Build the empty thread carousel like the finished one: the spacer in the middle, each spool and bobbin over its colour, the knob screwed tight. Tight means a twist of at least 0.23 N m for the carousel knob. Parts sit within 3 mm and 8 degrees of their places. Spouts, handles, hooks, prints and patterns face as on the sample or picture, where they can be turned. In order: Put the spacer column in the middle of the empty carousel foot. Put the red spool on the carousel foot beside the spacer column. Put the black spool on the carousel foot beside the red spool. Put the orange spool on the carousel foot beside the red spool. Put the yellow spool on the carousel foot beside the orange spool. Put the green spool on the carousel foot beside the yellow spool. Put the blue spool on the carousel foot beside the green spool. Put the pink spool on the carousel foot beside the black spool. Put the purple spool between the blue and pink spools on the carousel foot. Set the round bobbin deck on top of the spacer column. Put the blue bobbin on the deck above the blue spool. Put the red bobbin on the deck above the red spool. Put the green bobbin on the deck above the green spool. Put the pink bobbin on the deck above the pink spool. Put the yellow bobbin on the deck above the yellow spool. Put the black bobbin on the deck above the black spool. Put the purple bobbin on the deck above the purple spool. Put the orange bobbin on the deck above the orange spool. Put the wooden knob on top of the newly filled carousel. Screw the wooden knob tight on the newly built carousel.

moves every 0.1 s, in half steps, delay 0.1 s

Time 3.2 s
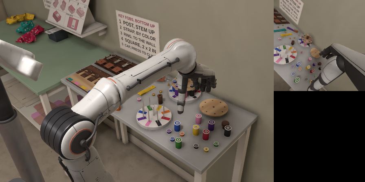C535 R540670475500600500555500583136t521485675i530648677m506649678r482650673l460647646e454610371

hold
B500504498
B502513494
B504526488
R497500503 B505538482
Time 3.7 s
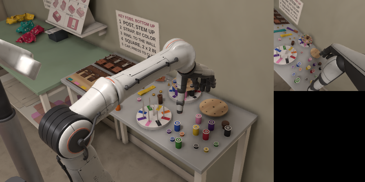C535 R539670476500600500556500583136t521485675i530648677m506649678r482650673l460647646e452610372

B507548478
B508556474
B509560472
B509562471
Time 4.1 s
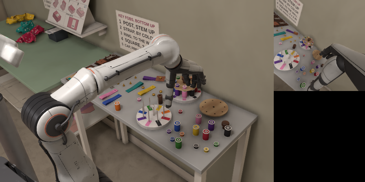C535 R528670487500600500563500578136t521484675i530648677m506649678r482650673l460647646e433610391

B509560472
B509557473
B508552475
B506543480
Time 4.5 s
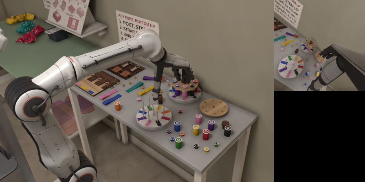C535 R520670497500600500569500573136t521484675i530648677m506649678r482650673l460647646e420610406

B505532485
B503519491
hold
hold
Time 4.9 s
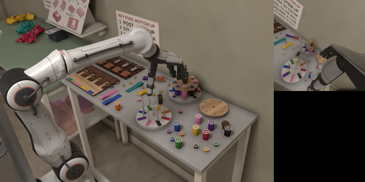C535 R516670503500600499571500570136t521484675i530648677m506649678r482650673l460647646e411610418

hold
hold
hold
hold
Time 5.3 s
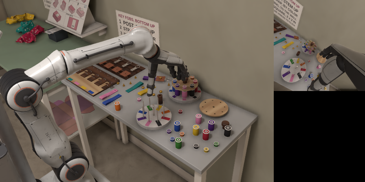C535 R516670503500600500571500570136t521484675i530648677m506649678r482650673l460647646e411610418

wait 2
Ri498500500m500488500r500497501
Ri496500500m500457491r500465500l501486506
Ri493500499m501426462r501423476l505444506
Ri494500499m503432441r503419439l510414476
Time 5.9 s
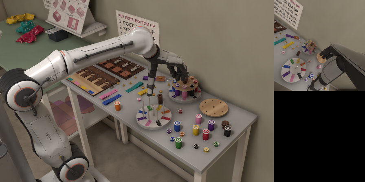C535 R516670503500600500571500570133t521485675i528648677m506630677r482638674l460643648e411610418

Rm505463442r503450431l508431440
Rm502490468r502485454l504469439
Rm500498488r501498483l501497469
Rm500499496l501500492
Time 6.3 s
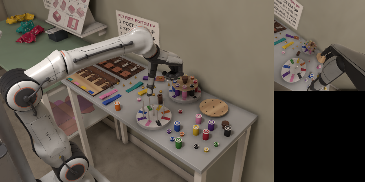C535 R516670503500600500571500570100t521484675i522648676m509563608r485556601l469554592e411610418

Rr501500497l501500497
R500500500t500502501i500490502r500501495l500501495
R500504510t500508501i500484502
R498508522500502500500t500512501i500483501
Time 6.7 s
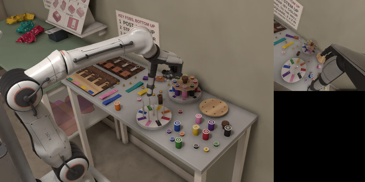C535 R516670503500600500571500570095t521485675i522642677m509562606r486557595l470555586e411610418

R500510526t500513501i500487500
R499510527500502500500i499487500
R498514532i500486500
R498516537501504498500t500503498i500487500
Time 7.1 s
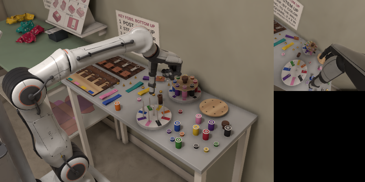C535 R516672509499600499573501569070t522500678i521622678m509562606r486557594l470556585e415609420

R498516540t500509499i500488500
R497516542503504500500t500511500i500488500
R498516540t500512500i500488500
R497516542500504500500t500512500i500495500
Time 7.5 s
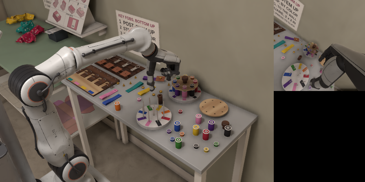C535 R515676517500600500574500567055t522508676i522607678m509562605r486557594l470556585e418609422

R499518543500504500500t500511500i500496500
R497518544t500511500i500497500
R499518543501504498500t500511500
R497518542501504498500t500512500
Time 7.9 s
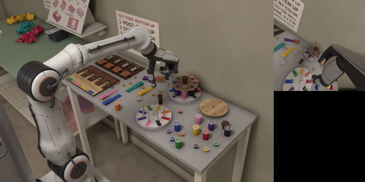C535 R515680527499600499576501565037t522522677i522601678m509562605r486557594l470556585e423608426

R497518542503504500500t500508499i500491498m500500499r500500498l501500498
R499518543t499501500i499499500m500501500r500500499l501500500
R498518540500504500500t500501500i499500500
R498516537t501513498i501491498m500500498r500501498l500500498
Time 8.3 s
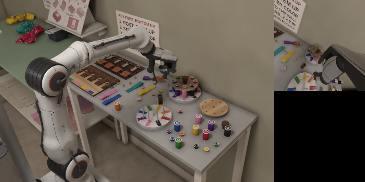C535 R515684536500600500578500563024t521533676i522595677m509562605r486557593l470556584e428608432

R498514537503502500500t500501500i500501500m500500501r500500501l500499500
R498514534503502500500t500498501l500500501
R499510527501502498500t499494501m500500502l500500501
R498508522501502498500
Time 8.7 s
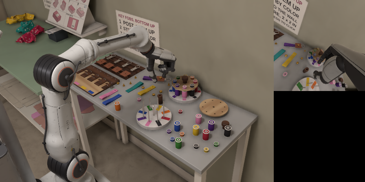C535 R514688546500600500579501561023t521535677i522597678m509562606r486557594l470555585e432609438

R499506517
R499506514500502500500
R499502507
hold
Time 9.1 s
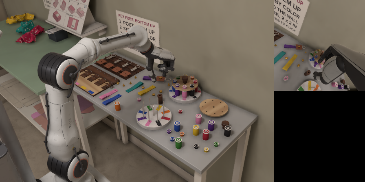C535 R514690550500600499580501560024t521534676i522598678m509562606r486557594l470555585e434610441

hold
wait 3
R501496496
hold
R500498497
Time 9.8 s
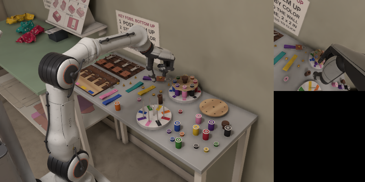C535 R514690549500600499580500560024t521534676i522598678m509562606r486557594l470555585e434610441

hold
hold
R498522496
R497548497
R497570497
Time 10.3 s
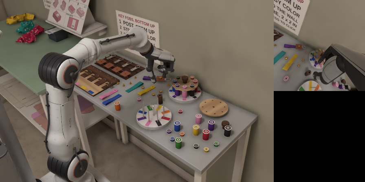C535 R514693549500600499580500560024t521534676i522598678m509562606r486557594l470555585e434610441

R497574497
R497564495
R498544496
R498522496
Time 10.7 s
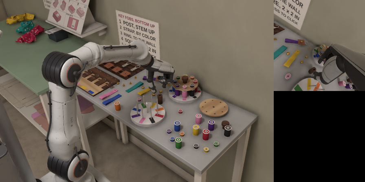C535 R513708549500600499580501560024t521534676i522598678m509562606r486557594l470555585e436610444

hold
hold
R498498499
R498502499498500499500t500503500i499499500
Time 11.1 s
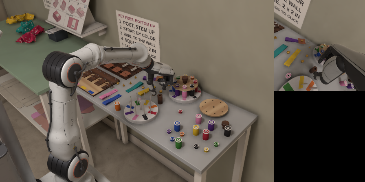C535 R513709549500600499580500560024t521534676i522598678m509562606r486557594l470555585e436611444

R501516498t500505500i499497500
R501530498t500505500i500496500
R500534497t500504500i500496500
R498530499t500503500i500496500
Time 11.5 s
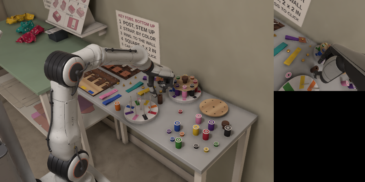C535 R513715549500600498580501560017t521539676i522595678m509562605r486557594l470555585e437611446

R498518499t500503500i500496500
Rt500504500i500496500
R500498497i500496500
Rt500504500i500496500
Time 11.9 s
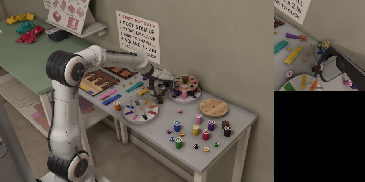C535 R513718549500600499580500560012t522543676i522591678m509562605r486557594l470555585e437611447

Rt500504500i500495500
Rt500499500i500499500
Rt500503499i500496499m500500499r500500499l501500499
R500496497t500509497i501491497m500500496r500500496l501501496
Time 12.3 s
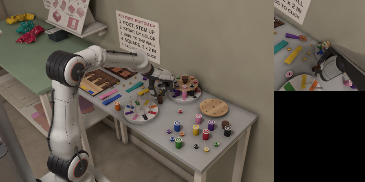C535 R513718549501600499580500560009t522544677i522588678m509562605r486557594l470555584e437611447

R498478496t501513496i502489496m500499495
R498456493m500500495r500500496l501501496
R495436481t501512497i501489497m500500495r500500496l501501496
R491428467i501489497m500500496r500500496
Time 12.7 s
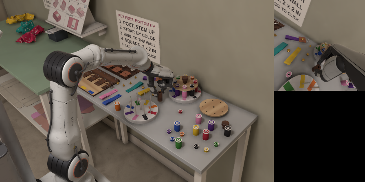C535 R513710547501600499580500560007t521546676i522587677m509562599r486557588l470557579e435610443

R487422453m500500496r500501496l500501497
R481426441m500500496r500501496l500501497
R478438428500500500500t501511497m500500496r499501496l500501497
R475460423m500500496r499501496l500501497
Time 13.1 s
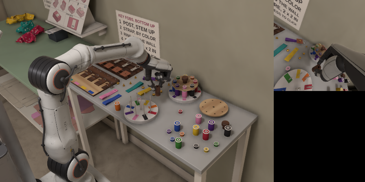C535 R510696537501600500580499560007t521546676i522587678m509562595r486557584l470558576e429608433

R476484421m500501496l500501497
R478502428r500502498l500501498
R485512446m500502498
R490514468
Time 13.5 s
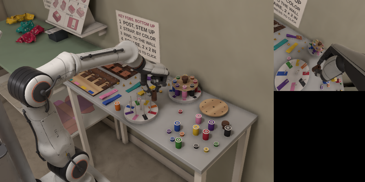C535 R505693521501600500580499560008t521546676i522587678m509563590r486559580l469560572e417609418

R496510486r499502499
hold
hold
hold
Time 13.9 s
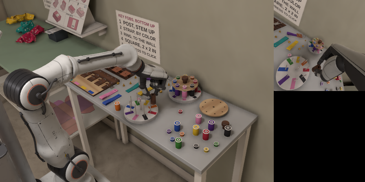C535 R504694519501600499580500560008t521546676i522587678m510564589r485561579l469560572e416609417

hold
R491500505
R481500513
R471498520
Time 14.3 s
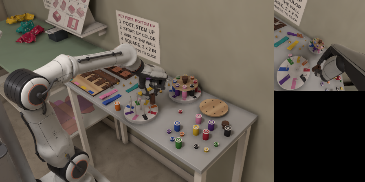C535 R502695521501600499580500560008t521546676i522587678m510564589r485561579l469560572e416609417

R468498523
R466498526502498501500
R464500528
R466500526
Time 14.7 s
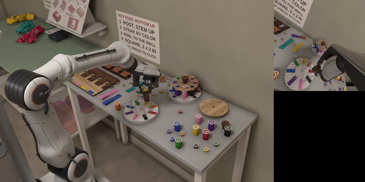C535 R495694526501600499580500560008t521546676i522587678m510564589r485561579l469560572e418609417

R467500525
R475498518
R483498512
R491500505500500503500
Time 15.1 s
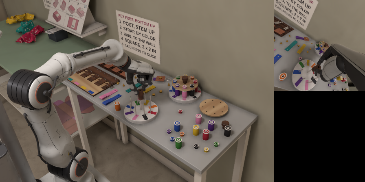C535 R490694530501600499580500560008t521546676i522587678m510564589r485561579l469560572e419609417

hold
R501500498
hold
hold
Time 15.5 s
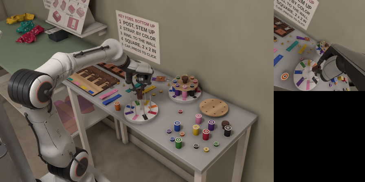C535 R489695531500600499580500560008t521546676i522587678m510564589r485561579l469560572e419609417

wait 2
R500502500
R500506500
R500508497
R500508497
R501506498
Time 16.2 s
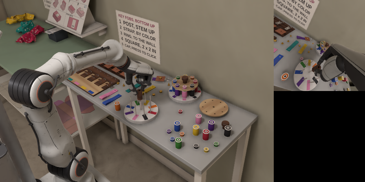C535 R489696531500600499580501560008t521546676i522587678m510564589r485561579l469560572e419609418

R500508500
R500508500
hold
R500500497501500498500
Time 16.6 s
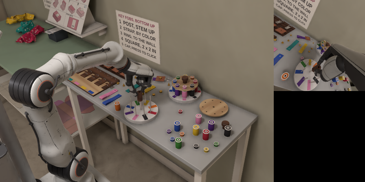C535 R489698531500600499580501560008t521546676i522587678m510564589r485561579l469560572e420609418

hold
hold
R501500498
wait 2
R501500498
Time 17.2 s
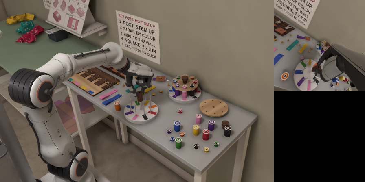C535 R489698531501600500580500560008t521546676i522587678m510564589r485561579l469560572e419609418

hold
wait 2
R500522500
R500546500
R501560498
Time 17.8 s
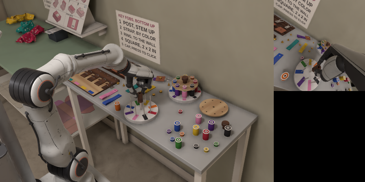C535 R489703531500600499580500560008t521546676i522587678m510564589r485561579l469560572e420609419

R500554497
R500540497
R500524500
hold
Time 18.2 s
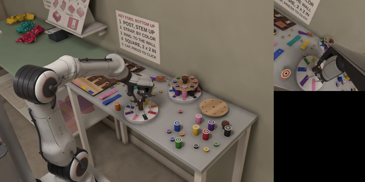C535 R489712531500600500580500560008t522546676i522587678m510564589r485561579l469560572e422608422

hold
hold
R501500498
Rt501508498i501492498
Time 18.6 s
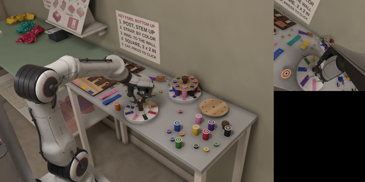C535 R489713531501600500580500560008t521546676i522587678m510564589r485561579l469560572e422608422

Rt500503499i500497499
R501500498t500499500i500501500
Rt500499500i500501500
R500502497t500499500i500502500
Rt500498500i500503500
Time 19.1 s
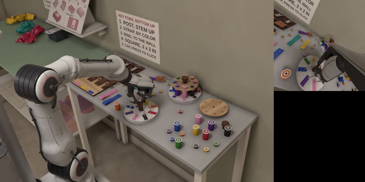C535 R489713531501600500580500560011t521544676i522589678m510564589r485561579l469560572e422608422

R501496498t500494500i500506500m500499502r500499502l500499502
R501476498t500491500i499508500m500501505r501496505
R504456495m499500507r500498508l501497507
R514444489500504500500m500496508r500499505l502496506
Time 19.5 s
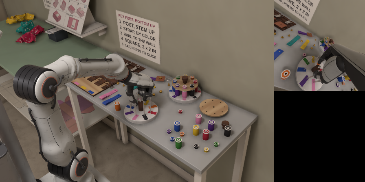C535 R489709531501600500580500560024t521536676i521598678m509564594r486557585l469558576e421609421

R530444478499506502500i500501500m500498509r500500503l501498507
R550460461499510502500r500500503l501499505
R569478447500514500500m499502505r500500503l500501504
R579496441500518500500m499500503r500500503l500500502
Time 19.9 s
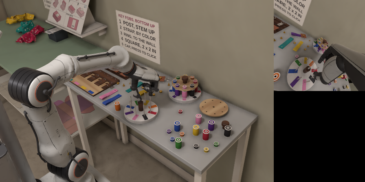C535 R499700523500600500584500554024t521535676i521599678m509562603r486558590l470555583e418609418

R583508439498518499500r500500503l500500501
R583516439498518499500r500500503l501500501
R586518436498520499500m500500501
R584520434498520499500
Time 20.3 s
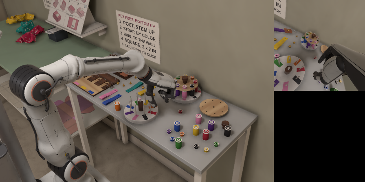C535 R518703510499600500591501542024t521535676i521599678m509561605r486558593l470556585e419608423

R583520436498518496500r500499501
R585518437498518496500
R585518437498518499500
R582520438498518499500
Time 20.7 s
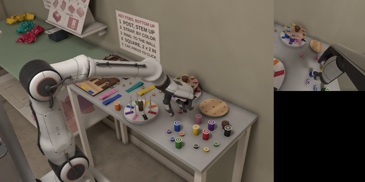C535 R536707497498600500596502529024t521534676i521599678m509561605r486557594l470556585e425608428

R583520436498520496500
R579518441498518496500
R574520444497516497500
R558520457497514497500
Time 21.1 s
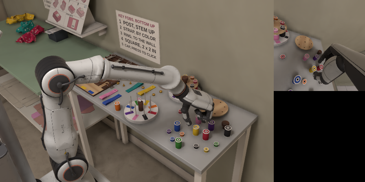C535 R553711484498600500599502517024t521534676i521599678m509561605r486557594l470556585e435609432

R538516472498510496500
R520506485
R505502494
hold
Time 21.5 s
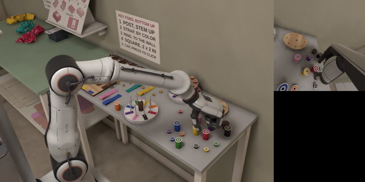C535 R559713480499600499599501512024t521534676i521599678m509561605r486557594l470556585e439610433

hold
R497498500500500500500
hold
R500504500t500504500i500496500
R501518498
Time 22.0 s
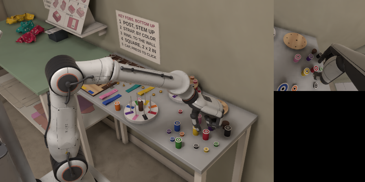C535 R559713480499600499599501512024t521534676i521599678m509561605r486557594l470556585e439610433

R501526498i500496500
R500524500t500503500i500495500
R500514500
R498506499t500503500i500495500
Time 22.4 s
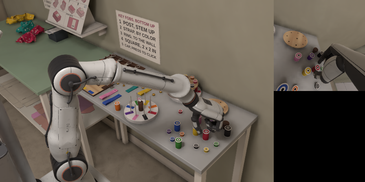C535 R559718480499600499599501512017t521539676i522594678m509561605r486557594l470556585e441610434

R498502499t500503500i500495500
Ri500495500
Rt500503500i500495500
Rt500503500i500495500
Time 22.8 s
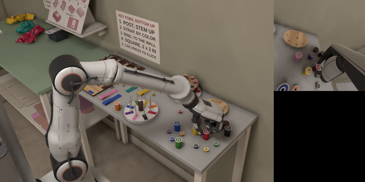C535 R559719480499600499599501512011t522542676i522589678m509562605r486557594l470556585e441610434

Rt500501500i500497499
Rt500506499i501493498m500500497r500501497l500500498
R497488500t501511497i502489496m500499495r500500496l501500496
R496466502t501512497m500500495r500500496
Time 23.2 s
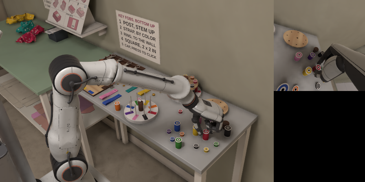C535 R559719480499600499599501512010t521542677i522586678m509562604r486557592l470556584e441610434

R487446510t501514497i502488497m500500495r500500496l501501496
R474436520t501513497i501488497m500500495r500500496l501501496
R455440533m500500496r500500496
R438452548m500500496r500501496l500501497
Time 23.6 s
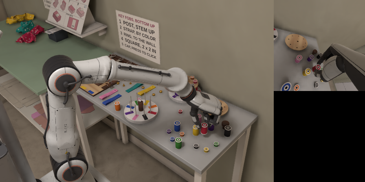C535 R555707483500600499599500512009t522544676i522586678m509562597r486557587l471557578e433609432

R425466557m500500496r500501496l500501497
R418476562
R416480566m500500496r499501497l500501497
R416482566
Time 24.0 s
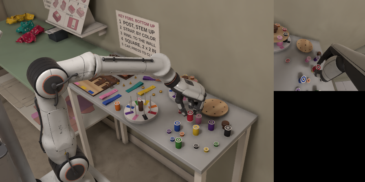C535 R541701494500600499599500512009t522544676i522586678m509562593r487558583l470558575e427608429

R419482565m500501497r499502498
R416482566m500502498r500502498l500501499
R416480566
R416480566502500501500r500502499
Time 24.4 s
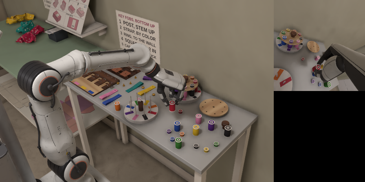C535 R523697508501600499599499512010t522544676i522586678m509563590r486559580l469559573e423608425

R421486562
R426492559
R442498546
R463506529
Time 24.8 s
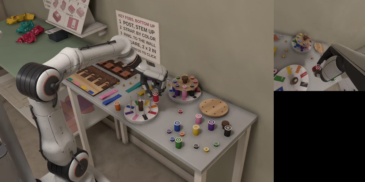C535 R504693523502600499599498511010t522544676i522586678m509564589r486561580l469559572e423608425

R480508515
hold
R498500499
hold
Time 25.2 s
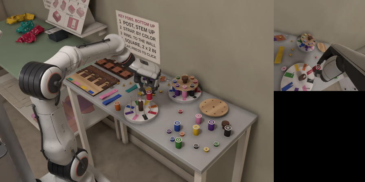C535 R501694526501600499599499512010t522544676i522586678m509564589r486561580l469559572e424608426

hold
hold
hold
R501502498499500502500
R503506497500500503500
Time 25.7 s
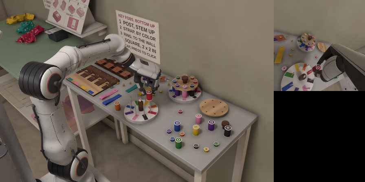C535 R501695526500600499599500512010t522544676i522586678m509564589r486561580l469559572e424608426

R503508497500500503500
R501508496
R501506498
R501508498
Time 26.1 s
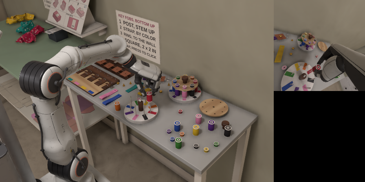C535 R501696525499600499599501512010t522544676i522586678m509564589r486561580l469559572e424608427

R500508500
R498506499
R500504497
hold
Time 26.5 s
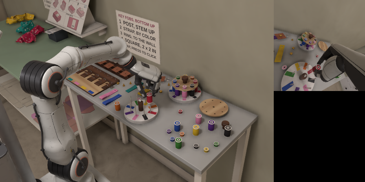C535 R501698525499600499599501512010t522544676i522586678m509564589r486561580l469559572e424608427

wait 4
R498496499
hold
hold
hold
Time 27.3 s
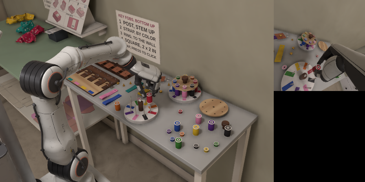C535 R501698525499600499599501512010t522544676i522586678m509564589r486561580l469559572e424608427

R501526498
R501552498
R501564498
R500558497
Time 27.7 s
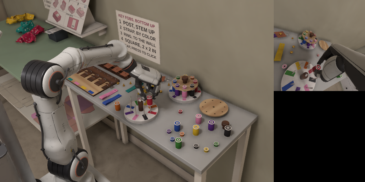C535 R501704525499600499599501512010t522544676i522586678m509564589r486561580l469559572e425608429

R500542497
R498524499
R498510499
hold
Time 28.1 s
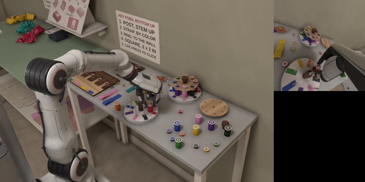C535 R501714525499600499599501512010t522544676i522586678m509564589r486561580l469559572e427608432

hold
hold
R501500498t500506498i501494498
Rt501500500i500499500
Rt500499500i500501500
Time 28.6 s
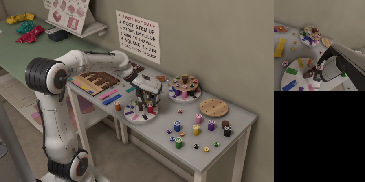C535 R501714525499600499599501512011t522543676i522586678m509564589r486561580l469559572e427608432

Rt500499500i500502500
Rt500498500i500502500
R500496497t500498500i500503500
R503476497t500492500i499509500m500497504r500497504l501497503
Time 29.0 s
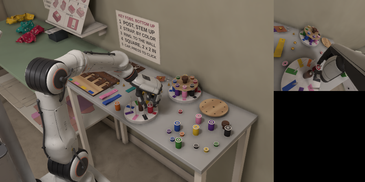C535 R501714525499600499599501512014t522541677i522589679m509564589r486561580l469559572e427608432

R507454495i499510500m500499505r500495505l501497505
R521442486500506500500t500496500m500499511r500498508l501497508
R542446477500510500500m500501507r500499505
R565464465500516500500i500500499m500500504r500500504l500500505
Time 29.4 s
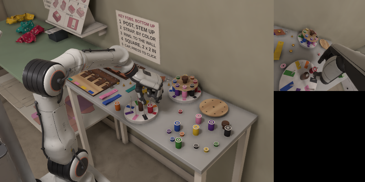C535 R504704523499600499600501509025t522534677i521599679m509562598r486557587l470556579e425608429

R582484456498520499500m499500503r500500503l500500503
R593502452498522499500i500499500r500500503
R594512450498524499500m500500503r500500503l501500502
R599516449500524497500m500500503r500500503
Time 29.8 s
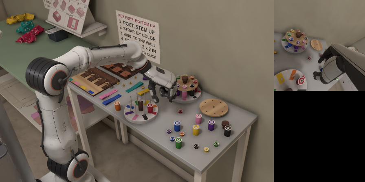C535 R522702514498600499600502494025t522534677i521600678m509562602r486557591l469556583e430609434

R599516449500524497500m500500503
R597514447500524497500m500500503
R597514447500524497500
R596514449498524496500
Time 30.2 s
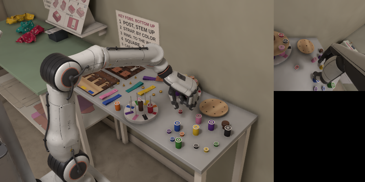C535 R541705505498600500598502479025t522534677i521599678m509561605r486557593l470556584e437610439

R597516450498524496500
R597516450500524497500
R596516449500524497500
R592516451498524496500
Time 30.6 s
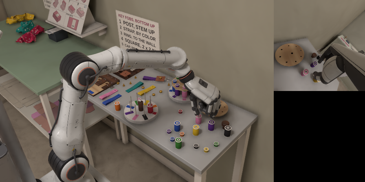C535 R562708494498600500592502462024t522534677i521599678m509561605r486557593l470556584e450614445

R588518453498522496500
R566516463500516497500
R547514474500512497500
R520508488
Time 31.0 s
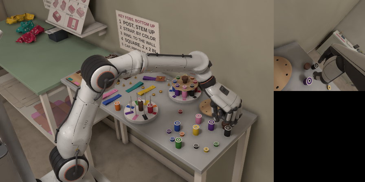C535 R581712484498600500585502447024t522534677i521599678m509561605r486557593l470556584e465621449

hold
hold
hold
R499498502
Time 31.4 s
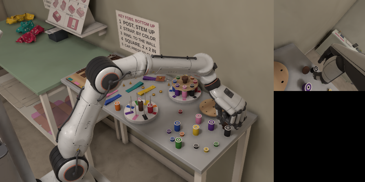C535 R583713483499600500584501446024t522534677i521599678m509561605r486557593l470556584e465621449

hold
R498504499t500505500i500494500
R498516499
R498524499500502500500t500505500i500493500
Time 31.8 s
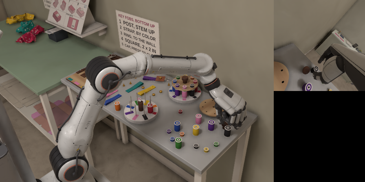C535 R583713484499600500584500446023t522535677i521598678m509561605r486557593l470556584e465621449

R498524499t499504500i500493500
R498518499t499504500i500493500
Rt500504500i501493500
Rt500504500i501493500
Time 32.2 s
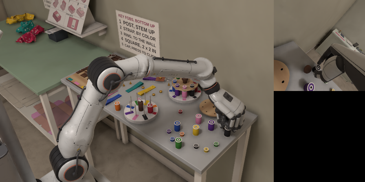C535 R583719483499600499584501445012t521542677i522588679m509562606r486557593l470556584e467622450

Rt501504499i501495498m500500499
R498500499t501508498i501492497m500500496r500501497l500500497
Rt501512497i501489496m500499495r500500496l501500496
Rt501512497m500500495r500500496l501501496
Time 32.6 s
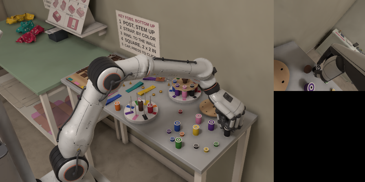C535 R583719483499600500584501445010t521542677i522586678m509562604r486557593l470556584e467622450

Rt501513497i502488497m500500495r500500496l501501496
R496488499m500500495r500500496
R492470501i502487496m500500496r499501496l500501497
R481452508m500500496r499501496l500501497
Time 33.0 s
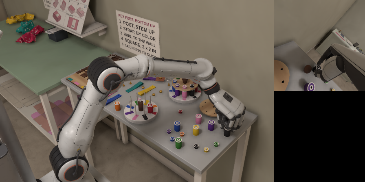C535 R583717483499600500584501445009t521543677i522586679m509562597r486557586l470557578e466622450

R463444514t501513497m500500496r500501496l500501497
R441444522m500500496r500501496l500501497
R424454531500502500500m500501496l500501497
R413466535499504502500r499502498
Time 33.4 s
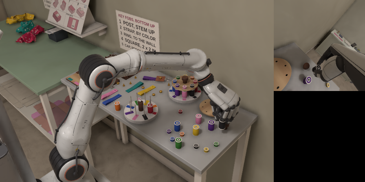C535 R573706487500600500583500445009t521543677i522585678m509562592r486558582l469558574e456617448

R406476537m500502498r499502498
R402482539499502502500
R402484539499502502500
R403484537500504503500
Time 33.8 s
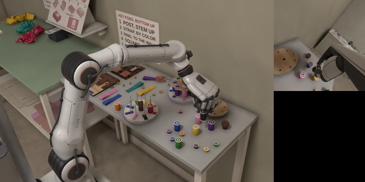C535 R556701494500600499582499443010t521543677i522585678m510564589r485560580l469559572e447613446

R404484535
R404484535500502503500
R402484539499502502500
R400484540
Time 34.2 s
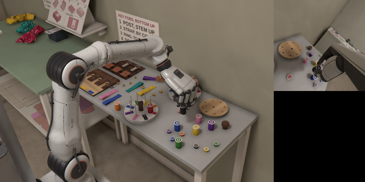C535 R532698503501600499581499441011t521543677i522585678m510564589r485560580l469559572e436610442

R403484540500502503500
R403484537500504503500
R404486538
R406488537499502504500
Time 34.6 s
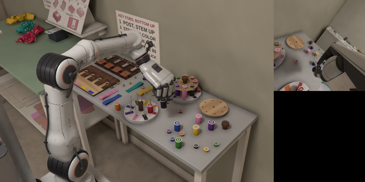C535 R511694512502600499580498440011t521543677i522585678m510564589r485560580l469559572e431609440

R418494531499502504500
R439502525
R459506516
R479508506500502503500
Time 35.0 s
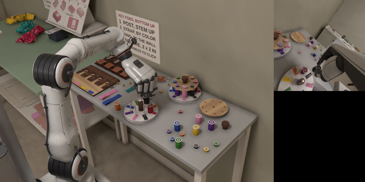C535 R495693518501600498579498439011t521543677i522585678m510564589r485560580l469559572e429609441

R493504502
hold
hold
hold
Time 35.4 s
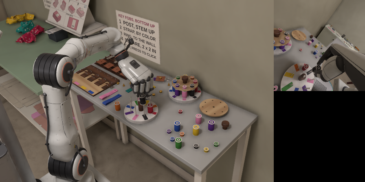C535 R493694519500600498578499438011t521543677i522585678m510564589r485560580l469559572e430609441

R501500498502498501500t502514496r500501499
R504502498
R503506497499500502500
R501508498
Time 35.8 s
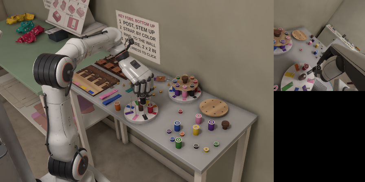C535 R494695519500600499579499439010t522543677i522585678m510564589r486561579l469559572e430609441

R501508498
R500506497
R500506497
R498506499
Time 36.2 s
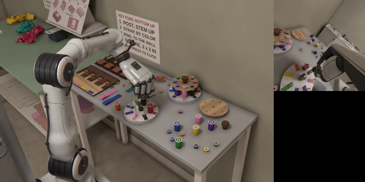C535 R494697519499600498579499438010t522543677i522586678m510564589r486561579l469559572e430610442

R500506500
R501502498
hold
R500498497
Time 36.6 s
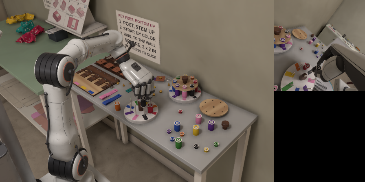C535 R494698519499600498579499438010t522543677i522586678m510564589r486561579l469559572e430610442

hold
R500512497
R500536497
R500556497
R500560497
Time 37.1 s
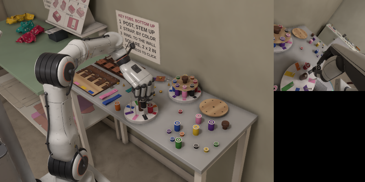C535 R494702519499600498579499438010t522543677i522586678m510564589r486561579l469559572e430610443

R500552497
R501534498503500500500
R500516500
R500504497
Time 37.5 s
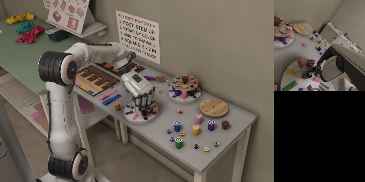C535 R494713519499600498579500438010t522543677i522586678m510564589r486561579l469559572e432611446

hold
hold
hold
Rt500507498i501494498
R500500500t500499500i500499500
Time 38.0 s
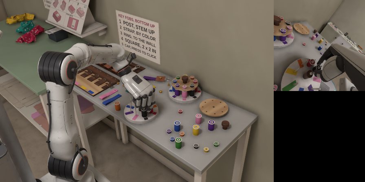C535 R494714519499600499579500438010t522543677i522586678m510564589r486561579l469559572e432610446

Ri500501500
R500500497t500499500i500501500
Rt500498500i499502500
R500496497t500497500i499503500
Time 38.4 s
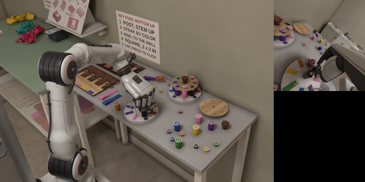C535 R494714519499600499579500438014t522541677i522588679m510564589r486561579l469559572e432611446

R498480499t500492500i499510500m500497504r500500504l501498504
R496462502i500510499m500499505r500498505l500498504
R485448509t500496500m499499510r500497510l501497505
R472444516m499501507l501499507
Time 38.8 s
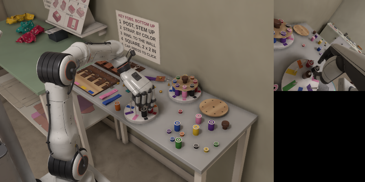C535 R493708519499600499579500438025t521534677i521597678m510563594r486559584l469557576e431610445

R454452527m500500504r500500505l501499505
R438466538m500500503r500500503l501500505
R428486544m500500503r500500503
R424498546m500500503
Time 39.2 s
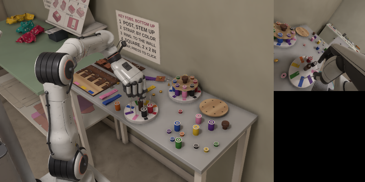C535 R480699527500600499579499438026t521534677i522599678m509562601r486558592l470555583e429610447

R425516545m500500503r500499502l500500501
R432530543m500500503
R443546536503500503500
R453552529m500500502
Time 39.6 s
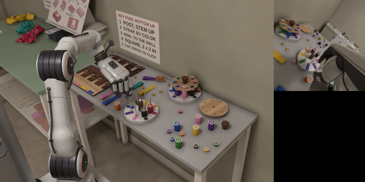C535 R465705537500600499579499438026t521534677i522599678m509562604r486557594l470555584e427613455

R466548516
R478536511
R489518504
hold
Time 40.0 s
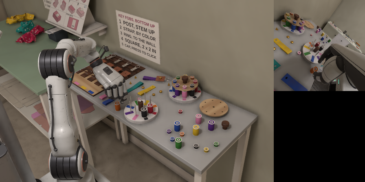C535 R460713540500600499579500438025t521534677i522599678m509562605r486557594l470555584e426614459

hold
hold
R501512498t500503500i500499500
R503524497t500505500i500496500
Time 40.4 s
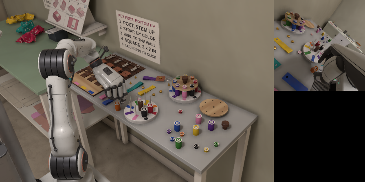C535 R460714540499600500579500438025t521534677i522599678m509562605r486557594l470555584e426614460

R503526497t500505500
R500520497t500505500i500496500
R500512497t500504500i500496500
Rt500504500
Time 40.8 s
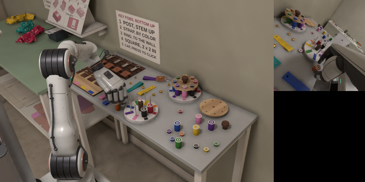C535 R460719540499600500579500438017t522540677i522595678m509562606r486557594l470555584e426615461

Rt500504500i500496500
Rt500504500i500496500
Rt500504500i500496500
Rt500504500i500496500
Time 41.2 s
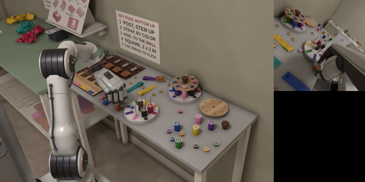C535 R460719540499600500579500438010t522545677i522591678m509562606r486557594l470555584e426615461

Rt500503499i500497499m500500499r500500499
R501496498t500507498i500493498m500500496r500501497l500501497
R503480497t500511496i501489496m500499495r500500496l501501496
R507458498m500500495r500500496
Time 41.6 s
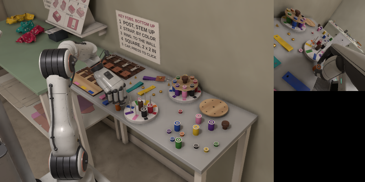C535 R460717540499600500579500438008t522546676i522589678m509562602r486557591l470556582e426615460

R518436497500496500500t501512497i502488497m500500495r500500496l501501496
R531426494499492502500m500500496r500500496
R546422491500488500500m500500496r500501496l500501497
R557426490500484500500m500500496r500501496l500501497
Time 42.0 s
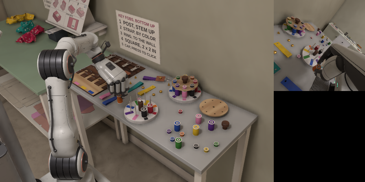C535 R465704540499600500581501442008t522546676i522589678m510562597r486557587l470557578e427613456

R571440488498480499500m500500496r500501496l500501497
R581458489500478497500m500500496r500501496l500501497
R588480487501478498500m500500496r499501497l500501497
R594492486501476498500
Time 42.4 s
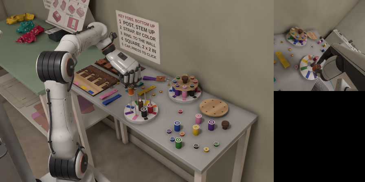C535 R483693537499600499590501457008t522546676i522589678m510562591r486558581l469559574e429611448

R591502486500476497500m499502498r499502498
R578506486500478497500
R552508490503486497500
R531508494503492497500
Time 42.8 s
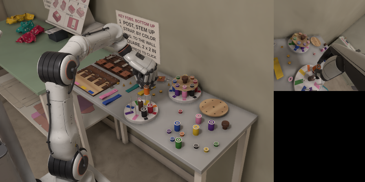C535 R499693535499600498596501471009t522546676i522589678m509564589r485560580l469559573e431610446

R513506497
hold
hold
hold
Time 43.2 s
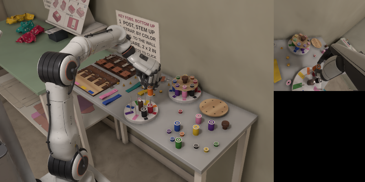C535 R502694535500600499596500473009t522546676i522589678m509564589r485560580l469559573e431610445

R498502499
R497504500
R497506500
R498508499
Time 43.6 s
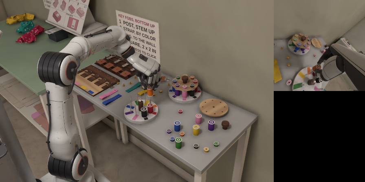C535 R501695535500600499596500473009t522546676i522589678m509564589r485560580l469559573e431610445

R500508497
R500508497
R500506497
R500506497
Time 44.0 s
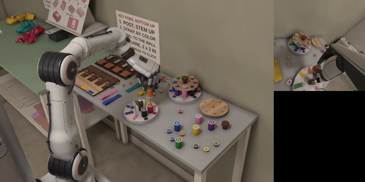C535 R501697535500600499596500473009t522546676i522589678m509564589r485560580l469559573e432610446

R500504497
hold
hold
hold
R501524498
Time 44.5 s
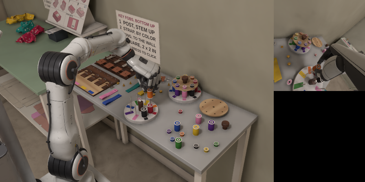C535 R501698535500600499596500473009t522546676i522589678m509564589r485560580l469559573e432610446

R501550498
R500562497
R500558497500500500500
R500544497
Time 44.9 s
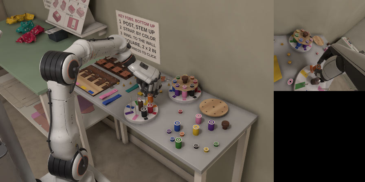C535 R501707535500600499596500473009t522546676i522589678m509564589r485560580l469559572e433611448

R498524499
R500508497
R500502497
hold
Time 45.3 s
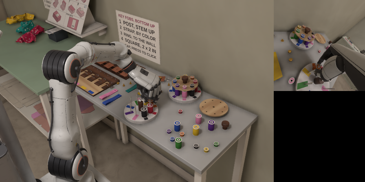C535 R501714535500600499596500473009t522546676i522589678m509564589r485560580l469559572e433612450

hold
Rt501506499i501494499
R501500498t501500500i500499500
Rt500499500i500501500
Rt500498500i500501500
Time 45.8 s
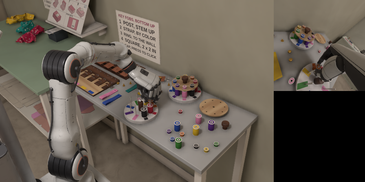C535 R501714535500600499596500473011t522545677i522590678m509564589r485560580l469559572e433612450

Rt500498500i500502500
R500496497t500498500i500503500
R501476496t500491500i500508500m500497504r500500504l501498503
R506454492m500499505r500498505l501496505
R519442480i499504500m500499510r501496506l501497508
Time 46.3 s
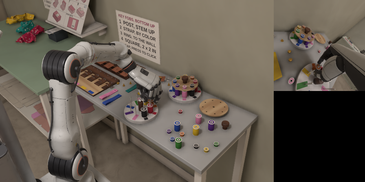C535 R501712535500600499596500473017t522541677i522595678m509563590r485560581l469559573e433611449

R535442464m500499510r500498507l500499505
R551458446m500498506r500500506l501500503
R566478432m500499504r500501505l501500502
R573502426m500500503r500500503l501500502
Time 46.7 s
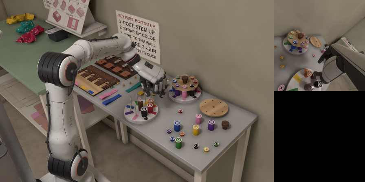C535 R510701526499600499596500473023t522535677i521599678m509560601r486557590l470556581e432610441

R575514424m500501503r500500503l500500503
R576522423
R576524423m500501502
R575524424
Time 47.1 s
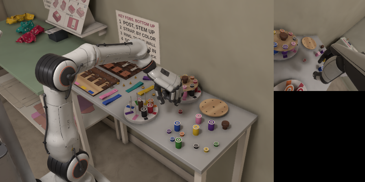C535 R527704510498600499596501473024t522535677i521599678m509561604r486557594l469556584e433609437

R575524424500500497500
R572524427
R567526431
R550524448
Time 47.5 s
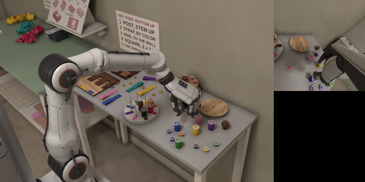C535 R543709494498600500596502473024t522535677i521599678m509561605r486557594l469556584e436610437

R535518464
R517510483
hold
hold
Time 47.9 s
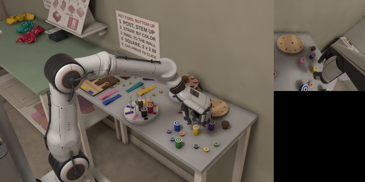C535 R550713488499600499596501473024t522535677i521599678m509561605r486557594l469556584e438610437

hold
hold
hold
hold
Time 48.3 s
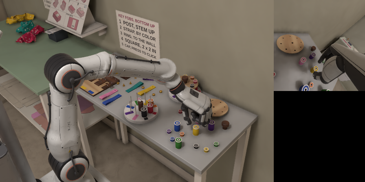C535 R550713488499600499596500473024t522535677i521599678m509561605r486557594l469556584e438610437

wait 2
R498510499t500505500i500494500
R497522500
R497526500t500505500i500494500
R498520499t499505500i500494500
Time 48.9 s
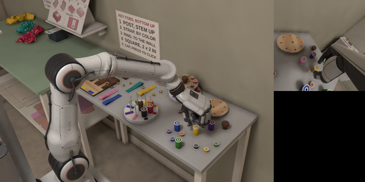C535 R549716488499600499596500473017t522539677i522594678m509561605r486557594l469556584e439610438

R500512497t499504500i500494500
R501504498t500504500i501493500
Rt500505500i501493500
Rt500503499i500496499
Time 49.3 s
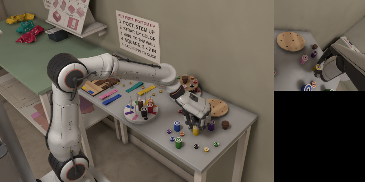C535 R550719488499600499596500473011t521543677i522589679m509561606r486557594l469556584e440610438

Rt501508497i501493497m500500497r500500497l501500498
R498500499t501512496i501489496m500499495r500500496l501501496
Rt501513496i502488496r500500496
R497496500m500500495r500500496l501501496
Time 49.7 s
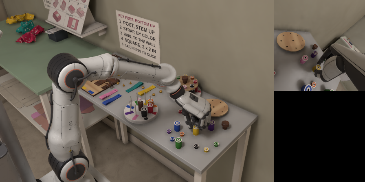C535 R550719488499600499596500473008t521544676i522587678m509561602r486557591l470556581e440610438

R496478502500498500500t501512497m500500495r500500496l501501497
R491460508500496500500r500500496l501501497
R477448522500490500500m500500496r500501496l500501497
R458446538500484500500m500500496r500501496l500501497
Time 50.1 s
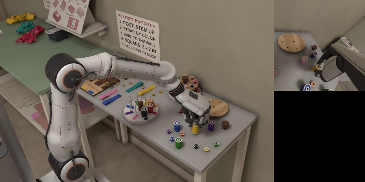C535 R549715489500600499597500474008t521544676i522587678m509561597r486557587l470557577e438610437

R443452554500476500500
R431460565500472503500m500500496r499501496l500501497
R426468572500470503500
R427470574502470501500m500501497r499502498
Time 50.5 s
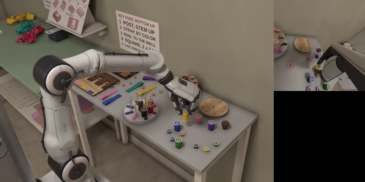C535 R535703502500600499600500493008t521544676i522587678m510561592r486559581l469559573e429608432

R424472575502468501500
R426472572502470501500m500502498r500502499
R428472573502470501500
R425472576503468503500
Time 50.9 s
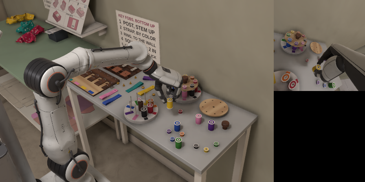C535 R519697518501600498599499516009t521544676i522587678m510563589r486560580l469559572e426608429

R424476575502468504500
R426482572500470503500
R433490567502472501500
R442498559503474503500
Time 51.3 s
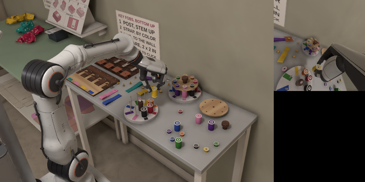C535 R503693534501600498592500538010t521544676i522587678m510564589r486561580l469559572e425608429

R457506543503480503500
R474510525503488503500
R490508510
hold
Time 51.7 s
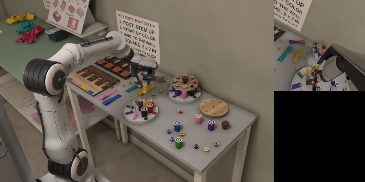C535 R495694543501600499587500549010t521544676i522587678m510564589r486561580l469559572e426608431

hold
R501498498
hold
hold
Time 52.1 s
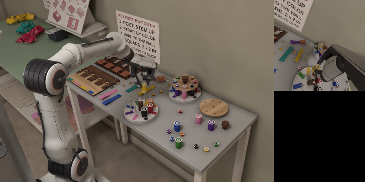C535 R495694543500600499587500549010t521544676i522587678m510564589r486561580l469559572e426608430

hold
R503498497
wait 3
R498500499
R498504499498500499500
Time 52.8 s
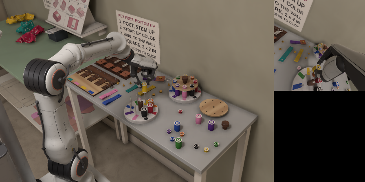C535 R495694543500600499587500549010t521544676i522587678m510564589r486561580l469559572e426608430

R498506499
R500506497
R500506497
R500508497
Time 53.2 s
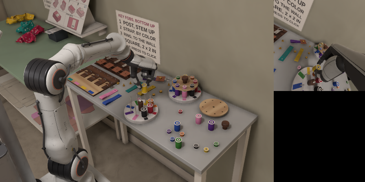C535 R495696543501600499587500549010t521544676i522587678m510564589r486561580l469559572e426608431

R498508499
R500506500
R501504498
hold
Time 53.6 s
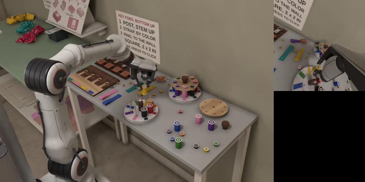C535 R495698543501600498587500549010t521544676i522587678m510564589r486561580l469559572e426608431

hold
hold
R498524499501500498500
R498548499
R500562497
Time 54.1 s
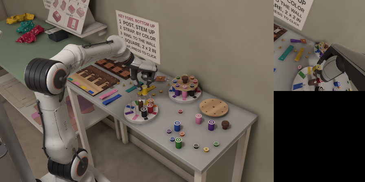C535 R495702543501600499587499549010t521544676i522587678m510564589r486561580l469559572e427608433

R501558498
R500544497
R500526497
R500510497
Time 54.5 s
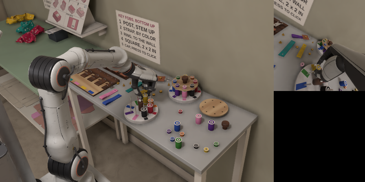C535 R495713543501600499587499549010t521544676i522587678m510564589r486561580l469559572e428609436

hold
hold
Rt501509498i501491498
R500500500t500503499i500497499
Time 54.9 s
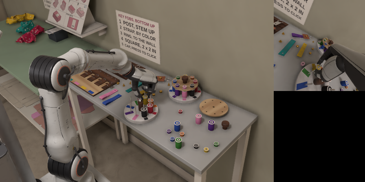C535 R495714543502600499587499549010t521544676i522587678m510564589r486561580l469559572e428609436

Rt500499500i500501500
Ri500501500
R500498497t500498500i500502500
R500494497t500498500i500502500
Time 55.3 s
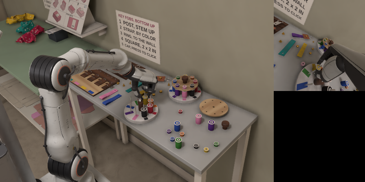C535 R495714543502600499587499549012t521542676i522589678m510564589r486561580l469559572e428609436

R501476496t500494500i500507500m500499502r500499502l500499502
R503456490500498500500t500493500i499509500m500500503r500498506l501497504
R511444473500494500500m499498510r500498505l501497508
R521442455500490500500m499501510r500498509l500499505
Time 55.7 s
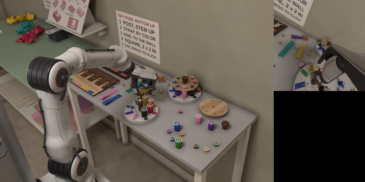C535 R495708541502600499586499550023t521536676i522597678m510563591r486559584l469557576e427608434

R531456430499486502500m500500505r500499507l500500503
R538478412499482502500m500500503r500499506l501500502
R541496405500480500500m500500503l501500502
R543506403500480500500r500500502l500500502
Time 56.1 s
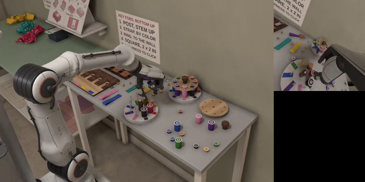C535 R503700524501600499579499562025t521534676i521599678m509562600r486557593l470556581e419609420

R542514408499480502500m500500503l500500503
R539516413499480502500m500500503
R537516419498482499500
R534518420498482499500m500500502
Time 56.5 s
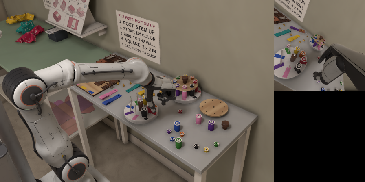C535 R512704505501600500569499572025t521534676i521599678m509562604r486557594l469556584e413609419

R535520415497482500500
R538520412497480500500
R542520410497480500500
R542522410497480500500
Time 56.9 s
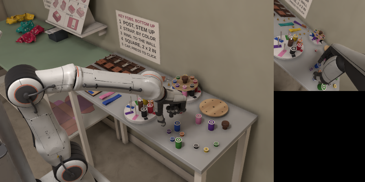C535 R519707488501600500559500581025t521534676i521599678m509562605r486557594l469556584e412609422

R538522415497480500500
R530522432497484500500
R522518451497490500500
R510510475497494500500
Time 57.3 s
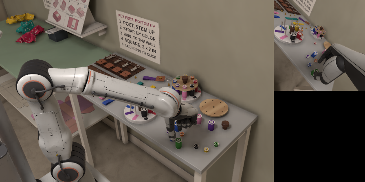C535 R527712472501600500548500588025t521534676i521599678m509562605r486557594l469556584e420608427

hold
hold
hold
hold
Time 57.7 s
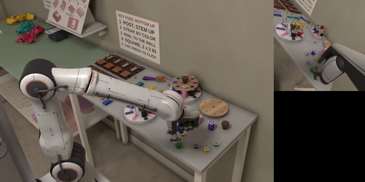C535 R528713470500600499547500588025t521534676i521599678m509562605r486557594l469556584e422608427

hold
hold
R499500502
hold
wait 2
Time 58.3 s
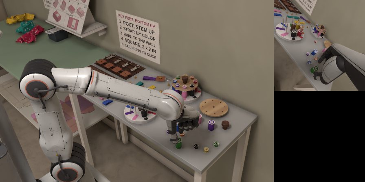C535 R528713470500600499547501588025t521534676i521599678m509562605r486557594l469556584e422608427

R498512499t500504501i500494500
R498522499
R500526500t500504500i500493499
R501520498t500506500i500493500
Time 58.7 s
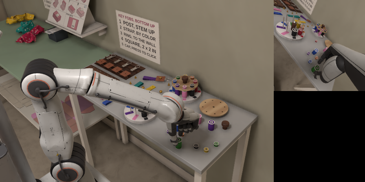C535 R528717470500600499547501588018t521538677i522593678m509562605r486557594l469556584e424608427

R498512499t500506500
R500504500t500505500i500495500
R500500500t500505500i501493500
Rt501504499i501495499
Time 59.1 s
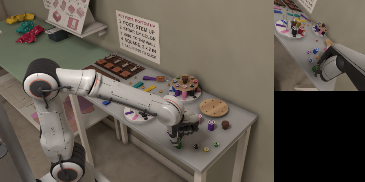C535 R528719470500600499547501588011t521543677i522588679m509562605r486557594l469556584e425608427

Rt501508497i501491497m500500497r500500497l501500498
Rt502513496i502488496m500499495r500500496l501501496
Rt501514496i502488496m500500495r500500496
R499496502m500500495r500500496l501501496
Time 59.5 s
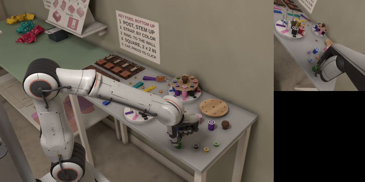C535 R528719470500600499547501588009t521543676i522586678m509562600r486557590l470557581e425608427

R497480503m500500496r500500496l501501497
R492462509m500500496r500501496l500501497
R484452526500498500500m500500496r500501496l500500497
R473452545500496500500t502513497m500500496r499501496l500501497
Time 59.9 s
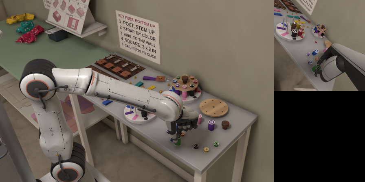C535 R526712473501600499547500589009t521544676i522586678m509562595r486558585l470558577e421608427

R461458567500494500500m500500496r499501496l500501497
R454464579502494501500m500500496r499501497l500501497
R449466585502492501500
R449468585502492501500m500502498r500502498
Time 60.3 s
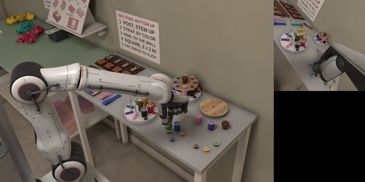C535 R518705487500600499543501590009t521544676i522587678m510562591r486558581l469559573e415609425

R451468586503492500500
R452468585503492500500
R449468585502492501500
R449468588502492501500
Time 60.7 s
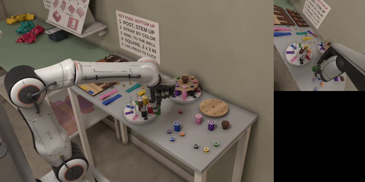C535 R505697508501600498537501593010t521544676i522587678m510564589r486560580l469559572e414609420

R451474586504494501500
R449480588504494501500
R448488586503492500500
R449494588503492500500
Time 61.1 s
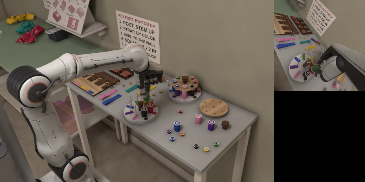C535 R496693525501600499533501594010t521544676i522587678m510564589r486560580l469559572e417609420

R454500579503492503500t503513497r499501499
R459506570503494503500
R472510547504496501500
R482510529
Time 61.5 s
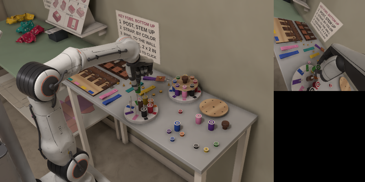C535 R486693541501600499528501596010t522544677i522587678m510564589r485561579l469559572e423608425

R494506511503498500500
hold
R501498498
hold
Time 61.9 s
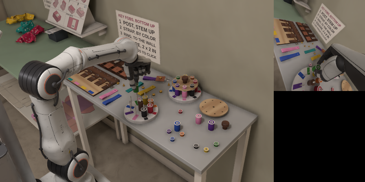C535 R484694544501600500527500596010t522544677i522587678m510564589r485561579l469559572e424608426

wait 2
R503498497
hold
R503498497
hold
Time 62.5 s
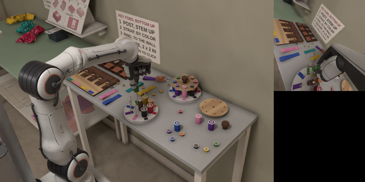C535 R485694544501600500527500596010t522544677i522587678m510564589r485561579l469559572e424608426

hold
hold
R500500497
R500504497
R501506498498500499500
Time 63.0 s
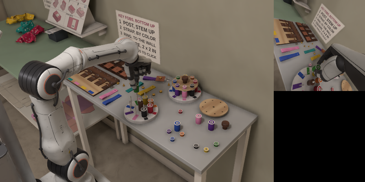C535 R485695543501600500527500596010t522544677i522587678m510564589r485561579l469559572e424608426

R500506500
R498506499
R500508497
R500508497
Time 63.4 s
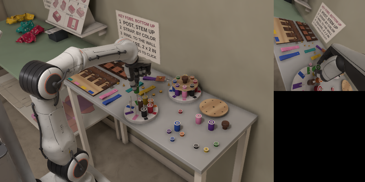C535 R485696543502600499527500596010t522544677i522587678m510564589r485561579l469559572e424608427

R500508497
hold
R501502498
hold
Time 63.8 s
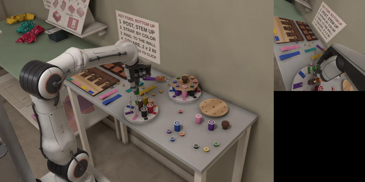C535 R485698543501600499527500596010t522544677i522587678m510564589r485561579l469559572e424608427

hold
hold
R498524499
R498550499
R498562499
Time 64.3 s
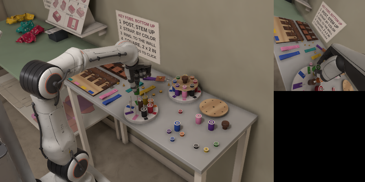C535 R485700543502600499527500596010t522544677i522587678m510564589r485561579l469559572e425608428

R501558498
R500544497
R500526497
hold
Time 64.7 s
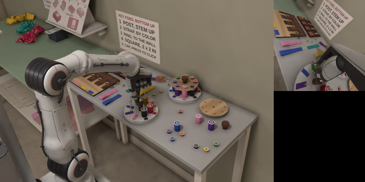C535 R485713543501600499527501596010t522544677i522587678m510564589r485561579l469559572e427608431

R501502498
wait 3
R498498499
Rt501507498i501494498
Rt500499500i500499500l500500501
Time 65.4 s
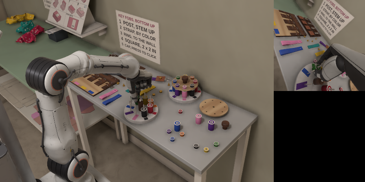C535 R485714543501600499527500596010t522544677i522587678m510564589r485561579l469559572e427608432

R501500498i500501500l500500501
Rt500499500i500501500l501500500
Rt500498500i499502500l501500500
Rt500497500i499503500
R500488497t500492500i499509500m500497504r500498505l501498503
R501466496i500509500m500499505l501497505
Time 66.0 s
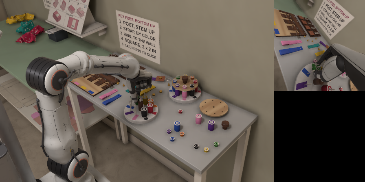C535 R485714543501600499527500596016t522540677i522591678m510564590r485561580l469559573e427608431

R510446488m499499510r501496506l501497508
R523440472t500499500r500499507
R539448455m500498506r500499506l501500504
R555464439500500500500m500499505r500501505l501500503
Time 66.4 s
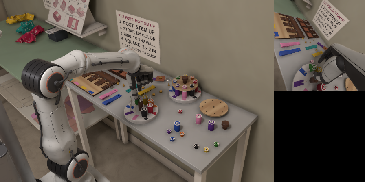C535 R487704541502600500527500596025t522534677i522599678m509562599r486557587l469555580e425608428

R566484428m500500503r500500503
R572500424m500501503r500500503l500500502
R571516426m500501502
R570526423
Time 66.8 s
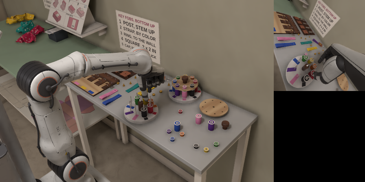C535 R503700525502600501527499596025t521534677i522600678m509561604r486557593l469555584e423608426

R570532423
R570534423499500502500
R569534425
R565532429
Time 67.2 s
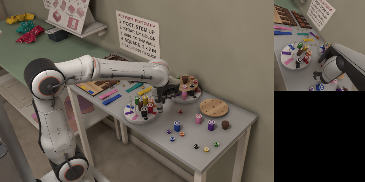C535 R516706510501600501527499596025t522534677i522600678m509562605r486557594l469556584e427608429

R555530439
R541522456
R524514473
R509506489
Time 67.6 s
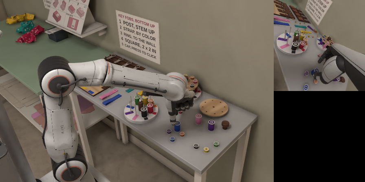C535 R528712498500600501527499596025t521534677i522599678m509562605r486557594l469556584e435609431

hold
R497498500
hold
hold
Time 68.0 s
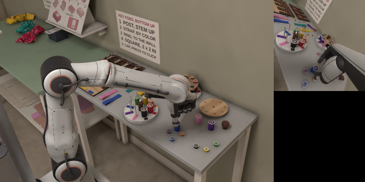C535 R529713496500600500527500596025t521534677i522599678m509562605r486557594l469556584e435609431

hold
R497500500
hold
hold
hold
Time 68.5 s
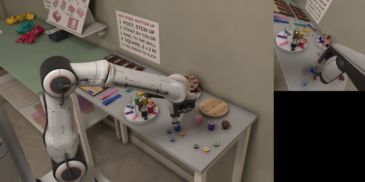C535 R529713496501600500527500596025t521534677i522599678m509562605r486557594l469556584e435609431

R500510500t500505500i500494500
R500522500
R498526499t500505500i500493500
R498520499t500504500i500493500
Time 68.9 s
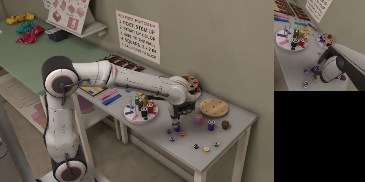C535 R529717496500600500527500596017t522539677i522594679m509562605r486557594l469556584e437609432

R501512498t500504500i500493500
Rt499505500i500493500
Rt499505500i500493500
Rt500503499i500495498l501500500
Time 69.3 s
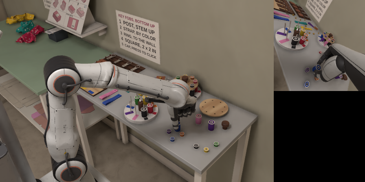C535 R529719496501600500527500596011t521542677i522587679m509562605r486557594l469556584e438609432

Rt501507498i501492497m500500497r500501497l501500497
R498500499t502512496i502489495m500500495r500500496l501501496
Ri502489497r500500496
R497496500t502514497i502488497m500500495r500500496l501501496
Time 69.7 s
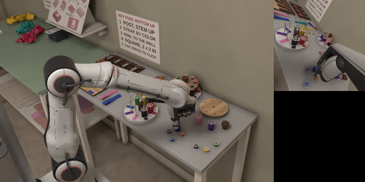C535 R529719496501600500527500596010t521543676i522586678m509562601r486557590l470556581e438609432

R495478503t501513497m500500496r500500496
R489458507500496500500m500500496r500501496l501501497
R474442520500488500500i502487496m500500496r500501496l500501497
R455440533500480500500m500500496r500501496l500501497
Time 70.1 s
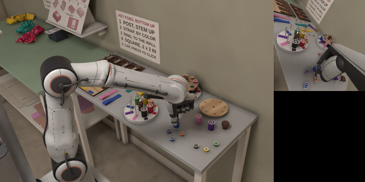C535 R527711499501600500523500597010t521543677i522586679m509562596r486558585l470558576e434609431

R435442548499474502500m500500496r499501496l500501497
R425446557499468502500t502513497m500500496r499501497l500501497
R422450561500466500500
R422454561502466501500m500501497r500502498
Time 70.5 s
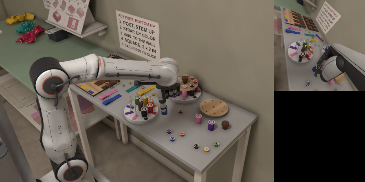C535 R512700510502600499501501600010t522543677i523586678m510563591r486559581l469559573e428608429

R418458562500464503500
R416468566500464503500
R414480567502462504500
R416492566502462504500
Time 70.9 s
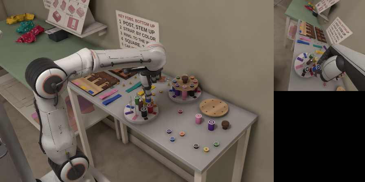C535 R493693524502600500474501597010t522543677i523586678m510564589r486560580l469559572e427608430

R421500562503466503500
R430504554503470503500
R448510538503478503500
R468512523500486503500
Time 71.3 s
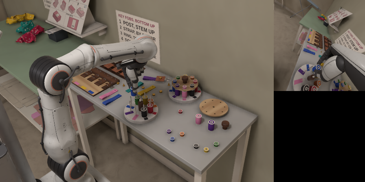C535 R480693535501600500455501589010t522543677i523586678m510564589r486560580l469559572e429609433

R487506510
hold
hold
R500500497
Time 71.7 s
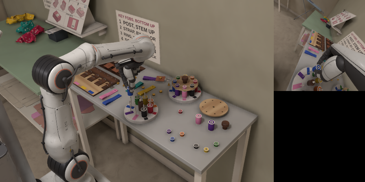C535 R477694537500600500451500587010t522543677i523586678m510564589r486560580l469559572e431609435

R500500497503500500500
R498502499
R498504499503500500500
R498508499
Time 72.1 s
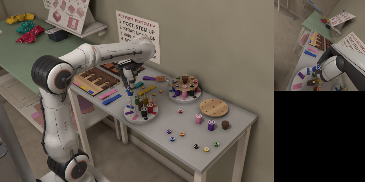C535 R477695537501600502451499587010t522543677i523586678m510564589r486560580l469559572e431609434

R500508497
R500508497
R500506497
R500506500
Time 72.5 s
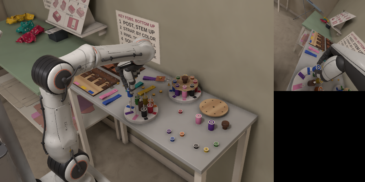C535 R477697537501600502451499587010t522543677i523586678m510564589r486560580l469559572e431609434

R500506500
hold
hold
hold
R500524497
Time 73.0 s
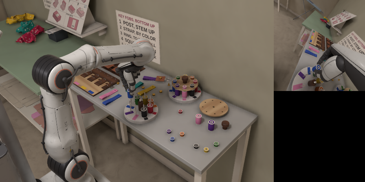C535 R477698537501600502451499587010t522543677i523586678m510564589r486560580l469559572e431609435

R500550497
R500564497
R501558498
R500544497
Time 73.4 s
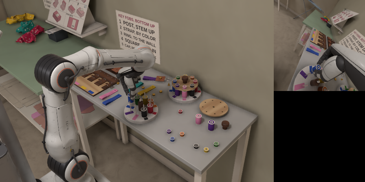C535 R477707537500600501451499587010t522543677i523586678m510564589r486560580l469559572e433609436

R500524497
R498510499
hold
hold
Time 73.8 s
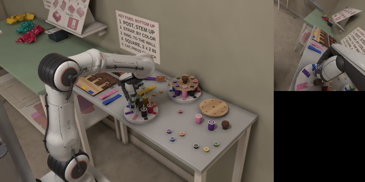C535 R477714537500600502451499587010t522543677i523586678m510564589r486560580l469559572e434609438

R501500498t502510497i501490497
Rt500503499i500497499
Rt500499500i500501500
Rt500499500i500501500
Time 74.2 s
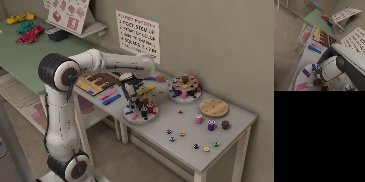C535 R477714537501600502451499587012t522542677i522587679m510564589r486560580l469559572e434609438

Rt500498500i500502500
R498496499t500498500i500502500
R500478497t500495500i500507500m500499503r500499502l500499502
R503458497t499492500i499510500r500498506
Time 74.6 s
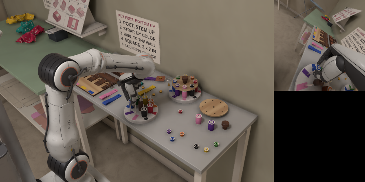C535 R477713537501600502451499587015t522540677i522589679m510564589r486560580l469559572e434609438

R516446493502502501500t499495500m499499510r500499505l501497507
R531444487500506500500r500498509l501498505
R553456476499510502500m500501507
R575468468499514502500m500502505r500499506l500500502
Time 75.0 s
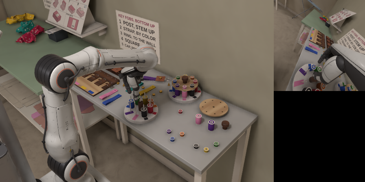C535 R482702535501600502454498589025t521534677i521599679m509562598r486557589l469556579e432609436

R589486464499516502500m500500503l500500502
R594494460498516499500m500500503r500500502l500500502
R597504460498516499500m500500502l501500502
R593510462498516499500m500500503r500500501l501500502
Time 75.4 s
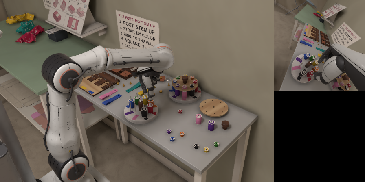C535 R503699527500600502466498594026t521534677i521599679m509563603r486557593l469556581e439610437

R596518462498518499500l501500503
R595522459498518499500m500499502
R591524461498516499500
R593526462498516499500
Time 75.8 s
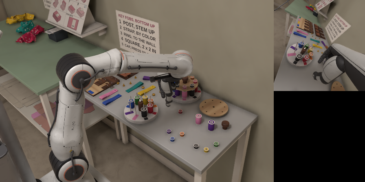C535 R522703519499600501477499597025t521534677i521599679m509562605r486557594l470556584e446612439

R592526464498516496500
R593526462498516496500
R586522464500516497500
R581522468500514497500
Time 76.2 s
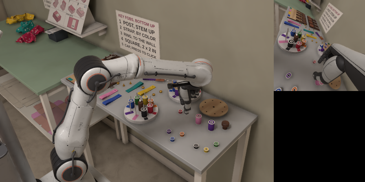C535 R542709511499600500489500599025t521534677i521599679m509562606r486557594l470556584e458616441

R564520472500512497500
R544514481498508499500
R519506492500504497500
R504500498
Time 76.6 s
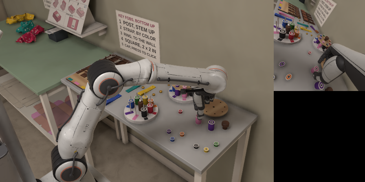C535 R555713506499600500496500600025t521534677i521599679m509562606r486557594l470556584e467620441

hold
hold
hold
hold
R497498500
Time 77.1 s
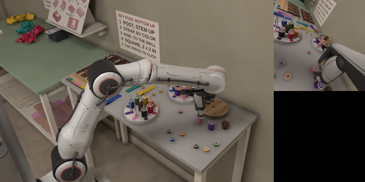C535 R555713506501600500497500600025t521534677i521599679m509562606r486557594l470556584e467620441

R497496500
R497496500
hold
hold
R498510499t500503500i500495499
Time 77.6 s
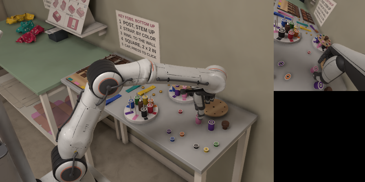C535 R555713506501600500497500600025t521534677i521599679m509562606r486557594l470556584e467620441

R498522499t500505500i500493499
R497526497t500505500
R497520497t500505500i500496500
R498512499t500504500i500496500
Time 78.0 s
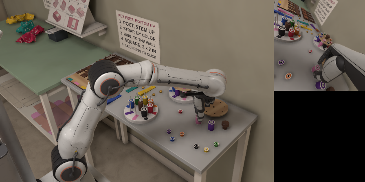C535 R555718506501600500496500600016t521539677i522593678m509562606r486557594l470556584e468621442

Rt500504500i500496500
Rt500504500i500496500
Rt500504500i500496500
Rt500500499i499500500
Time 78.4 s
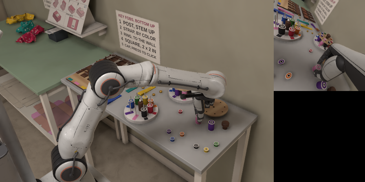C535 R555719506501600500497500600010t521543677i522589678m509562606r486557594l470556584e468621442

Rt500504499i500496499m500500499r500500499l500500499
Rt501509497i502491497m500500495r500500496l500500496
R497496500t501512497i502488496l501500496
R493480499m500500495r500500496l501501496
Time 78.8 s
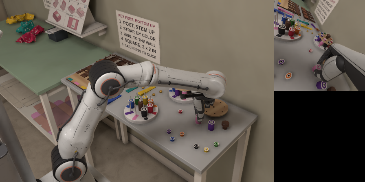C535 R555719506501600500497500600009t522544676i522588678m509562603r486557591l470556582e468621442

R486462501t501512497m500500495r500500496l501501497
R468450505r500500496l501501497
R447452508m500500496r500501496l500501497
R425456513m500500496r500501496l500501497
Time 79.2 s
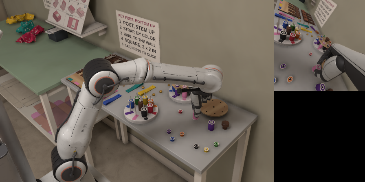C535 R548710508501600500497500600009t522544676i522587677m510562597r486557586l470557577e461617440

R411464515
R401468517m500500496r499501496l500501497
R401468517
R401468517m500501497r499501497l500501498
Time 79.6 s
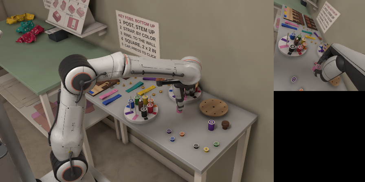C535 R528703511502600500497500600009t522545676i522587677m510562592r486558581l469559573e443611436

R400466519500500503500m499502498r500502498
R401468517
R401468517
R402472516m500500499r499502499
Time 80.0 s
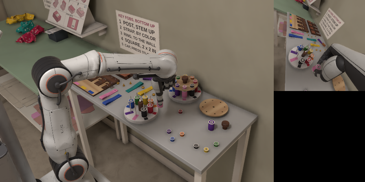C535 R509697515501600500497500600010t522545676i522587677m509564590r486560580l469559573e430608431

R404478517
R412488516
R422498514
R447506508
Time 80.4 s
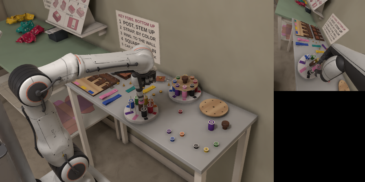C535 R487693519501600500497500600009t522545676i522587677m509564589r485561579l469559572e415609420

R467508506
R487504503
hold
R501500498
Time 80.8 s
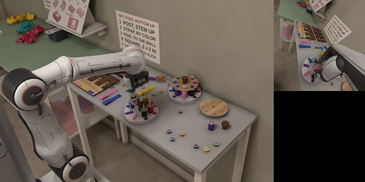C535 R482694520501600500497500600009t522545676i522587677m509564589r485561579l469559572e414609418

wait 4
R501500498
hold
hold
hold
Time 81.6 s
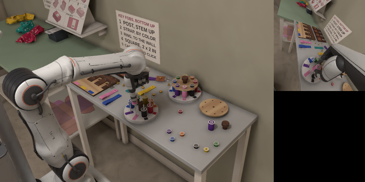C535 R483695520500600500497500600009t522545676i522587677m509564589r485561579l469559572e414609418

R501500498501500498500
R500504497
R500506497501500498500
R501508498
R501508498
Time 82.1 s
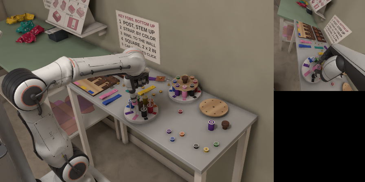C535 R483696519501600501497499600009t522545676i522587677m509564589r485561579l469559572e414609418

R500506500
R500506500
R500508497
R500506497
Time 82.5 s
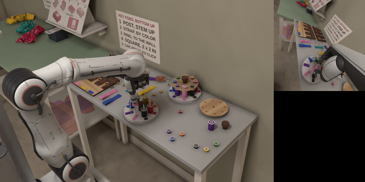C535 R483697519501600501497499600009t522545676i522587677m509564589r485561579l469559572e414609418

hold
hold
R500526500
R500552500
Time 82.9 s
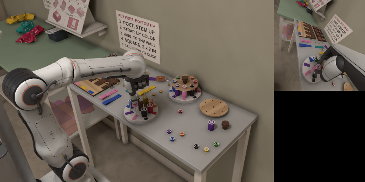C535 R483698519502600501497499600009t522545676i522587677m509564589r485561579l469559572e415609419

R500562500
R500556497
R500544497
R500526497
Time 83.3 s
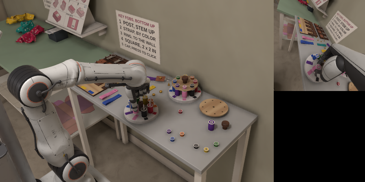C535 R483710519501600501497499600009t522545676i522587677m509564589r485561579l469559572e417609421

R500510500
hold
hold
hold
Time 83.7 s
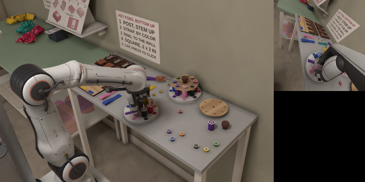C535 R483714519501600501497499600009t522545676i522587677m509564589r485561579l469559572e419609422

R500500497t501506499i501495499
Rt500501500i500499500l500500501
R501500498t500499500i500501500l500500501
Rt500498500i500501500l501500500
Rt500498500i500502500l501500500
R500496500t500497500i500503500
R501478498t500493500i499508500m500499506r500497504l501498503
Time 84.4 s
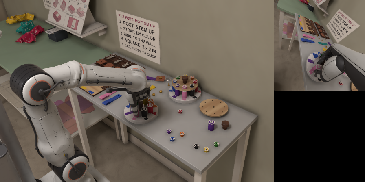C535 R483714519501600501497499600014t521542677i522590678m509564589r485561579l469560573e418609422

R508458496500502500500t500493500r501496505l500499505
R523446491500508500500i499505500m500498511r500497509l501497507
R543446486500514500500i500502500m500500506r500500506l501499503
R569456479500520500500m500501506r500500504l500500502
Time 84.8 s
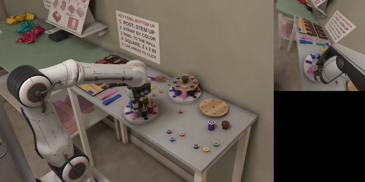C535 R485707519502600501499499600023t521535677i521598678m509562596r486557585l469557578e416609420

R585474474499524502500m500500503r500500503l500500502
R595492472499528502500m500500503r500500503
R598506471498530499500m500500503r500500503l501500502
R601514468498530499500m500500503r500500503l501500502
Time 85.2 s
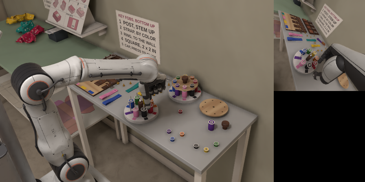C535 R505700513500600501520499598024t521534676i522599678m509562602r486557591l469557581e421608425

R601518468498530499500l501500502
R601520468500530497500
R599520470500530497500l500499501
R601520468500530497500
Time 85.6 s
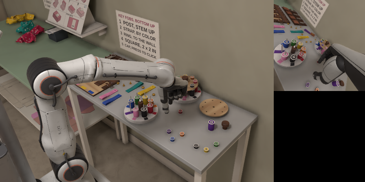C535 R524704507500600500538500592024t521534676i522599678m509562605r486557594l470557583e429608429

R601520468500530497500l501499501
R601520468500530497500
R596518470497530497500
R592518472497528497500
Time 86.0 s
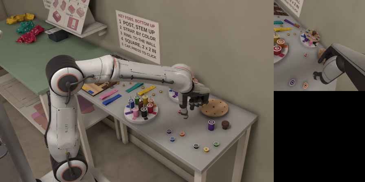C535 R546708501499600500558500582024t521534676i522599678m509562605r486557594l470555584e441610434

R588518474500526497500
R569518479500520497500
R548514485500516497500
R522506495
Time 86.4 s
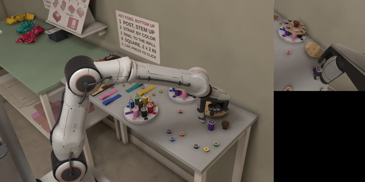C535 R566712495498600500573502568024t521534676i522599678m509562605r486557594l470555584e454614437

hold
hold
R497498500500500497500
R498498499
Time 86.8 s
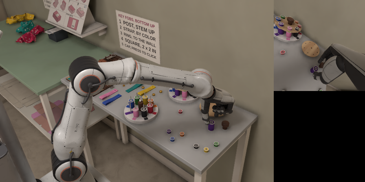C535 R567713495499600500575501567024t521534676i522599678m509562605r486557594l470555584e454614437

hold
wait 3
R496498499
hold
hold
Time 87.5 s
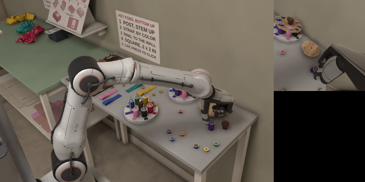C535 R567713494500600500575500567024t521534676i522599678m509562605r486557594l470555584e454614437

hold
R498510499t500503500i500498500
R498522499t500505500i500496500
R498526499
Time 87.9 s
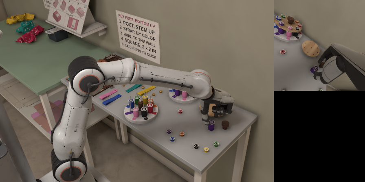C535 R567715494500600499574500567022t521536676i522598678m509562605r486557594l470555584e454614437

R498520499t500504500i500496500
R498512499t500504500i500496500
Ri500496500
Rt500504500i500495500
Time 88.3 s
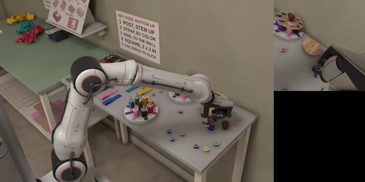C535 R567719494500600500575500567014t522542676i522592678m509562605r486557594l470555584e456615438

Rt500504500i500495500
Ri500495500
Rt500501499i500498499
Rt500506498i500494498m500500498r500500498l500500498
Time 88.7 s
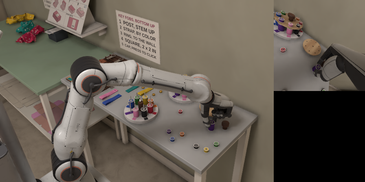C535 R567719494500600500575500567010t521544677i522589678m509562605r486557594l470555584e456614438

R497496500t501511497i501490497m500499495r500500496l501500496
R494480501t501512497i501489497r500500496
R487462503i502489497m500500495r500500496l501501496
R470454512t501512497m500500495r500500496l501501496
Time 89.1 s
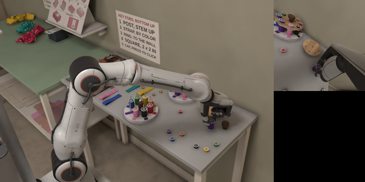C535 R567716495500600500575500567008t521545676i522588678m509561600r486557590l470556581e455614438

R449454518r500500496
R427462523m500500496r500501496l500501497
R414468530m500500496r500501496l500501497
R405472534
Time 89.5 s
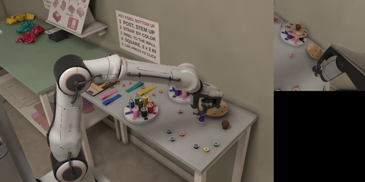C535 R552707500501600500575500567008t521545676i522588678m510562594r486558584l470557576e440610434

R403474534m500501496r499501496l500501497
R405476534
R403474534
R403474534t502512497m500501498r500502499l500501499
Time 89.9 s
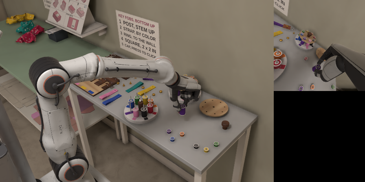C535 R534702507501600500575499566009t521545676i522588678m510563590r486558581l469558573e429608430

R405474534
R404474535
R403474537r499502499
R403476537
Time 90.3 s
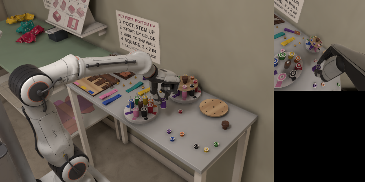C535 R510696515501600499575499566009t521545676i522588678m510564589r486560580l469559572e416609419

R403480534
R403486534
R405490534
R412498532
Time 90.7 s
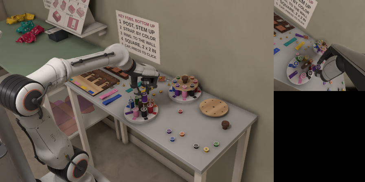C535 R489693522502600499575499566009t521545676i522588678m510564589r485561579l469559572e414611410

R423506528
R447508521
R470510512
R485508506
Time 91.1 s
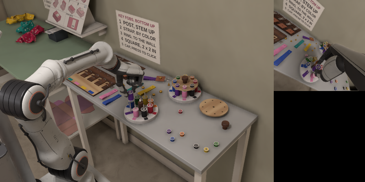C535 R477694527501600499575499566009t521545676i522588678m510564589r485561579l469559572e416611407

hold
hold
hold
hold
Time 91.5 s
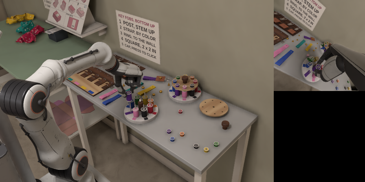C535 R476695527500600499575500567009t521545676i522588678m510564589r485561579l469559572e416611408

hold
R503500500
hold
hold
R501498498501500498500
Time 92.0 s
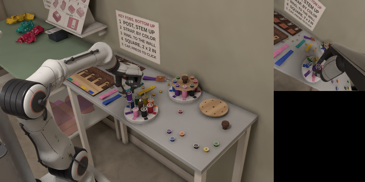C535 R477695527500600499575500567009t521545676i522588678m510564589r485561579l469559572e416611408

hold
hold
R500502497
R500504497
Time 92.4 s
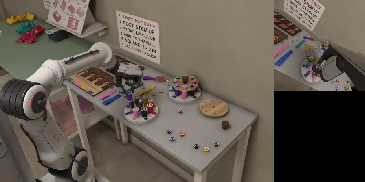C535 R477695527501600500575499567009t521545676i522588678m510564589r485561579l469559572e416611408

R500506497
R500506497
R501508498
R500508500t503512497
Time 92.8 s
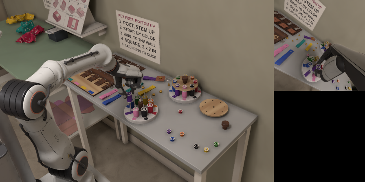C535 R477696527501600500575499567009t521545676i522588678m510564589r485561579l469559572e416611408

R500508500
R501506498
hold
hold
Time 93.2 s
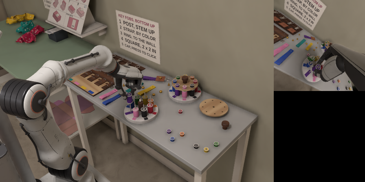C535 R477698527501600500575499567009t522545676i522588678m510564589r485561579l469559572e416611408

hold
R498526499
R498552499500500497500
R500562500
R501558498500500500500
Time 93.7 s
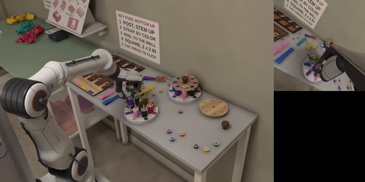C535 R477705527502600499575499567009t522545676i522588678m510564589r485561579l469559572e418610410

R501544498
R501526498
hold
hold
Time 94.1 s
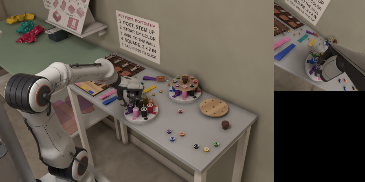C535 R477714527502600499575499567009t522545676i522588678m510564589r485561579l469559572e419610413

R501498498
hold
Rt501509498i501492498
R500500500t500503499i500497499
Rt500499500i500501500
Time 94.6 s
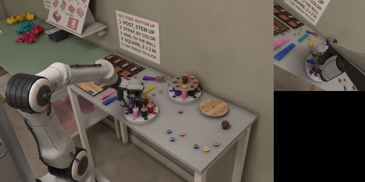C535 R477714527502600499575499567010t522545676i522588678m510564589r485561579l469559572e419610413

Rt500499500i500501500
R500500497t500498500i500502500
Rt500498500i500502500
R501496498t500495500i500505500m500499503r500499502l500499502
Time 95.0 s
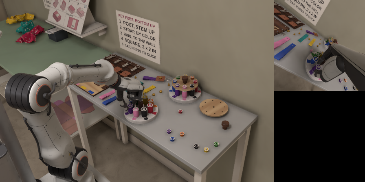C535 R477714527502600499575499567013t522543676i522591678m510564589r485561579l469559572e419610413

R503476500t500495500
R508456499i499503500m499497510r500497508l501497507
R524442499500506500500m499498511r500498505l501499504
R545442498500510500500t499499500m500498506r501496506l501498507
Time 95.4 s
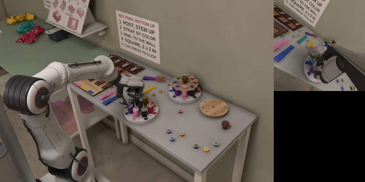C535 R478708527502600500575499566019t522538676i522595678m509561596r486558585l469557577e418610411

R574456501500516500500m500502506r501498505l501499506
R594476502499520502500m500502505
R607490502500522500500r500500503
R609498499501524498500r499501502l500500501
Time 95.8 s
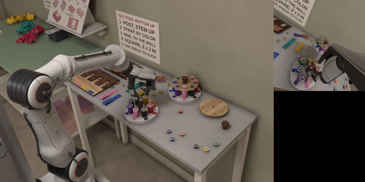C535 R498699528500600499584500555020t521537676i521596678m509562604r487556591l470556584e420609420

R611508500500524497500r499501502
R611516500500524497500
R611524500500524497500
R609528499500524497500r500500501
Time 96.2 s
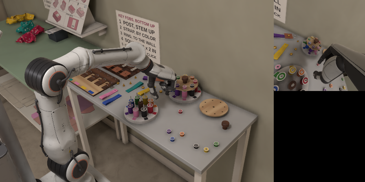C535 R518702528500600499591501541020t521537676i521596678m509562605r486557593l469556584e427608431

R605530501500522497500
R605530501501522496500
R602530501501522496500
R598528500500522497500
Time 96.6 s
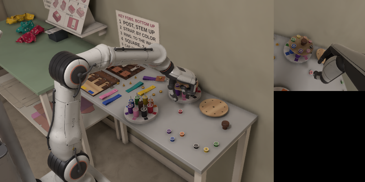C535 R544709528499600499597501523020t521537676i521596678m509562605r486557594l469556584e444613447

R577522498500518497500
R555516499501512496500
R527506499501506496500
R508500499
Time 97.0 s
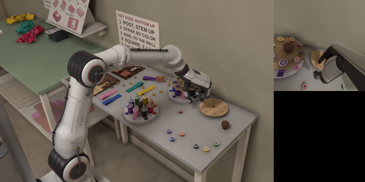C535 R557713528499600499599501514020t521537676i521596678m509562605r486557594l469556584e452616452

hold
hold
hold
hold
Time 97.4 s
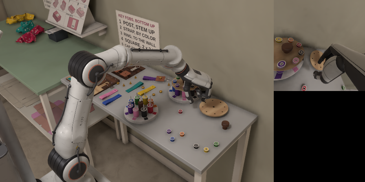C535 R557713528500600499599500514020t521537676i521596678m509562605r486557594l469556584e452617453

R497498500
hold
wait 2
Rt500497501i500505500m500500502
Rt500477503i500523499m499506517r500501508l501499502
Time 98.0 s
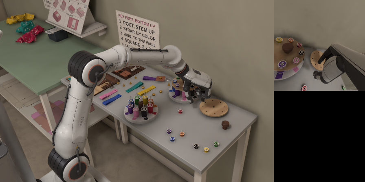C535 R557713529500600499599500514021t521536677i521597678m509562605r486557594l469556584e452617453

Rt498448497i502560488m496537545r497516539l501501525
Rt499431484i501569478m496592549r494564563l495529557
Rt499438473i507554476m498611522r495615541l488589553
Rt498463477i507525485r495605507l485615508
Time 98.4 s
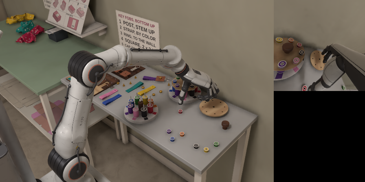C535 R557713529500600499599500514136t520465664i524670658m505649661r479622660l464589646e452617453

Rt501484487i506515489r503560486l491589472
Rt505490491m500510494r503521489l499534476
Rt503497495r503508495l501511488
Rl500505494
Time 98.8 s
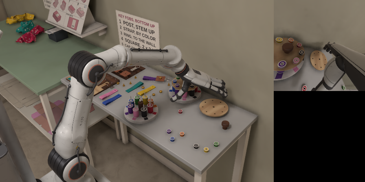C535 R557713529500600499599500514136t522448650i530684648m505684649r482684644l456676620e452617453

R507500498500502500500t500508508i500495505m500496505r500496505l502497504
R524504499502506501500t500512512i500489511m500490511r500489511l503490512
R540508499502510501500i500488512m500489512r500488512l503490512
R551510498500510500500t500509505i500488511m500488511r500488511l502489511
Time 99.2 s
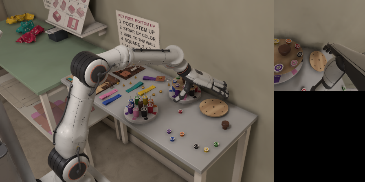C535 R562714529499600499600501510136t521458660i530675658m505676658r482676653l459670628e456619455

R555512499501512498500t500511506i500488511m500488511r500489510l501488511
R554514497501512498500i500488510m500488510r500488509l501488510
R547510499500510497500i500487509m500488509r500488509l500495504
R540508499500508497500t500503502i500492505m500494504r500495504l500495503
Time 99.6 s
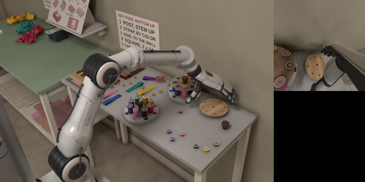C535 R573717529499600499600501501136t521470667i530660671m505661672r482661666l460656640e464624460

R527506499501506498500t500502501m500495502r500496503
Rt500503502m500498501
R501498498t500502501i500499500
Rt500503502
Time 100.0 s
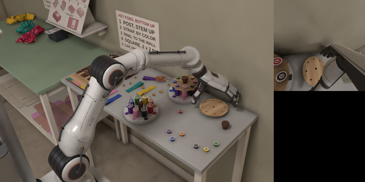C535 R577718529499600500600501498136t521473669i530656673m506656674r482657669l460653641e467627461

Rt500502501
R498504499m500499501r500499501l500498502
R498516499t500505503i500497502m500497502r500497502
R498526499t500504501i500499500m500499500
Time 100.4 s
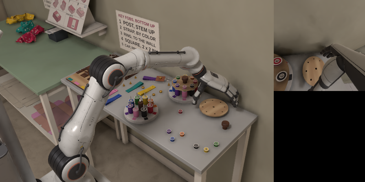C535 R577720529500600500600500499136t521476671i530655673m506655675r482656670l460652643e467627461

R500526500t500501500m500498500
R500518500t501500500i500501500m500499500
Rt500504502i500498502m500498501
Rt500510503i500494502m500497501
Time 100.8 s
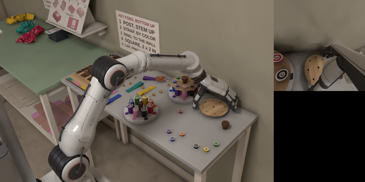C535 R577724529499600500600501499136t522479672i530654674m506653675r482654671l460651643e468628462

Rt500501501i500498501m500500501
Rt500499500i500499500
Rt500497501i500500501m500498502r500495502l500495503
Rt500505503i500494503m500491502r500490502l500491505
R498498499497500500500t500511503i500490503m500487501r500488501l501490506
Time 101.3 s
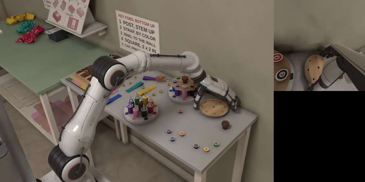C535 R577724529500600500600500499136t521481674i530651676m506651677r482651672l460648645e468628462

Rt500512502i500489502m500488500r500489500l501494503
R498498499500500500500t500507501i500494500m500495500r500495500
Rt500502501i500501500m500499500r500496500l500497502
Rt500510504i500497502m500498501
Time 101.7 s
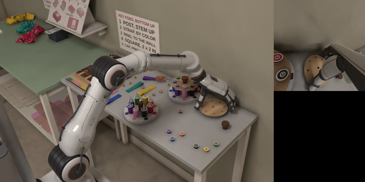C535 R577724529499600499600501499131t522489675i530641678m506641678r483639672l461640649e468628462

Rt500517505i500492503m500495501
Rt500520504i500489502m500493500
Rm500492500
hold
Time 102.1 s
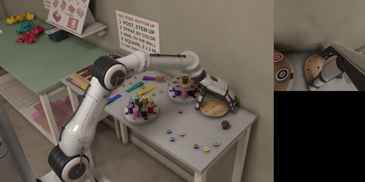C535 R577724529499600499600501499129t522492677i530642679m505642678r483637672l461638651e468628462

hold
R493480499500498500500
R483460499
R460446498501494498500
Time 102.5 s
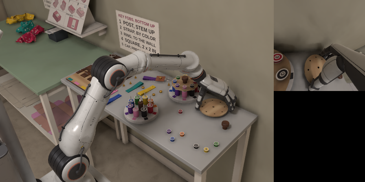C535 R576722529499600499600501499128t522491677i530641678m505642678r483637672l461638651e466626461

R438446501500492500500
R418448503500488500500
R407454504500486500500
R401458502499486502500
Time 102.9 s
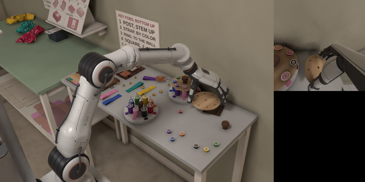C535 R564712529500600499600500505128t522491677i530641678m505642678r483637672l461638651e457620456

R398462502499486502500
R396468501500486503500
R396474501499486504500
R392478503499486504500
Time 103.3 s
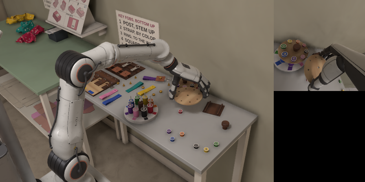C535 R540703530501600500599499517128t522491677i530641678m505642678r483637672l461638651e439611444

R395482502499486504500
R395486502499486502500
R395490502499486502500
R392496503499486504500t499518503i499490502m501492501
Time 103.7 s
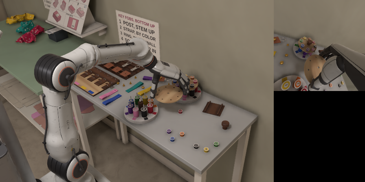C535 R520700530502600499597499526128t522491677i530641678m505642678r483637672l461638651e430609436

R392500503499484504500
R401506502499486504500
R416510502499488504500
R442514502500492503500
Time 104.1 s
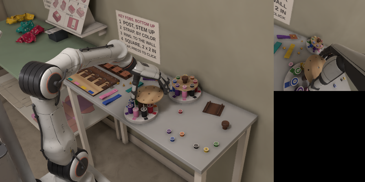C535 R497700531502600499593499536129t521491677i530641678m506642678r483637672l461638651e423608425

R466516501500496503500
R486510499
hold
hold
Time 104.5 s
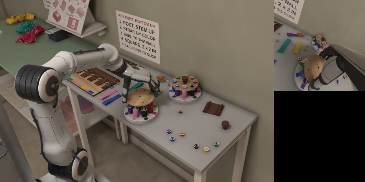C535 R489703531501600499592500539129t521491677i530641678m506642678r483637672l461638651e422608422

R500500500
hold
R500500500499498502500
R500502500
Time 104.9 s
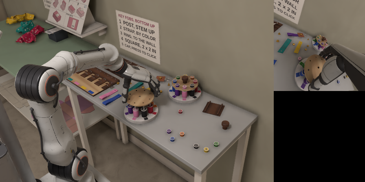C535 R488703531500600499592500540129t521491677i530641678m506642678r483637672l461638651e423608423

R500506500497500500500
R500508500
R500508500t501517503
R500508497
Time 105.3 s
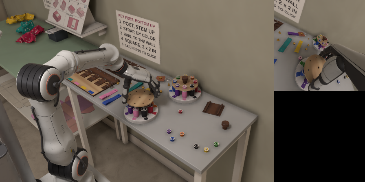C535 R488705532500600497592501540129t521491677i530641678m506642678r483637672l461638651e423608424

R500508497
R501508498
R501508498
R500510497
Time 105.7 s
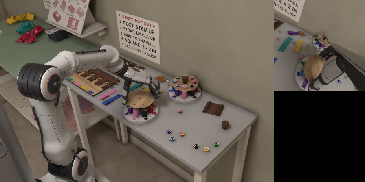C535 R489707532500600497592501540129t522491677i530641678m506641678r483637672l461638651e423608425

R500510497
R501508498
R501506498
R500508500
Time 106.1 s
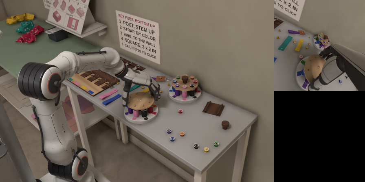C535 R489709531500600497592501540129t522491677i530641678m506641678r483637672l461638651e424608426

R498506499
hold
hold
hold
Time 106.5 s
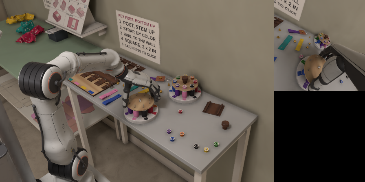C535 R488710532500600497592501540129t522491677i530641678m506642678r483637672l461638651e424608426

hold
hold
R501500498
hold
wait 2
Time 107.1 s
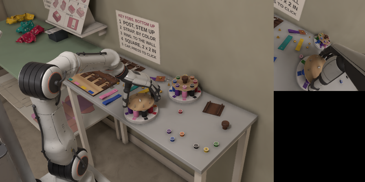C535 R488710532500600497592501540129t522491677i530641678m506641678r483637672l461638651e424608426

R501500498t500513503i499492502m500494501
R501502498t500504501i500497501m500498500
Rt500499500i500501500m500501500r500501500
Ri500502500m500502500r500502500l500501499
Rt500499500i500502500m500502500r500503500l500502499
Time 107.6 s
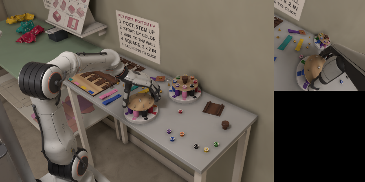C535 R489710532500600497592501540133t522489677i530643678m506643678r483638672l461638651e424608426

R500496497t500499500i500502500m500503500r500503500l500503499
R500482497t500495498i500505498m500507499r500507500l500506497
R501464498t500493497i500506497m500507498r500511499l500508496
R501454498t500495498r500511499l499509495
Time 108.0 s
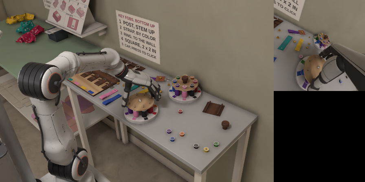C535 R489708531500600497592501540136t522485675i530644678m506648678r482644672l461641649e424608425

R501456498m500502499
R500460500m500501500l500504498
R498470499
R498482499i500507497
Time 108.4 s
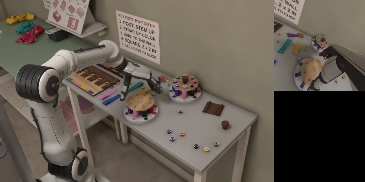C535 R489699531500600497592501540136t522482674i530644678m506651676r482653672l460649644e423608423

R501494498
R501500498
hold
hold
Ri500506498m500499500
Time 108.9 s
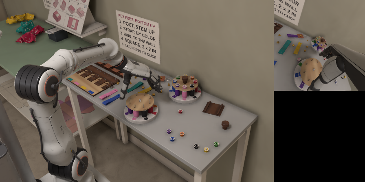C535 R489698531500600497592501540136t522482674i529645678m506652677r482653672l460649644e422608422

Ri498505498m500479500r500489502l500498501
Rt499501501i495503499m501434480r500446495l502471509
Rt499502501i493501499m502418446r502411458l507426497
Rt500502501m503443436r503425430l510412458
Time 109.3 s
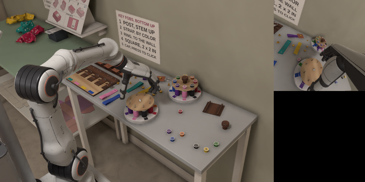C535 R489698531500600497592501540112t521483675i524648677m507583653r483591662l463611653e422608422

Rm502479453r502465439l507444434
Rm501496481r501494470l502483450
Rm500499494l500500482
Rr501500497l501500497
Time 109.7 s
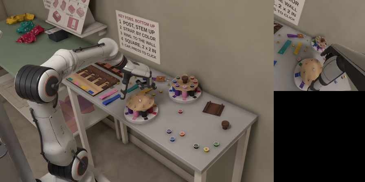C535 R489698531500600497592501540100t521484675i522648676m509562606r485556600l469554589e422608422

R505502491501496498500t500505501i499495501r501501494l501501496
R513508477501492498500t500511502i499489502
R523514465502488501500t500512501i500486501
R530518457502486501500t500512500i500487500
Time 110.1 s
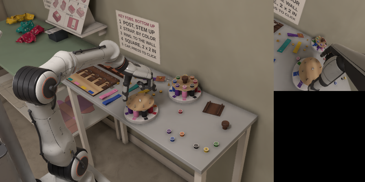C535 R491700527500600497589501545083t522495677i521637678m508562606r486557594l470555585e421609419

R532522451500484500500t500510500i500489500
R533524447500482500500t500511500i500488500
R535524444501480498500t500512500i500487500
R537524445501480498500t500510500i500488500
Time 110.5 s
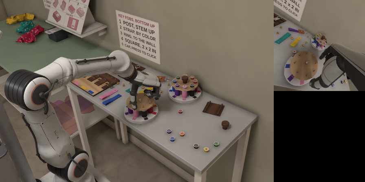C535 R498705517500600498582501557061t522509677i521620678m508562606r486557594l470555585e416609416

R538526443500480500500t500510500i500488491
R538526443500480500500t500509497i501488484
R535526444500480500500t500509493i502489481
R535526444500480500500t500510486i502490488
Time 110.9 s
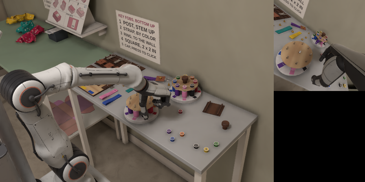C535 R506710506500600498573501568041t522520675i522604665m508562606r486557594l470555585e413610416

R536524447501480498500t501508485i501497495
R536524447501480498500t500503491i500498499
R534526448500482500500t501506491i500497499
R536526447500480500500t501504495
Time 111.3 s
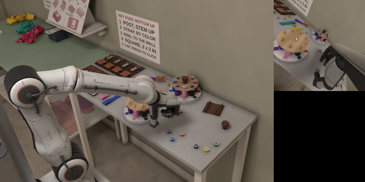C535 R513716495500600499563500578029t523530660i524598657m508562606r486557594l470555585e413609421

R534526448498480499500
R529526454498484499500t500502499i500499500
R525526463500488500500
R518524471500490500500t500502499
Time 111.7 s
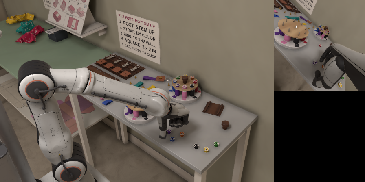C535 R521722484500600500551500586023t523535655i524596656m508562605r486557594l470555585e422608427

R512522479498492499500t501502500
R507518488498494499500t501504499i501497499m500500498r500500498l500500498
R503512493t500501500i500499500m501500500r500500499l500500499
Rt500503499i500497499m500500499r500500499
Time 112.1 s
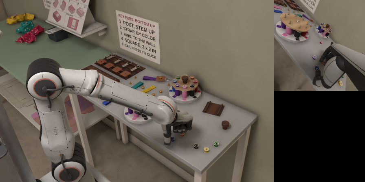C535 R523726481500600500547500588019t524537654i524595656m509562604r486557593l470555584e426608428

Rt500500501i499501500m500500501r500500501l500500501
R500500500
Ri500501501
R500504500t500504500i500496501
R497512500t501505499
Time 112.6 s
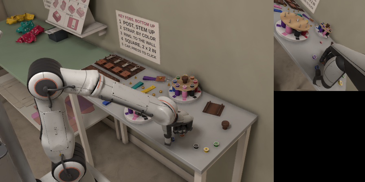C535 R523727480500600500547500588019t524538655i524595656m509562605r486557594l469555584e427608428

R497518500i501495500
R500518500t500503500i501494500
R500514500
Ri501494499
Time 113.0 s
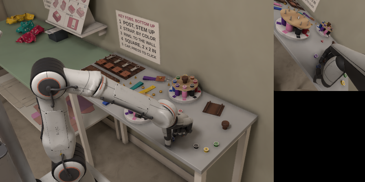C535 R523731481500600500547500588010t524543655i525588657m509562605r486557594l469555584e429608428

R498502499t500502500i500494500
Rt500503500i500495500
Rt500504500i500495500
Rt500501499i500499499r499500499
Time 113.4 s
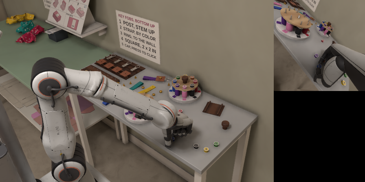C535 R523731481500600500547500588006t524545655i525583657m509562605r486557594l469555584e429608428

Rt501503498i501497498m500500497r499501496l501501497
Rt501505497i501495497m500500495r500500496l501501496
Rr500500496
Rt500506498i501493498m500500495r500500496l501501496
Rm500500496r500500496
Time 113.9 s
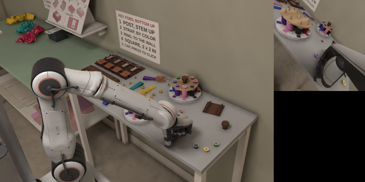C535 R523731481500600500547500588005t525546654i526582656m509562600r486557589l470556581e429608428

R500492500m500500496r500501496l501501497
R497474503i501494497m500500496r500501496l500501497
R490456512500496500500m500500496r500501496l500501497
R477446528500488500500m500500496r500501496l500501497
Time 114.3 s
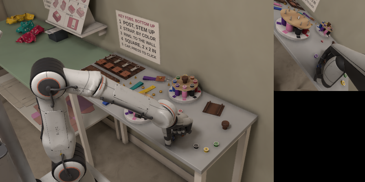C535 R523728481501600500547500588005t524546654i526582657m509562594r486558584l470558576e426608428

R465448543500480500500m500501496l500501497
R451452561500474500500r499502498
R442456571499470502500
R439458574499468502500
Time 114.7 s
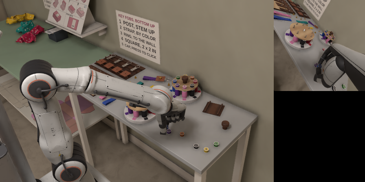C535 R514717492501600499532500595005t524546654i526582656m509563590r486559581l469559573e420608426

R441458576502468501500m500501499r500502499
R441460576502468501500
R438464576502468501500
R438474576503468503500
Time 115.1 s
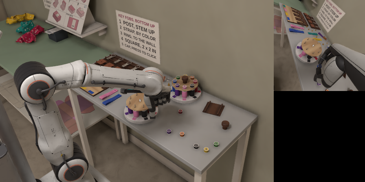C535 R501708508502600498508502600005t524546654i526582656m509564589r486561580l469559572e420608424

R436482579502466504500
R436490582502466504500
R437498580502466501500
R443504570502470501500
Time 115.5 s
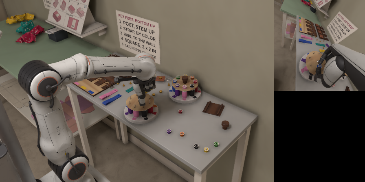C535 R487704526502600498483502599006t524546654i526582656m509564589r486561580l469559572e426608428

R453508557503476503500
R468512539503484503500
R482510522503490503500
hold
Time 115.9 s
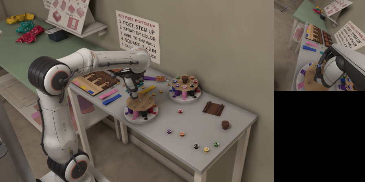C535 R479706536503600498468503595006t524546654i526582656m509564589r486561580l469559572e429608433

hold
R500500497
hold
R500500500
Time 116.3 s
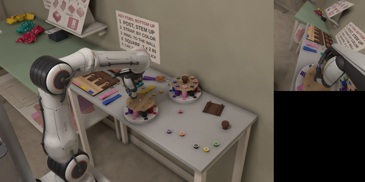C535 R478707537502600499467501594006t524546654i526582656m509564589r486561580l469559572e430609433

R500502500
R500506500503500500500
R500508497
R500508497
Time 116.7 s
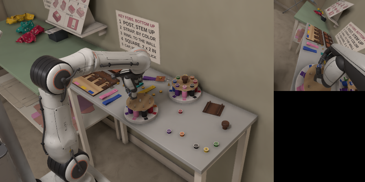C535 R478708537502600500467500594006t524546654i526582656m509564589r486561580l469559572e430609434

R501508498
R500510500
R500510500
R500510497
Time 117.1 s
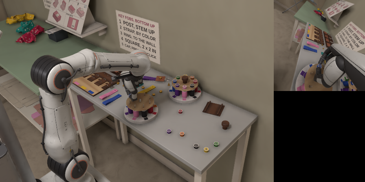C535 R478710538502600500467500594006t524546654i526582656m509564589r486561580l469559572e430609434

R500508497
R500506497
hold
hold
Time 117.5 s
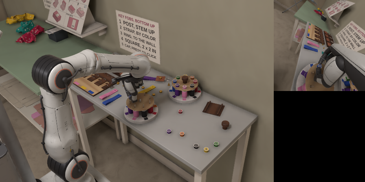C535 R478712537502600500467500594006t524546654i526582656m509564589r486561580l469559572e431609435

R500500500
hold
Rt501504499i501496498
R500498497t500501500i500499500
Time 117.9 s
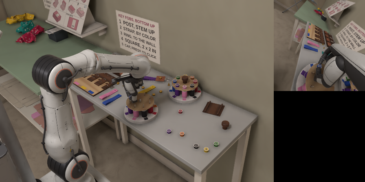C535 R478712538502600500467500594006t524546654i526582656m509564589r486561580l469559572e431609435

R500500497t500499500i500501500
Rt500498500i500501500
Rt500498499i500502499
Rt500498500i500503500
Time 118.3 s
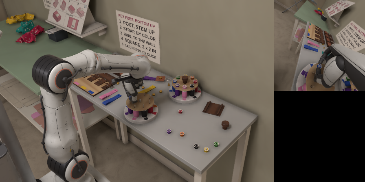C535 R478713537502600500467500594008t524544655i526583657m509564589r486561580l469559572e431609435

R503492497t500493500i499510500m500499505r500498503l501498503
R508476496i498511500m500499508r500496505l501497504
R522464495t500496500m500499508r500495506l501497507
R546466491i499503500m500500508r500499508l500499505
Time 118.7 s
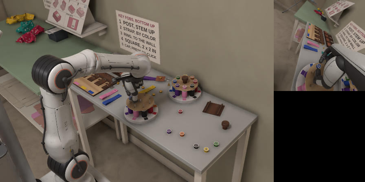C535 R479709537502600501467500594020t524537655i524594657m509563595r486558584l470557576e431609434

R571474486499502502500m500499508r500500506l500499503
R591488484r500501505l500500502
R599502483m500499503r500500503l501500502
R603516481m500500502r500500503l501500502
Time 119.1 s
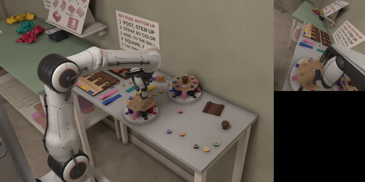C535 R495705535501600500467500594020t524537654i524596657m509562604r486557592l469556581e439610440

R599526480l501500503
R595538482
R592546482
R591550484l500500501
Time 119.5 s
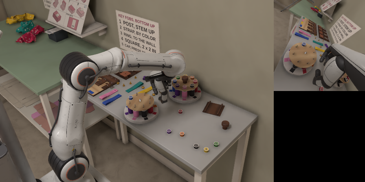C535 R517712531500600500467500594020t524537655i524596657m509562606r486557594l470556584e454615447

R584548483
R571546486
R553542489
R531532494
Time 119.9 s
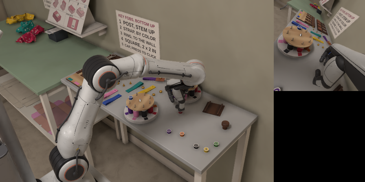C535 R533721528500600500467500594020t524537655i524596657m509562606r486557594l470556585e465621450

R513520497
hold
R498500499500500500500
R498498499
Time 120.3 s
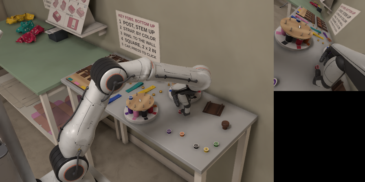C535 R537726527501600500467500594020t524537655i524596657m509562606r486557594l470556585e469624451

hold
R498502499t500505500i500495500
R498510499i501495500
R498518499i501495500
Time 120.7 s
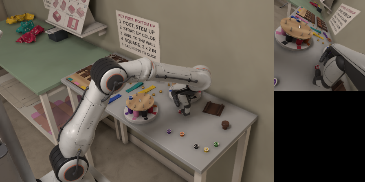C535 R537727527500600500467500594016t524540655i524593657m509562606r486557594l470556585e469624451

R498518499t500502500i501495500
R498512499i500495500
R498506499t500502500i500495500
Rt500503500i500495500
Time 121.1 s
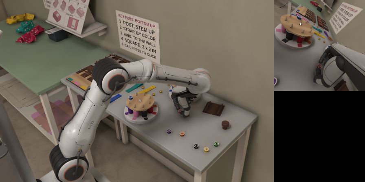C535 R537731527500600500467500594010t524543655i525588657m509562606r486557594l470556585e470625452

Rt500504500i501495500
Rt500504500i501495500
Rt500500499i500499499
Rt500502498i500497498m500500497r500500498l501500498
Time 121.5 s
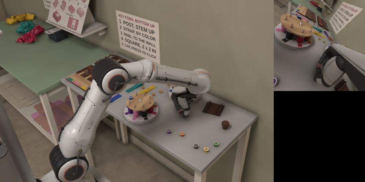C535 R537731527500600500467500594006t524545655i526583657m509562606r486557594l470556585e470625452

Rt501505497i501495497m500499495r500500496l501501496
Rt501506498r500500496
R498492499t501507498i501494497m500500495r500500496l501501496
R493474499m500500495r500500496l501501497
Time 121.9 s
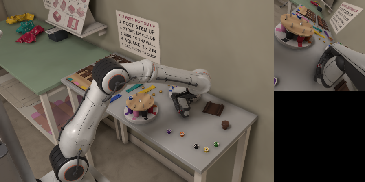C535 R537731527500600500467500594004t525546654i526583656m509561601r486557590l470557581e470625452

R483454499m500500496r500500496l500501497
R466442498m500500496r500501496l500501497
R447440496m500500496r499501496l500501497
R429442496m500500496r499501496l500501497
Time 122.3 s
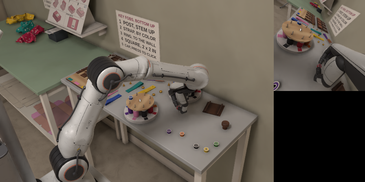C535 R532721527501600500467500595004t525546654i526583656m509561595r486557585l470558576e462619448

R416444496498500499500m500501496r499501496l500501497
R409446495
R409452495m500502498r500502498l500501498
R421468495
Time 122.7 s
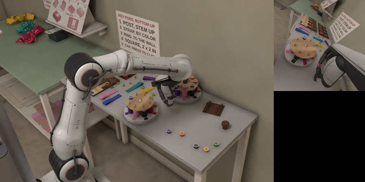C535 R516711526502600500468501595005t525546654i526583656m509562590r486558581l469559573e449613443

R434482495
R454494496m500501499r500502499
R476502498
R491504498
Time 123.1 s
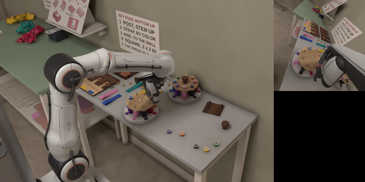C535 R501706525502600500468501595006t525546654i526583656m509564589r486561580l469560572e437610437

hold
hold
hold
R498500499
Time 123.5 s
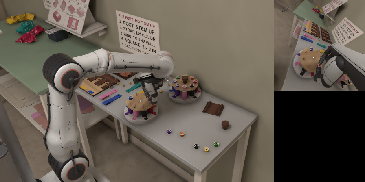C535 R501707525501600499467501595006t525546654i526583656m509564589r486561579l469560572e438610437

R498502499501498498500
R498506499
R500508500500500500500
R500510500
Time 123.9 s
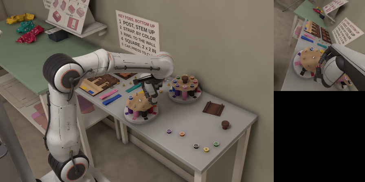C535 R501708526502600500467501594006t525546654i526583656m509564589r486561579l469560572e438610437

R500510497
R500510497
R500510497
R498510499
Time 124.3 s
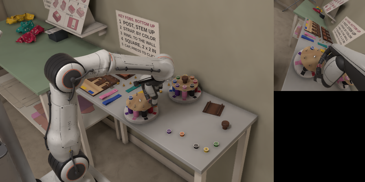C535 R501711525502600500467501594006t525546654i526583656m509564589r486561579l469560572e439610438

R498508499
hold
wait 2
R501500498t500504499i500496499
Rt500501500i500499500
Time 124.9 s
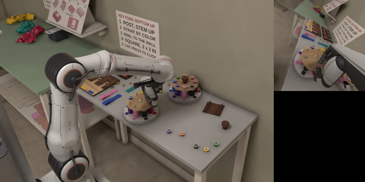C535 R501712525502600500467501594006t525546654i526583656m509564589r486561579l469560572e439610438

R498500499t500499500i500501500
R498500499t500498499i500501499
Rt500498499i500502499
R501496498t500497500i500503500
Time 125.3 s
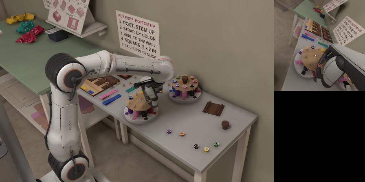C535 R501712525502600500467501594008t525545654i525584657m509564589r486561579l469560572e439610438

R505480494t500493500i499509500m500499505r500498503l501498503
R513466487t500493501i499510500m500498510r500499505l500498505
R529468474t500496501i499507500m500497511r500495507l501497508
R547480458m499499510r500498508l500499505
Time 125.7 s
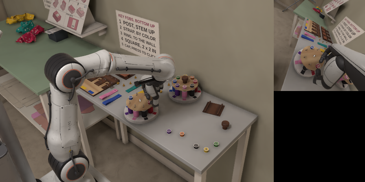C535 R503708524502600500467501594019t524537654i524594656m509562596r486559583l469558576e439610437

R564496444r500500505l500500504
R576512435m500501504r500501505l500500502
R580520431t500501500l501500502
R580524431r500500503l501500502
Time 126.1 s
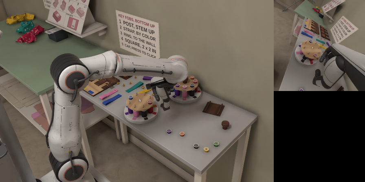C535 R518708512502600501467500594020t524537655i524595656m509562604r486558591l469557581e446612438

R578524432r500500502l501500502
R581524432l500499502
R580524431
R580524431l500499501
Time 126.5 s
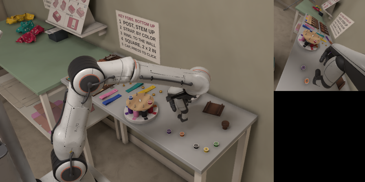C535 R535713497501600501467500594019t524538655i524595656m509562605r486558594l469556584e459616437

R578524432
R578522432499500502500
R580522431l501500500
R577524434498500499500
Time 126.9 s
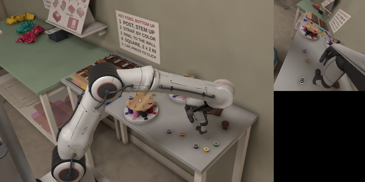C535 R550718484500600501467499594019t524538655i524595656m509562605r486558594l469556584e470621436

R567526443
R552526455
R534524471
R517518485
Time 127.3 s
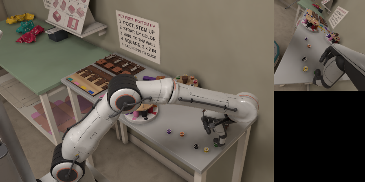C535 R567724471500600501467499594019t524538655i524595656m509562605r486558594l470556584e485632432

R503508497
hold
R497498500
hold
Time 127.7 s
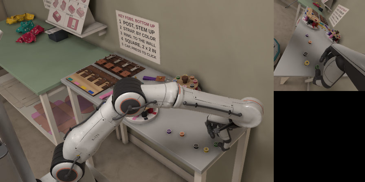C535 R568726470500600500467500594019t524538655i524595656m509562605r486558594l470556584e485632432

hold
hold
R496496502
hold
hold
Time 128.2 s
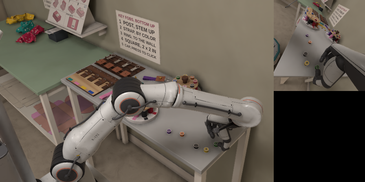C535 R568726470501600500467500594019t524538655i524595656m509562605r486558594l470556584e485632432

R497498500
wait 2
R498508499t500505500i500495500
R497516497
R496520499i501495500
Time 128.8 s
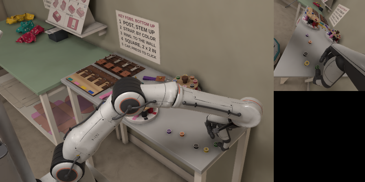C535 R568728470501600500467500594016t524540655i524593656m509562605r486558594l470556584e485632432

R497514500t500502500i501495500
R497508500i501495500
R498502499t500502500i500495500
Rt500503500i500495500
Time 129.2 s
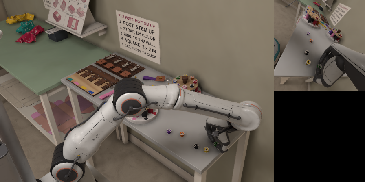C535 R568731470500600500467500594009t525544655i525587657m509562605r486558594l470556584e486633432

Rt500504500i500495500
Rt500504500i501495500
Rt500501499i500498499
Rt501503497i501497497m500500497r499500497l500500497
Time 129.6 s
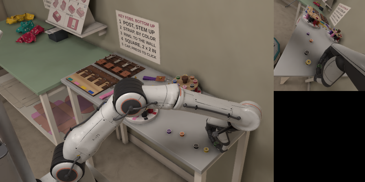C535 R568731470501600500467500594005t524546656i526583658m509562605r486558594l470556584e486633432

Rt501505497i501495497m500499495r500500496l501500496
R497494500r500500496
R495478503t500506498i501494498m500500495r500500496l501501496
R488462508500498500500m500500496r500500496
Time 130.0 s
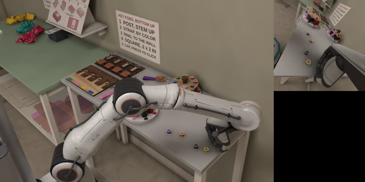C535 R568730470501600500467500594004t525546654i526582656m509561600r486557590l470556581e486633432

R472454521500494500500m500500496r500500496l501501497
R457456537500490500500t501505499i501495498m500500496r500501496l500501497
R439462553500486500500t501503499i500497499m500500496r499501496l500501497
R427470564500484500500m500501497
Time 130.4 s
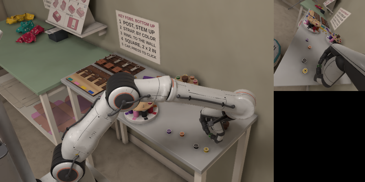C535 R561721476501600500462500592004t524546654i526582657m509562594r486558584l470557576e481628434

R420474569500482500500r499502498l500501499
R420476569499482502500t500504499m500501500
R422476568500484503500i501496498m500501500
R420476569502482501500t501505499i501495498m500501498r500501498l500500499
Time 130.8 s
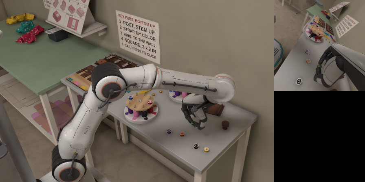C535 R542715493502600500449501586005t524546655i526583657m509563592r486559582l469559574e468620439

R422474568502482501500t501506498r500502498
R420474569502482501500i501494497m500501498l500501498
R419476571502482501500t501507498r500501499
R423476569502484501500t501506498m500500499
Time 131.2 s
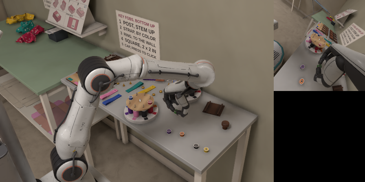C535 R527711506502600500439502579005t525547655i526582657m509564590r486561580l469559573e461617442

R423476569500484503500r500500499
R422476568500482503500
R422482568502482501500
R423486569503482503500
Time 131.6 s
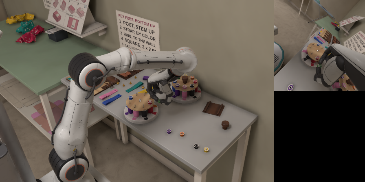C535 R508706523502600499428502569005t525547655i526582657m509564589r486561579l469560572e452615447

R420490569503482503500
R423496566502484501500
R428500563503484500500
R440504554503486500500
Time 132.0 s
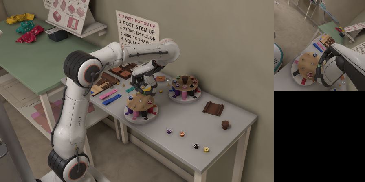C535 R491705538502600500419502559005t525547655i526582657m509564589r486561579l469560572e449615452

R457506537502492501500
R474508523502496501500
R489506507503498503500
hold
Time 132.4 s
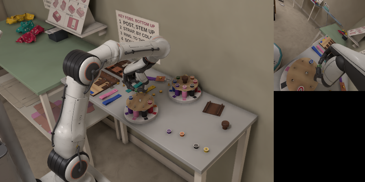C535 R485706544502600500416502555005t525547655i526582657m509564589r486561579l469560572e448616454

hold
hold
hold
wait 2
R503498497
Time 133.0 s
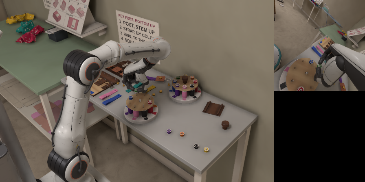C535 R485707544501600501416501555005t525547655i526582657m509564589r486561579l469560572e448616454

hold
hold
hold
R498500496
R498504496
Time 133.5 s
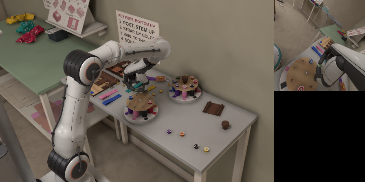C535 R485707544501600501416501555005t525547655i526582657m509564589r486561579l469560572e449616454

R498506496
R500506497
R500508497
R500510497
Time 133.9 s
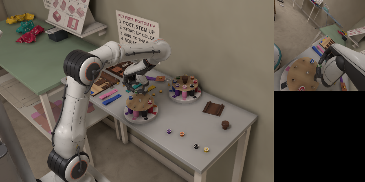C535 R485709543501600501416501555005t525547655i526582657m509564589r486561579l469560572e449616454

R500510497
R500508497
R500508497
R500508497
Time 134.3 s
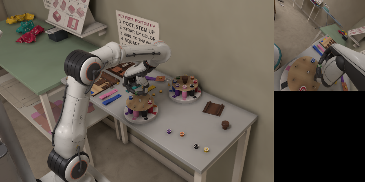C535 R485711543501600501416501555005t525547655i526582657m509564589r486561579l469560572e449616455

R500506497
hold
hold
hold
R500500497t500503499i500497498
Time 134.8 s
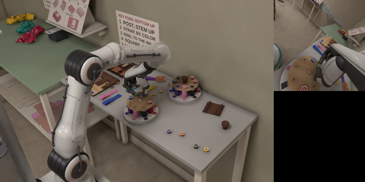C535 R485712543501600501416501555005t525547655i526582657m509564589r486561579l469560572e449616455

Rt500500499i500499500
R500500497t500499500i500501500
Rt500498500i500502500
Rt500498500i500502500
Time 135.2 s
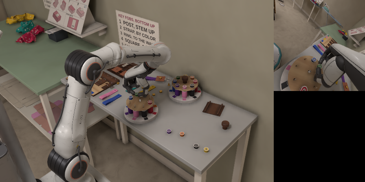C535 R485712543501600501416501555007t525545655i525584657m509564589r486561579l469560572e449616455

R500496500500498500500t500497500i500503500
R499482502500496500500t500492500i499509500m500499506r500498505l501497503
R501468506500494500500i499510499m500499508l500498504
R500466513500486500500t500496500m500500508r500496506l501497508
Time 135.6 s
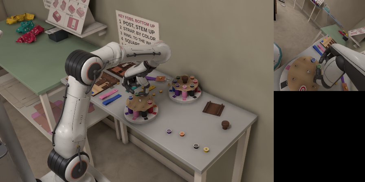C535 R485709544501600501415501553018t525538655i525593657m509563595r486559583l469557575e450617456

R501476521500478500500m499500508r500498507l501500505
R503494531499472502500m499499507r500499506l501500503
R503516534497468500500m500499506r500501505l501500502
R503542534497466500500r500500503l500500502
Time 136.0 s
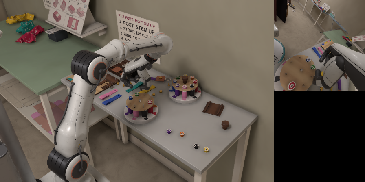C535 R485708551501600501406501534020t524537655i524596656m509562604r486557591l469557581e455622465

R503558531500470500500r500500503l500500502
R503570525500476500500l500500502
R502568517500484500500
R501552508502490501500l501499501
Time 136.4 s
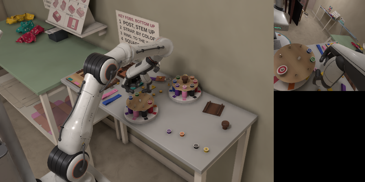C535 R486722556501600500401501516020t524537655i524596656m509562605r486557594l469556583e460631475

R500532503l501499501
R498514499501498498500
R500502497
hold
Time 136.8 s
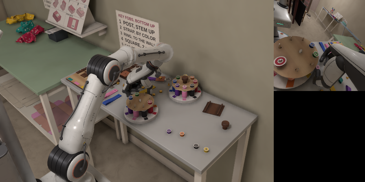C535 R486727557501600500401501514020t524537655i524596656m509562605r486557594l470555584e461633477

hold
R500506497t500503500i500498500
R500516497t500505500i500496500
R500518497i500496501
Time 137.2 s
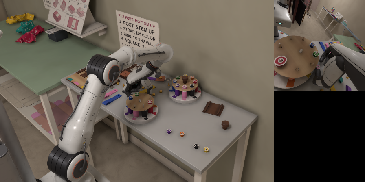C535 R486728557501600500401501514016t525540655i524594656m509562605r486557594l470555584e461633477

R500514497t500503500i500496500
R500508497i501495500
Rt500502500i501495500
Rt500502500i501495500
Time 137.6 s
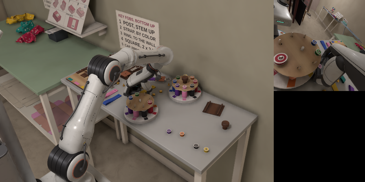C535 R486731557501600500401501514010t525543655i525588657m509562605r486557594l470555584e462634478

Rt500503500i500495500
Rt500503500i500495500
Rt500504500i500495500
Rt500500499i500499499
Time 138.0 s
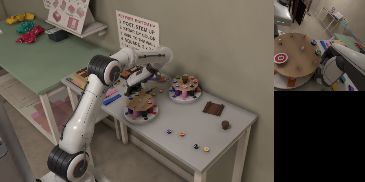C535 R486731557501600500401501514005t525546655i525583657m509562605r486557594l470555584e462634478

R500500500502500501500t500502498i500498498m500500498r500500498l500500499
Rt500504497i501496497m500499495r500500496l501500496
Rr500500496l501501496
R500494497t501505499i501495499m500500495r500500496l501501496
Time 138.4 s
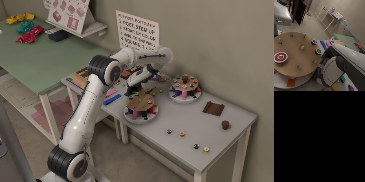C535 R486731557500600501401500514004t524546654i526583656m509561602r486557591l470556581e462634478

R500478497500502500500m500500495r500500496l501501496
R499456494r500500496
R499436489500502500500t501506499i501494498m500500496r500501496l500501497
R498422480500504500500i501494497m500500496r499501496l500501497
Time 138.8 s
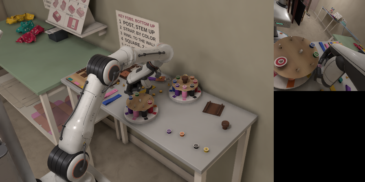C535 R486725557500600501401500515004t525547654i526582657m509561596r486557586l470557577e461633477

R497420469500510500500m500500496r499501496l500501497
R495422455500514500500t500507497i501493496m500501496r499501497l500501497
R495440437500518500500i501493497r500502497
R493460420499522502500m500502498l500501499
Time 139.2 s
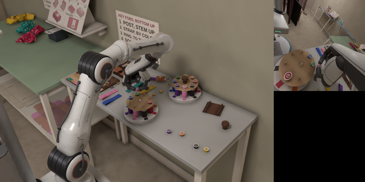C535 R485707547501600502403501525004t524547655i526582657m509562590r486558581l469559573e454622464

R491480410499526502500
R492494406500528500500m500501499r499502499
R491502413498526499500
R492506424497522500500
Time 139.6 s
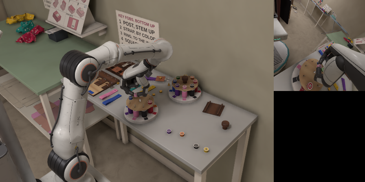C535 R484705528502600502410501544004t524547655i526582657m509564589r485560580l469559572e444613447

R494508447499516502500
R497508469499508502500
R499504486
hold
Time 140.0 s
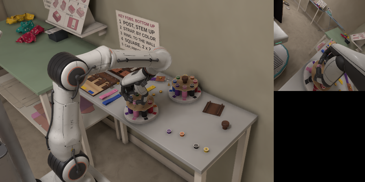C535 R483707520501600502414500551004t524547655i526582657m509564589r485561580l469559572e440611441

hold
hold
R498500499
R500502497
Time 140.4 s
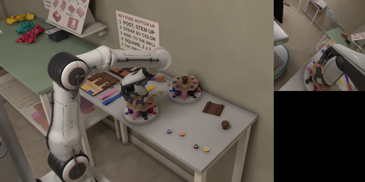C535 R483707520501600501414500551004t524547655i526582657m509564589r485561580l469559572e440611441

R500506497
R500508497
R498508499
R500508500
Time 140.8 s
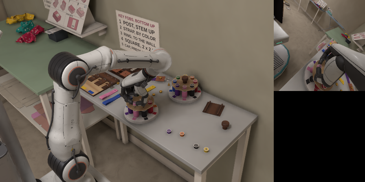C535 R483708520501600501414500551004t524547655i526582657m509564589r485561580l469559572e440611441

R501510498
R500510497
R498510499
R498510499
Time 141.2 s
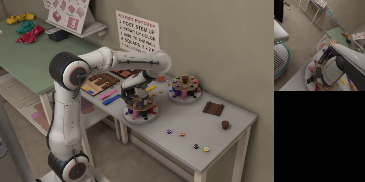C535 R483711520501600501414500551004t524547655i526582657m509564589r485561580l469559572e441611442

R500508497
hold
hold
Rt502506498
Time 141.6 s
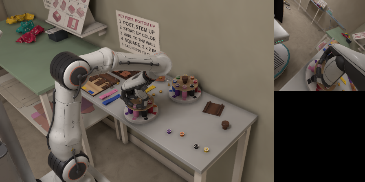C535 R483712520501600501414500551004t524547655i526582657m509564589r485561580l469559572e441611442

R500498500
Rt501503499i501496498
R498500499t499500500i500500501
R500500497t499499500i500501500
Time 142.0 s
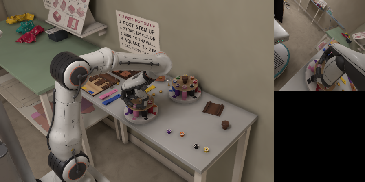C535 R483712520501600501414500551005t525547655i526582657m509564589r485561580l469559572e442611442

Rt499499500i499502500
Rt500498499i500502499
Rt500497499i500503499
R503490497500502500500t500492500i499510500m500499506r500499502l501498503
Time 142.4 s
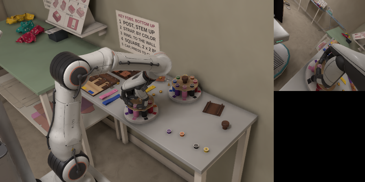C535 R483712520501600501414500551009t524544654i525585657m509564589r485561580l469559572e442611442

R505474494500504500500i499510499m500499508r500497509l501496505
R518466484500508500500i499507500m500500508r500499507l501497508
R535468469500514500500t500499500m499500508r500499503l500499505
R552482455500522500500m499499507r500500503l501500503
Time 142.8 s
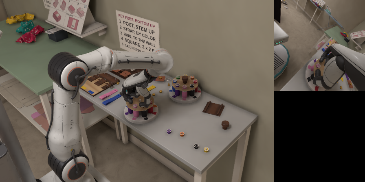C535 R487706517501600501417500556020t524537655i524595657m509563599r486559587l469556580e440611440

R567498443500528500500m500499506l501500502
R576512438500532500500r500501504l501500502
R580520436498532499500r500500503l500500503
R579522435498532499500r500500503
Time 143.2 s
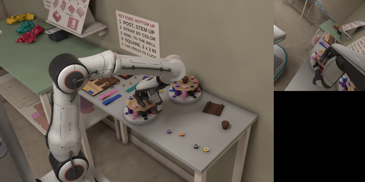C535 R503708504501600501432500574020t524537655i524595657m509562605r486559591l469556583e443611437

R577522437498532499500r500499502
R577522437498532499500r500499502l501500501
R577522437498532499500
R577522437498532499500
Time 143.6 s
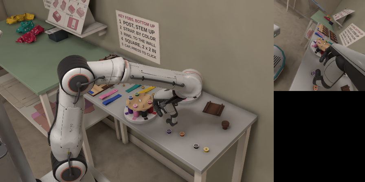C535 R520713490500600501452499588020t524537655i524595657m509562605r486557594l470555585e449612435

R580522436498532496500
R579520438498532496500
R579522435498534499500
R577522437498532499500
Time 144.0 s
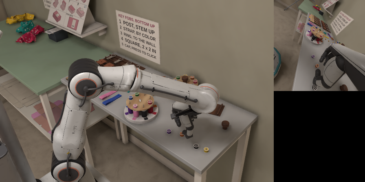C535 R537717477499600500475500597020t524537655i524595657m509562605r486557594l470555585e457614432

R579522438500532497500
R572522443498530496500
R558526454498524496500
R539526468498516496500
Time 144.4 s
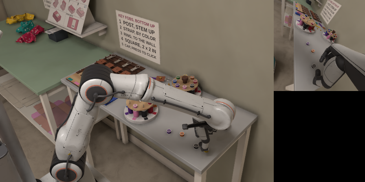C535 R553723464499600500497500600020t524537655i524595657m509562605r486557594l470555585e465618428

R522522482500510497500
R509514495
R501506498
hold
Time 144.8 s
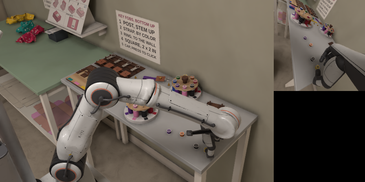C535 R556726462500600500501500600020t524537655i524595657m509562605r486557594l470555585e467619427

R497498500498500499500
hold
hold
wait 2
R497498503
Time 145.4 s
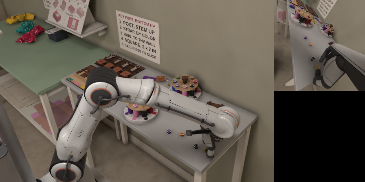C535 R556726462500600500501500600020t524537655i524595657m509562605r486557594l470555585e467619428

hold
hold
hold
R498508499t500505500i500495500
R498518499
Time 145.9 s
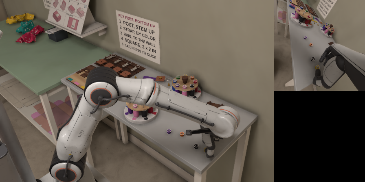C535 R556726462501600500501500600019t524538655i524595657m509562605r486557594l470555585e467619428

R499520502i500495500
R499516502t500502500i501494500
R498508499
R498502499t500502500i501494500
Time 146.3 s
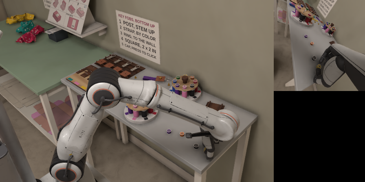C535 R556730463500600500501500600011t524542655i525589657m509562605r486557594l470555585e468620428

Rt500503500i500494500
Rt500503500i500494500
Rt500499500i500499500
Rt501502499i501498498r500500499l500500499
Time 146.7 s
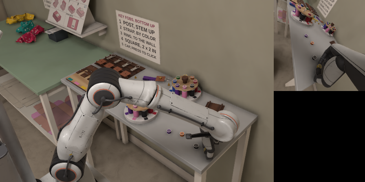C535 R556731462500600500501500600006t524545655i525583657m509562605r486557594l470555585e468620428

Rt501505498i501496497m500500496r500500496l500500496
Rt501506497i501494497l501501496
Rt500503499i500497499m500500495r500500496l502501496
Rm500500495r500500496l501501496
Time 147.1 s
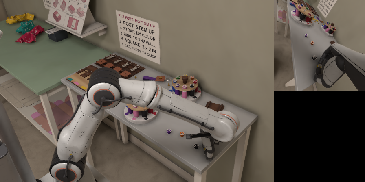C535 R556731462500600500501500600005t525545654i526582656m509562601r486557590l470556581e468620428

R497496500r500500496
R495480503m500500496r500501496l500501497
R490462510m500501497l500501498
R479452526
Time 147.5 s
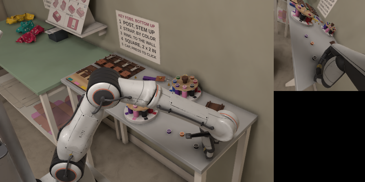C535 R556730463500600500501500600005t524545654i526582656m509562596r486557586l470557577e468619428

R465454546
R450462565t500503499r499501499
R440472577
R436476582t500504499i500496499m500500499r500502499l500500499
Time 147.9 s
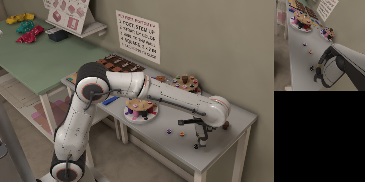C535 R547720474501600499501501600006t524545654i526582656m509563594r486558584l469558576e456614431

R435476586t501505498i501496498m500500497r500502498l500501498
R436476585i501495498m500501496r500501497l500501498
R435476583t501506498i501494498r499501497l500501498
R435476583m500501498
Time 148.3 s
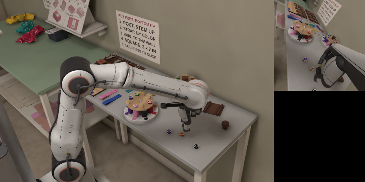C535 R535715490501600499501501600005t524546654i526582657m509563592r486560582l469559574e447611433

R437476583501500498500i501494497r500501498
R437476583t500507498i501493497m500500499l501500499
R437476583503500500500
R437476580
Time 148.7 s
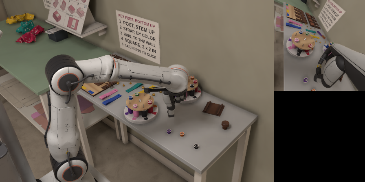C535 R521710509502600498501502600006t524546654i526581657m509564590r486561580l469559573e438609434

R435476583
R436478585
R437484583
R443492577
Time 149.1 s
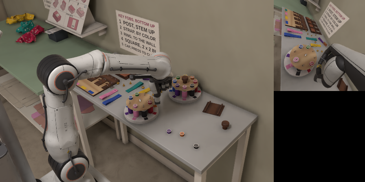C535 R505705529502600498502502600005t524546655i526581657m509564589r486561580l469559572e433609435

R451502566
R465506546
R479508526
R492506509
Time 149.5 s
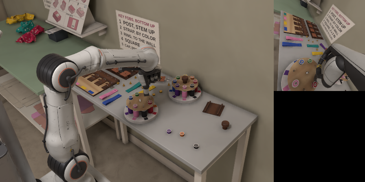C535 R496706542502600498501502600005t524546655i526581657m509564589r486561580l469559572e433609437

R499502502t501506498i501494497
Rt501504499i501496498
Rt501503499m500499502r500500501l501500502
Rm500499503r500499503l501499502
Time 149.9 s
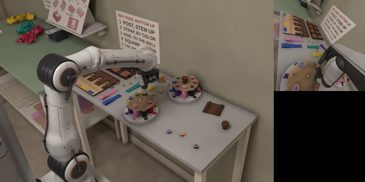C535 R495707543501600499501501600006t524546655i526582657m509564589r486561580l469559572e434609437

Rm500499504l501499503
Rr500499502
R503500497
hold
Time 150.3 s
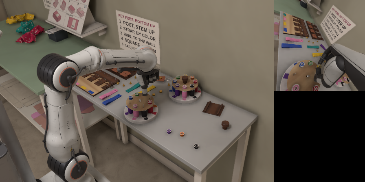C535 R495707543501600499501501600005t524545655i526581657m509563593r486560583l470558575e434609437

hold
R500498497
hold
R498498499
R497502500
R497504500
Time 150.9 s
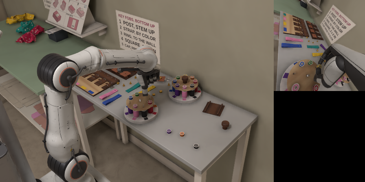C535 R495707543501600499501501600005t524545655i526581657m509563593r486559583l470558575e434609437

R498508499
R500508497
R500510497
R500510497
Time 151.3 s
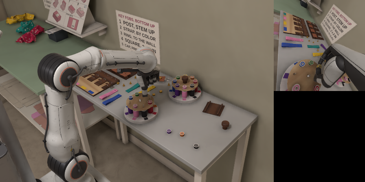C535 R495709543501600499501501600005t524545655i526581657m509563593r486559583l470558575e434609438

R498510499
R500508500
R501508498
R500506497
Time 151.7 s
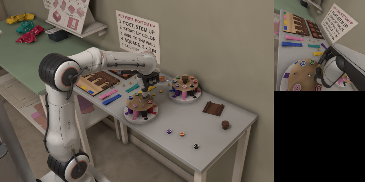C535 R495711543501600499501501600005t524545655i526581657m509563593r486559583l470558575e435610439

hold
hold
hold
Rt500502499i500498499
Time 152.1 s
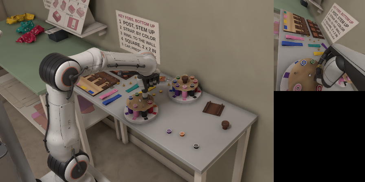C535 R495712543501600499501501600005t524545655i526581657m509563593r486559583l470558575e435610439

R500500497t500501500i500499500
Rt500499500i500501500
Rt500498500i500502500
Rt500497500i500502500
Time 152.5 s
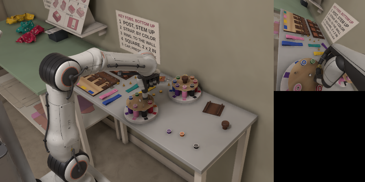C535 R495712543501600499501501600008t524544655i526583657m509563594r486559583l470558575e435610439

R501496498t500497500i500503500
R506482489t500493500i499510499m500499504r500499503l500499502
R513468477500502500500t500493500i499511499m500499508r500497505
R528466456500504500500t500497499i499508499m499500508r500497505l500499502
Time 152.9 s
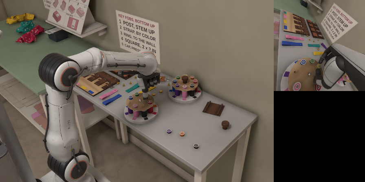C535 R497709541502600499502501600018t524537655i525592657m509562598r486558586l469557577e434609437

R542474436500504500500i499503500m499500506r500498504l500499502
R553488422500506500500m500500504r500500503l500500502
R559504411500508500500t500501500r500500503l500500502
R559518411499508502500r500500503l501500502
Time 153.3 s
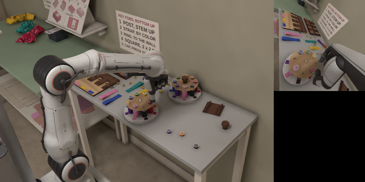C535 R506706528502600500506500600020t524537654i524595657m509561604r486556590l469557579e432609433

R559524411497506500500m500500501r500500502l501500502
R560526410497506500500r500501502l500500502
R562528408497508500500l500500502
R561526413497508500500l500500502
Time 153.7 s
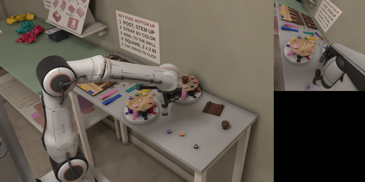C535 R519711508501600500511499599019t524538654i524595657m509561605r486557593l469556582e433609432

R560526410497508500500
R560526410498508499500l501499502
R560526410498506499500
R559528411497506500500
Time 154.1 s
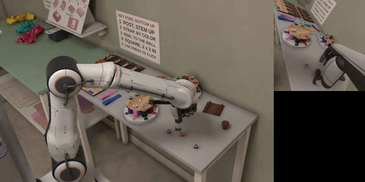C535 R532716489501600501517499599019t524538654i524595657m509561605r486557594l470556584e439610431

R557528415497508500500
R552528424
R541528440498504499500
R527528460497504500500
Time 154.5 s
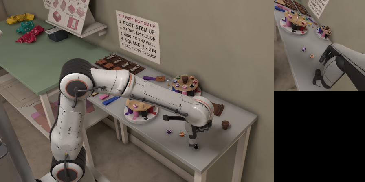C535 R545723471500600501521499598019t524538654i524595657m509561605r486557594l470555585e451612429

R512522479
R503510493
R498502499
hold
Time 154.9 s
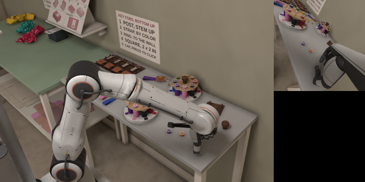C535 R547726468500600500523500597019t524538654i524595657m509561605r486557594l470555585e454613429

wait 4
R499498502
hold
hold
hold
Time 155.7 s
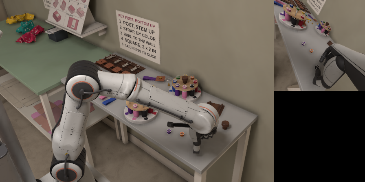C535 R547726468500600500523500597019t524538654i524595657m509561605r486557594l470555585e454613429

R498508499t500505500i500495500
R498518499
R498522499i501495500
R498516499t500502500i501495500
R498508499500500497500i501495500
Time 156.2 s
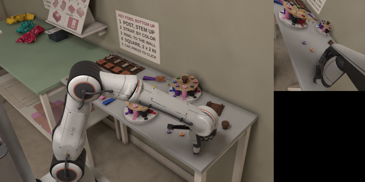C535 R547730468500600500523500597012t524542654i525590657m509561605r486557594l470555585e456614429

R497502500t500502500i500495500
Rt500503500i500495500
Rt500504500i500495500
R500500500t500504500i501494499
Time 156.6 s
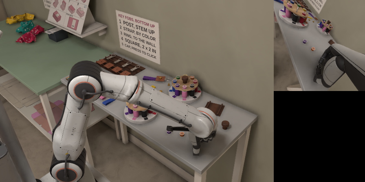C535 R547731468501600499522500597007t524544654i525585657m509561605r486557594l470555585e455614429

Rt500500499i500498499
Rt501502498i501497497m500500498r500500498l500500498
Rt501505498i501495497m500499495r500500496l501500496
Rt501506498r500500496
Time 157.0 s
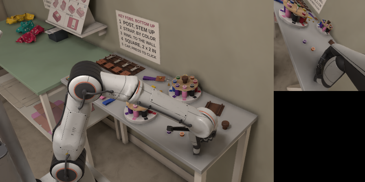C535 R547731468501600499522500597005t524545654i526582656m509561604r486557593l470555583e455614429

R498500499t501507498i501494498m500500495r500500496l501501496
Rm500500495r500500496l501501496
Rr499500496
Rm500500496r499501496l500501497
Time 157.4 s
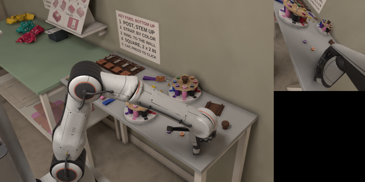C535 R547731468501600499522500597004t525546654i526582656m509561598r487557588l471556579e455614429

Rm500500496r500501496l500501497
R496488502
R493472505m500501496r500501497l500501497
R483458515
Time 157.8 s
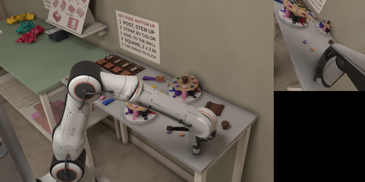C535 R546729469501600499523500597004t525546654i526582656m509561593r487557583l470558575e453613429

R469452529m500502498r499502498
R451456545m500502498r499502498l500501499
R438466558
R430470567r500502499
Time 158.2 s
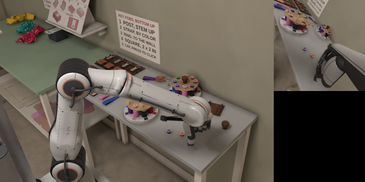C535 R538720476501600499523500597005t525546654i526582656m509563589r486559580l469559573e442610430

R429472568
R426472569
R426472569
R427472567
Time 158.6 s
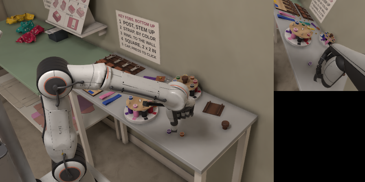C535 R523714491502600499523501597005t525546654i526582656m509564589r486561580l469559572e428608428

R427472567502500501500
R427472567
R425472570
R430478567
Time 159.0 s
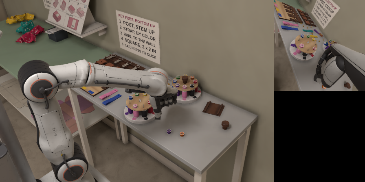C535 R507708506502600498523501597005t525546654i526582656m509564589r486561580l469559572e419608424

R438486560
R452494546
R469502529
R484504513
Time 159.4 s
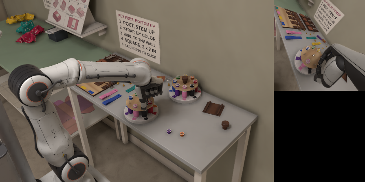C535 R494706518502600498523502597005t525546654i526582656m509564589r486561580l469559572e417609421

R495502503
hold
hold
R501500498
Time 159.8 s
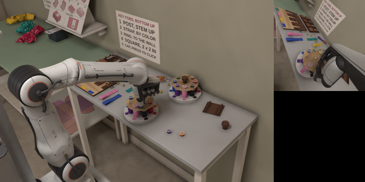C535 R493707519501600499523501597005t525546654i526582656m509564589r486561580l469559572e417609421

hold
hold
R504500498
hold
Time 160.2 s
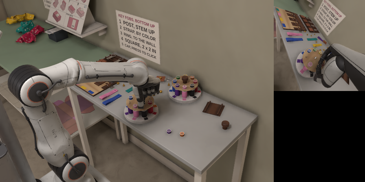C535 R493707519501600499523501597005t525546654i526582656m509564589r486561580l469559572e417609421

R501498498
hold
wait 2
R500502500
R500504500498500499500
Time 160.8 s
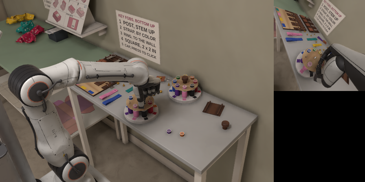C535 R494707519501600499523501597005t525546654i526582656m509564589r486561580l469559572e418609421

R500508500
R498508499
R498510499
R500510500
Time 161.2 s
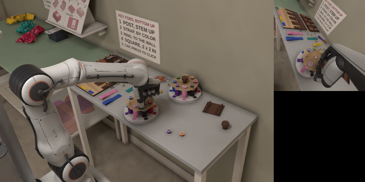C535 R493709519502600498523501597005t525546654i526582656m509564589r486561580l469559572e418609422

R501510498
R501510498
R500510500
R498508499
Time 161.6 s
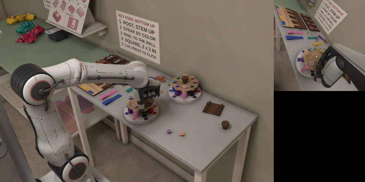C535 R494711519502600498523501597005t525546654i526582656m509564589r486561580l469559572e419609422

R500504497
hold
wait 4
R499498502
hold
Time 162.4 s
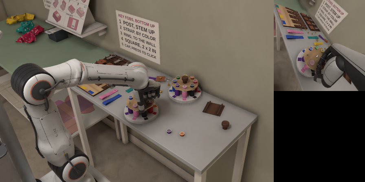C535 R494712519502600498523501597005t525546654i526582656m509564589r486561580l469559572e419608423

R498498499
hold
hold
Rt501505498i501496499
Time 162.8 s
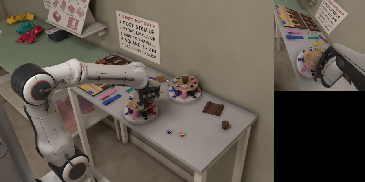C535 R493712519502600498523501597005t525546654i526582656m509564589r486561580l469559572e419609422

R501502498t500502499i500499499
Rt500499500i500501500
Rt500498500
Rt500498500i500501500
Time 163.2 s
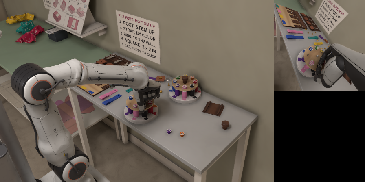C535 R493712519502600498523501597007t525545654i526584657m509564589r486561580l469559572e419608423

R501496498t500498500i500502500
R505482494500502500500t500494500i499508499m500499503r500499502l500499502
R514468486500506500500t499492500i498511499m500499508r500498506
R530472470502510501500t499495500m500497510r500498505l501497507
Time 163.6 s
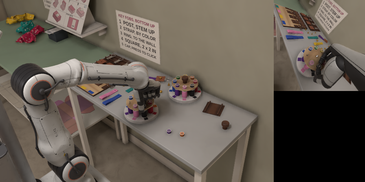C535 R494710518502600498524501597014t524541654i525589656m509563591r486560581l469559573e418609421

R545490454502514501500i499504500m500499510r500498509l501499504
R559514443500518500500m500500508l501498507
R565536436500522500500r500499507l501499506
R565550436500522500500m499500503r500500503l501498504
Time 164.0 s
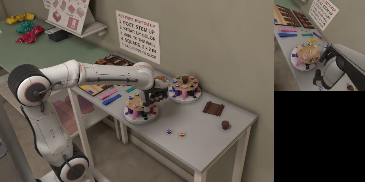C535 R503709510501600499533500594020t523537654i524595656m509561602r486557590l469557579e417609422

R565556436500522500500r500500502l500500502
R555556445498518499500m500500501l500500501
R542552454498514499500
R527540470497508497500
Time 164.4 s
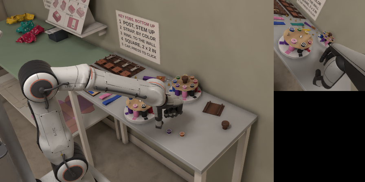C535 R517721496499600500548500588020t524537654i524595656m509561605r486557594l470555584e424608427

R514528486497504497500
R504514495
hold
hold
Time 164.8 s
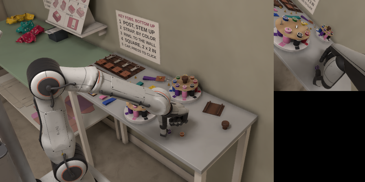C535 R520726493500600499551501586020t524537654i524595656m509562605r486557594l470555584e427608428

R500510500t501503500i500498500
R500518500t501505500i501496500
R500520500i501496500
R500516500i500496500
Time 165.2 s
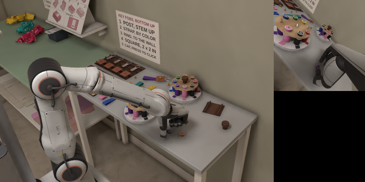C535 R520729493500600499551501586015t524541654i525593656m509562605r486557594l470555584e428608429

R500510500t500502500i500496500
Ri500496500
Rt500502500i501495500
Rt500503500i501495500
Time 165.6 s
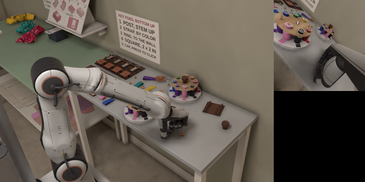C535 R520731493500600499551501586010t525543654i525588656m509562605r486557594l470555584e429608429

Rt500503500i501495500
Rt500504500i500495500
Rt500499500i499500500
Rt500501499i500498499m500500499r500500499l500500499
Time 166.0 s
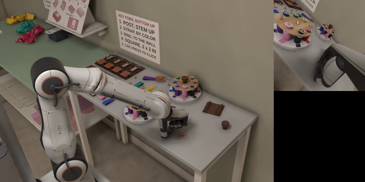C535 R520731493500600499551501586005t524546655i526584657m509562605r486557594l470555584e429608429

Rt501504498i501496497m500500495r500500496l501501496
Rt501506498i501495497
R498496499m500500495r500500496l501501496
R497482500502502501500t500506498i501494498m500500496r500500496l501501497
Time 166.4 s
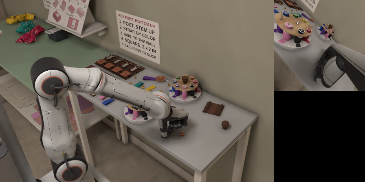C535 R520731493500600499551501586004t525546654i526583656m509562600r486557590l470556581e429608429

R492464504m500500496r499500496l501501497
R481450513500504500500t500506498m500500496r499501496l500501497
R467446525498506499500m500500496r500501496l500501497
R451446538500508500500m500500496r500501496l500501497
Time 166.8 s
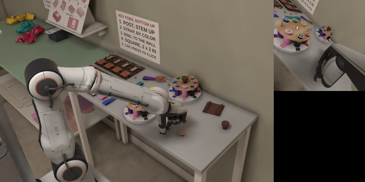C535 R518724495500600500552500585004t524547654i526583656m509562596r486557586l470557577e424608427

R438448548500510500500m500500496r500501496l500501497
R433450554500510500500
R433452554500512500500m500502498r499502498l500501498
R431458553500512503500
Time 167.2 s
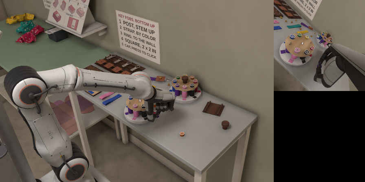C535 R504712506501600499559500581004t524547654i526583656m509562591r486559581l469559573e411610417

R429464556500512503500
R428476557500512503500m500501499r500502499
R426486559500514500500
R433496554500512500500
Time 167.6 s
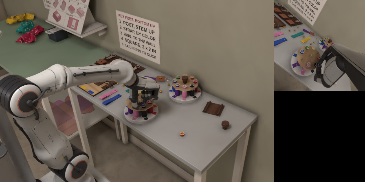C535 R489705518501600498567501575005t524547654i526583656m509564589r486561580l469560572e413611410

R443504544502510501500
R463510529
R478510518500504503500
R489506507
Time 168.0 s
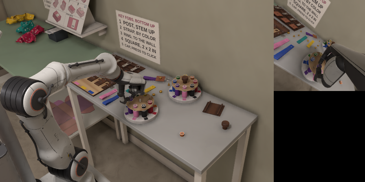C535 R479706526502600498571500570005t524547654i526583656m509564589r486561579l469559572e417610411

hold
hold
hold
hold
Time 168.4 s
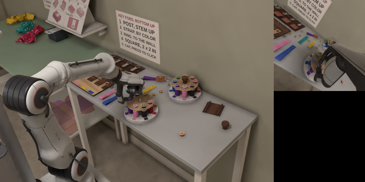C535 R477707527501600498572501570005t524547654i526583656m509564589r486561579l469559572e417610411

hold
R503502500
R503504500
R501508498
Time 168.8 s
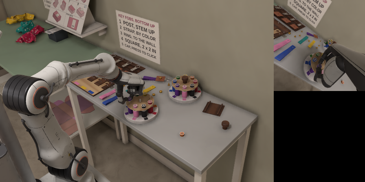C535 R477707527501600498572501570005t524547654i526583656m509564589r486561579l469559572e417610412

R500510497
R501510498
R501510498
R501510498
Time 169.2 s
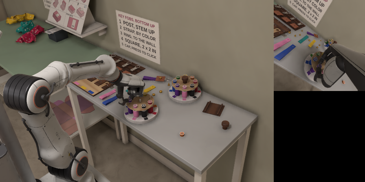C535 R477710527501600498572501570005t524547654i526583656m509564589r486561579l469559572e418610412

R500510500
R500508500
R500508497
R500504497
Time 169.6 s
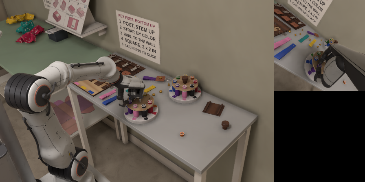C535 R477712527501600498572501570005t524547654i526583656m509564589r486561579l469559572e418610413

hold
hold
R500500500t500503499i500497499
R500502500t500501500i500499500
Rt500499500i500501500
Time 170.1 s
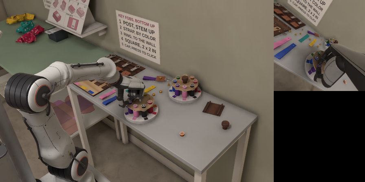C535 R477712527501600498572501570006t524546654i525583657m509564589r486561579l469559572e418610413

R501500498t500498500i500502500
Rt500498499i500502499
R503496497t500497500i500503500
R508484494t500492500i499509500m500498506r500497504l501498505
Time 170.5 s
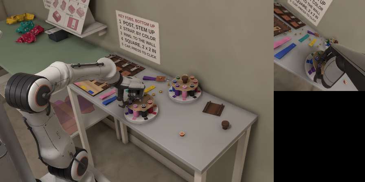C535 R477712527501600498572501570010t524544654i525586656m509564589r486561579l469559572e418610413

R516472487t500494500i499510500m500497510r500498504l500498504
R533468475t500496500i499507500m500497511r500497509l501497508
R553472463m499500509r500499506l500499505
R570486452m499501506l500500504
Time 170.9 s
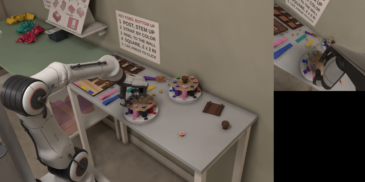C535 R485706522500600498572501570019t524537654i524595656m509561601r486558588l469556580e415610411

R578500445500500500500r500500503l501500502
R578514442m500500502r500500503l501500502
R579522443501500498500r500500503l501500502
R579530443r500500503l500500502
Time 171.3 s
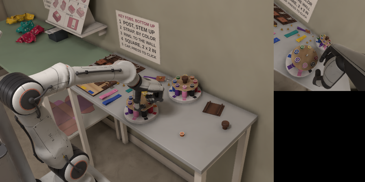C535 R499708512499600499572501570020t524537654i524595657m508562605r486558591l470556582e412610414

R581534442r500499502
R577534444l501499501
R577534444l501499501
R578536442
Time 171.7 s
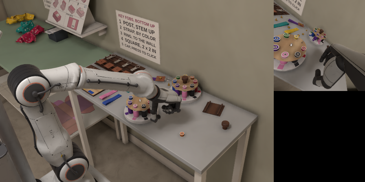C535 R519716498499600500571501570020t524537654i524595657m509562605r486557594l470555584e418608424

R574536447
R563536454
R547534464
R529530477
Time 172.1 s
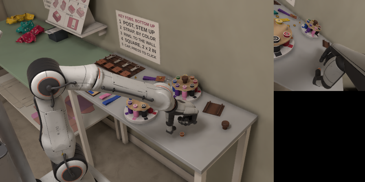C535 R533723489499600500571501570020t524537654i524595657m509562605r486557594l470555585e429608429

R513524490
hold
R498502499
R498500499500500500500
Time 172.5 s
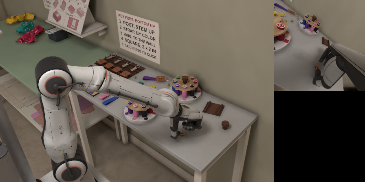C535 R535727487500600499572500570020t524537654i524595657m509562605r486557594l470555585e432609430

hold
hold
R497508500t500503500i500497500
R497516500t500505500i500495500
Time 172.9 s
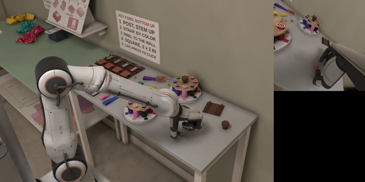C535 R535727487500600499572501570019t524538654i524595657m509562605r486557594l470555585e432609430

R498520499i500495500
R500516500i501495500
R500508500t500502501i501495500
R500502500i501495500
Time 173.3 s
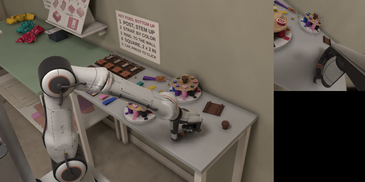C535 R534731487500600499572501570011t524542655i525589657m509561605r486557594l470555585e434609431

Rt500503500i500495500
Rt500504500i500495500
Rt500504500i500495500
Rt500500499i500498500
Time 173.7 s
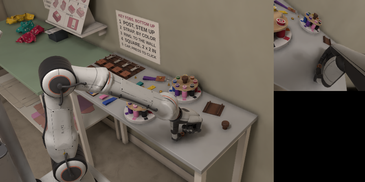C535 R535731487500600499572501570006t524546655i525584657m509561605r486557594l470555585e434609431

Rt500501499i500498499r500500499l500500499
Rt501504498i501496498m500500496r500501496l500501497
Rt501506498i501494497m500500495r500500496l501501496
Rm500500495r500500496l501501496
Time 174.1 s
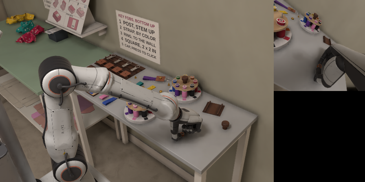C535 R534731487500600499572501570005t524546654i526583656m509562602r486557590l470556582e434609431

R500496500m500500495r500500496l501501496
R497480503t500504499i500497499m500500496r500500496
R494462508t500503499m500500496r500501496l500501497
R484452520m500501496l500501497
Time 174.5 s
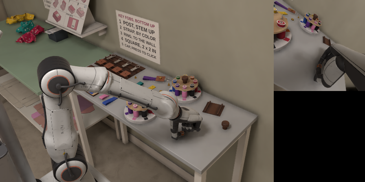C535 R534727488500600499572500570005t524546655i525583657m509562596r486557586l470557577e432609430

R473450537r499502498
R462456557t501504499r499502498
R453460570t501505498i501496498m500501498r499501497l500501499
R448464576i501495498m500501497r500501497l500501498
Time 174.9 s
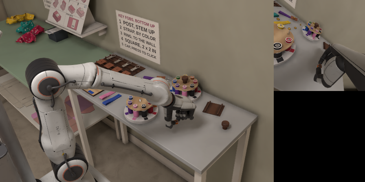C535 R526718500500600499572501570005t524546655i525583657m509563593r486559583l469558575e425608428

R448462576500500500500t501506498i501494498r500501497l500501498
R447464575i501494497m500500498r500502498
R445464577l500500499
R447468578r500501499
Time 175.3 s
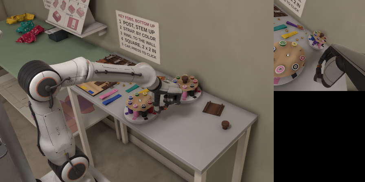C535 R515710516501600498572501570005t524546654i526582656m509563590r486561580l469559573e423608426

R449472575
R452482569
R458492558
R470502543
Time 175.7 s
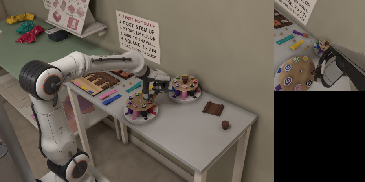C535 R505706530501600498572501570005t525546655i526582656m509563590r486561580l468559572e424608427

R484506523
R494504508
Rt501504498i501496498m500501499
R500500497t500503499i500498499m500500501l501500501
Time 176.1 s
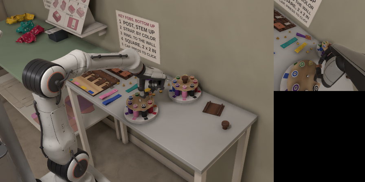C535 R502707535500600498572501570005t525546655i526582656m509564589r486561580l468559572e426608429

Rm500499503r500499502l501499502
Rm500499504r500499503
R500502500l501499502
R500504500
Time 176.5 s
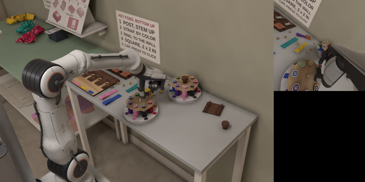C535 R502707535500600499572501570005t524546655i525583657m509563593r486560582l469558575e426608429

R501508498
R501508498
R500510497
R498510499
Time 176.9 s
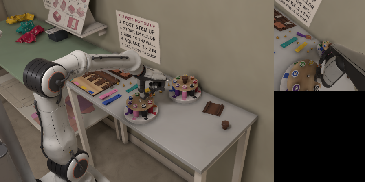C535 R502709535500600499572501570005t524546655i525583657m509563593r486560583l469558575e426608430

R498510499
R501508498
R501510498m500500501r500499501l501500501
R500510497
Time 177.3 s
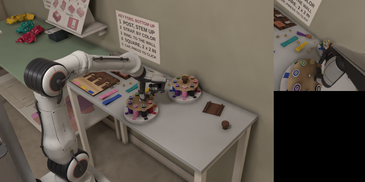C535 R502711535500600499572501570005t524546655i525583657m509563593r486560583l469558575e427608431

hold
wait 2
R500498500
Rt500502499
Rt500501500i500499500
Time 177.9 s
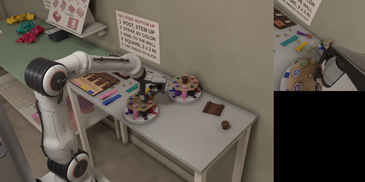C535 R502712535500600499572501570005t524546655i525583657m509563594r486559584l470558576e427608431

R500500497t500499500i500501500
Rt500499500
Rt500498500i500502500
Rt500497500i499503500
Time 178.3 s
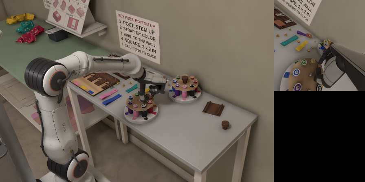C535 R502712535500600499572501570008t524545655i525584657m509563594r486559584l470558576e427608431

R500496500t500494500i499507500m500500502r500500502l500499501
R500482500t500496500i499507500m500500503r500498504l500499502
R498466499t500499500m500499508r500498507l500499502
R500454497m500499508r500499507l500500502
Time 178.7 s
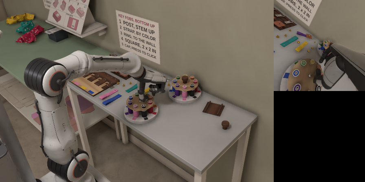C535 R502709535500600499572501570016t524540655i524592657m509562598r486557588l469557578e426608429

R500452497m500499507r500500503l500500502
R501456498m500500503r500500503l500500502
R500468500497500500500m500500502l500500502
R500482500l501500502
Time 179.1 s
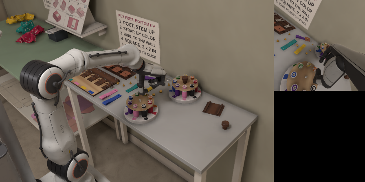C535 R502701535500600499572501570015t524541655i524593657m509561604r486557593l469557580e424608427

Rl501500502
R500498497l500500502
Rl500500502
Rl500499502
hold
Rt500499501i500501502m500500501
Rt501490511i499513513m499502513
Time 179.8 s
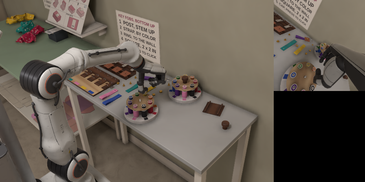C535 R502699535500600498572501570015t524540655i524594658m509561605r486557594l469556584e424608427

Rt499471521i500531520m497519547
Rt500459520i504545516m498559567l501500500
Rt500460509i509537506m500578553
Rt498475499i508517500m503558521
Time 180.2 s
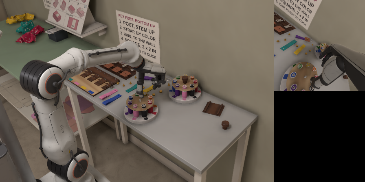C535 R502699535500600498572501570110t524498678i528642679m506616676r486557594l470556584e424608427

Rt497486497i506507499m503530502
Rm501514499
hold
hold
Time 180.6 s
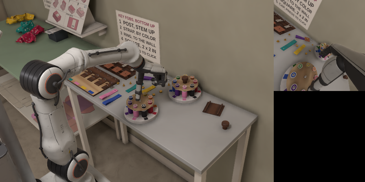C535 R502699535500600498572501570136t521484675i534648677m509648678r486557594l470556584e424608427

R523502488500492500500t500508501i500496500m500494500
R547504477500484500500t500514501i500491500m500488500
R566508466502480501500t500516501i500490500m500487500
R574510460502476501500t500513500m500487500
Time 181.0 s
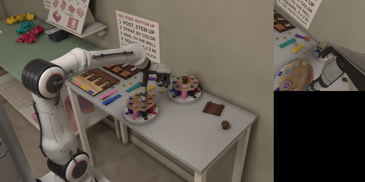C535 R508700532500600497566502575122t521495676i533638679m509640677r486557594l470556584e425608428

R579512456501476498500t500513500i500492499m500487500
R582514456501474498500t500514500i500489500m500487500
R579516456500474500500t500514500i500489500m500488500
R583516454500474500500t500511500i500488500m500488500
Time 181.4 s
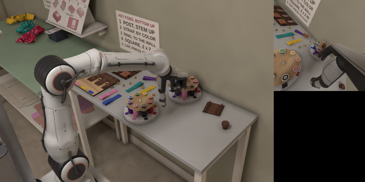C535 R528703522500600498548501588087t521515677i533625678m509621678r486557594l470556584e435609435

R586516454501472498500t500510500i500489500m500488500
R585516456501472498500t500509500i500488500m500488500
R585516456500472500500t500508500i500488500m500488500
R583516454500474500500t500508500i500488500m500489500
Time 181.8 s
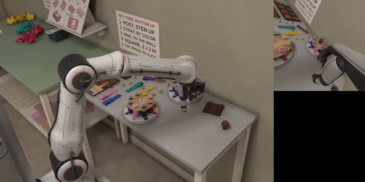C535 R544706514500600499531501595063t521525677i533612678m509608678r486557594l470556584e447612438

R583518454501474498500t500508500i500489500m500496500
R582516456501472498500t500502500i500495500m500497500
R582516456498472499500t500502500i500497500
R581516458498474499500i500498500
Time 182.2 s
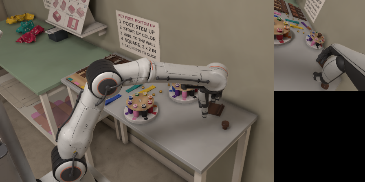C535 R565711503500600500507500600046t521532677i533600678m509599678r486557594l470556584e471623441

R575516458500476500500t500501500i500499500
R567516462500478500500t500502500i500499500m500499500
R552514470500484500500t500501500
R536512481498488499500
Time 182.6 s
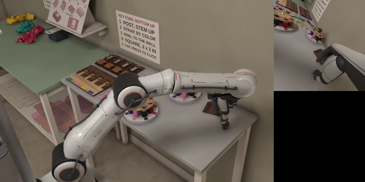C535 R580714496500600500491500600043t521534677i533598678m509598678r486557594l470556584e488637441

R518504491
R504500498i500501500m500501500
hold
hold
hold
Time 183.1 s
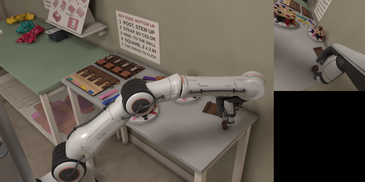C535 R583715494500600500488500599044t521534677i533599678m509599678r486557594l470556584e491640441

hold
hold
R497496500
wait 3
R497510500t500505500i500494500m500496500
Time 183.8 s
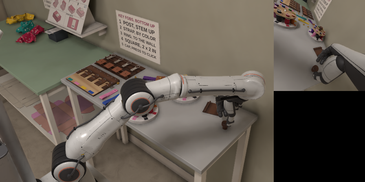C535 R583715495501600499488501599044t521534677i533599678m509599678r486557594l470556584e491640441

R497524500
R497528500t500505500i500494500m500496500
R498520499t500504500i500494500m500496500
R498510499t500504500i500494500m500496500
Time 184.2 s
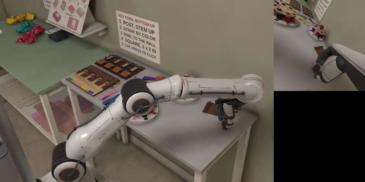C535 R583719495500600499488501599034t521539677i533593678m509595678r486557594l470556584e491640441

R498504499t500504500i500494500m500496500
Rt500504500i500494500m500496500
Rt500499500i500499499m500496500
Rm500496500
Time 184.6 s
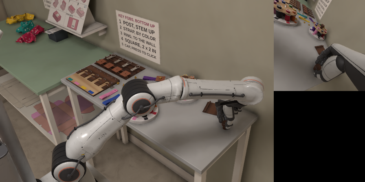C535 R583721495501600500488501599025t521542677i534587679m509590678r486557594l470556584e492640441

Rt501506499i499496499m500499500r500500499
Rt501512497i499493499m500499499r500500496l500501497
R497496500t501512497l501500496
R493480502500498500500m500497498r500500496l501501496
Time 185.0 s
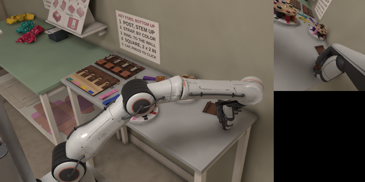C535 R583721495501600500488501599023t521543677i534586678m509589678r486557591l470556582e491640441

R486462504500494500500i499493498r500500496l501501496
R466450511500488500500r499500496
R442452520500482500500t501510498m500496499r499501496l500501497
R422462529500474500500t501511498i499492498r500501496l500501497
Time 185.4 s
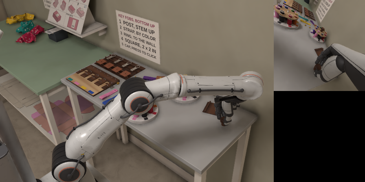C535 R579715496501600500483500599023t521543676i534586679m509589677r486557587l470557578e489638441

R410472535500468500500t501512497r500501496l500501497
R403474537500464503500t502513496i498492497m500495498r500501496l500501497
R400474537500464503500t502513497l500501497
R399474539499464502500r499502498
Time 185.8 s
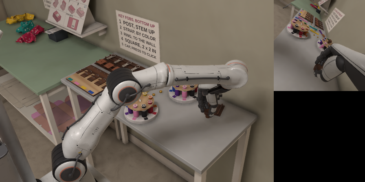C535 R559707504502600500459500591022t521543676i534585678m509589678r486558581l469559574e477627444

R397476538499464502500
R397474538499464504500
R400474537499464504500r500502499
R400474540499464504500
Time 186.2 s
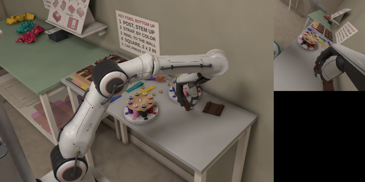C535 R540703511502600500439501579023t521543677i534586678m509589677r486559580l469559572e469623446

R400476537500464503500
R400476537500464503500
R400476537500464503500
R399482539497464503500
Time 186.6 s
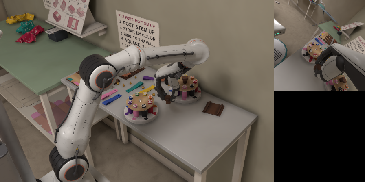C535 R516697520502600501418501557023t521543677i534586678m509589677r486561579l469559572e458618450

R401488536497464503500
R407498535500466503500
R419508530500472503500
R442514520500480503500
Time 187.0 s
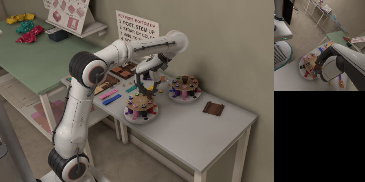C535 R498695527502600501407501537023t521543677i534586678m509589677r486561579l469559572e453616452

R467512512500488503500
R486506504
R496502499
Rt503513497i499491498
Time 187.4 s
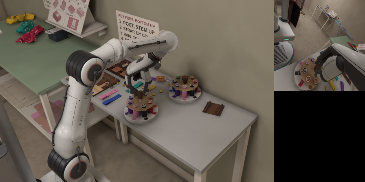C535 R489698531501600500404501527023t521543677i534586678m509589677r486561579l469559572e451616454

hold
hold
hold
hold
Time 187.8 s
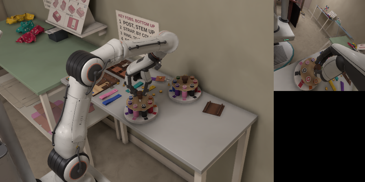C535 R489698531500600501404500527022t521543677i534585679m509589677r486561579l469559572e451616454

R501500496
hold
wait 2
R498498496499500502500
R497500497499500504500
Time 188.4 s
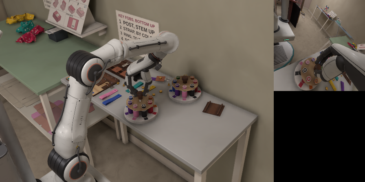C535 R489698530500600501404500527022t521543677i534585679m509589677r486561579l469559572e451616454

R498506499499500504500
R501508498
R500508497
R500508497
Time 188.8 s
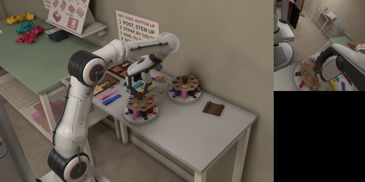C535 R489700530498600500404498527022t521543677i534585679m509589677r486561579l469559572e452617455

R498510499
R498508499
R500498497
hold
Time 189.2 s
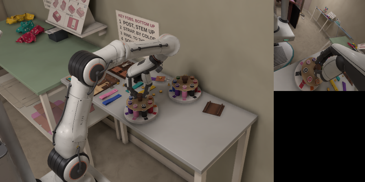C535 R489701530498600500404498527022t521543677i534585679m509589678r486561579l469559572e452617455

hold
Rt503513497i498491497m500496499
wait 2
R500504497500514500500
R500506497500532500500t504521494i497487495m499492497r500500501l500500501
R498508496500562500500t505531489i496482493m499487495
R497506497501588498500t505532489i496481493
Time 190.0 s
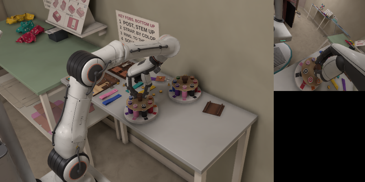C535 R489701530498600499410498543021t521544677i534585678m509588677r486561580l469559573e449614450

R497506497501598498500r499500499l501500500
R498506499501598498500
R498506499503588497500r500501499
R498506499503580497500
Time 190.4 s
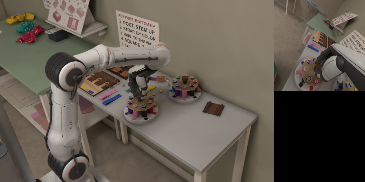C535 R489701531497600500460499592021t522544677i534585678m508588677r485561580l469559573e432609434

R498506499503570497500
R498506499503560497500
R500506497501550498500
R500506497501546498500
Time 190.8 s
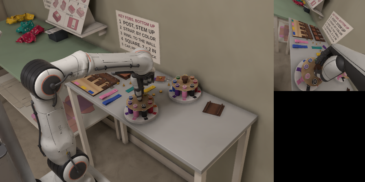C535 R488701531498600501508499600021t522544677i534585678m508588677r486561580l469559573e422608425

R498506499500546497500
R498506499500544497500
R500506500498540499500
R500506500500540500500
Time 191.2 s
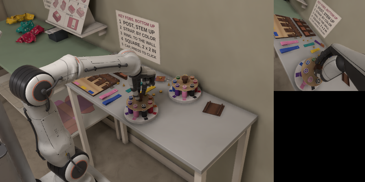C535 R488701531499600502541499591021t522544677i534585678m508588677r486561580l469559573e418609419

R498506499500538500500
R498506499498538499500
R500508500498540499500
R500508500498542499500
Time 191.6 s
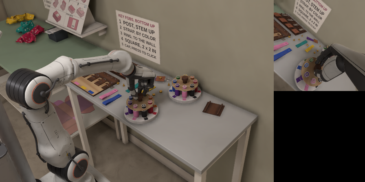C535 R489701531500600502566499576021t522544677i534585678m508588677r486561580l469559573e418609417

R500506500498544499500
R501506498498546499500
R501506498498546499500
R501506498498556499500
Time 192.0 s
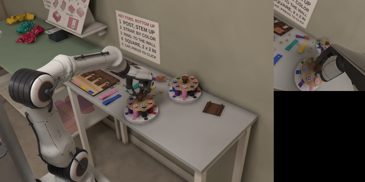C535 R489701531501600502584498554021t522544677i534585678m508588677r486561580l469559573e420609418

R501506498499574502500
R503506500499586502500
R503506500497594500500
R503506500497598500500
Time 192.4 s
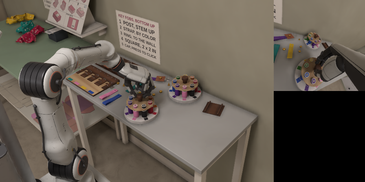C535 R489701531501600502600499504021t522544677i534585678m508588677r486561580l469559573e425608429

R503506500497600500500
R503506500496602502500
R501506498496604502500
R501506498499602502500
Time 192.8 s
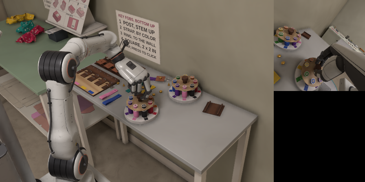C535 R489701531502600500576499435021t522544677i534585678m508588677r486561580l469559573e432612452

R501506498499584502500t503531489i496480492m500489495
R501506498497564503500
R500506497499536502500
hold
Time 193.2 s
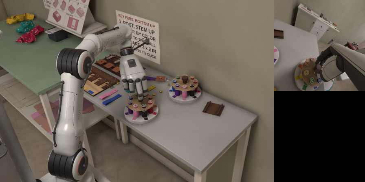C535 R490701531502600498522498403021t521544676i534585678m509588677r486561580l469559573e440620468

hold
R498500499500500503500t504522493i498486495m500492497
R497494500t501506499i499496499m500497500
Rt500499500i500501500m500501500
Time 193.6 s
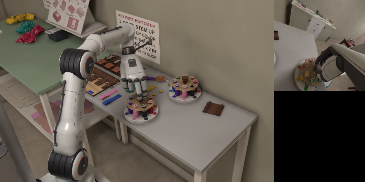C535 R490701531501600498518498402021t520544676i534585678m509589677r486561580l469559573e441620469

R498494499500498500500t500499500i499501500
R500494497500486500500t500498499i500501499m500502499
R498496499500468500500t500498500i500502500m500502500
R497498497500438500500t500494500i500508500m500506500r500499502l500499502
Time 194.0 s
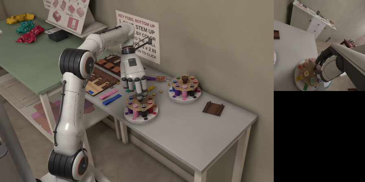C535 R490701531501600498525498403026t520541676i534587678m509591677r486561580l469559573e439619467

R497498497500410500500t500496500i500509500r500497505l501497504
R498496496503396500500t501497500i500506500m500502500r500495506l501496506
R498496496503396500500t501500500r500498508l501498507
R495496496501398498500
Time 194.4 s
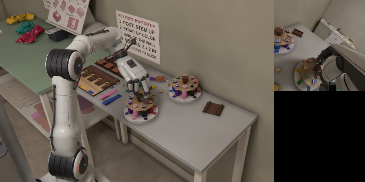C535 R489701531501600499580499440037t521537676i534596678m509596677r486557586l469556578e430611448

R495496496501398498500r500501505l500501504
R498496496503398500500m500501500r500500503l501500503
R499496494503404500500r500500503
R499496494503420500500r500499502
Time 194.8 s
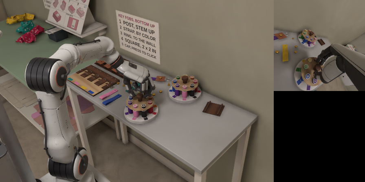C535 R489701531500600499599500513037t521537677i534596678m509596678r486558592l470556583e424608426

R498498496503436500500l500500501
R500498497503444500500
R503498497503448500500
R503498497503454500500
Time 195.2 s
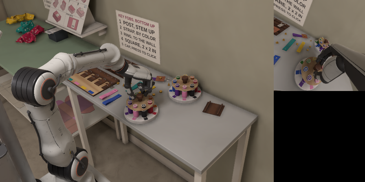C535 R488701531500600499581500559037t521537677i534596678m509596678r486557594l470556585e420609418

R503496497503458500500
R503498497502460501500
R503498497502460501500
R503498497502460501500
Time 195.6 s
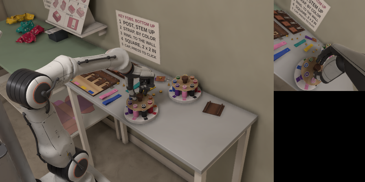C535 R488701530501600499558500582037t521537677i534596678m509596678r486557594l470556585e418609418

R503498497502460501500
R503500497502458501500
R501500498502458501500
R501498498500458503500
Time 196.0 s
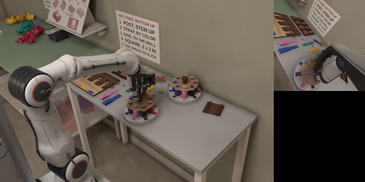C535 R489701530501600500529500596037t521537677i534596678m509596678r486557594l470556585e419609422

R501498498500458503500
R501498498502450501500
R501500498500442500500
R503500497499438502500
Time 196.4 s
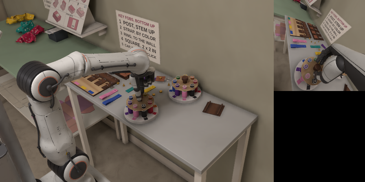C535 R489701530501600500494500600037t521537677i534596678m509596678r486557594l470556585e426608428

R503500497499428502500
R503500497499418502500
R503500500497410503500
R503500500497404503500
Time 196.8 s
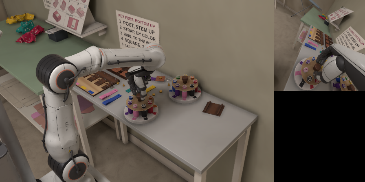C535 R489700530502600501448500585037t521537677i534596678m509596678r486557594l470556585e435609437

R503502500496408502500
R501502498496422502500
R501500498496446502500
R501500498496474502500
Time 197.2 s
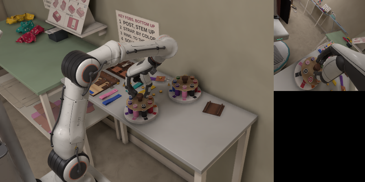C535 R489701530501600502406501535037t521537677i534596678m509596678r486557594l470556585e449615451

hold
hold
hold
Rt500505500i500494500m500496500
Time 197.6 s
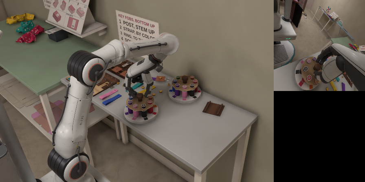C535 R490701530501600501403500524037t521537677i534596678m509596678r486557594l470556585e452617455

R497500497
Rt500505500i500494500m500496500
Rt500504500i500494500m500496500
Rt500504500i500494500m500496500
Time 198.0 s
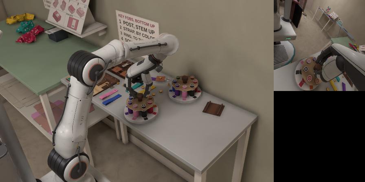C535 R489701530500600501403500524027t521542677i534590678m509592678r486557594l470556585e452617455

R500498497500502500500t500499500i500498499m501500500
R500500497500514500500t501511497i499494498m500496498r500501498l500500498
R500502497500526500500t502523493i498489496m499490496r500500496l501500496
R500502497500532500500t503531489i497484495m499485494r500500496l501501496
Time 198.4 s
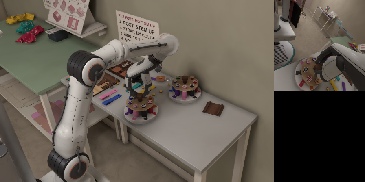C535 R489701530500600500404500528024t521544677i534587678m509591678r486557593l470556584e451616454

R500504497501538498500r500500496l501501496
R498506499501560498500t504530489i497484494m499485494r500500496l501501496
R498506499501584498500r500500496
R497506497501592498500r500501496l500501497
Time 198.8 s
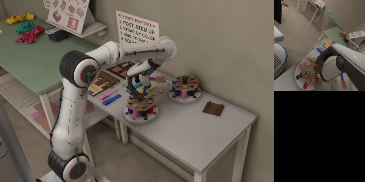C535 R489701530500600499424501565020t521546676i534586678m508590677r486557587l470557578e442611443

R497504497503590497500i497485495r499501496l500501497
R498504499503584497500
R498504499503572497500r499501497l500501497
R500504497501566496500
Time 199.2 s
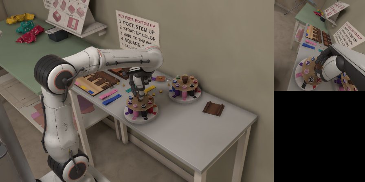C535 R488701530499600499478501598020t521546676i535585678m508590677r486558583l470558575e428608430

R500504497501560496500r500502498l500501498
R498506499500548497500
R498506499500542497500
R501506498500542497500i496484495r499502499
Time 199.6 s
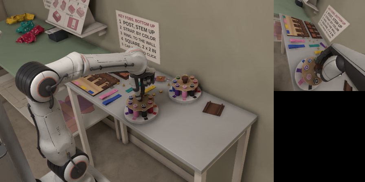C535 R488702530500600499516501599020t521546676i535586678m508590677r486559580l469559573e421608424

R501506498498542499500
R500506497498542499500
R498506499498540499500
R498506499498540499500
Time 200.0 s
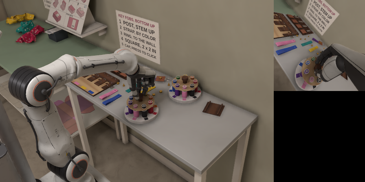C535 R488702531500600499550501587020t521546676i534586678m508590677r485561580l469559572e418609419

R500506497498542499500
R500506497498542499500
R500506497497546500500
R498506499496550499500
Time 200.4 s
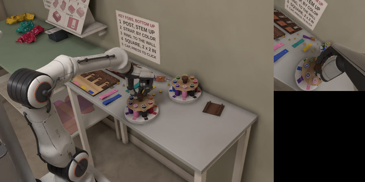C535 R488702531500600500572500569020t521546676i534586678m508590677r485561580l469559572e419609418

R500506500496552499500
R501506498497558500500
R501506498497576500500
R501506498496594499500
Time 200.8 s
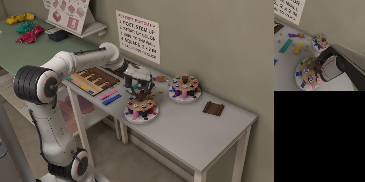C535 R489702531499600500596501529020t521546676i534586678m508590677r485561580l469559572e424608426

R501506498496602499500
R501506498496602502500
R501506498496602502500
R501506498496600502500
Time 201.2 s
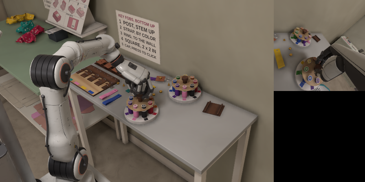C535 R489702531500600501593501464020t521546676i534586678m508590677r485561580l469559572e429610442

R501506498497600503500
R500506497497596503500
R498506499497580503500
R498506499497558503500
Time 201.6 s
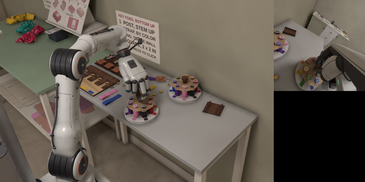C535 R490702531500600500537500407020t521546676i534586678m508590677r485561580l469559572e439618466

R498506499500530503500
R498506499500510503500
hold
hold
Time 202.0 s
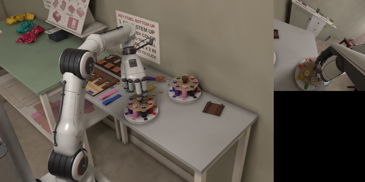C535 R490702531500600500517500402020t520546676i534586678m508590677r485561580l469559572e441620468

R497500497t503519494i498489496m501490496
R497494495t501505499i499497499m500498499
Rt500499500i500501500m500501500
R498494496500498500500t500499500i500502500m499502500
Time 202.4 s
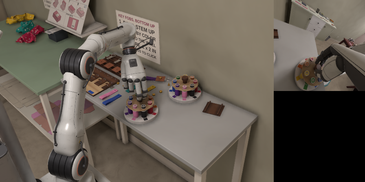C535 R489701531499600500518500402022t521545676i534586678m508590677r485561580l469559572e441620468

R498496499500486500500t500499500i500502500m500502500
R498496499502468501500t500499500i500502500m500502500
R500498497502438501500t500494500i499508500m500506500r500499502l500499502
R497498497500410500500i499508500m501505500r500498506l501496504
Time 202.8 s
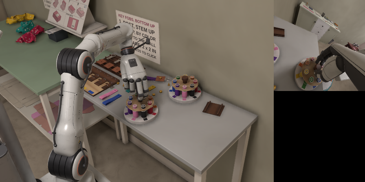C535 R489701531498600500543501410029t521542676i534591678m508594677r485561580l469559573e437617463

R497496497501400498500i500505499m501503500r500499504l500499506
R497496497501394498500m501499500r500498508l501499504
R497496497501396498500r500498507
R495496496503396500500r500499506l501500502
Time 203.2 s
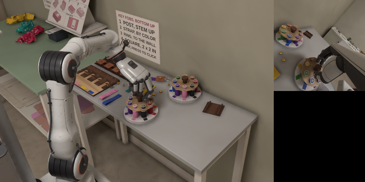C535 R489701531498600498590501457037t521538676i534596677m509597677r486558588l469557578e431611449

R497496495503398500500i500500501r500500503l501500502
R498496496503400500500r500500503l500500502
R498496496504416498500l500500502
R501496496504432498500l500500502
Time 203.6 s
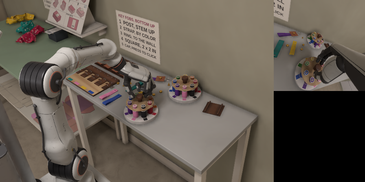C535 R488701530499600497593502537037t521538676i534596678m509596677r486557594l469557581e423608423

R501498496503442500500l501500502
R501498496503446500500l501500502
R501496496504454501500
R503496497504458501500l501499501
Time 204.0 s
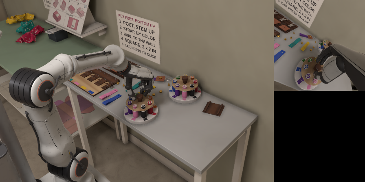C535 R488701530500600497574502568037t521538676i534596678m509596677r486557594l469557583e420609418

R503498497502460501500
R503500497500460500500l501499501
R503498497502458501500
R503498497502458501500
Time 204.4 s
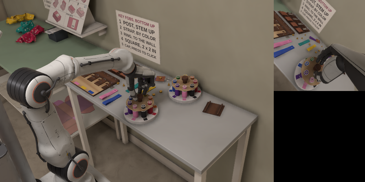C535 R488701530501600498546502589037t521538676i534596678m509596677r486557594l470555584e418609419

R501498498502458501500
R501500498502456501500
R501500498502456501500
R503498500500454503500
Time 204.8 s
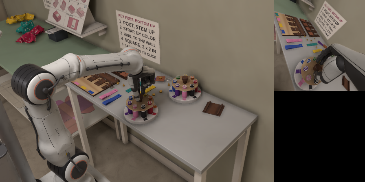C535 R488701530502600499514501599037t521538676i534596678m509596677r486557594l470555584e421608423

R501498498500446503500
R503500497500440503500
R503500497500438503500
R503500497500428503500
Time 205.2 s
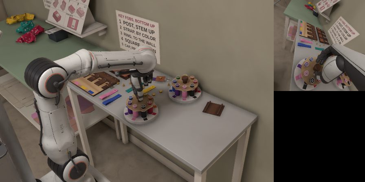C535 R488701530502600500470500595037t521538676i534596678m509596677r486557594l470555584e429608432

R503500497499418502500
R503500500497408503500
R503500500496406502500
R503502500496414502500
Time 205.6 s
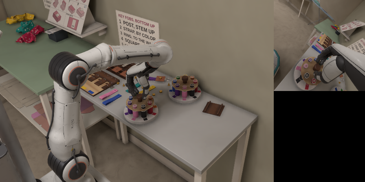C535 R489701530502600502417501556037t521538676i534596678m509596677r486557594l470555584e445612446

R501500498495430503500
R500500497495456503500
hold
R500500497
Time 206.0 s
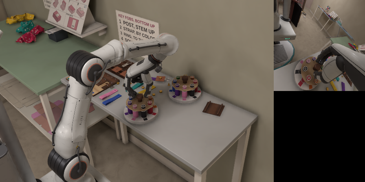C535 R489701530501600501403500524037t521538676i534596678m509596677r486557594l470555584e451617454

hold
R500500497499500502500i500498500
Rt501504501i500494500m500496501
R498500496i500494500
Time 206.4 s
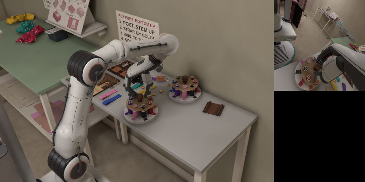C535 R489701530500600500403500524034t521538676i534593678m509595678r486557594l470555584e452617455

Rt500504500i500494500m500495500
Rt500506500i500494500m500494500
R500498497t500506500i500493500m500494500
Rt500501500i499499500m500500499
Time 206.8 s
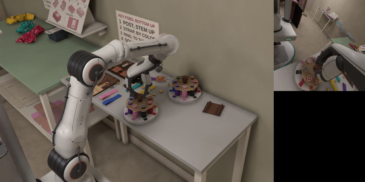C535 R489701530500600500403500524024t521543677i534588679m509590679r486557594l470555584e452617454

R501500496501510498500t501509497i498494498m500496498r500500498l500500499
R500502497500524500500t502521493i498489496m500490495r500500496l500501497
R500502497500532500500t503529490i497484494m499485494r500500496l501500496
R500506497501534498500t504531489i497483494m499484494r500500496l501501496
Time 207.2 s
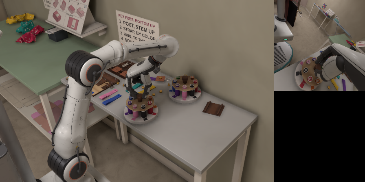C535 R489701530500600500406500535022t521545676i534586678m509590678r486557591l470556582e450616453

R500506497501552498500m499484494r500500496l501501496
R500506497501580498500r500500496
R498506499501594498500r500501496l500501497
R497506497501596498500r500501496l500501497
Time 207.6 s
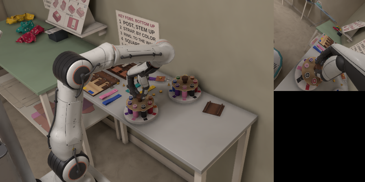C535 R489701530500600499432501574021t521545676i534586678m509589678r486557587l470557578e443612444

R500506497503588497500
R500506497501574496500r500501496l500501497
R500506497500566497500
R498506499501562498500
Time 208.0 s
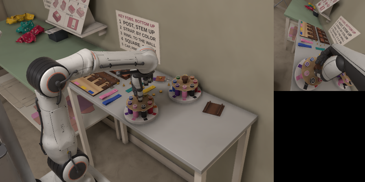C535 R488702530499600499494501600021t521545676i534586678m509589678r486558581l469559573e425608428

R498506499501552496500r499502498l500501499
R500506497500544497500
R500506497498542499500
R500506497498542499500
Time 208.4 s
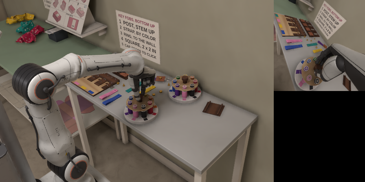C535 R488702530499600499531501595021t521545676i534586678m509589678r486560580l469560572e419609422

R498506499500542497500
R498506499498540499500
R498506499498540499500
R498506499498540499500
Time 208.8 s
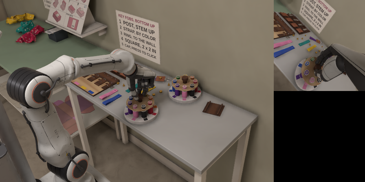C535 R488702530499600499555501583021t521545676i534586678m509589678r486560580l469560572e418609419

R498506499498540499500
R498506499497544500500
R498508499497550500500
R498508499497554500500
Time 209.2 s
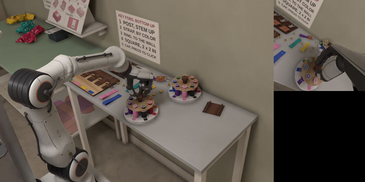C535 R488702530499600499579501561021t521545676i534586678m509589678r486560580l469560572e419609418

R500506497498556499500
R501506498497568500500
R501506498497588500500
R502506501497600500500
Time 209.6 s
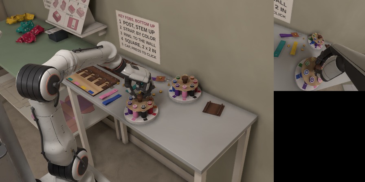C535 R489702530499600500600501508021t521545676i534586678m509589678r486560580l469560572e425608428

R502506501494602501500
R502506501496602502500
R503506500496604502500
R501506498496602502500
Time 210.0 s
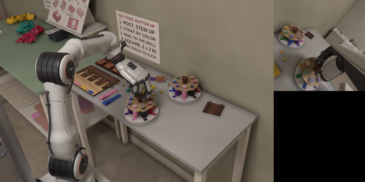C535 R489702530500600500577501436021t521545676i534586678m508589678r486560580l469560572e432612451

R501506498497602503500
R501506498499590502500
R501506498499574502500
R498506499499546502500
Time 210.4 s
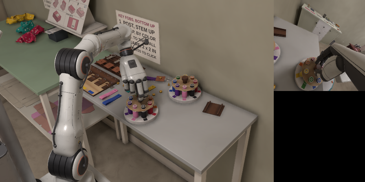C535 R489702530500600500520500402020t521545676i534586678m508589678r486560580l469560572e440619467

hold
hold
R498500499500500503500t503527491i497485495m500487495r500501499
R500496497t501513497i499493498m500494498r500501500
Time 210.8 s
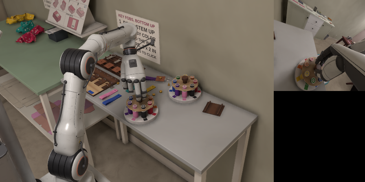C535 R489702530500600500513500401021t521545676i534586678m508589678r486560580l469560572e442620468

R498494496t500499500i500501500m499500500r500499500
R498496496500498500500m500501500r500499500
R498496499500486500500t500499500i500502500m500502500
R498496499500468500500t500499500i500502500m500502500
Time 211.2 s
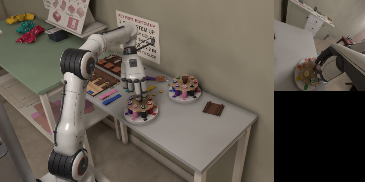C535 R489701530499600500517500401025t521543677i534588679m508591678r486559580l469560572e441620468

R497498497500438500500t500497500i500504500m500504500
R497498497500410500500t500494500i499508500m500506500r500500505l501497504
R497496497503396500500i499506500m501504500r500499505l500498504
R497496497503394500500t500497500m501501500r500498510l501497507
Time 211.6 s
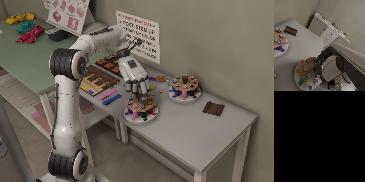C535 R489701530498600499563500422035t521538677i534594679m508596678r486559583l469558575e436615460

R498496496501396498500l501499504
R497496497501396498500r500499506
R498496496503396500500r500500503l500500502
R498496496503402500500r500500503l500500502
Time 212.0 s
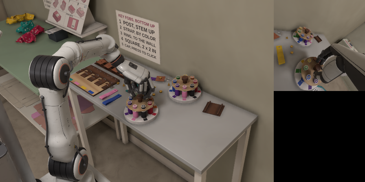C535 R489701530498600497600501491038t521537677i533596678m509596678r486557591l469556580e428609438

R498496496504416498500l500500502
R499496494506430499500l501500502
R499498494504440501500l501500502
R501498496503444500500l501500502
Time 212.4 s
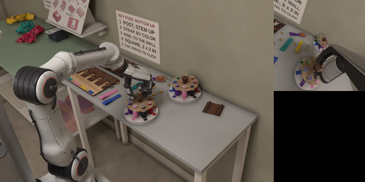C535 R488701530499600497587502549038t521537677i533596678m509596678r486557594l470556583e422608421

R503498497503450500500l500499502
R503496497503458500500
R503498497502460501500
R503498497502460501500
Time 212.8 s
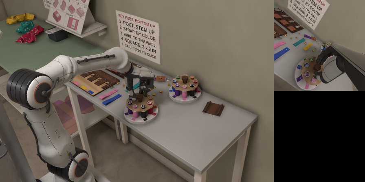C535 R488701529500600498561502579038t521537677i533596678m509596678r486557594l469555585e418609418

R503498497502458501500
R503500497502458501500
R503500497502458501500
R501498498502458501500
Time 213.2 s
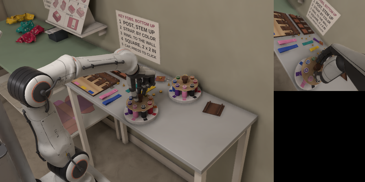C535 R488701529501600498533502595038t521537677i533596678m509596678r486557594l469555585e419609420

R501498498502458501500
R501500498500454503500
R501498498500446503500
R503500497500440503500
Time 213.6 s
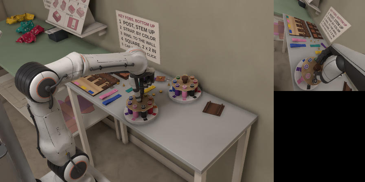C535 R488701529502600499496501600038t521537677i533596678m509596678r486557594l469555585e424608427

R503500497500438503500
R501500498500428503500
R503500500500418503500
R504500498497410503500
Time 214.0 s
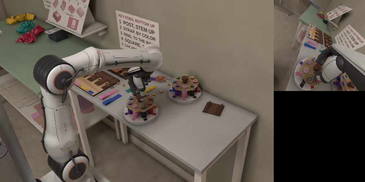C535 R489701529502600501445500583038t521537677i533596678m509596678r486557594l469555585e436609437

R504500498496404502500
R501500498497412503500
R501502498496424505500
R501500498495450503500
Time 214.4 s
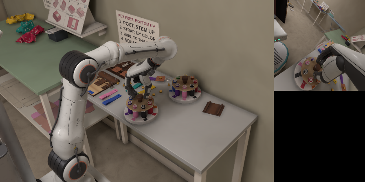C535 R489701529501600502408500539038t521537677i533596678m509596678r486557594l469555585e447614448

hold
R500500497497496500500
hold
Rt501501500i500498500m500499500
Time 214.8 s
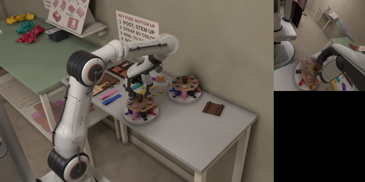C535 R489701529500600501403500524038t521537677i533596678m509596678r486557594l469555585e451617454

Rt501506500i500493500m500494500
R500500497
Rt500505500i500493500m500494500
Rt500504500i500493500m500499500
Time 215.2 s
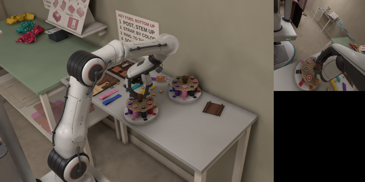C535 R489701529500600500403500524026t522542677i533589679m509591678r486557594l469555585e451617454

Rt500505500i500498500
Rt500507498i499495498m499495498r500500499l501501499
R500500497500508500500t501518494i498489496m499489496r500500496l501501497
R500500497500522500500t502522493i498487496m499487495l501501496
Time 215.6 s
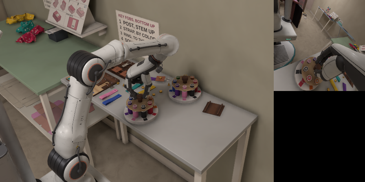C535 R489701529500600500403500526022t521544677i534587678m509590678r486557592l470556584e451616454

R500502497500532500500i498488496r500500496l501501496
R500506497500534500500t503524492i498486495m500487495r500500496l501501496
R500508497501550498500t503527491i497485495m500485494r500500496
R500510497501578498500t503530490i497484495m500484494r500501496l500501497
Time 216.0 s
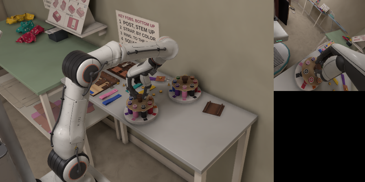C535 R489702529500600499415500553021t521545676i534586678m509589678r486557587l470557578e447613448

R498510496501592498500t503531489i497483494r500501496l500501497
R497510497501594498500r500501496l500501497
R497512497500586497500r499501496l500501497
R498512496501576496500
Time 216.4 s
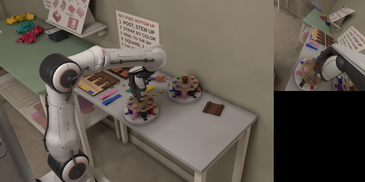C535 R489702529499600498467501595021t521545676i535586678m509589678r486558582l470558575e432609434

R500512497503568497500t504531489r499502498l500501498
R500512497501562498500
R500512497500554497500
R500514497500546497500t504531489r500502499
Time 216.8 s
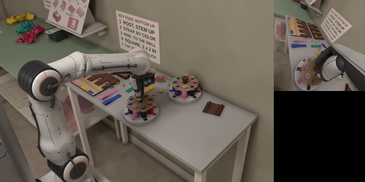C535 R488702529500600499514501599021t521545676i535586678m509589678r485560580l469560573e422608424

R500514497498542499500
R500514497498542499500
R498514499498542499500
R498514499498542499500
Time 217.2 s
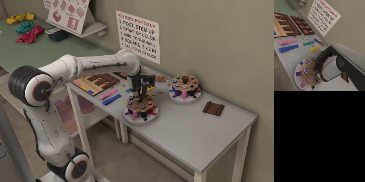C535 R488702530500600499545501589021t521545676i535585678m509589678r486561580l469560573e418609419

R498514499498538499500
R498514499497538500500
R498514499497540500500
R498514499497542500500
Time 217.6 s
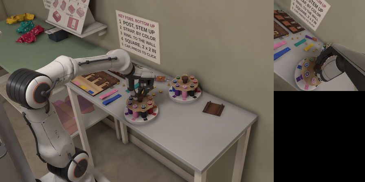C535 R488702530499600499569501572021t521545676i535585678m509589678r486561580l469560573e418609418

R498514499497548500500
R500514497497552500500
R500514497497554497500
R500514500496566499500
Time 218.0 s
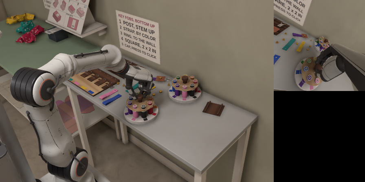C535 R489702530500600500591500541021t521545676i535585678m509589678r486561580l469560573e421608421

R501514498497584500500t505531489
R501514498497598500500
R503512500496602502500t503531489
R503512500496604502500
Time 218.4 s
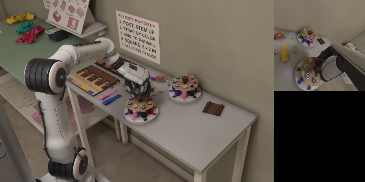C535 R489702530499600501596501473021t521545676i535585678m509589678r486561580l469560573e428609438

R501512498496602502500
R501514498496602502500
R503514497496602502500
R503514497496596502500
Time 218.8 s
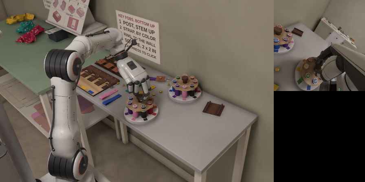C535 R489702530500600501550501414021t521545676i535585678m509589678r486561580l469560573e436615460

R503514497497578503500
R500512497497552503500
R500512497499522502500
hold
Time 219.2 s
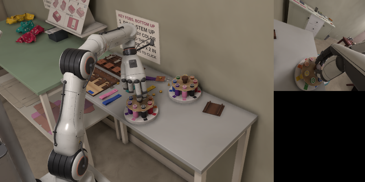C535 R489702530500600500513500401020t520545676i535585678m509589678r486561580l469560573e442620468

hold
R500504497499500502500t503524492i497488496m499488495
R500496497t501508498i499496499m500496499
R498494499t500499500i500501500m500501500
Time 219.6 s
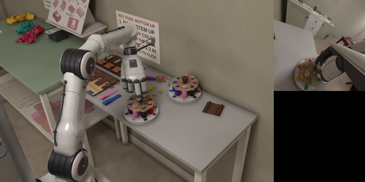C535 R489702530499600500512500401022t520544676i535585678m509589678r486561580l469560573e442620468

R498496499500498500500t500499500i500501500
R498496499500486500500t500499500i500502500m500501500
R498496499500468500500t500498500i500502500m500502500
R497498497502436501500t500495500i500507500m500505500r500499502l500499502
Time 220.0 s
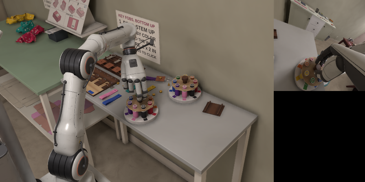C535 R489701530499600499524499403026t520542676i535588678m509592678r486561580l469560573e440619467

R498498496502410501500t501494500i499508499m500507499r500500505l500500504
R497496497501398498500t501496500i499506500m500503500r500499506l501497507
R497496497501394498500t501499500i499502500r500495506l502496506
R497496497501394498500m500498500r500496506l501498506
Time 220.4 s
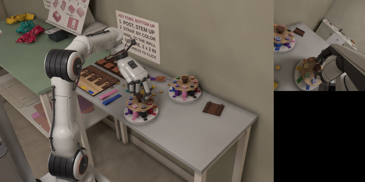C535 R489702530498600498577500436038t521537676i534596678m509597678r486560586l469557578e433613455

R497496497503398500500r500499507l501499504
R498498496503396500500
R498498493503400500500r500500503l500500502
R498496496503416500500r500500501
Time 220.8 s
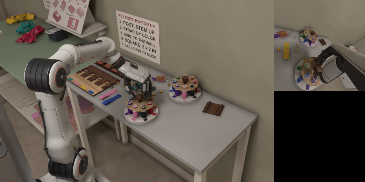C535 R489702530499600497598502518037t521537676i534596678m509596678r486557593l470555584e424608427

R498496496504432498500
R501498496504440501500
R501498496504444501500
R503496497503452500500
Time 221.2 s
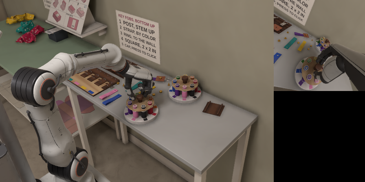C535 R488702530499600497581502558037t521537676i534596678m509596678r486557594l469556584e421609420

R501496496503458500500
R501498496502460501500
R503500497502458501500
R503500497502458501500
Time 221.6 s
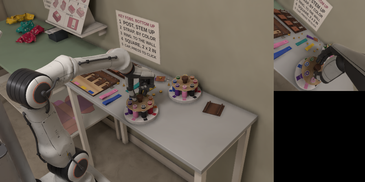C535 R488701529500600498554502584037t521537677i534596678m509596678r486557594l469556584e418609418

R503500497502458501500
R503498497502460501500
R501498498502458501500
R501498498500458503500
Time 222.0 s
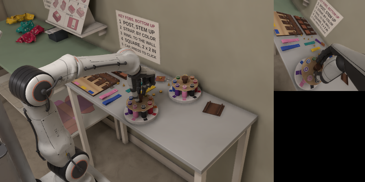C535 R488701529501600498525501597037t521537677i534596678m509596678r486557594l469556584e419609422

R501500498500454503500
R501498498502446504500
R503500497500440503500
R503500497500436503500
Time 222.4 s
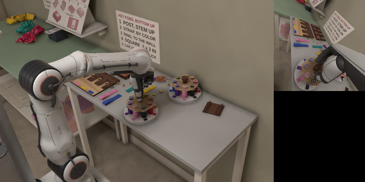C535 R488701529501600499491501600037t521537677i534596678m509596678r486557594l469556584e424608427

R501500498500426503500
R503500497499418502500
R504500498497410503500
R504500498497404503500
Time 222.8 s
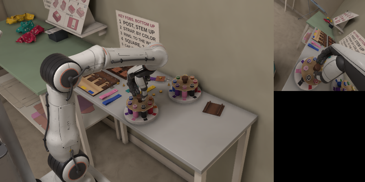C535 R489701529502600501432501573037t521537677i534596678m509596678r486557594l469556584e440611441

R503502500496410505500
R500502500495426503500
R501500498496452502500
R500500497496480502500
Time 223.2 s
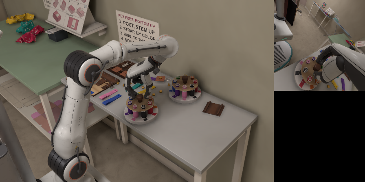C535 R489701529501600502403500526037t521537677i534596678m509596678r486557594l469556584e451616453

hold
R500500497499500502500
hold
hold
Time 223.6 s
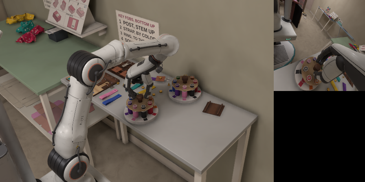C535 R489701529500600501403500524037t521537677i534596678m509596678r486557594l469556584e451617454

Rm500499500
Rt500505500i500495500m500495500
R500500497
Ri500495500m500495500
Rt500504500i500495500m500495500
Rt500504500i500495500m499500500
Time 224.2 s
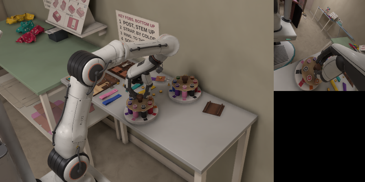C535 R489702529500600500403500524027t521542677i534590678m509591678r486557594l469556584e452617454

R500498497498502499500t500501500i500498500m500501499
R500500497498514499500t501510497i499495498m500493497r500500498l501500499
R500502497500528500500t502519494i498490497m500487496r500500496l501501496
R500504497503534500500t502521494i498490497m499487496r500500496
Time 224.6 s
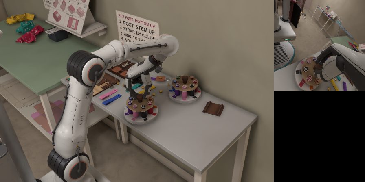C535 R489702529500600499405500531023t521544676i534588678m509590678r486557593l470556584e450616452

R500506497501536498500t503523492i498489496m499487495r500500496l501501496
R498508496501552498500t503526491i498487495m499486494r500500496l501501497
R500510497501568498500t503529490i498486495m499485494r500500496l501501497
R498510496501574498500t503529490r500501496l500501497
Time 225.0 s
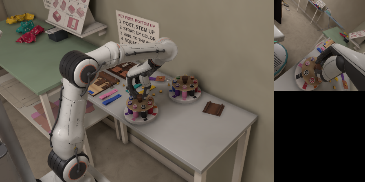C535 R489702529500600499421500562021t521545676i534587677m509589677r486557587l470557578e443612444

R497510497501578498500r500501496l500501497
R498512499501578498500r500501496l500501497
R498512499501576498500
R498512499500570497500r499501497l500501497
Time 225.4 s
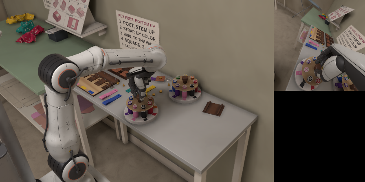C535 R489702529499600499469501595020t521545676i534586677m508589677r486558582l470559575e430608432

R498512499500564497500
R500512497501558498500
R500512497500552497500r500502499
R500512497500544497500
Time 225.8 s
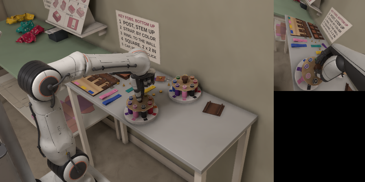C535 R488702529499600499516501599020t521546676i534586677m508589677r486559580l469559572e421608423

R500512497500542497500
R500512497498542499500
R498512499498542499500
R498512499498540499500
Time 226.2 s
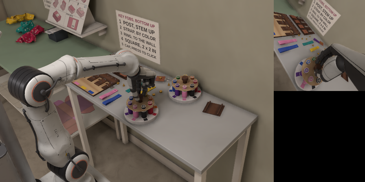C535 R488702529500600499543501590020t521546676i534586677m508589677r486560580l469559572e418609420

R498512499498540499500
R498512499497542500500
R498512499497542500500
R500512497498542499500
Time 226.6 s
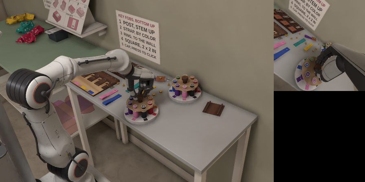C535 R488702530500600499568501573020t521546676i534586677m508589677r486560580l469559572e418609417

R500512497498548499500
R501512498497558500500
R501512498497566500500
R501512498497574500500
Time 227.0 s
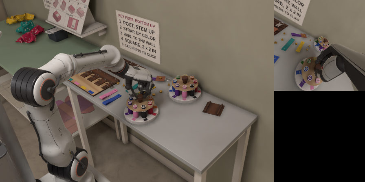C535 R489702530500600500590500543020t521546676i534586677m508589677r486560580l469559572e421609420

R501512498497576500500
R501512498497576500500
R501512498496576502500
R501512498496578502500
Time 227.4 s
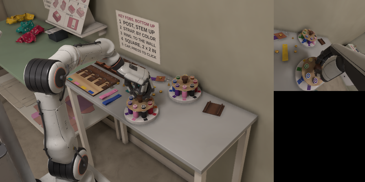C535 R489702530500600501598500481020t521546676i534586677m508589677r486560580l469559572e428609438

R501512498496580502500t502529490r499501499
R501512498496578502500
R501512496497578500500
R501512496499578502500
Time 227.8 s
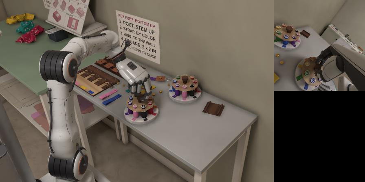C535 R489702530500600500571500429020t521546676i534586677m508589677r485561579l469560572e434613456

R501512496497578503500
R501512496497576503500
R500512497499564502500
R498512496499536502500
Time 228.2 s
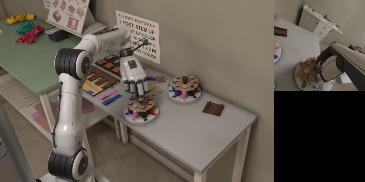C535 R490702530500600500522500402020t521546676i534586677m508589677r485561579l469560572e441620468

hold
hold
R498502496t503525491i498489496m500487495
R500494497t501510497i499495499m500494498
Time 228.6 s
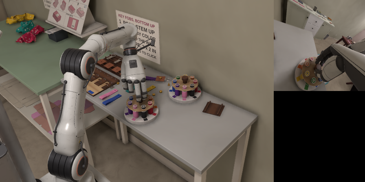C535 R490702530500600500512500401020t521546676i534586677m508589677r485561579l469560572e442620468

R500494497t500499500i500501500m500501500
Rt500499500
R498494499500486500500t500499500i500502500m500501500
R498496499500468500500t500499500i500502500m500502500
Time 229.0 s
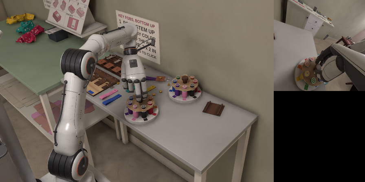C535 R490702530499600499514499401024t521543676i534588677m508591678r485561579l469560572e441620468

R497498497502438501500t500496500i500505500m500504500r500500501l500500501
R497498497502408501500t500494500i500506500m500505499r500499502l500499502
R497496497501398498500m501503500r500497508l501497507
R497496497501394498500i499503500r500498505l502495507
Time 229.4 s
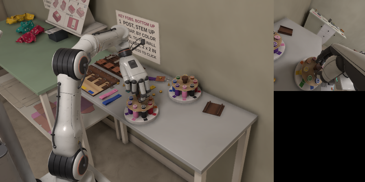C535 R489702530498600499563500422034t521539676i534593677m508595677r486560581l469559574e433613455

R497496497501396498500r500498509l501498507
R495496496503396500500r500499506l500500504
R497498495503398500500t501500501r500500506l500501504
R499498494503400500500i500500501r500500503
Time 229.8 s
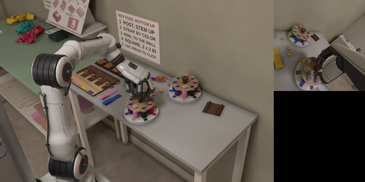C535 R489702530499600498598501480037t521537676i534595677m509596678r486557590l469556581e428609438

R498496496503418500500r500500502l501500502
R498496496503432500500
R501498496503438500500
R501498496504444501500
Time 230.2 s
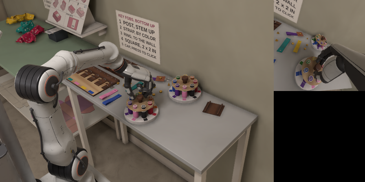C535 R488702530499600497587502549037t521537677i533595678m509596678r486557594l470556584e421609420

R503496497504452501500
R503496497503460500500
R503498497503460500500
R503500497502460501500
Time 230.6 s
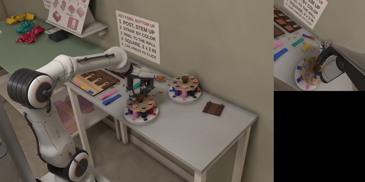C535 R488702529500600498565502576037t522537677i533595678m509596678r486557594l470556584e418609418

R503500497502458501500
R503500497502458501500
R503498497502460501500
R501498498502460501500
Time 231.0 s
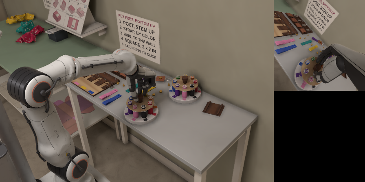C535 R489702529501600498541501591037t522537677i533595678m509596678r486557594l470556584e418609419

R501498498500458503500
R500500497500456503500
R501498498502448501500
R501500498500442503500
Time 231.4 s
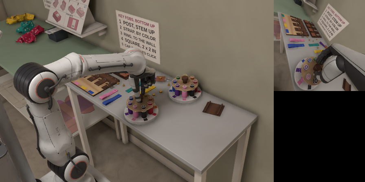C535 R489701529501600499505501600037t522537677i533595678m509596678r486557594l470556584e423608426

R501500498500438503500
R503500497500428503500
R503500497497418503500
R504500498497410503500
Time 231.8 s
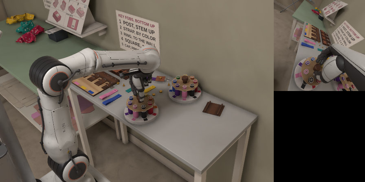C535 R489701529502600500455501589037t522537677i533595678m509596678r486557594l470556584e435609437

R503500500497406503500
R501500498497410503500
R501502498495424503500
R501502498495446503500
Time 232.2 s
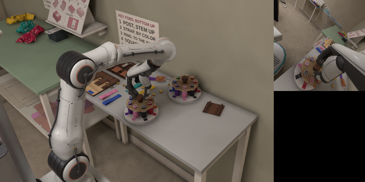C535 R489701529502600502412501547037t522537677i533595678m509596678r486557594l470556584e447614448

R501500498496476502500
hold
hold
R500500497499500502500
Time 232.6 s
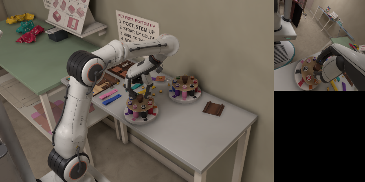C535 R489701529501600501403500524037t522537677i533595678m509596678r486557594l470556584e451617454

hold
hold
Rt500506500i500494500m500495500
R498500496
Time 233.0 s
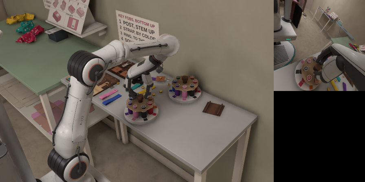C535 R490701529500600500403500524036t522537677i533595678m509596678r486557594l470556584e452617454

Rt500506500i500493500m500495500
Rt500505500i500493500m500495500
Rt499500500i500493500m500499500
R500498497500502500500t500507498i499496499m500497499r500500499
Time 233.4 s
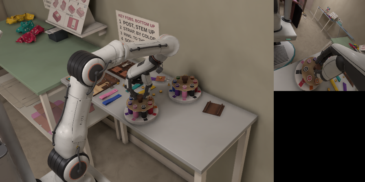C535 R489702529500600500403500524024t522543677i534587679m509590678r486557594l470556584e452617454

R501500498500514500500t501519494i498492496m500492496r500501496l500500497
R501502498500528500500t503530489i497486494m499487494r500500496l501500496
R500504497501534498500t503524492i498488495m499489495r500500496l501501496
R497506497501536498500t503524492i498487496m499488496r500500496l501501496
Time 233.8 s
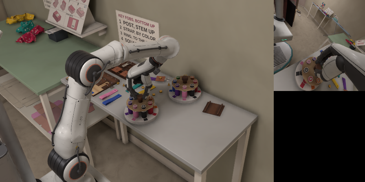C535 R489702529500600500409500541021t521546676i534587678m508590677r486557589l470556581e449615451

R497508497501550498500t503527491i498486495m500487495r500501496
R498510499501568498500t504530489i497485495m500486494r500501496l500501497
R497510497501576498500t503530489r500501496l500501497
R497510497501578498500r500501496l500501497
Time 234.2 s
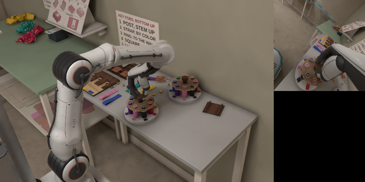C535 R489702529500600499437501577020t522546676i534586678m509589677r486558584l470558576e440611441

R500512497501578498500r500501496l500501497
R500512497501576498500
R498512499500570497500r499502498l500501498
R498512499500564497500
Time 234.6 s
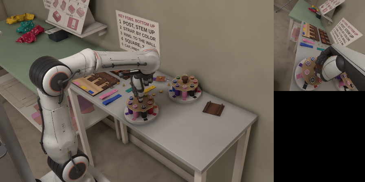C535 R489702529499600499482501598020t522546676i534586678m509590677r486559581l469559573e430608432

R500512497500558497500
R500512497500550497500
R500512497500546497500
R500512497500544497500
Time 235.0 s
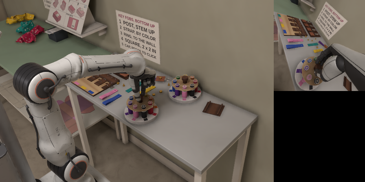C535 R489702529499600499524501597020t522546676i534586678m509590677r486560580l469559573e421608423

R500512497498540499500
R500512497498540499500
R500512497498540499500
R500512497498540499500
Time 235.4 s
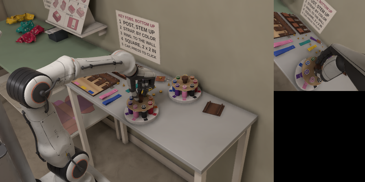C535 R489702529500600500557500582020t522546676i534586678m509590677r486560580l469559573e418609418

R500512497497540500500
R500512497496540499500
R500512497496542499500
R500514497497550500500
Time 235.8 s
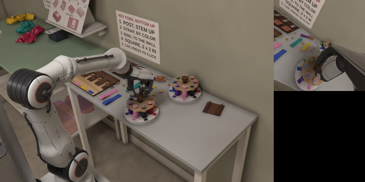C535 R489702530500600500576500565020t522546676i534587678m509590677r486560580l469559573e419609417

R500512497497560500500
R500512497496566499500
R501512498496572499500
R501512498497578500500
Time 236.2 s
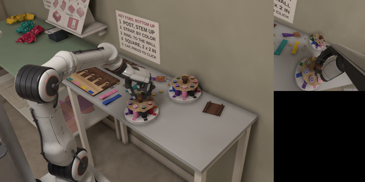C535 R489702530500600500599500517020t522546676i534586678m509590677r486560580l469559573e424608426

R503512497497578500500
R503512497496576502500
R503512497496576502500
R501512496496576502500
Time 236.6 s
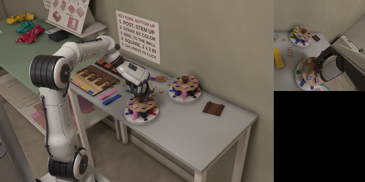C535 R489702530500600501594500466020t522546676i534586678m509590677r486560580l469559573e428609438

R501512496496578502500
R501512496496578502500
R501512496497578503500
R501512496497576503500
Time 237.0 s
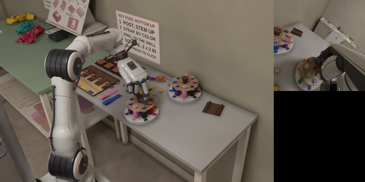C535 R490702530500600500560500420020t522546676i534586678m509590677r486560580l469559573e434613456

R499512494497578503500
R498512496497566503500
R498512496499536502500
R497512497499510502500
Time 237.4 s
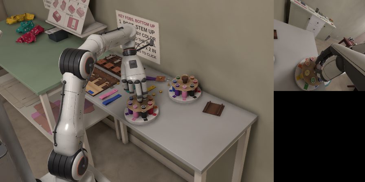C535 R490702530500600500512500401020t522546676i534586678m509590677r486560580l469559573e442620468

R497512497
hold
R497508497t502518494i498491497m500491497
R498500496t500503500i500498500m500498500
R498494496t500499500i500501500m500501500
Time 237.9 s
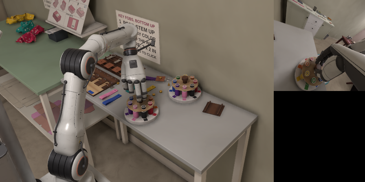C535 R490702530500600500512500401022t522545676i534587678m509590677r486560580l469559573e442620468

Rt500499500i500502500m500502500
R498496499502494501500t500499499i500502499m500502499
R498498499502482501500t500499500i500502500m500503500
R498496496500460500500t500495500i500507500m500505500r500499502l501498503
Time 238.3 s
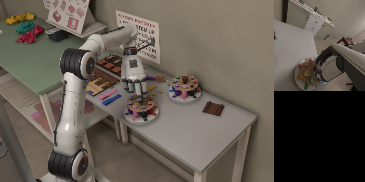C535 R490702530499600500515500401026t522543676i534589678m509592677r486560580l469559573e442620468

R498496496500426500500m500504501r501496505l501497504
R498496499500404500500t500496500m500502501r500498508l501497508
R496496499501398498500m500499500r500499506
R497498497501396498500m500499500r500500504l501499505
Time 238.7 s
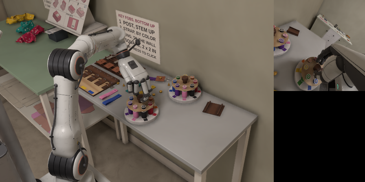C535 R490702530498600499567500426036t522538676i534596678m509597678r486557587l469556579e435614458

R498498496501394498500r500500503
R497496497503394500500r500500503l500500503
R497496495503398500500r500500503l500500502
R497496495503404500500r500500503l500500502
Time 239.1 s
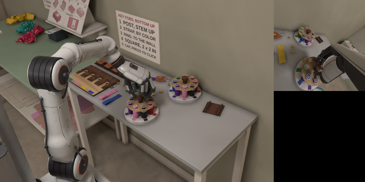C535 R489702530499600498600501496036t522538676i534596678m509596678r486557591l469555583e427609436

R498496496503422500500l501500501
R501496496503436500500
R501498496503440500500
R503498497503446500500
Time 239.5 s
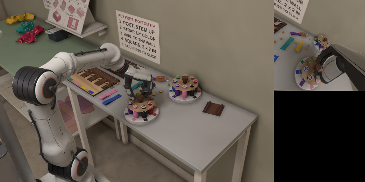C535 R488702529499600497583502556036t522538676i534596678m509596678r486557594l470555585e420609419

R503498497503454500500
R503496497503458500500
R501498496503458500500
R503498497502460501500
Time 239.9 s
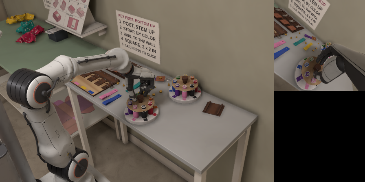C535 R488702529501600498563501578036t522538676i534596678m509596678r486557594l470555585e418609417

R503498497502460501500
R501500498502458501500
R503500497502458501500
R503498497500460503500
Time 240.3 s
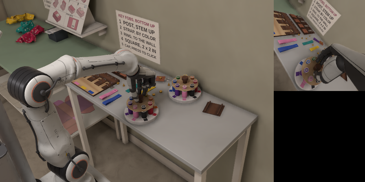C535 R489702529501600498532501595036t522538676i534596678m509596678r486557594l470555585e419609420

R501498498500458503500
R501500498500452503500
R501498498502444501500
R501498498502440501500
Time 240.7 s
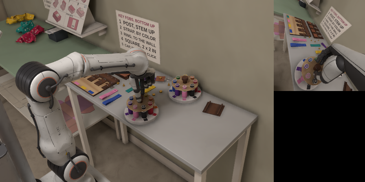C535 R489702529501600499501501600036t522538676i534596678m509596678r486557594l470555585e422608425

R503500497500438503500
R503500497499426504500
R503500500497416503500
R503500500497410503500
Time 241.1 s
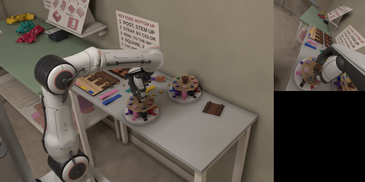C535 R489701529502600500450501587036t522538676i534596678m509596678r486557594l470555585e432609434

R503502497497406503500
R504502498497414503500
R503500500497426503500
R500500500496454502500
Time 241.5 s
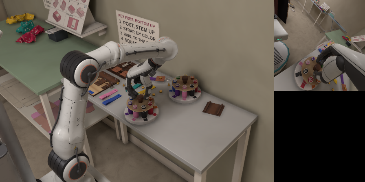C535 R490701529501600502405500532036t522538676i534596678m509596678r486557594l470555585e450615451

hold
R500498497496498502500
hold
hold
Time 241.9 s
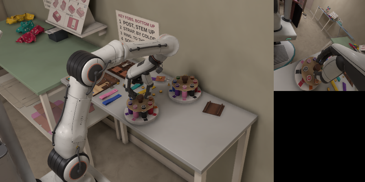C535 R490701529500600501403500524036t522538676i534596678m509596678r486557594l470555585e451617454

R500500497i500499500m500499500
R500502497t500504500i500495500m500495500
hold
Ri500495500m500495500
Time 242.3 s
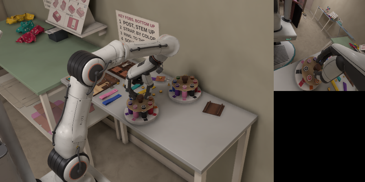C535 R490702529500600500403500525031t522540676i534593678m509593678r486557594l470555585e452617454

Rt500503500i500495500m500495500
R500498497500502500500i500495500m500501500
R500500497500514500500t499503501i500495500m500501500
R500502497501528498500t500503499i499498499m500496498
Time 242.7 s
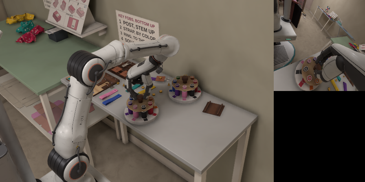C535 R490702529500600500404500527025t522543676i534588678m509591678r486557594l470555585e452617454

R498504496501532498500t501513496i498493497m500489496r500500497l500501497
R500506497501536498500t503524492i497488496m499485495r500500496l501500496
R500506497501552498500t504530489i497486495m499484494r500500496l501501496
R500506497501568498500r500500496l501501496
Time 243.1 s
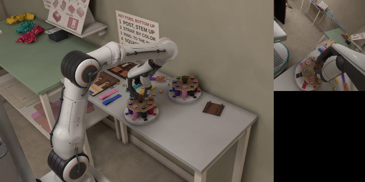C535 R489703529500600499418501557022t522545676i533586677m508589677r486557590l470556581e446613447

R500506497501576498500t503529490i498486495r500500496
R500508497501578498500r500501496l500501497
R498508496501578498500r500501496l500501497
R498510496503576497500
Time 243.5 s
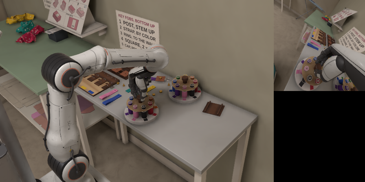C535 R489703529499600499462501593021t522545676i534586677m508589677r486558585l470558577e433609435

R497510497501570496500r499501496l500501497
R498508499500564497500
R500508497501556498500r499501497l500501497
R500510497500550497500
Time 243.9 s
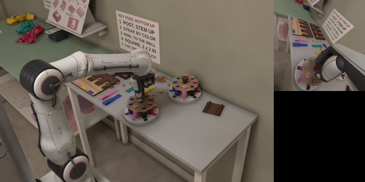C535 R489703529499600499511501599021t522545676i534586677m508589677r486559581l469559573e422608425

R500510497500544497500t502529490r500502498
R498510499498542499500
R498510499498542499500
R498510499498540499500
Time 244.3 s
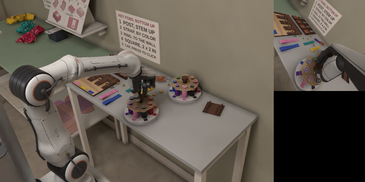C535 R489703529500600499543501590021t522545676i534586677m508589677r486560579l469559572e418609420

R498510499498538499500
R498510499498538499500
R498510499498542499500
R498510499497542500500
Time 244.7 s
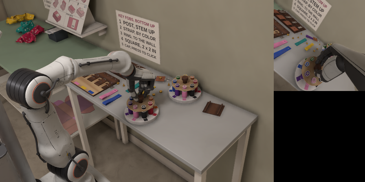C535 R489703529500600500568500573021t521545676i534586677m508589677r486560579l469559572e418609417

R500510497497542500500
R500510497497548500500
R498510499497558500500
R500510500497566500500
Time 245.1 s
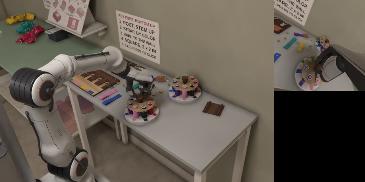C535 R489703529499600500590501544021t521545676i534586677m508589677r486560579l469559572e421609420

R501510498496572499500
R501510498496578499500
R501510498497578500500
R501510498497578500500
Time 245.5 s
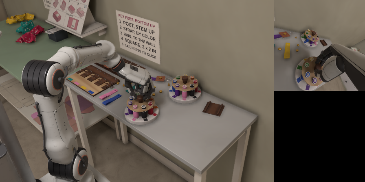C535 R489703530500600500599500489021t521545676i534586677m508589677r486560579l469559572e426608434

R501510498496578502500
R501510498496578502500
R501510498496576502500
R501510498499578502500
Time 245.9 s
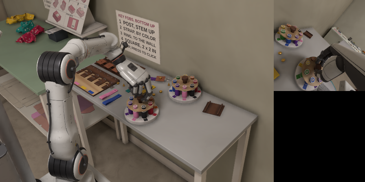C535 R490703530500600500577500436021t521545676i534586677m508589677r486560579l469559572e432612452

R500510497499576502500
R501510496497578503500
R501510496497578503500
R500510497499568502500
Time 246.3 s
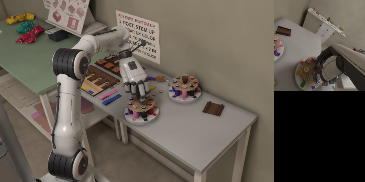C535 R490703530500600500536500407021t521545676i534586677m508589677r486560579l469559572e437616462

R500510497499540502500
hold
hold
R498500499t503519494i498491497m500490496
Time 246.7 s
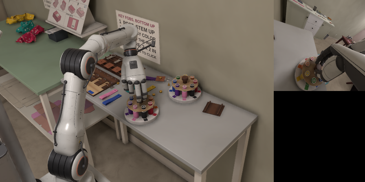C535 R490703530500600500512500401021t520545676i534586677m508589677r486560579l469559572e442620468

R498492499t501505499i499498499m500497499
R500490497t500499500i500501500m500501500
R498492496502498501500t500499500i500501500m500501500
R498494499500486500500t500498500i500502500m500501500
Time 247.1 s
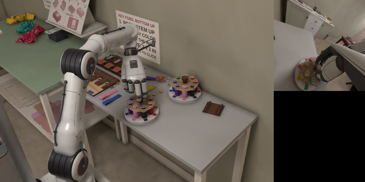C535 R490702530499600500513500401025t521543676i534588677m508591678r486560579l469559572e442620468

R498498499500468500500t500498500i500502500m500502500
R498498499500436500500t500495500i500506500m500505500r500499502l500499502
R498498496500410500500r500496505l501496504
R497496497501398498500i500505501r500498509l501497507
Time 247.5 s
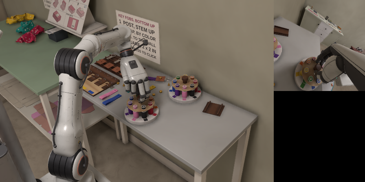C535 R490702530499600499554500416034t520538676i534593677m508595678r486558582l469557574e436615460

R497496497503394500500r500499506l501499504
R497496497501394498500i499501500m501500500r500500503l501500503
R495496496501398498500t501500501r500500503l501500502
R495498496503398500500l500500502
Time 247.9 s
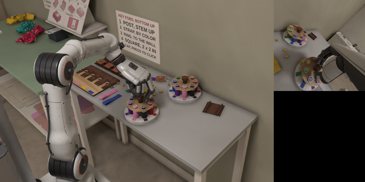C535 R489702530499600498598501480037t521537676i534595678m509596678r486557588l470556580e428609438

R498498496503400500500r500500503l500500502
R499496494503416500500r500500503l500500503
R499496494503432500500r500500503
R498498496503438500500l501500503
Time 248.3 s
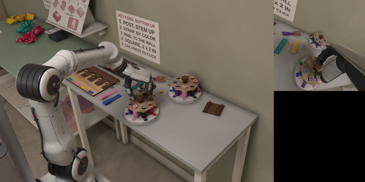C535 R489702529499600497590502543036t521538677i533595678m509596678r486557592l469556583e422608421

R500498497503444500500
R503496497503452500500r500500501
R503496497504460501500
R503500497503460503500
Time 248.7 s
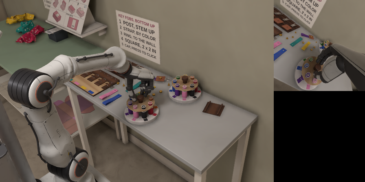C535 R488702529500600498568501573036t521538677i533595678m509596678r486557594l470555585e418609417

R503500497502460501500
R503498497502460501500
R503498497502460501500
R503500497502458501500
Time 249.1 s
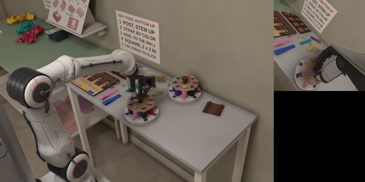C535 R489702529500600498545502589036t521538677i533595678m509596678r486557594l470555585e418609419

R501500498502458501500
R501498498502458501500
R501498498500456503500
R501498498500450503500
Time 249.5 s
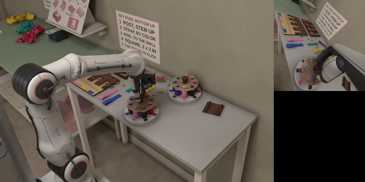C535 R489702529501600499510501599036t521538677i533595678m509596678r486557594l470555585e421608424

R501500498500442503500
R503500497500436503500
R503500497500430503500
R503500497499418502500
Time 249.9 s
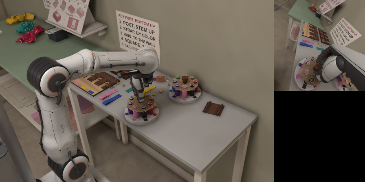C535 R489702529502600500463501593036t521538677i533595678m509596678r486557594l470555585e431609433

R503500500497410503500
R503500500497406503500
R503502497497410503500
R501500498497422503500
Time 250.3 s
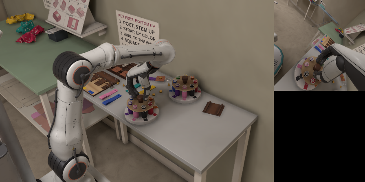C535 R490702529502600502412501548036t521538677i533595678m509596678r486557594l470555585e446613448

R500500500495446503500
R501500498495474503500
hold
hold
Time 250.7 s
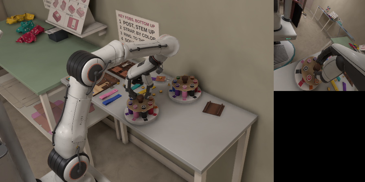C535 R490702529500600501403500524036t521538677i533595678m509596678r486557594l470555585e451616454

hold
R500500497t500506500i500496501m500495500
hold
R500500497t500506500i500495500m500495500
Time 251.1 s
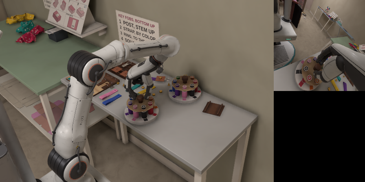C535 R490702529500600500403500525029t521542677i533592679m509592678r486557594l470555585e452617454

Rt500505500i500493500m500495500
Rt500500499i500493500m499500500
R500500497501502498500t500502499i500499499m500498499
R500500497501514498500t501514496i499495497m500493497r500500498l500500498
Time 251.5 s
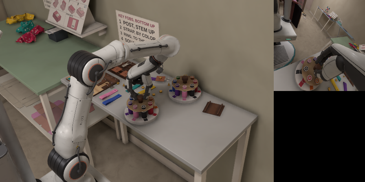C535 R490702529500600500403500525025t521543677i534588679m509591678r486557594l470555585e452617454

R500502497500526500500t502525492i498490496m500488495r500500496l501500496
R498504499500532500500r500500496
R497506497501538498500t503522493r500500496l501501496
R497508497501552498500t504525492i498489497m499487495r500500496l501501496
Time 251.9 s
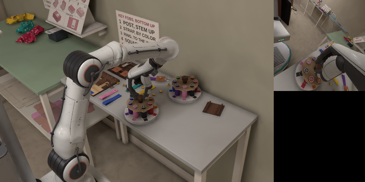C535 R490703529500600499410500544021t520546676i534587678m509590678r486557590l470556581e449615451

R497508497501568498500t505528490i498487496m499485494r500500496
R498510499501576498500t506531489i498486496m499484494r499501496l500501497
R500510497501578498500r499501496l500501497
R500512497501576498500r499501496l500501497
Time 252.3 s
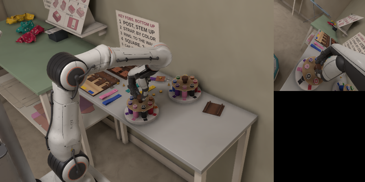C535 R489703529500600499443501582021t518546676i534586677m509591678r486558585l470557577e440611441

R500512497501576498500t509531489r500501496l500501497
R498512496501572496500
R500512497501568496500t513531489i497489496m499482493r500502498l500501498
R498512499501554498500
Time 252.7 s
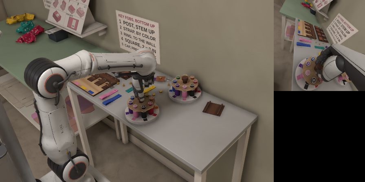C535 R489703529500600499494501600019t514547675i535584677m509592678r486558581l469558573e427608429

R498512499501532498500t516531489r499502499
R498512499498520499500
R497512497498516499500t517531489r499502499
R500500500500494500500
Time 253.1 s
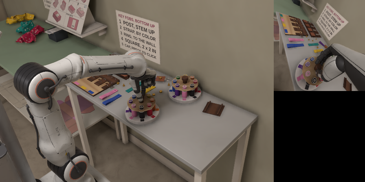C535 R489703529500600500519500598020t515547675i535584677m509592678r485561580l469559572e421608423

hold
hold
Rt501528490i497488496m499481492
Rt493521492i497489496m499481492
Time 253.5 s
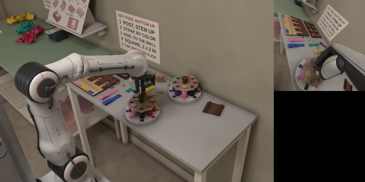C535 R489703529500600500514500599000t533564671i533580676m509581674r485561579l469559572e421608424

Rt492513494i499491497m499492497
Rt494514494i499490497m500500501
Rt491485506i502505503m501511508r501496515l501496513
Rt493488507i501500502m501507507
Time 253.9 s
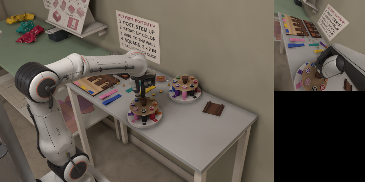C535 R489703529500600500514500599000t527566670i533581677m508573672r485561580l469559573e421608424

Rt495491505i501498501m501503504
Rt498500502i500495500m500496501
Rt499504500i500494500m500495500
R503498497t499492500i500504500m500505500
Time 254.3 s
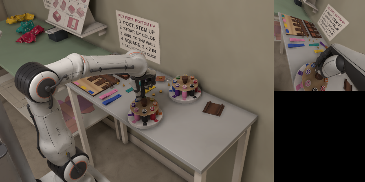C535 R489703529500600500514500599000t522557677i534578678m509577678r486557594l470555585e421608424

R507494498t499484500i500512500m500513500
R507492498t499477500i500517500m500518500
Rt498478500i500513500
R500500497500496500500t499484499
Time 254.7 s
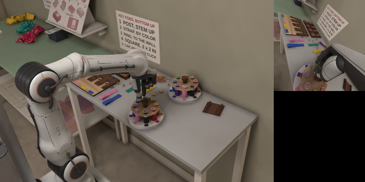C535 R490702529500600500514500599035t522537676i534593678m509594678r486557594l470555585e422608424

R500500497500490500500
R501500498500484500500t498496500
R503498500500482500500t498500500
R503498500500484500500t498503501
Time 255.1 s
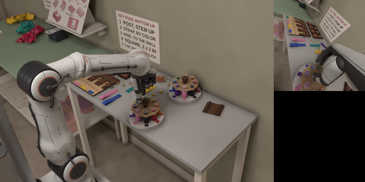C535 R490702529500600500504500600045t522529676i534596678m509595678r486557594l470555585e423608426

Rt498504501
Rt498505501
Rt498506500
Rt498506500
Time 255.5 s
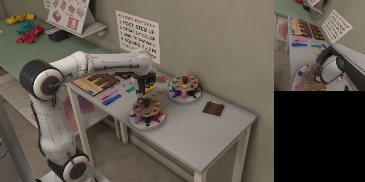C535 R490702529500600500500500600041t522533677i534596678m509595678r486557594l470555585e424608427

R498498499t498503499i500502500m500502500
R497494497
R494486498t498500499i500501500
R494476498
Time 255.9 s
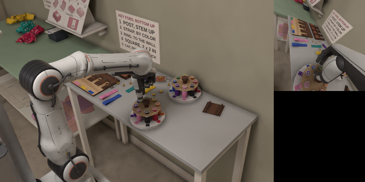C535 R489701529500600500500500600039t520537676i534597678m509597678r486557594l470555585e423608426

R497470497t501499500
R503472493
R511482483
R520492472500498500500
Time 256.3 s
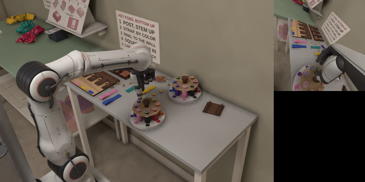C535 R490695527501600500500500600040t521536676i534597678m509597678r486557594l470555585e422608425

R525500466
R524504468
R520504472
R514502480
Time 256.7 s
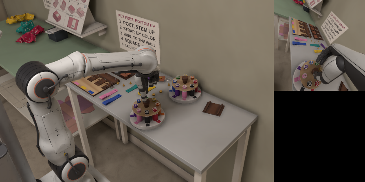C535 R495696521501600500499500600040t521536676i534597678m509597678r486557594l470555585e421608425

R506502489
R503500497
hold
hold
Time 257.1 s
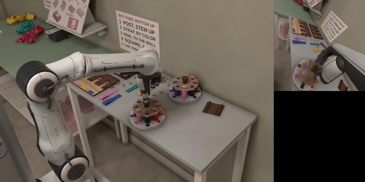C535 R496696520501600500499500600040t521536676i534597678m509597678r486557594l470555585e422608425

hold
hold
hold
R500500500
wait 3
R500514497t500504501i500495500m500495500
R498528499
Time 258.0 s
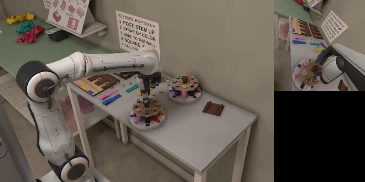C535 R496696520501600500499500600040t521536676i534597678m509597678r486557594l470555585e422608425

R498530499t500504500i500494500m500495500
R500520500t500506500i500494500m500495500
R501510498i500494500m500495500
Rt500504500i500494500m500495500
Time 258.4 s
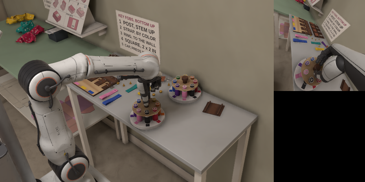C535 R496702520500600500499500600026t521542677i534589678m509590678r486557594l470555585e423608426

Rt501506498i499497499m500497498r500500499l501500499
R500500497t502519494i498491497m499491496r500500496l501501497
Rt503531489i497486494m499486493l501501496
Rt503531489i497485495m499485494r500500496l501501496
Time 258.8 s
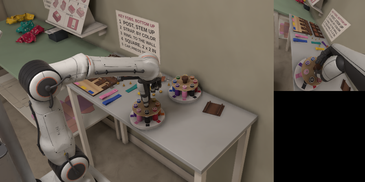C535 R496702520501600500499500600022t521545676i534587678m509589678r486557592l470556583e423608426

Rt502523493i498488496m500489496r500500496l501501496
R500498500t503524492m500488495r499500496
R500496503t503527490i498486495m500486494r499500496l500501497
R501496506r500501496l500500497
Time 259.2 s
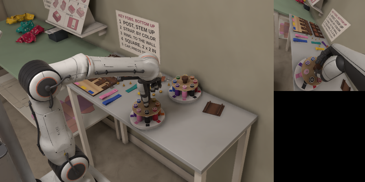C535 R496702520501600500499500600021t521545676i534587678m509588678r486557586l470557578e423608426

R500496510t503529490i497485495r500501496l500501497
R500494516t503533488i497484494m499484493r500501496l500501497
R499494517l500501497
R500494516r499502498l500501498
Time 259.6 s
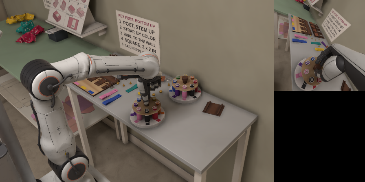C535 R496702523501600500499500600021t521545676i534586677m508588678r486558581l469558574e425608427

R500496513r499502498
R500496510
hold
R500498497
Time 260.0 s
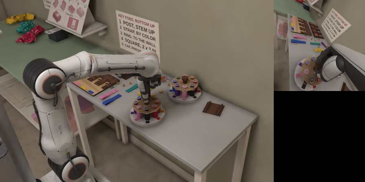C535 R496702525500600500499500600020t521545676i534586677m508588677r485560580l469559573e426608428

hold
hold
hold
R500502497500510500500
R500508497500518500500
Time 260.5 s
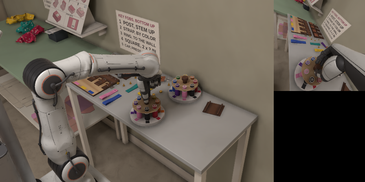C535 R496702525500600500500500600020t521545676i534586677m508588677r485560580l469559573e425608428

R498512499500522500500
R498514499500522500500
R500516497498522499500
R500516497497520500500t508532488i497486495r500502499
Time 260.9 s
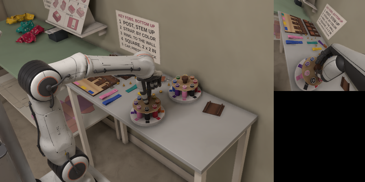C535 R496703525501600501516499599020t517546676i534585677m508589678r485560580l469559573e422608425

R500516497499512502500
hold
hold
R501516498497508500500t511532489m500482493
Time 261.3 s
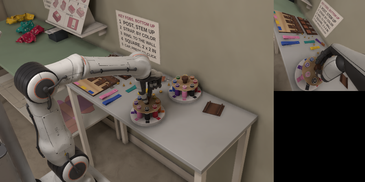C535 R496703525501600501523499597020t516546675i534585677m508590678r486561579l469559573e421608424

R501516498499514502500
R500518497499516502500
R500518497497518500500t512532488i497487496
R498518496497518500500
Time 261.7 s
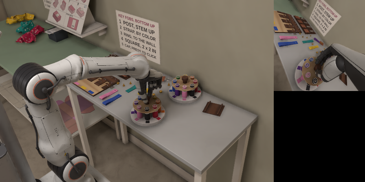C535 R496703526501600501530499595020t516546676i534584677m509590678r486561579l469559573e420608423

R498518496499516502500t513533488m498481492
R498516496499510502500
Rt514533488
hold
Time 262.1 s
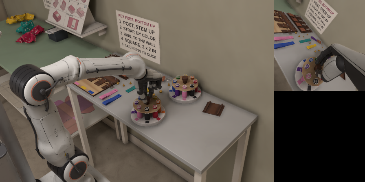C535 R496703525501600501539499592019t516546676i534583677m508590678r486561579l469559573e419609421

hold
R500516497497492503500t508517495i498494498m500490496
R500514497497484503500t499500500i500499500m500499500
R500510497499482502500t499499500i500501500m500501500
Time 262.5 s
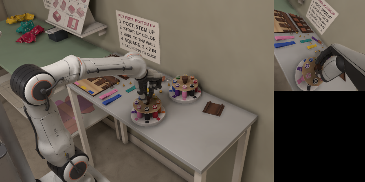C535 R496703526501600500535499594020t518545676i534584677m508590677r486561579l469559573e419609422

R498504496499484502500t499499500i500502500m500502500
R498500496t499499500i500502500m500502500
R500494497t499498500i500502500m500502500
R500480497t502492500i500511500m500508500r500497504l501498503
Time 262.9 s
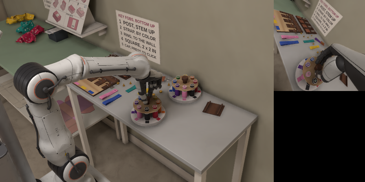C535 R496703525500600500526500597027t516542676i535587677m508594678r486561579l469559573e421608424

R500464497t503487500i499518500m501515499r500496505l501496505
R498448496t504483501i499520501m501517500r500497509l501498507
R492440491t503483500i500518501m501516500r500499507l500499505
R483436483t502483500i500516500m500515500r500499505l501500503
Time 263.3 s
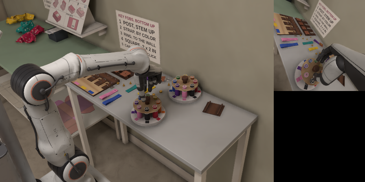C535 R495693524500600500526500596065t520524677i534610678m509613678r486557588l469556580e418609421

R473438473t501483500i500516500m500516500r500500503l501500502
R465442467t500486500i500513500r500500503l501500502
R462450464t500492500i500507500m500505500r500500503l500500503
R468462469
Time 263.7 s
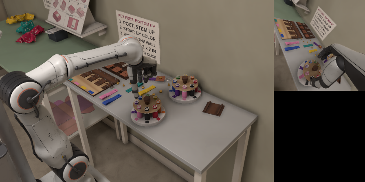C535 R488680518501600500527499596100t521506677i534627678m509628678r486557592l470556583e409611413

R478474477l500500502
R487486487r500500501
Rl501500501
hold
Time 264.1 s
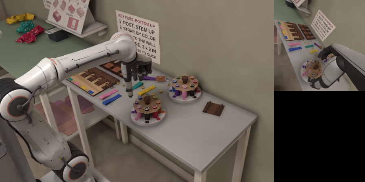C535 R485677515501600500526500596101t521505677i534627678m509628678r486557594l469556585e406612410

hold
hold
hold
hold
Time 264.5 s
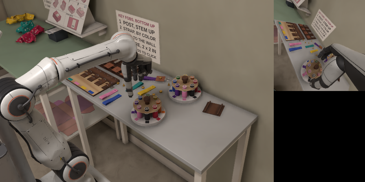C535 R485677515500600500526500596101t521505677i534627678m509628678r486557594l470556585e406612410

hold
hold
hold
hold
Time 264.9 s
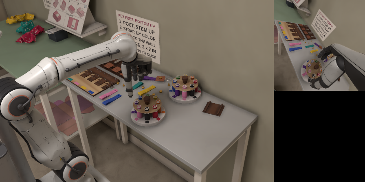C535 R485677515500600500526500596101t521505677i534627678m509628678r486557594l470556585e406612410

hold
hold
hold
hold
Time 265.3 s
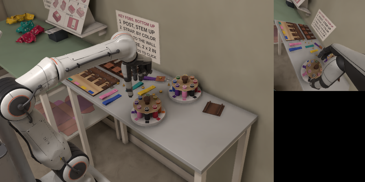C535 R485677515500600500526500596101t521505677i534627678m509628678r486557594l470556585e406612410

done
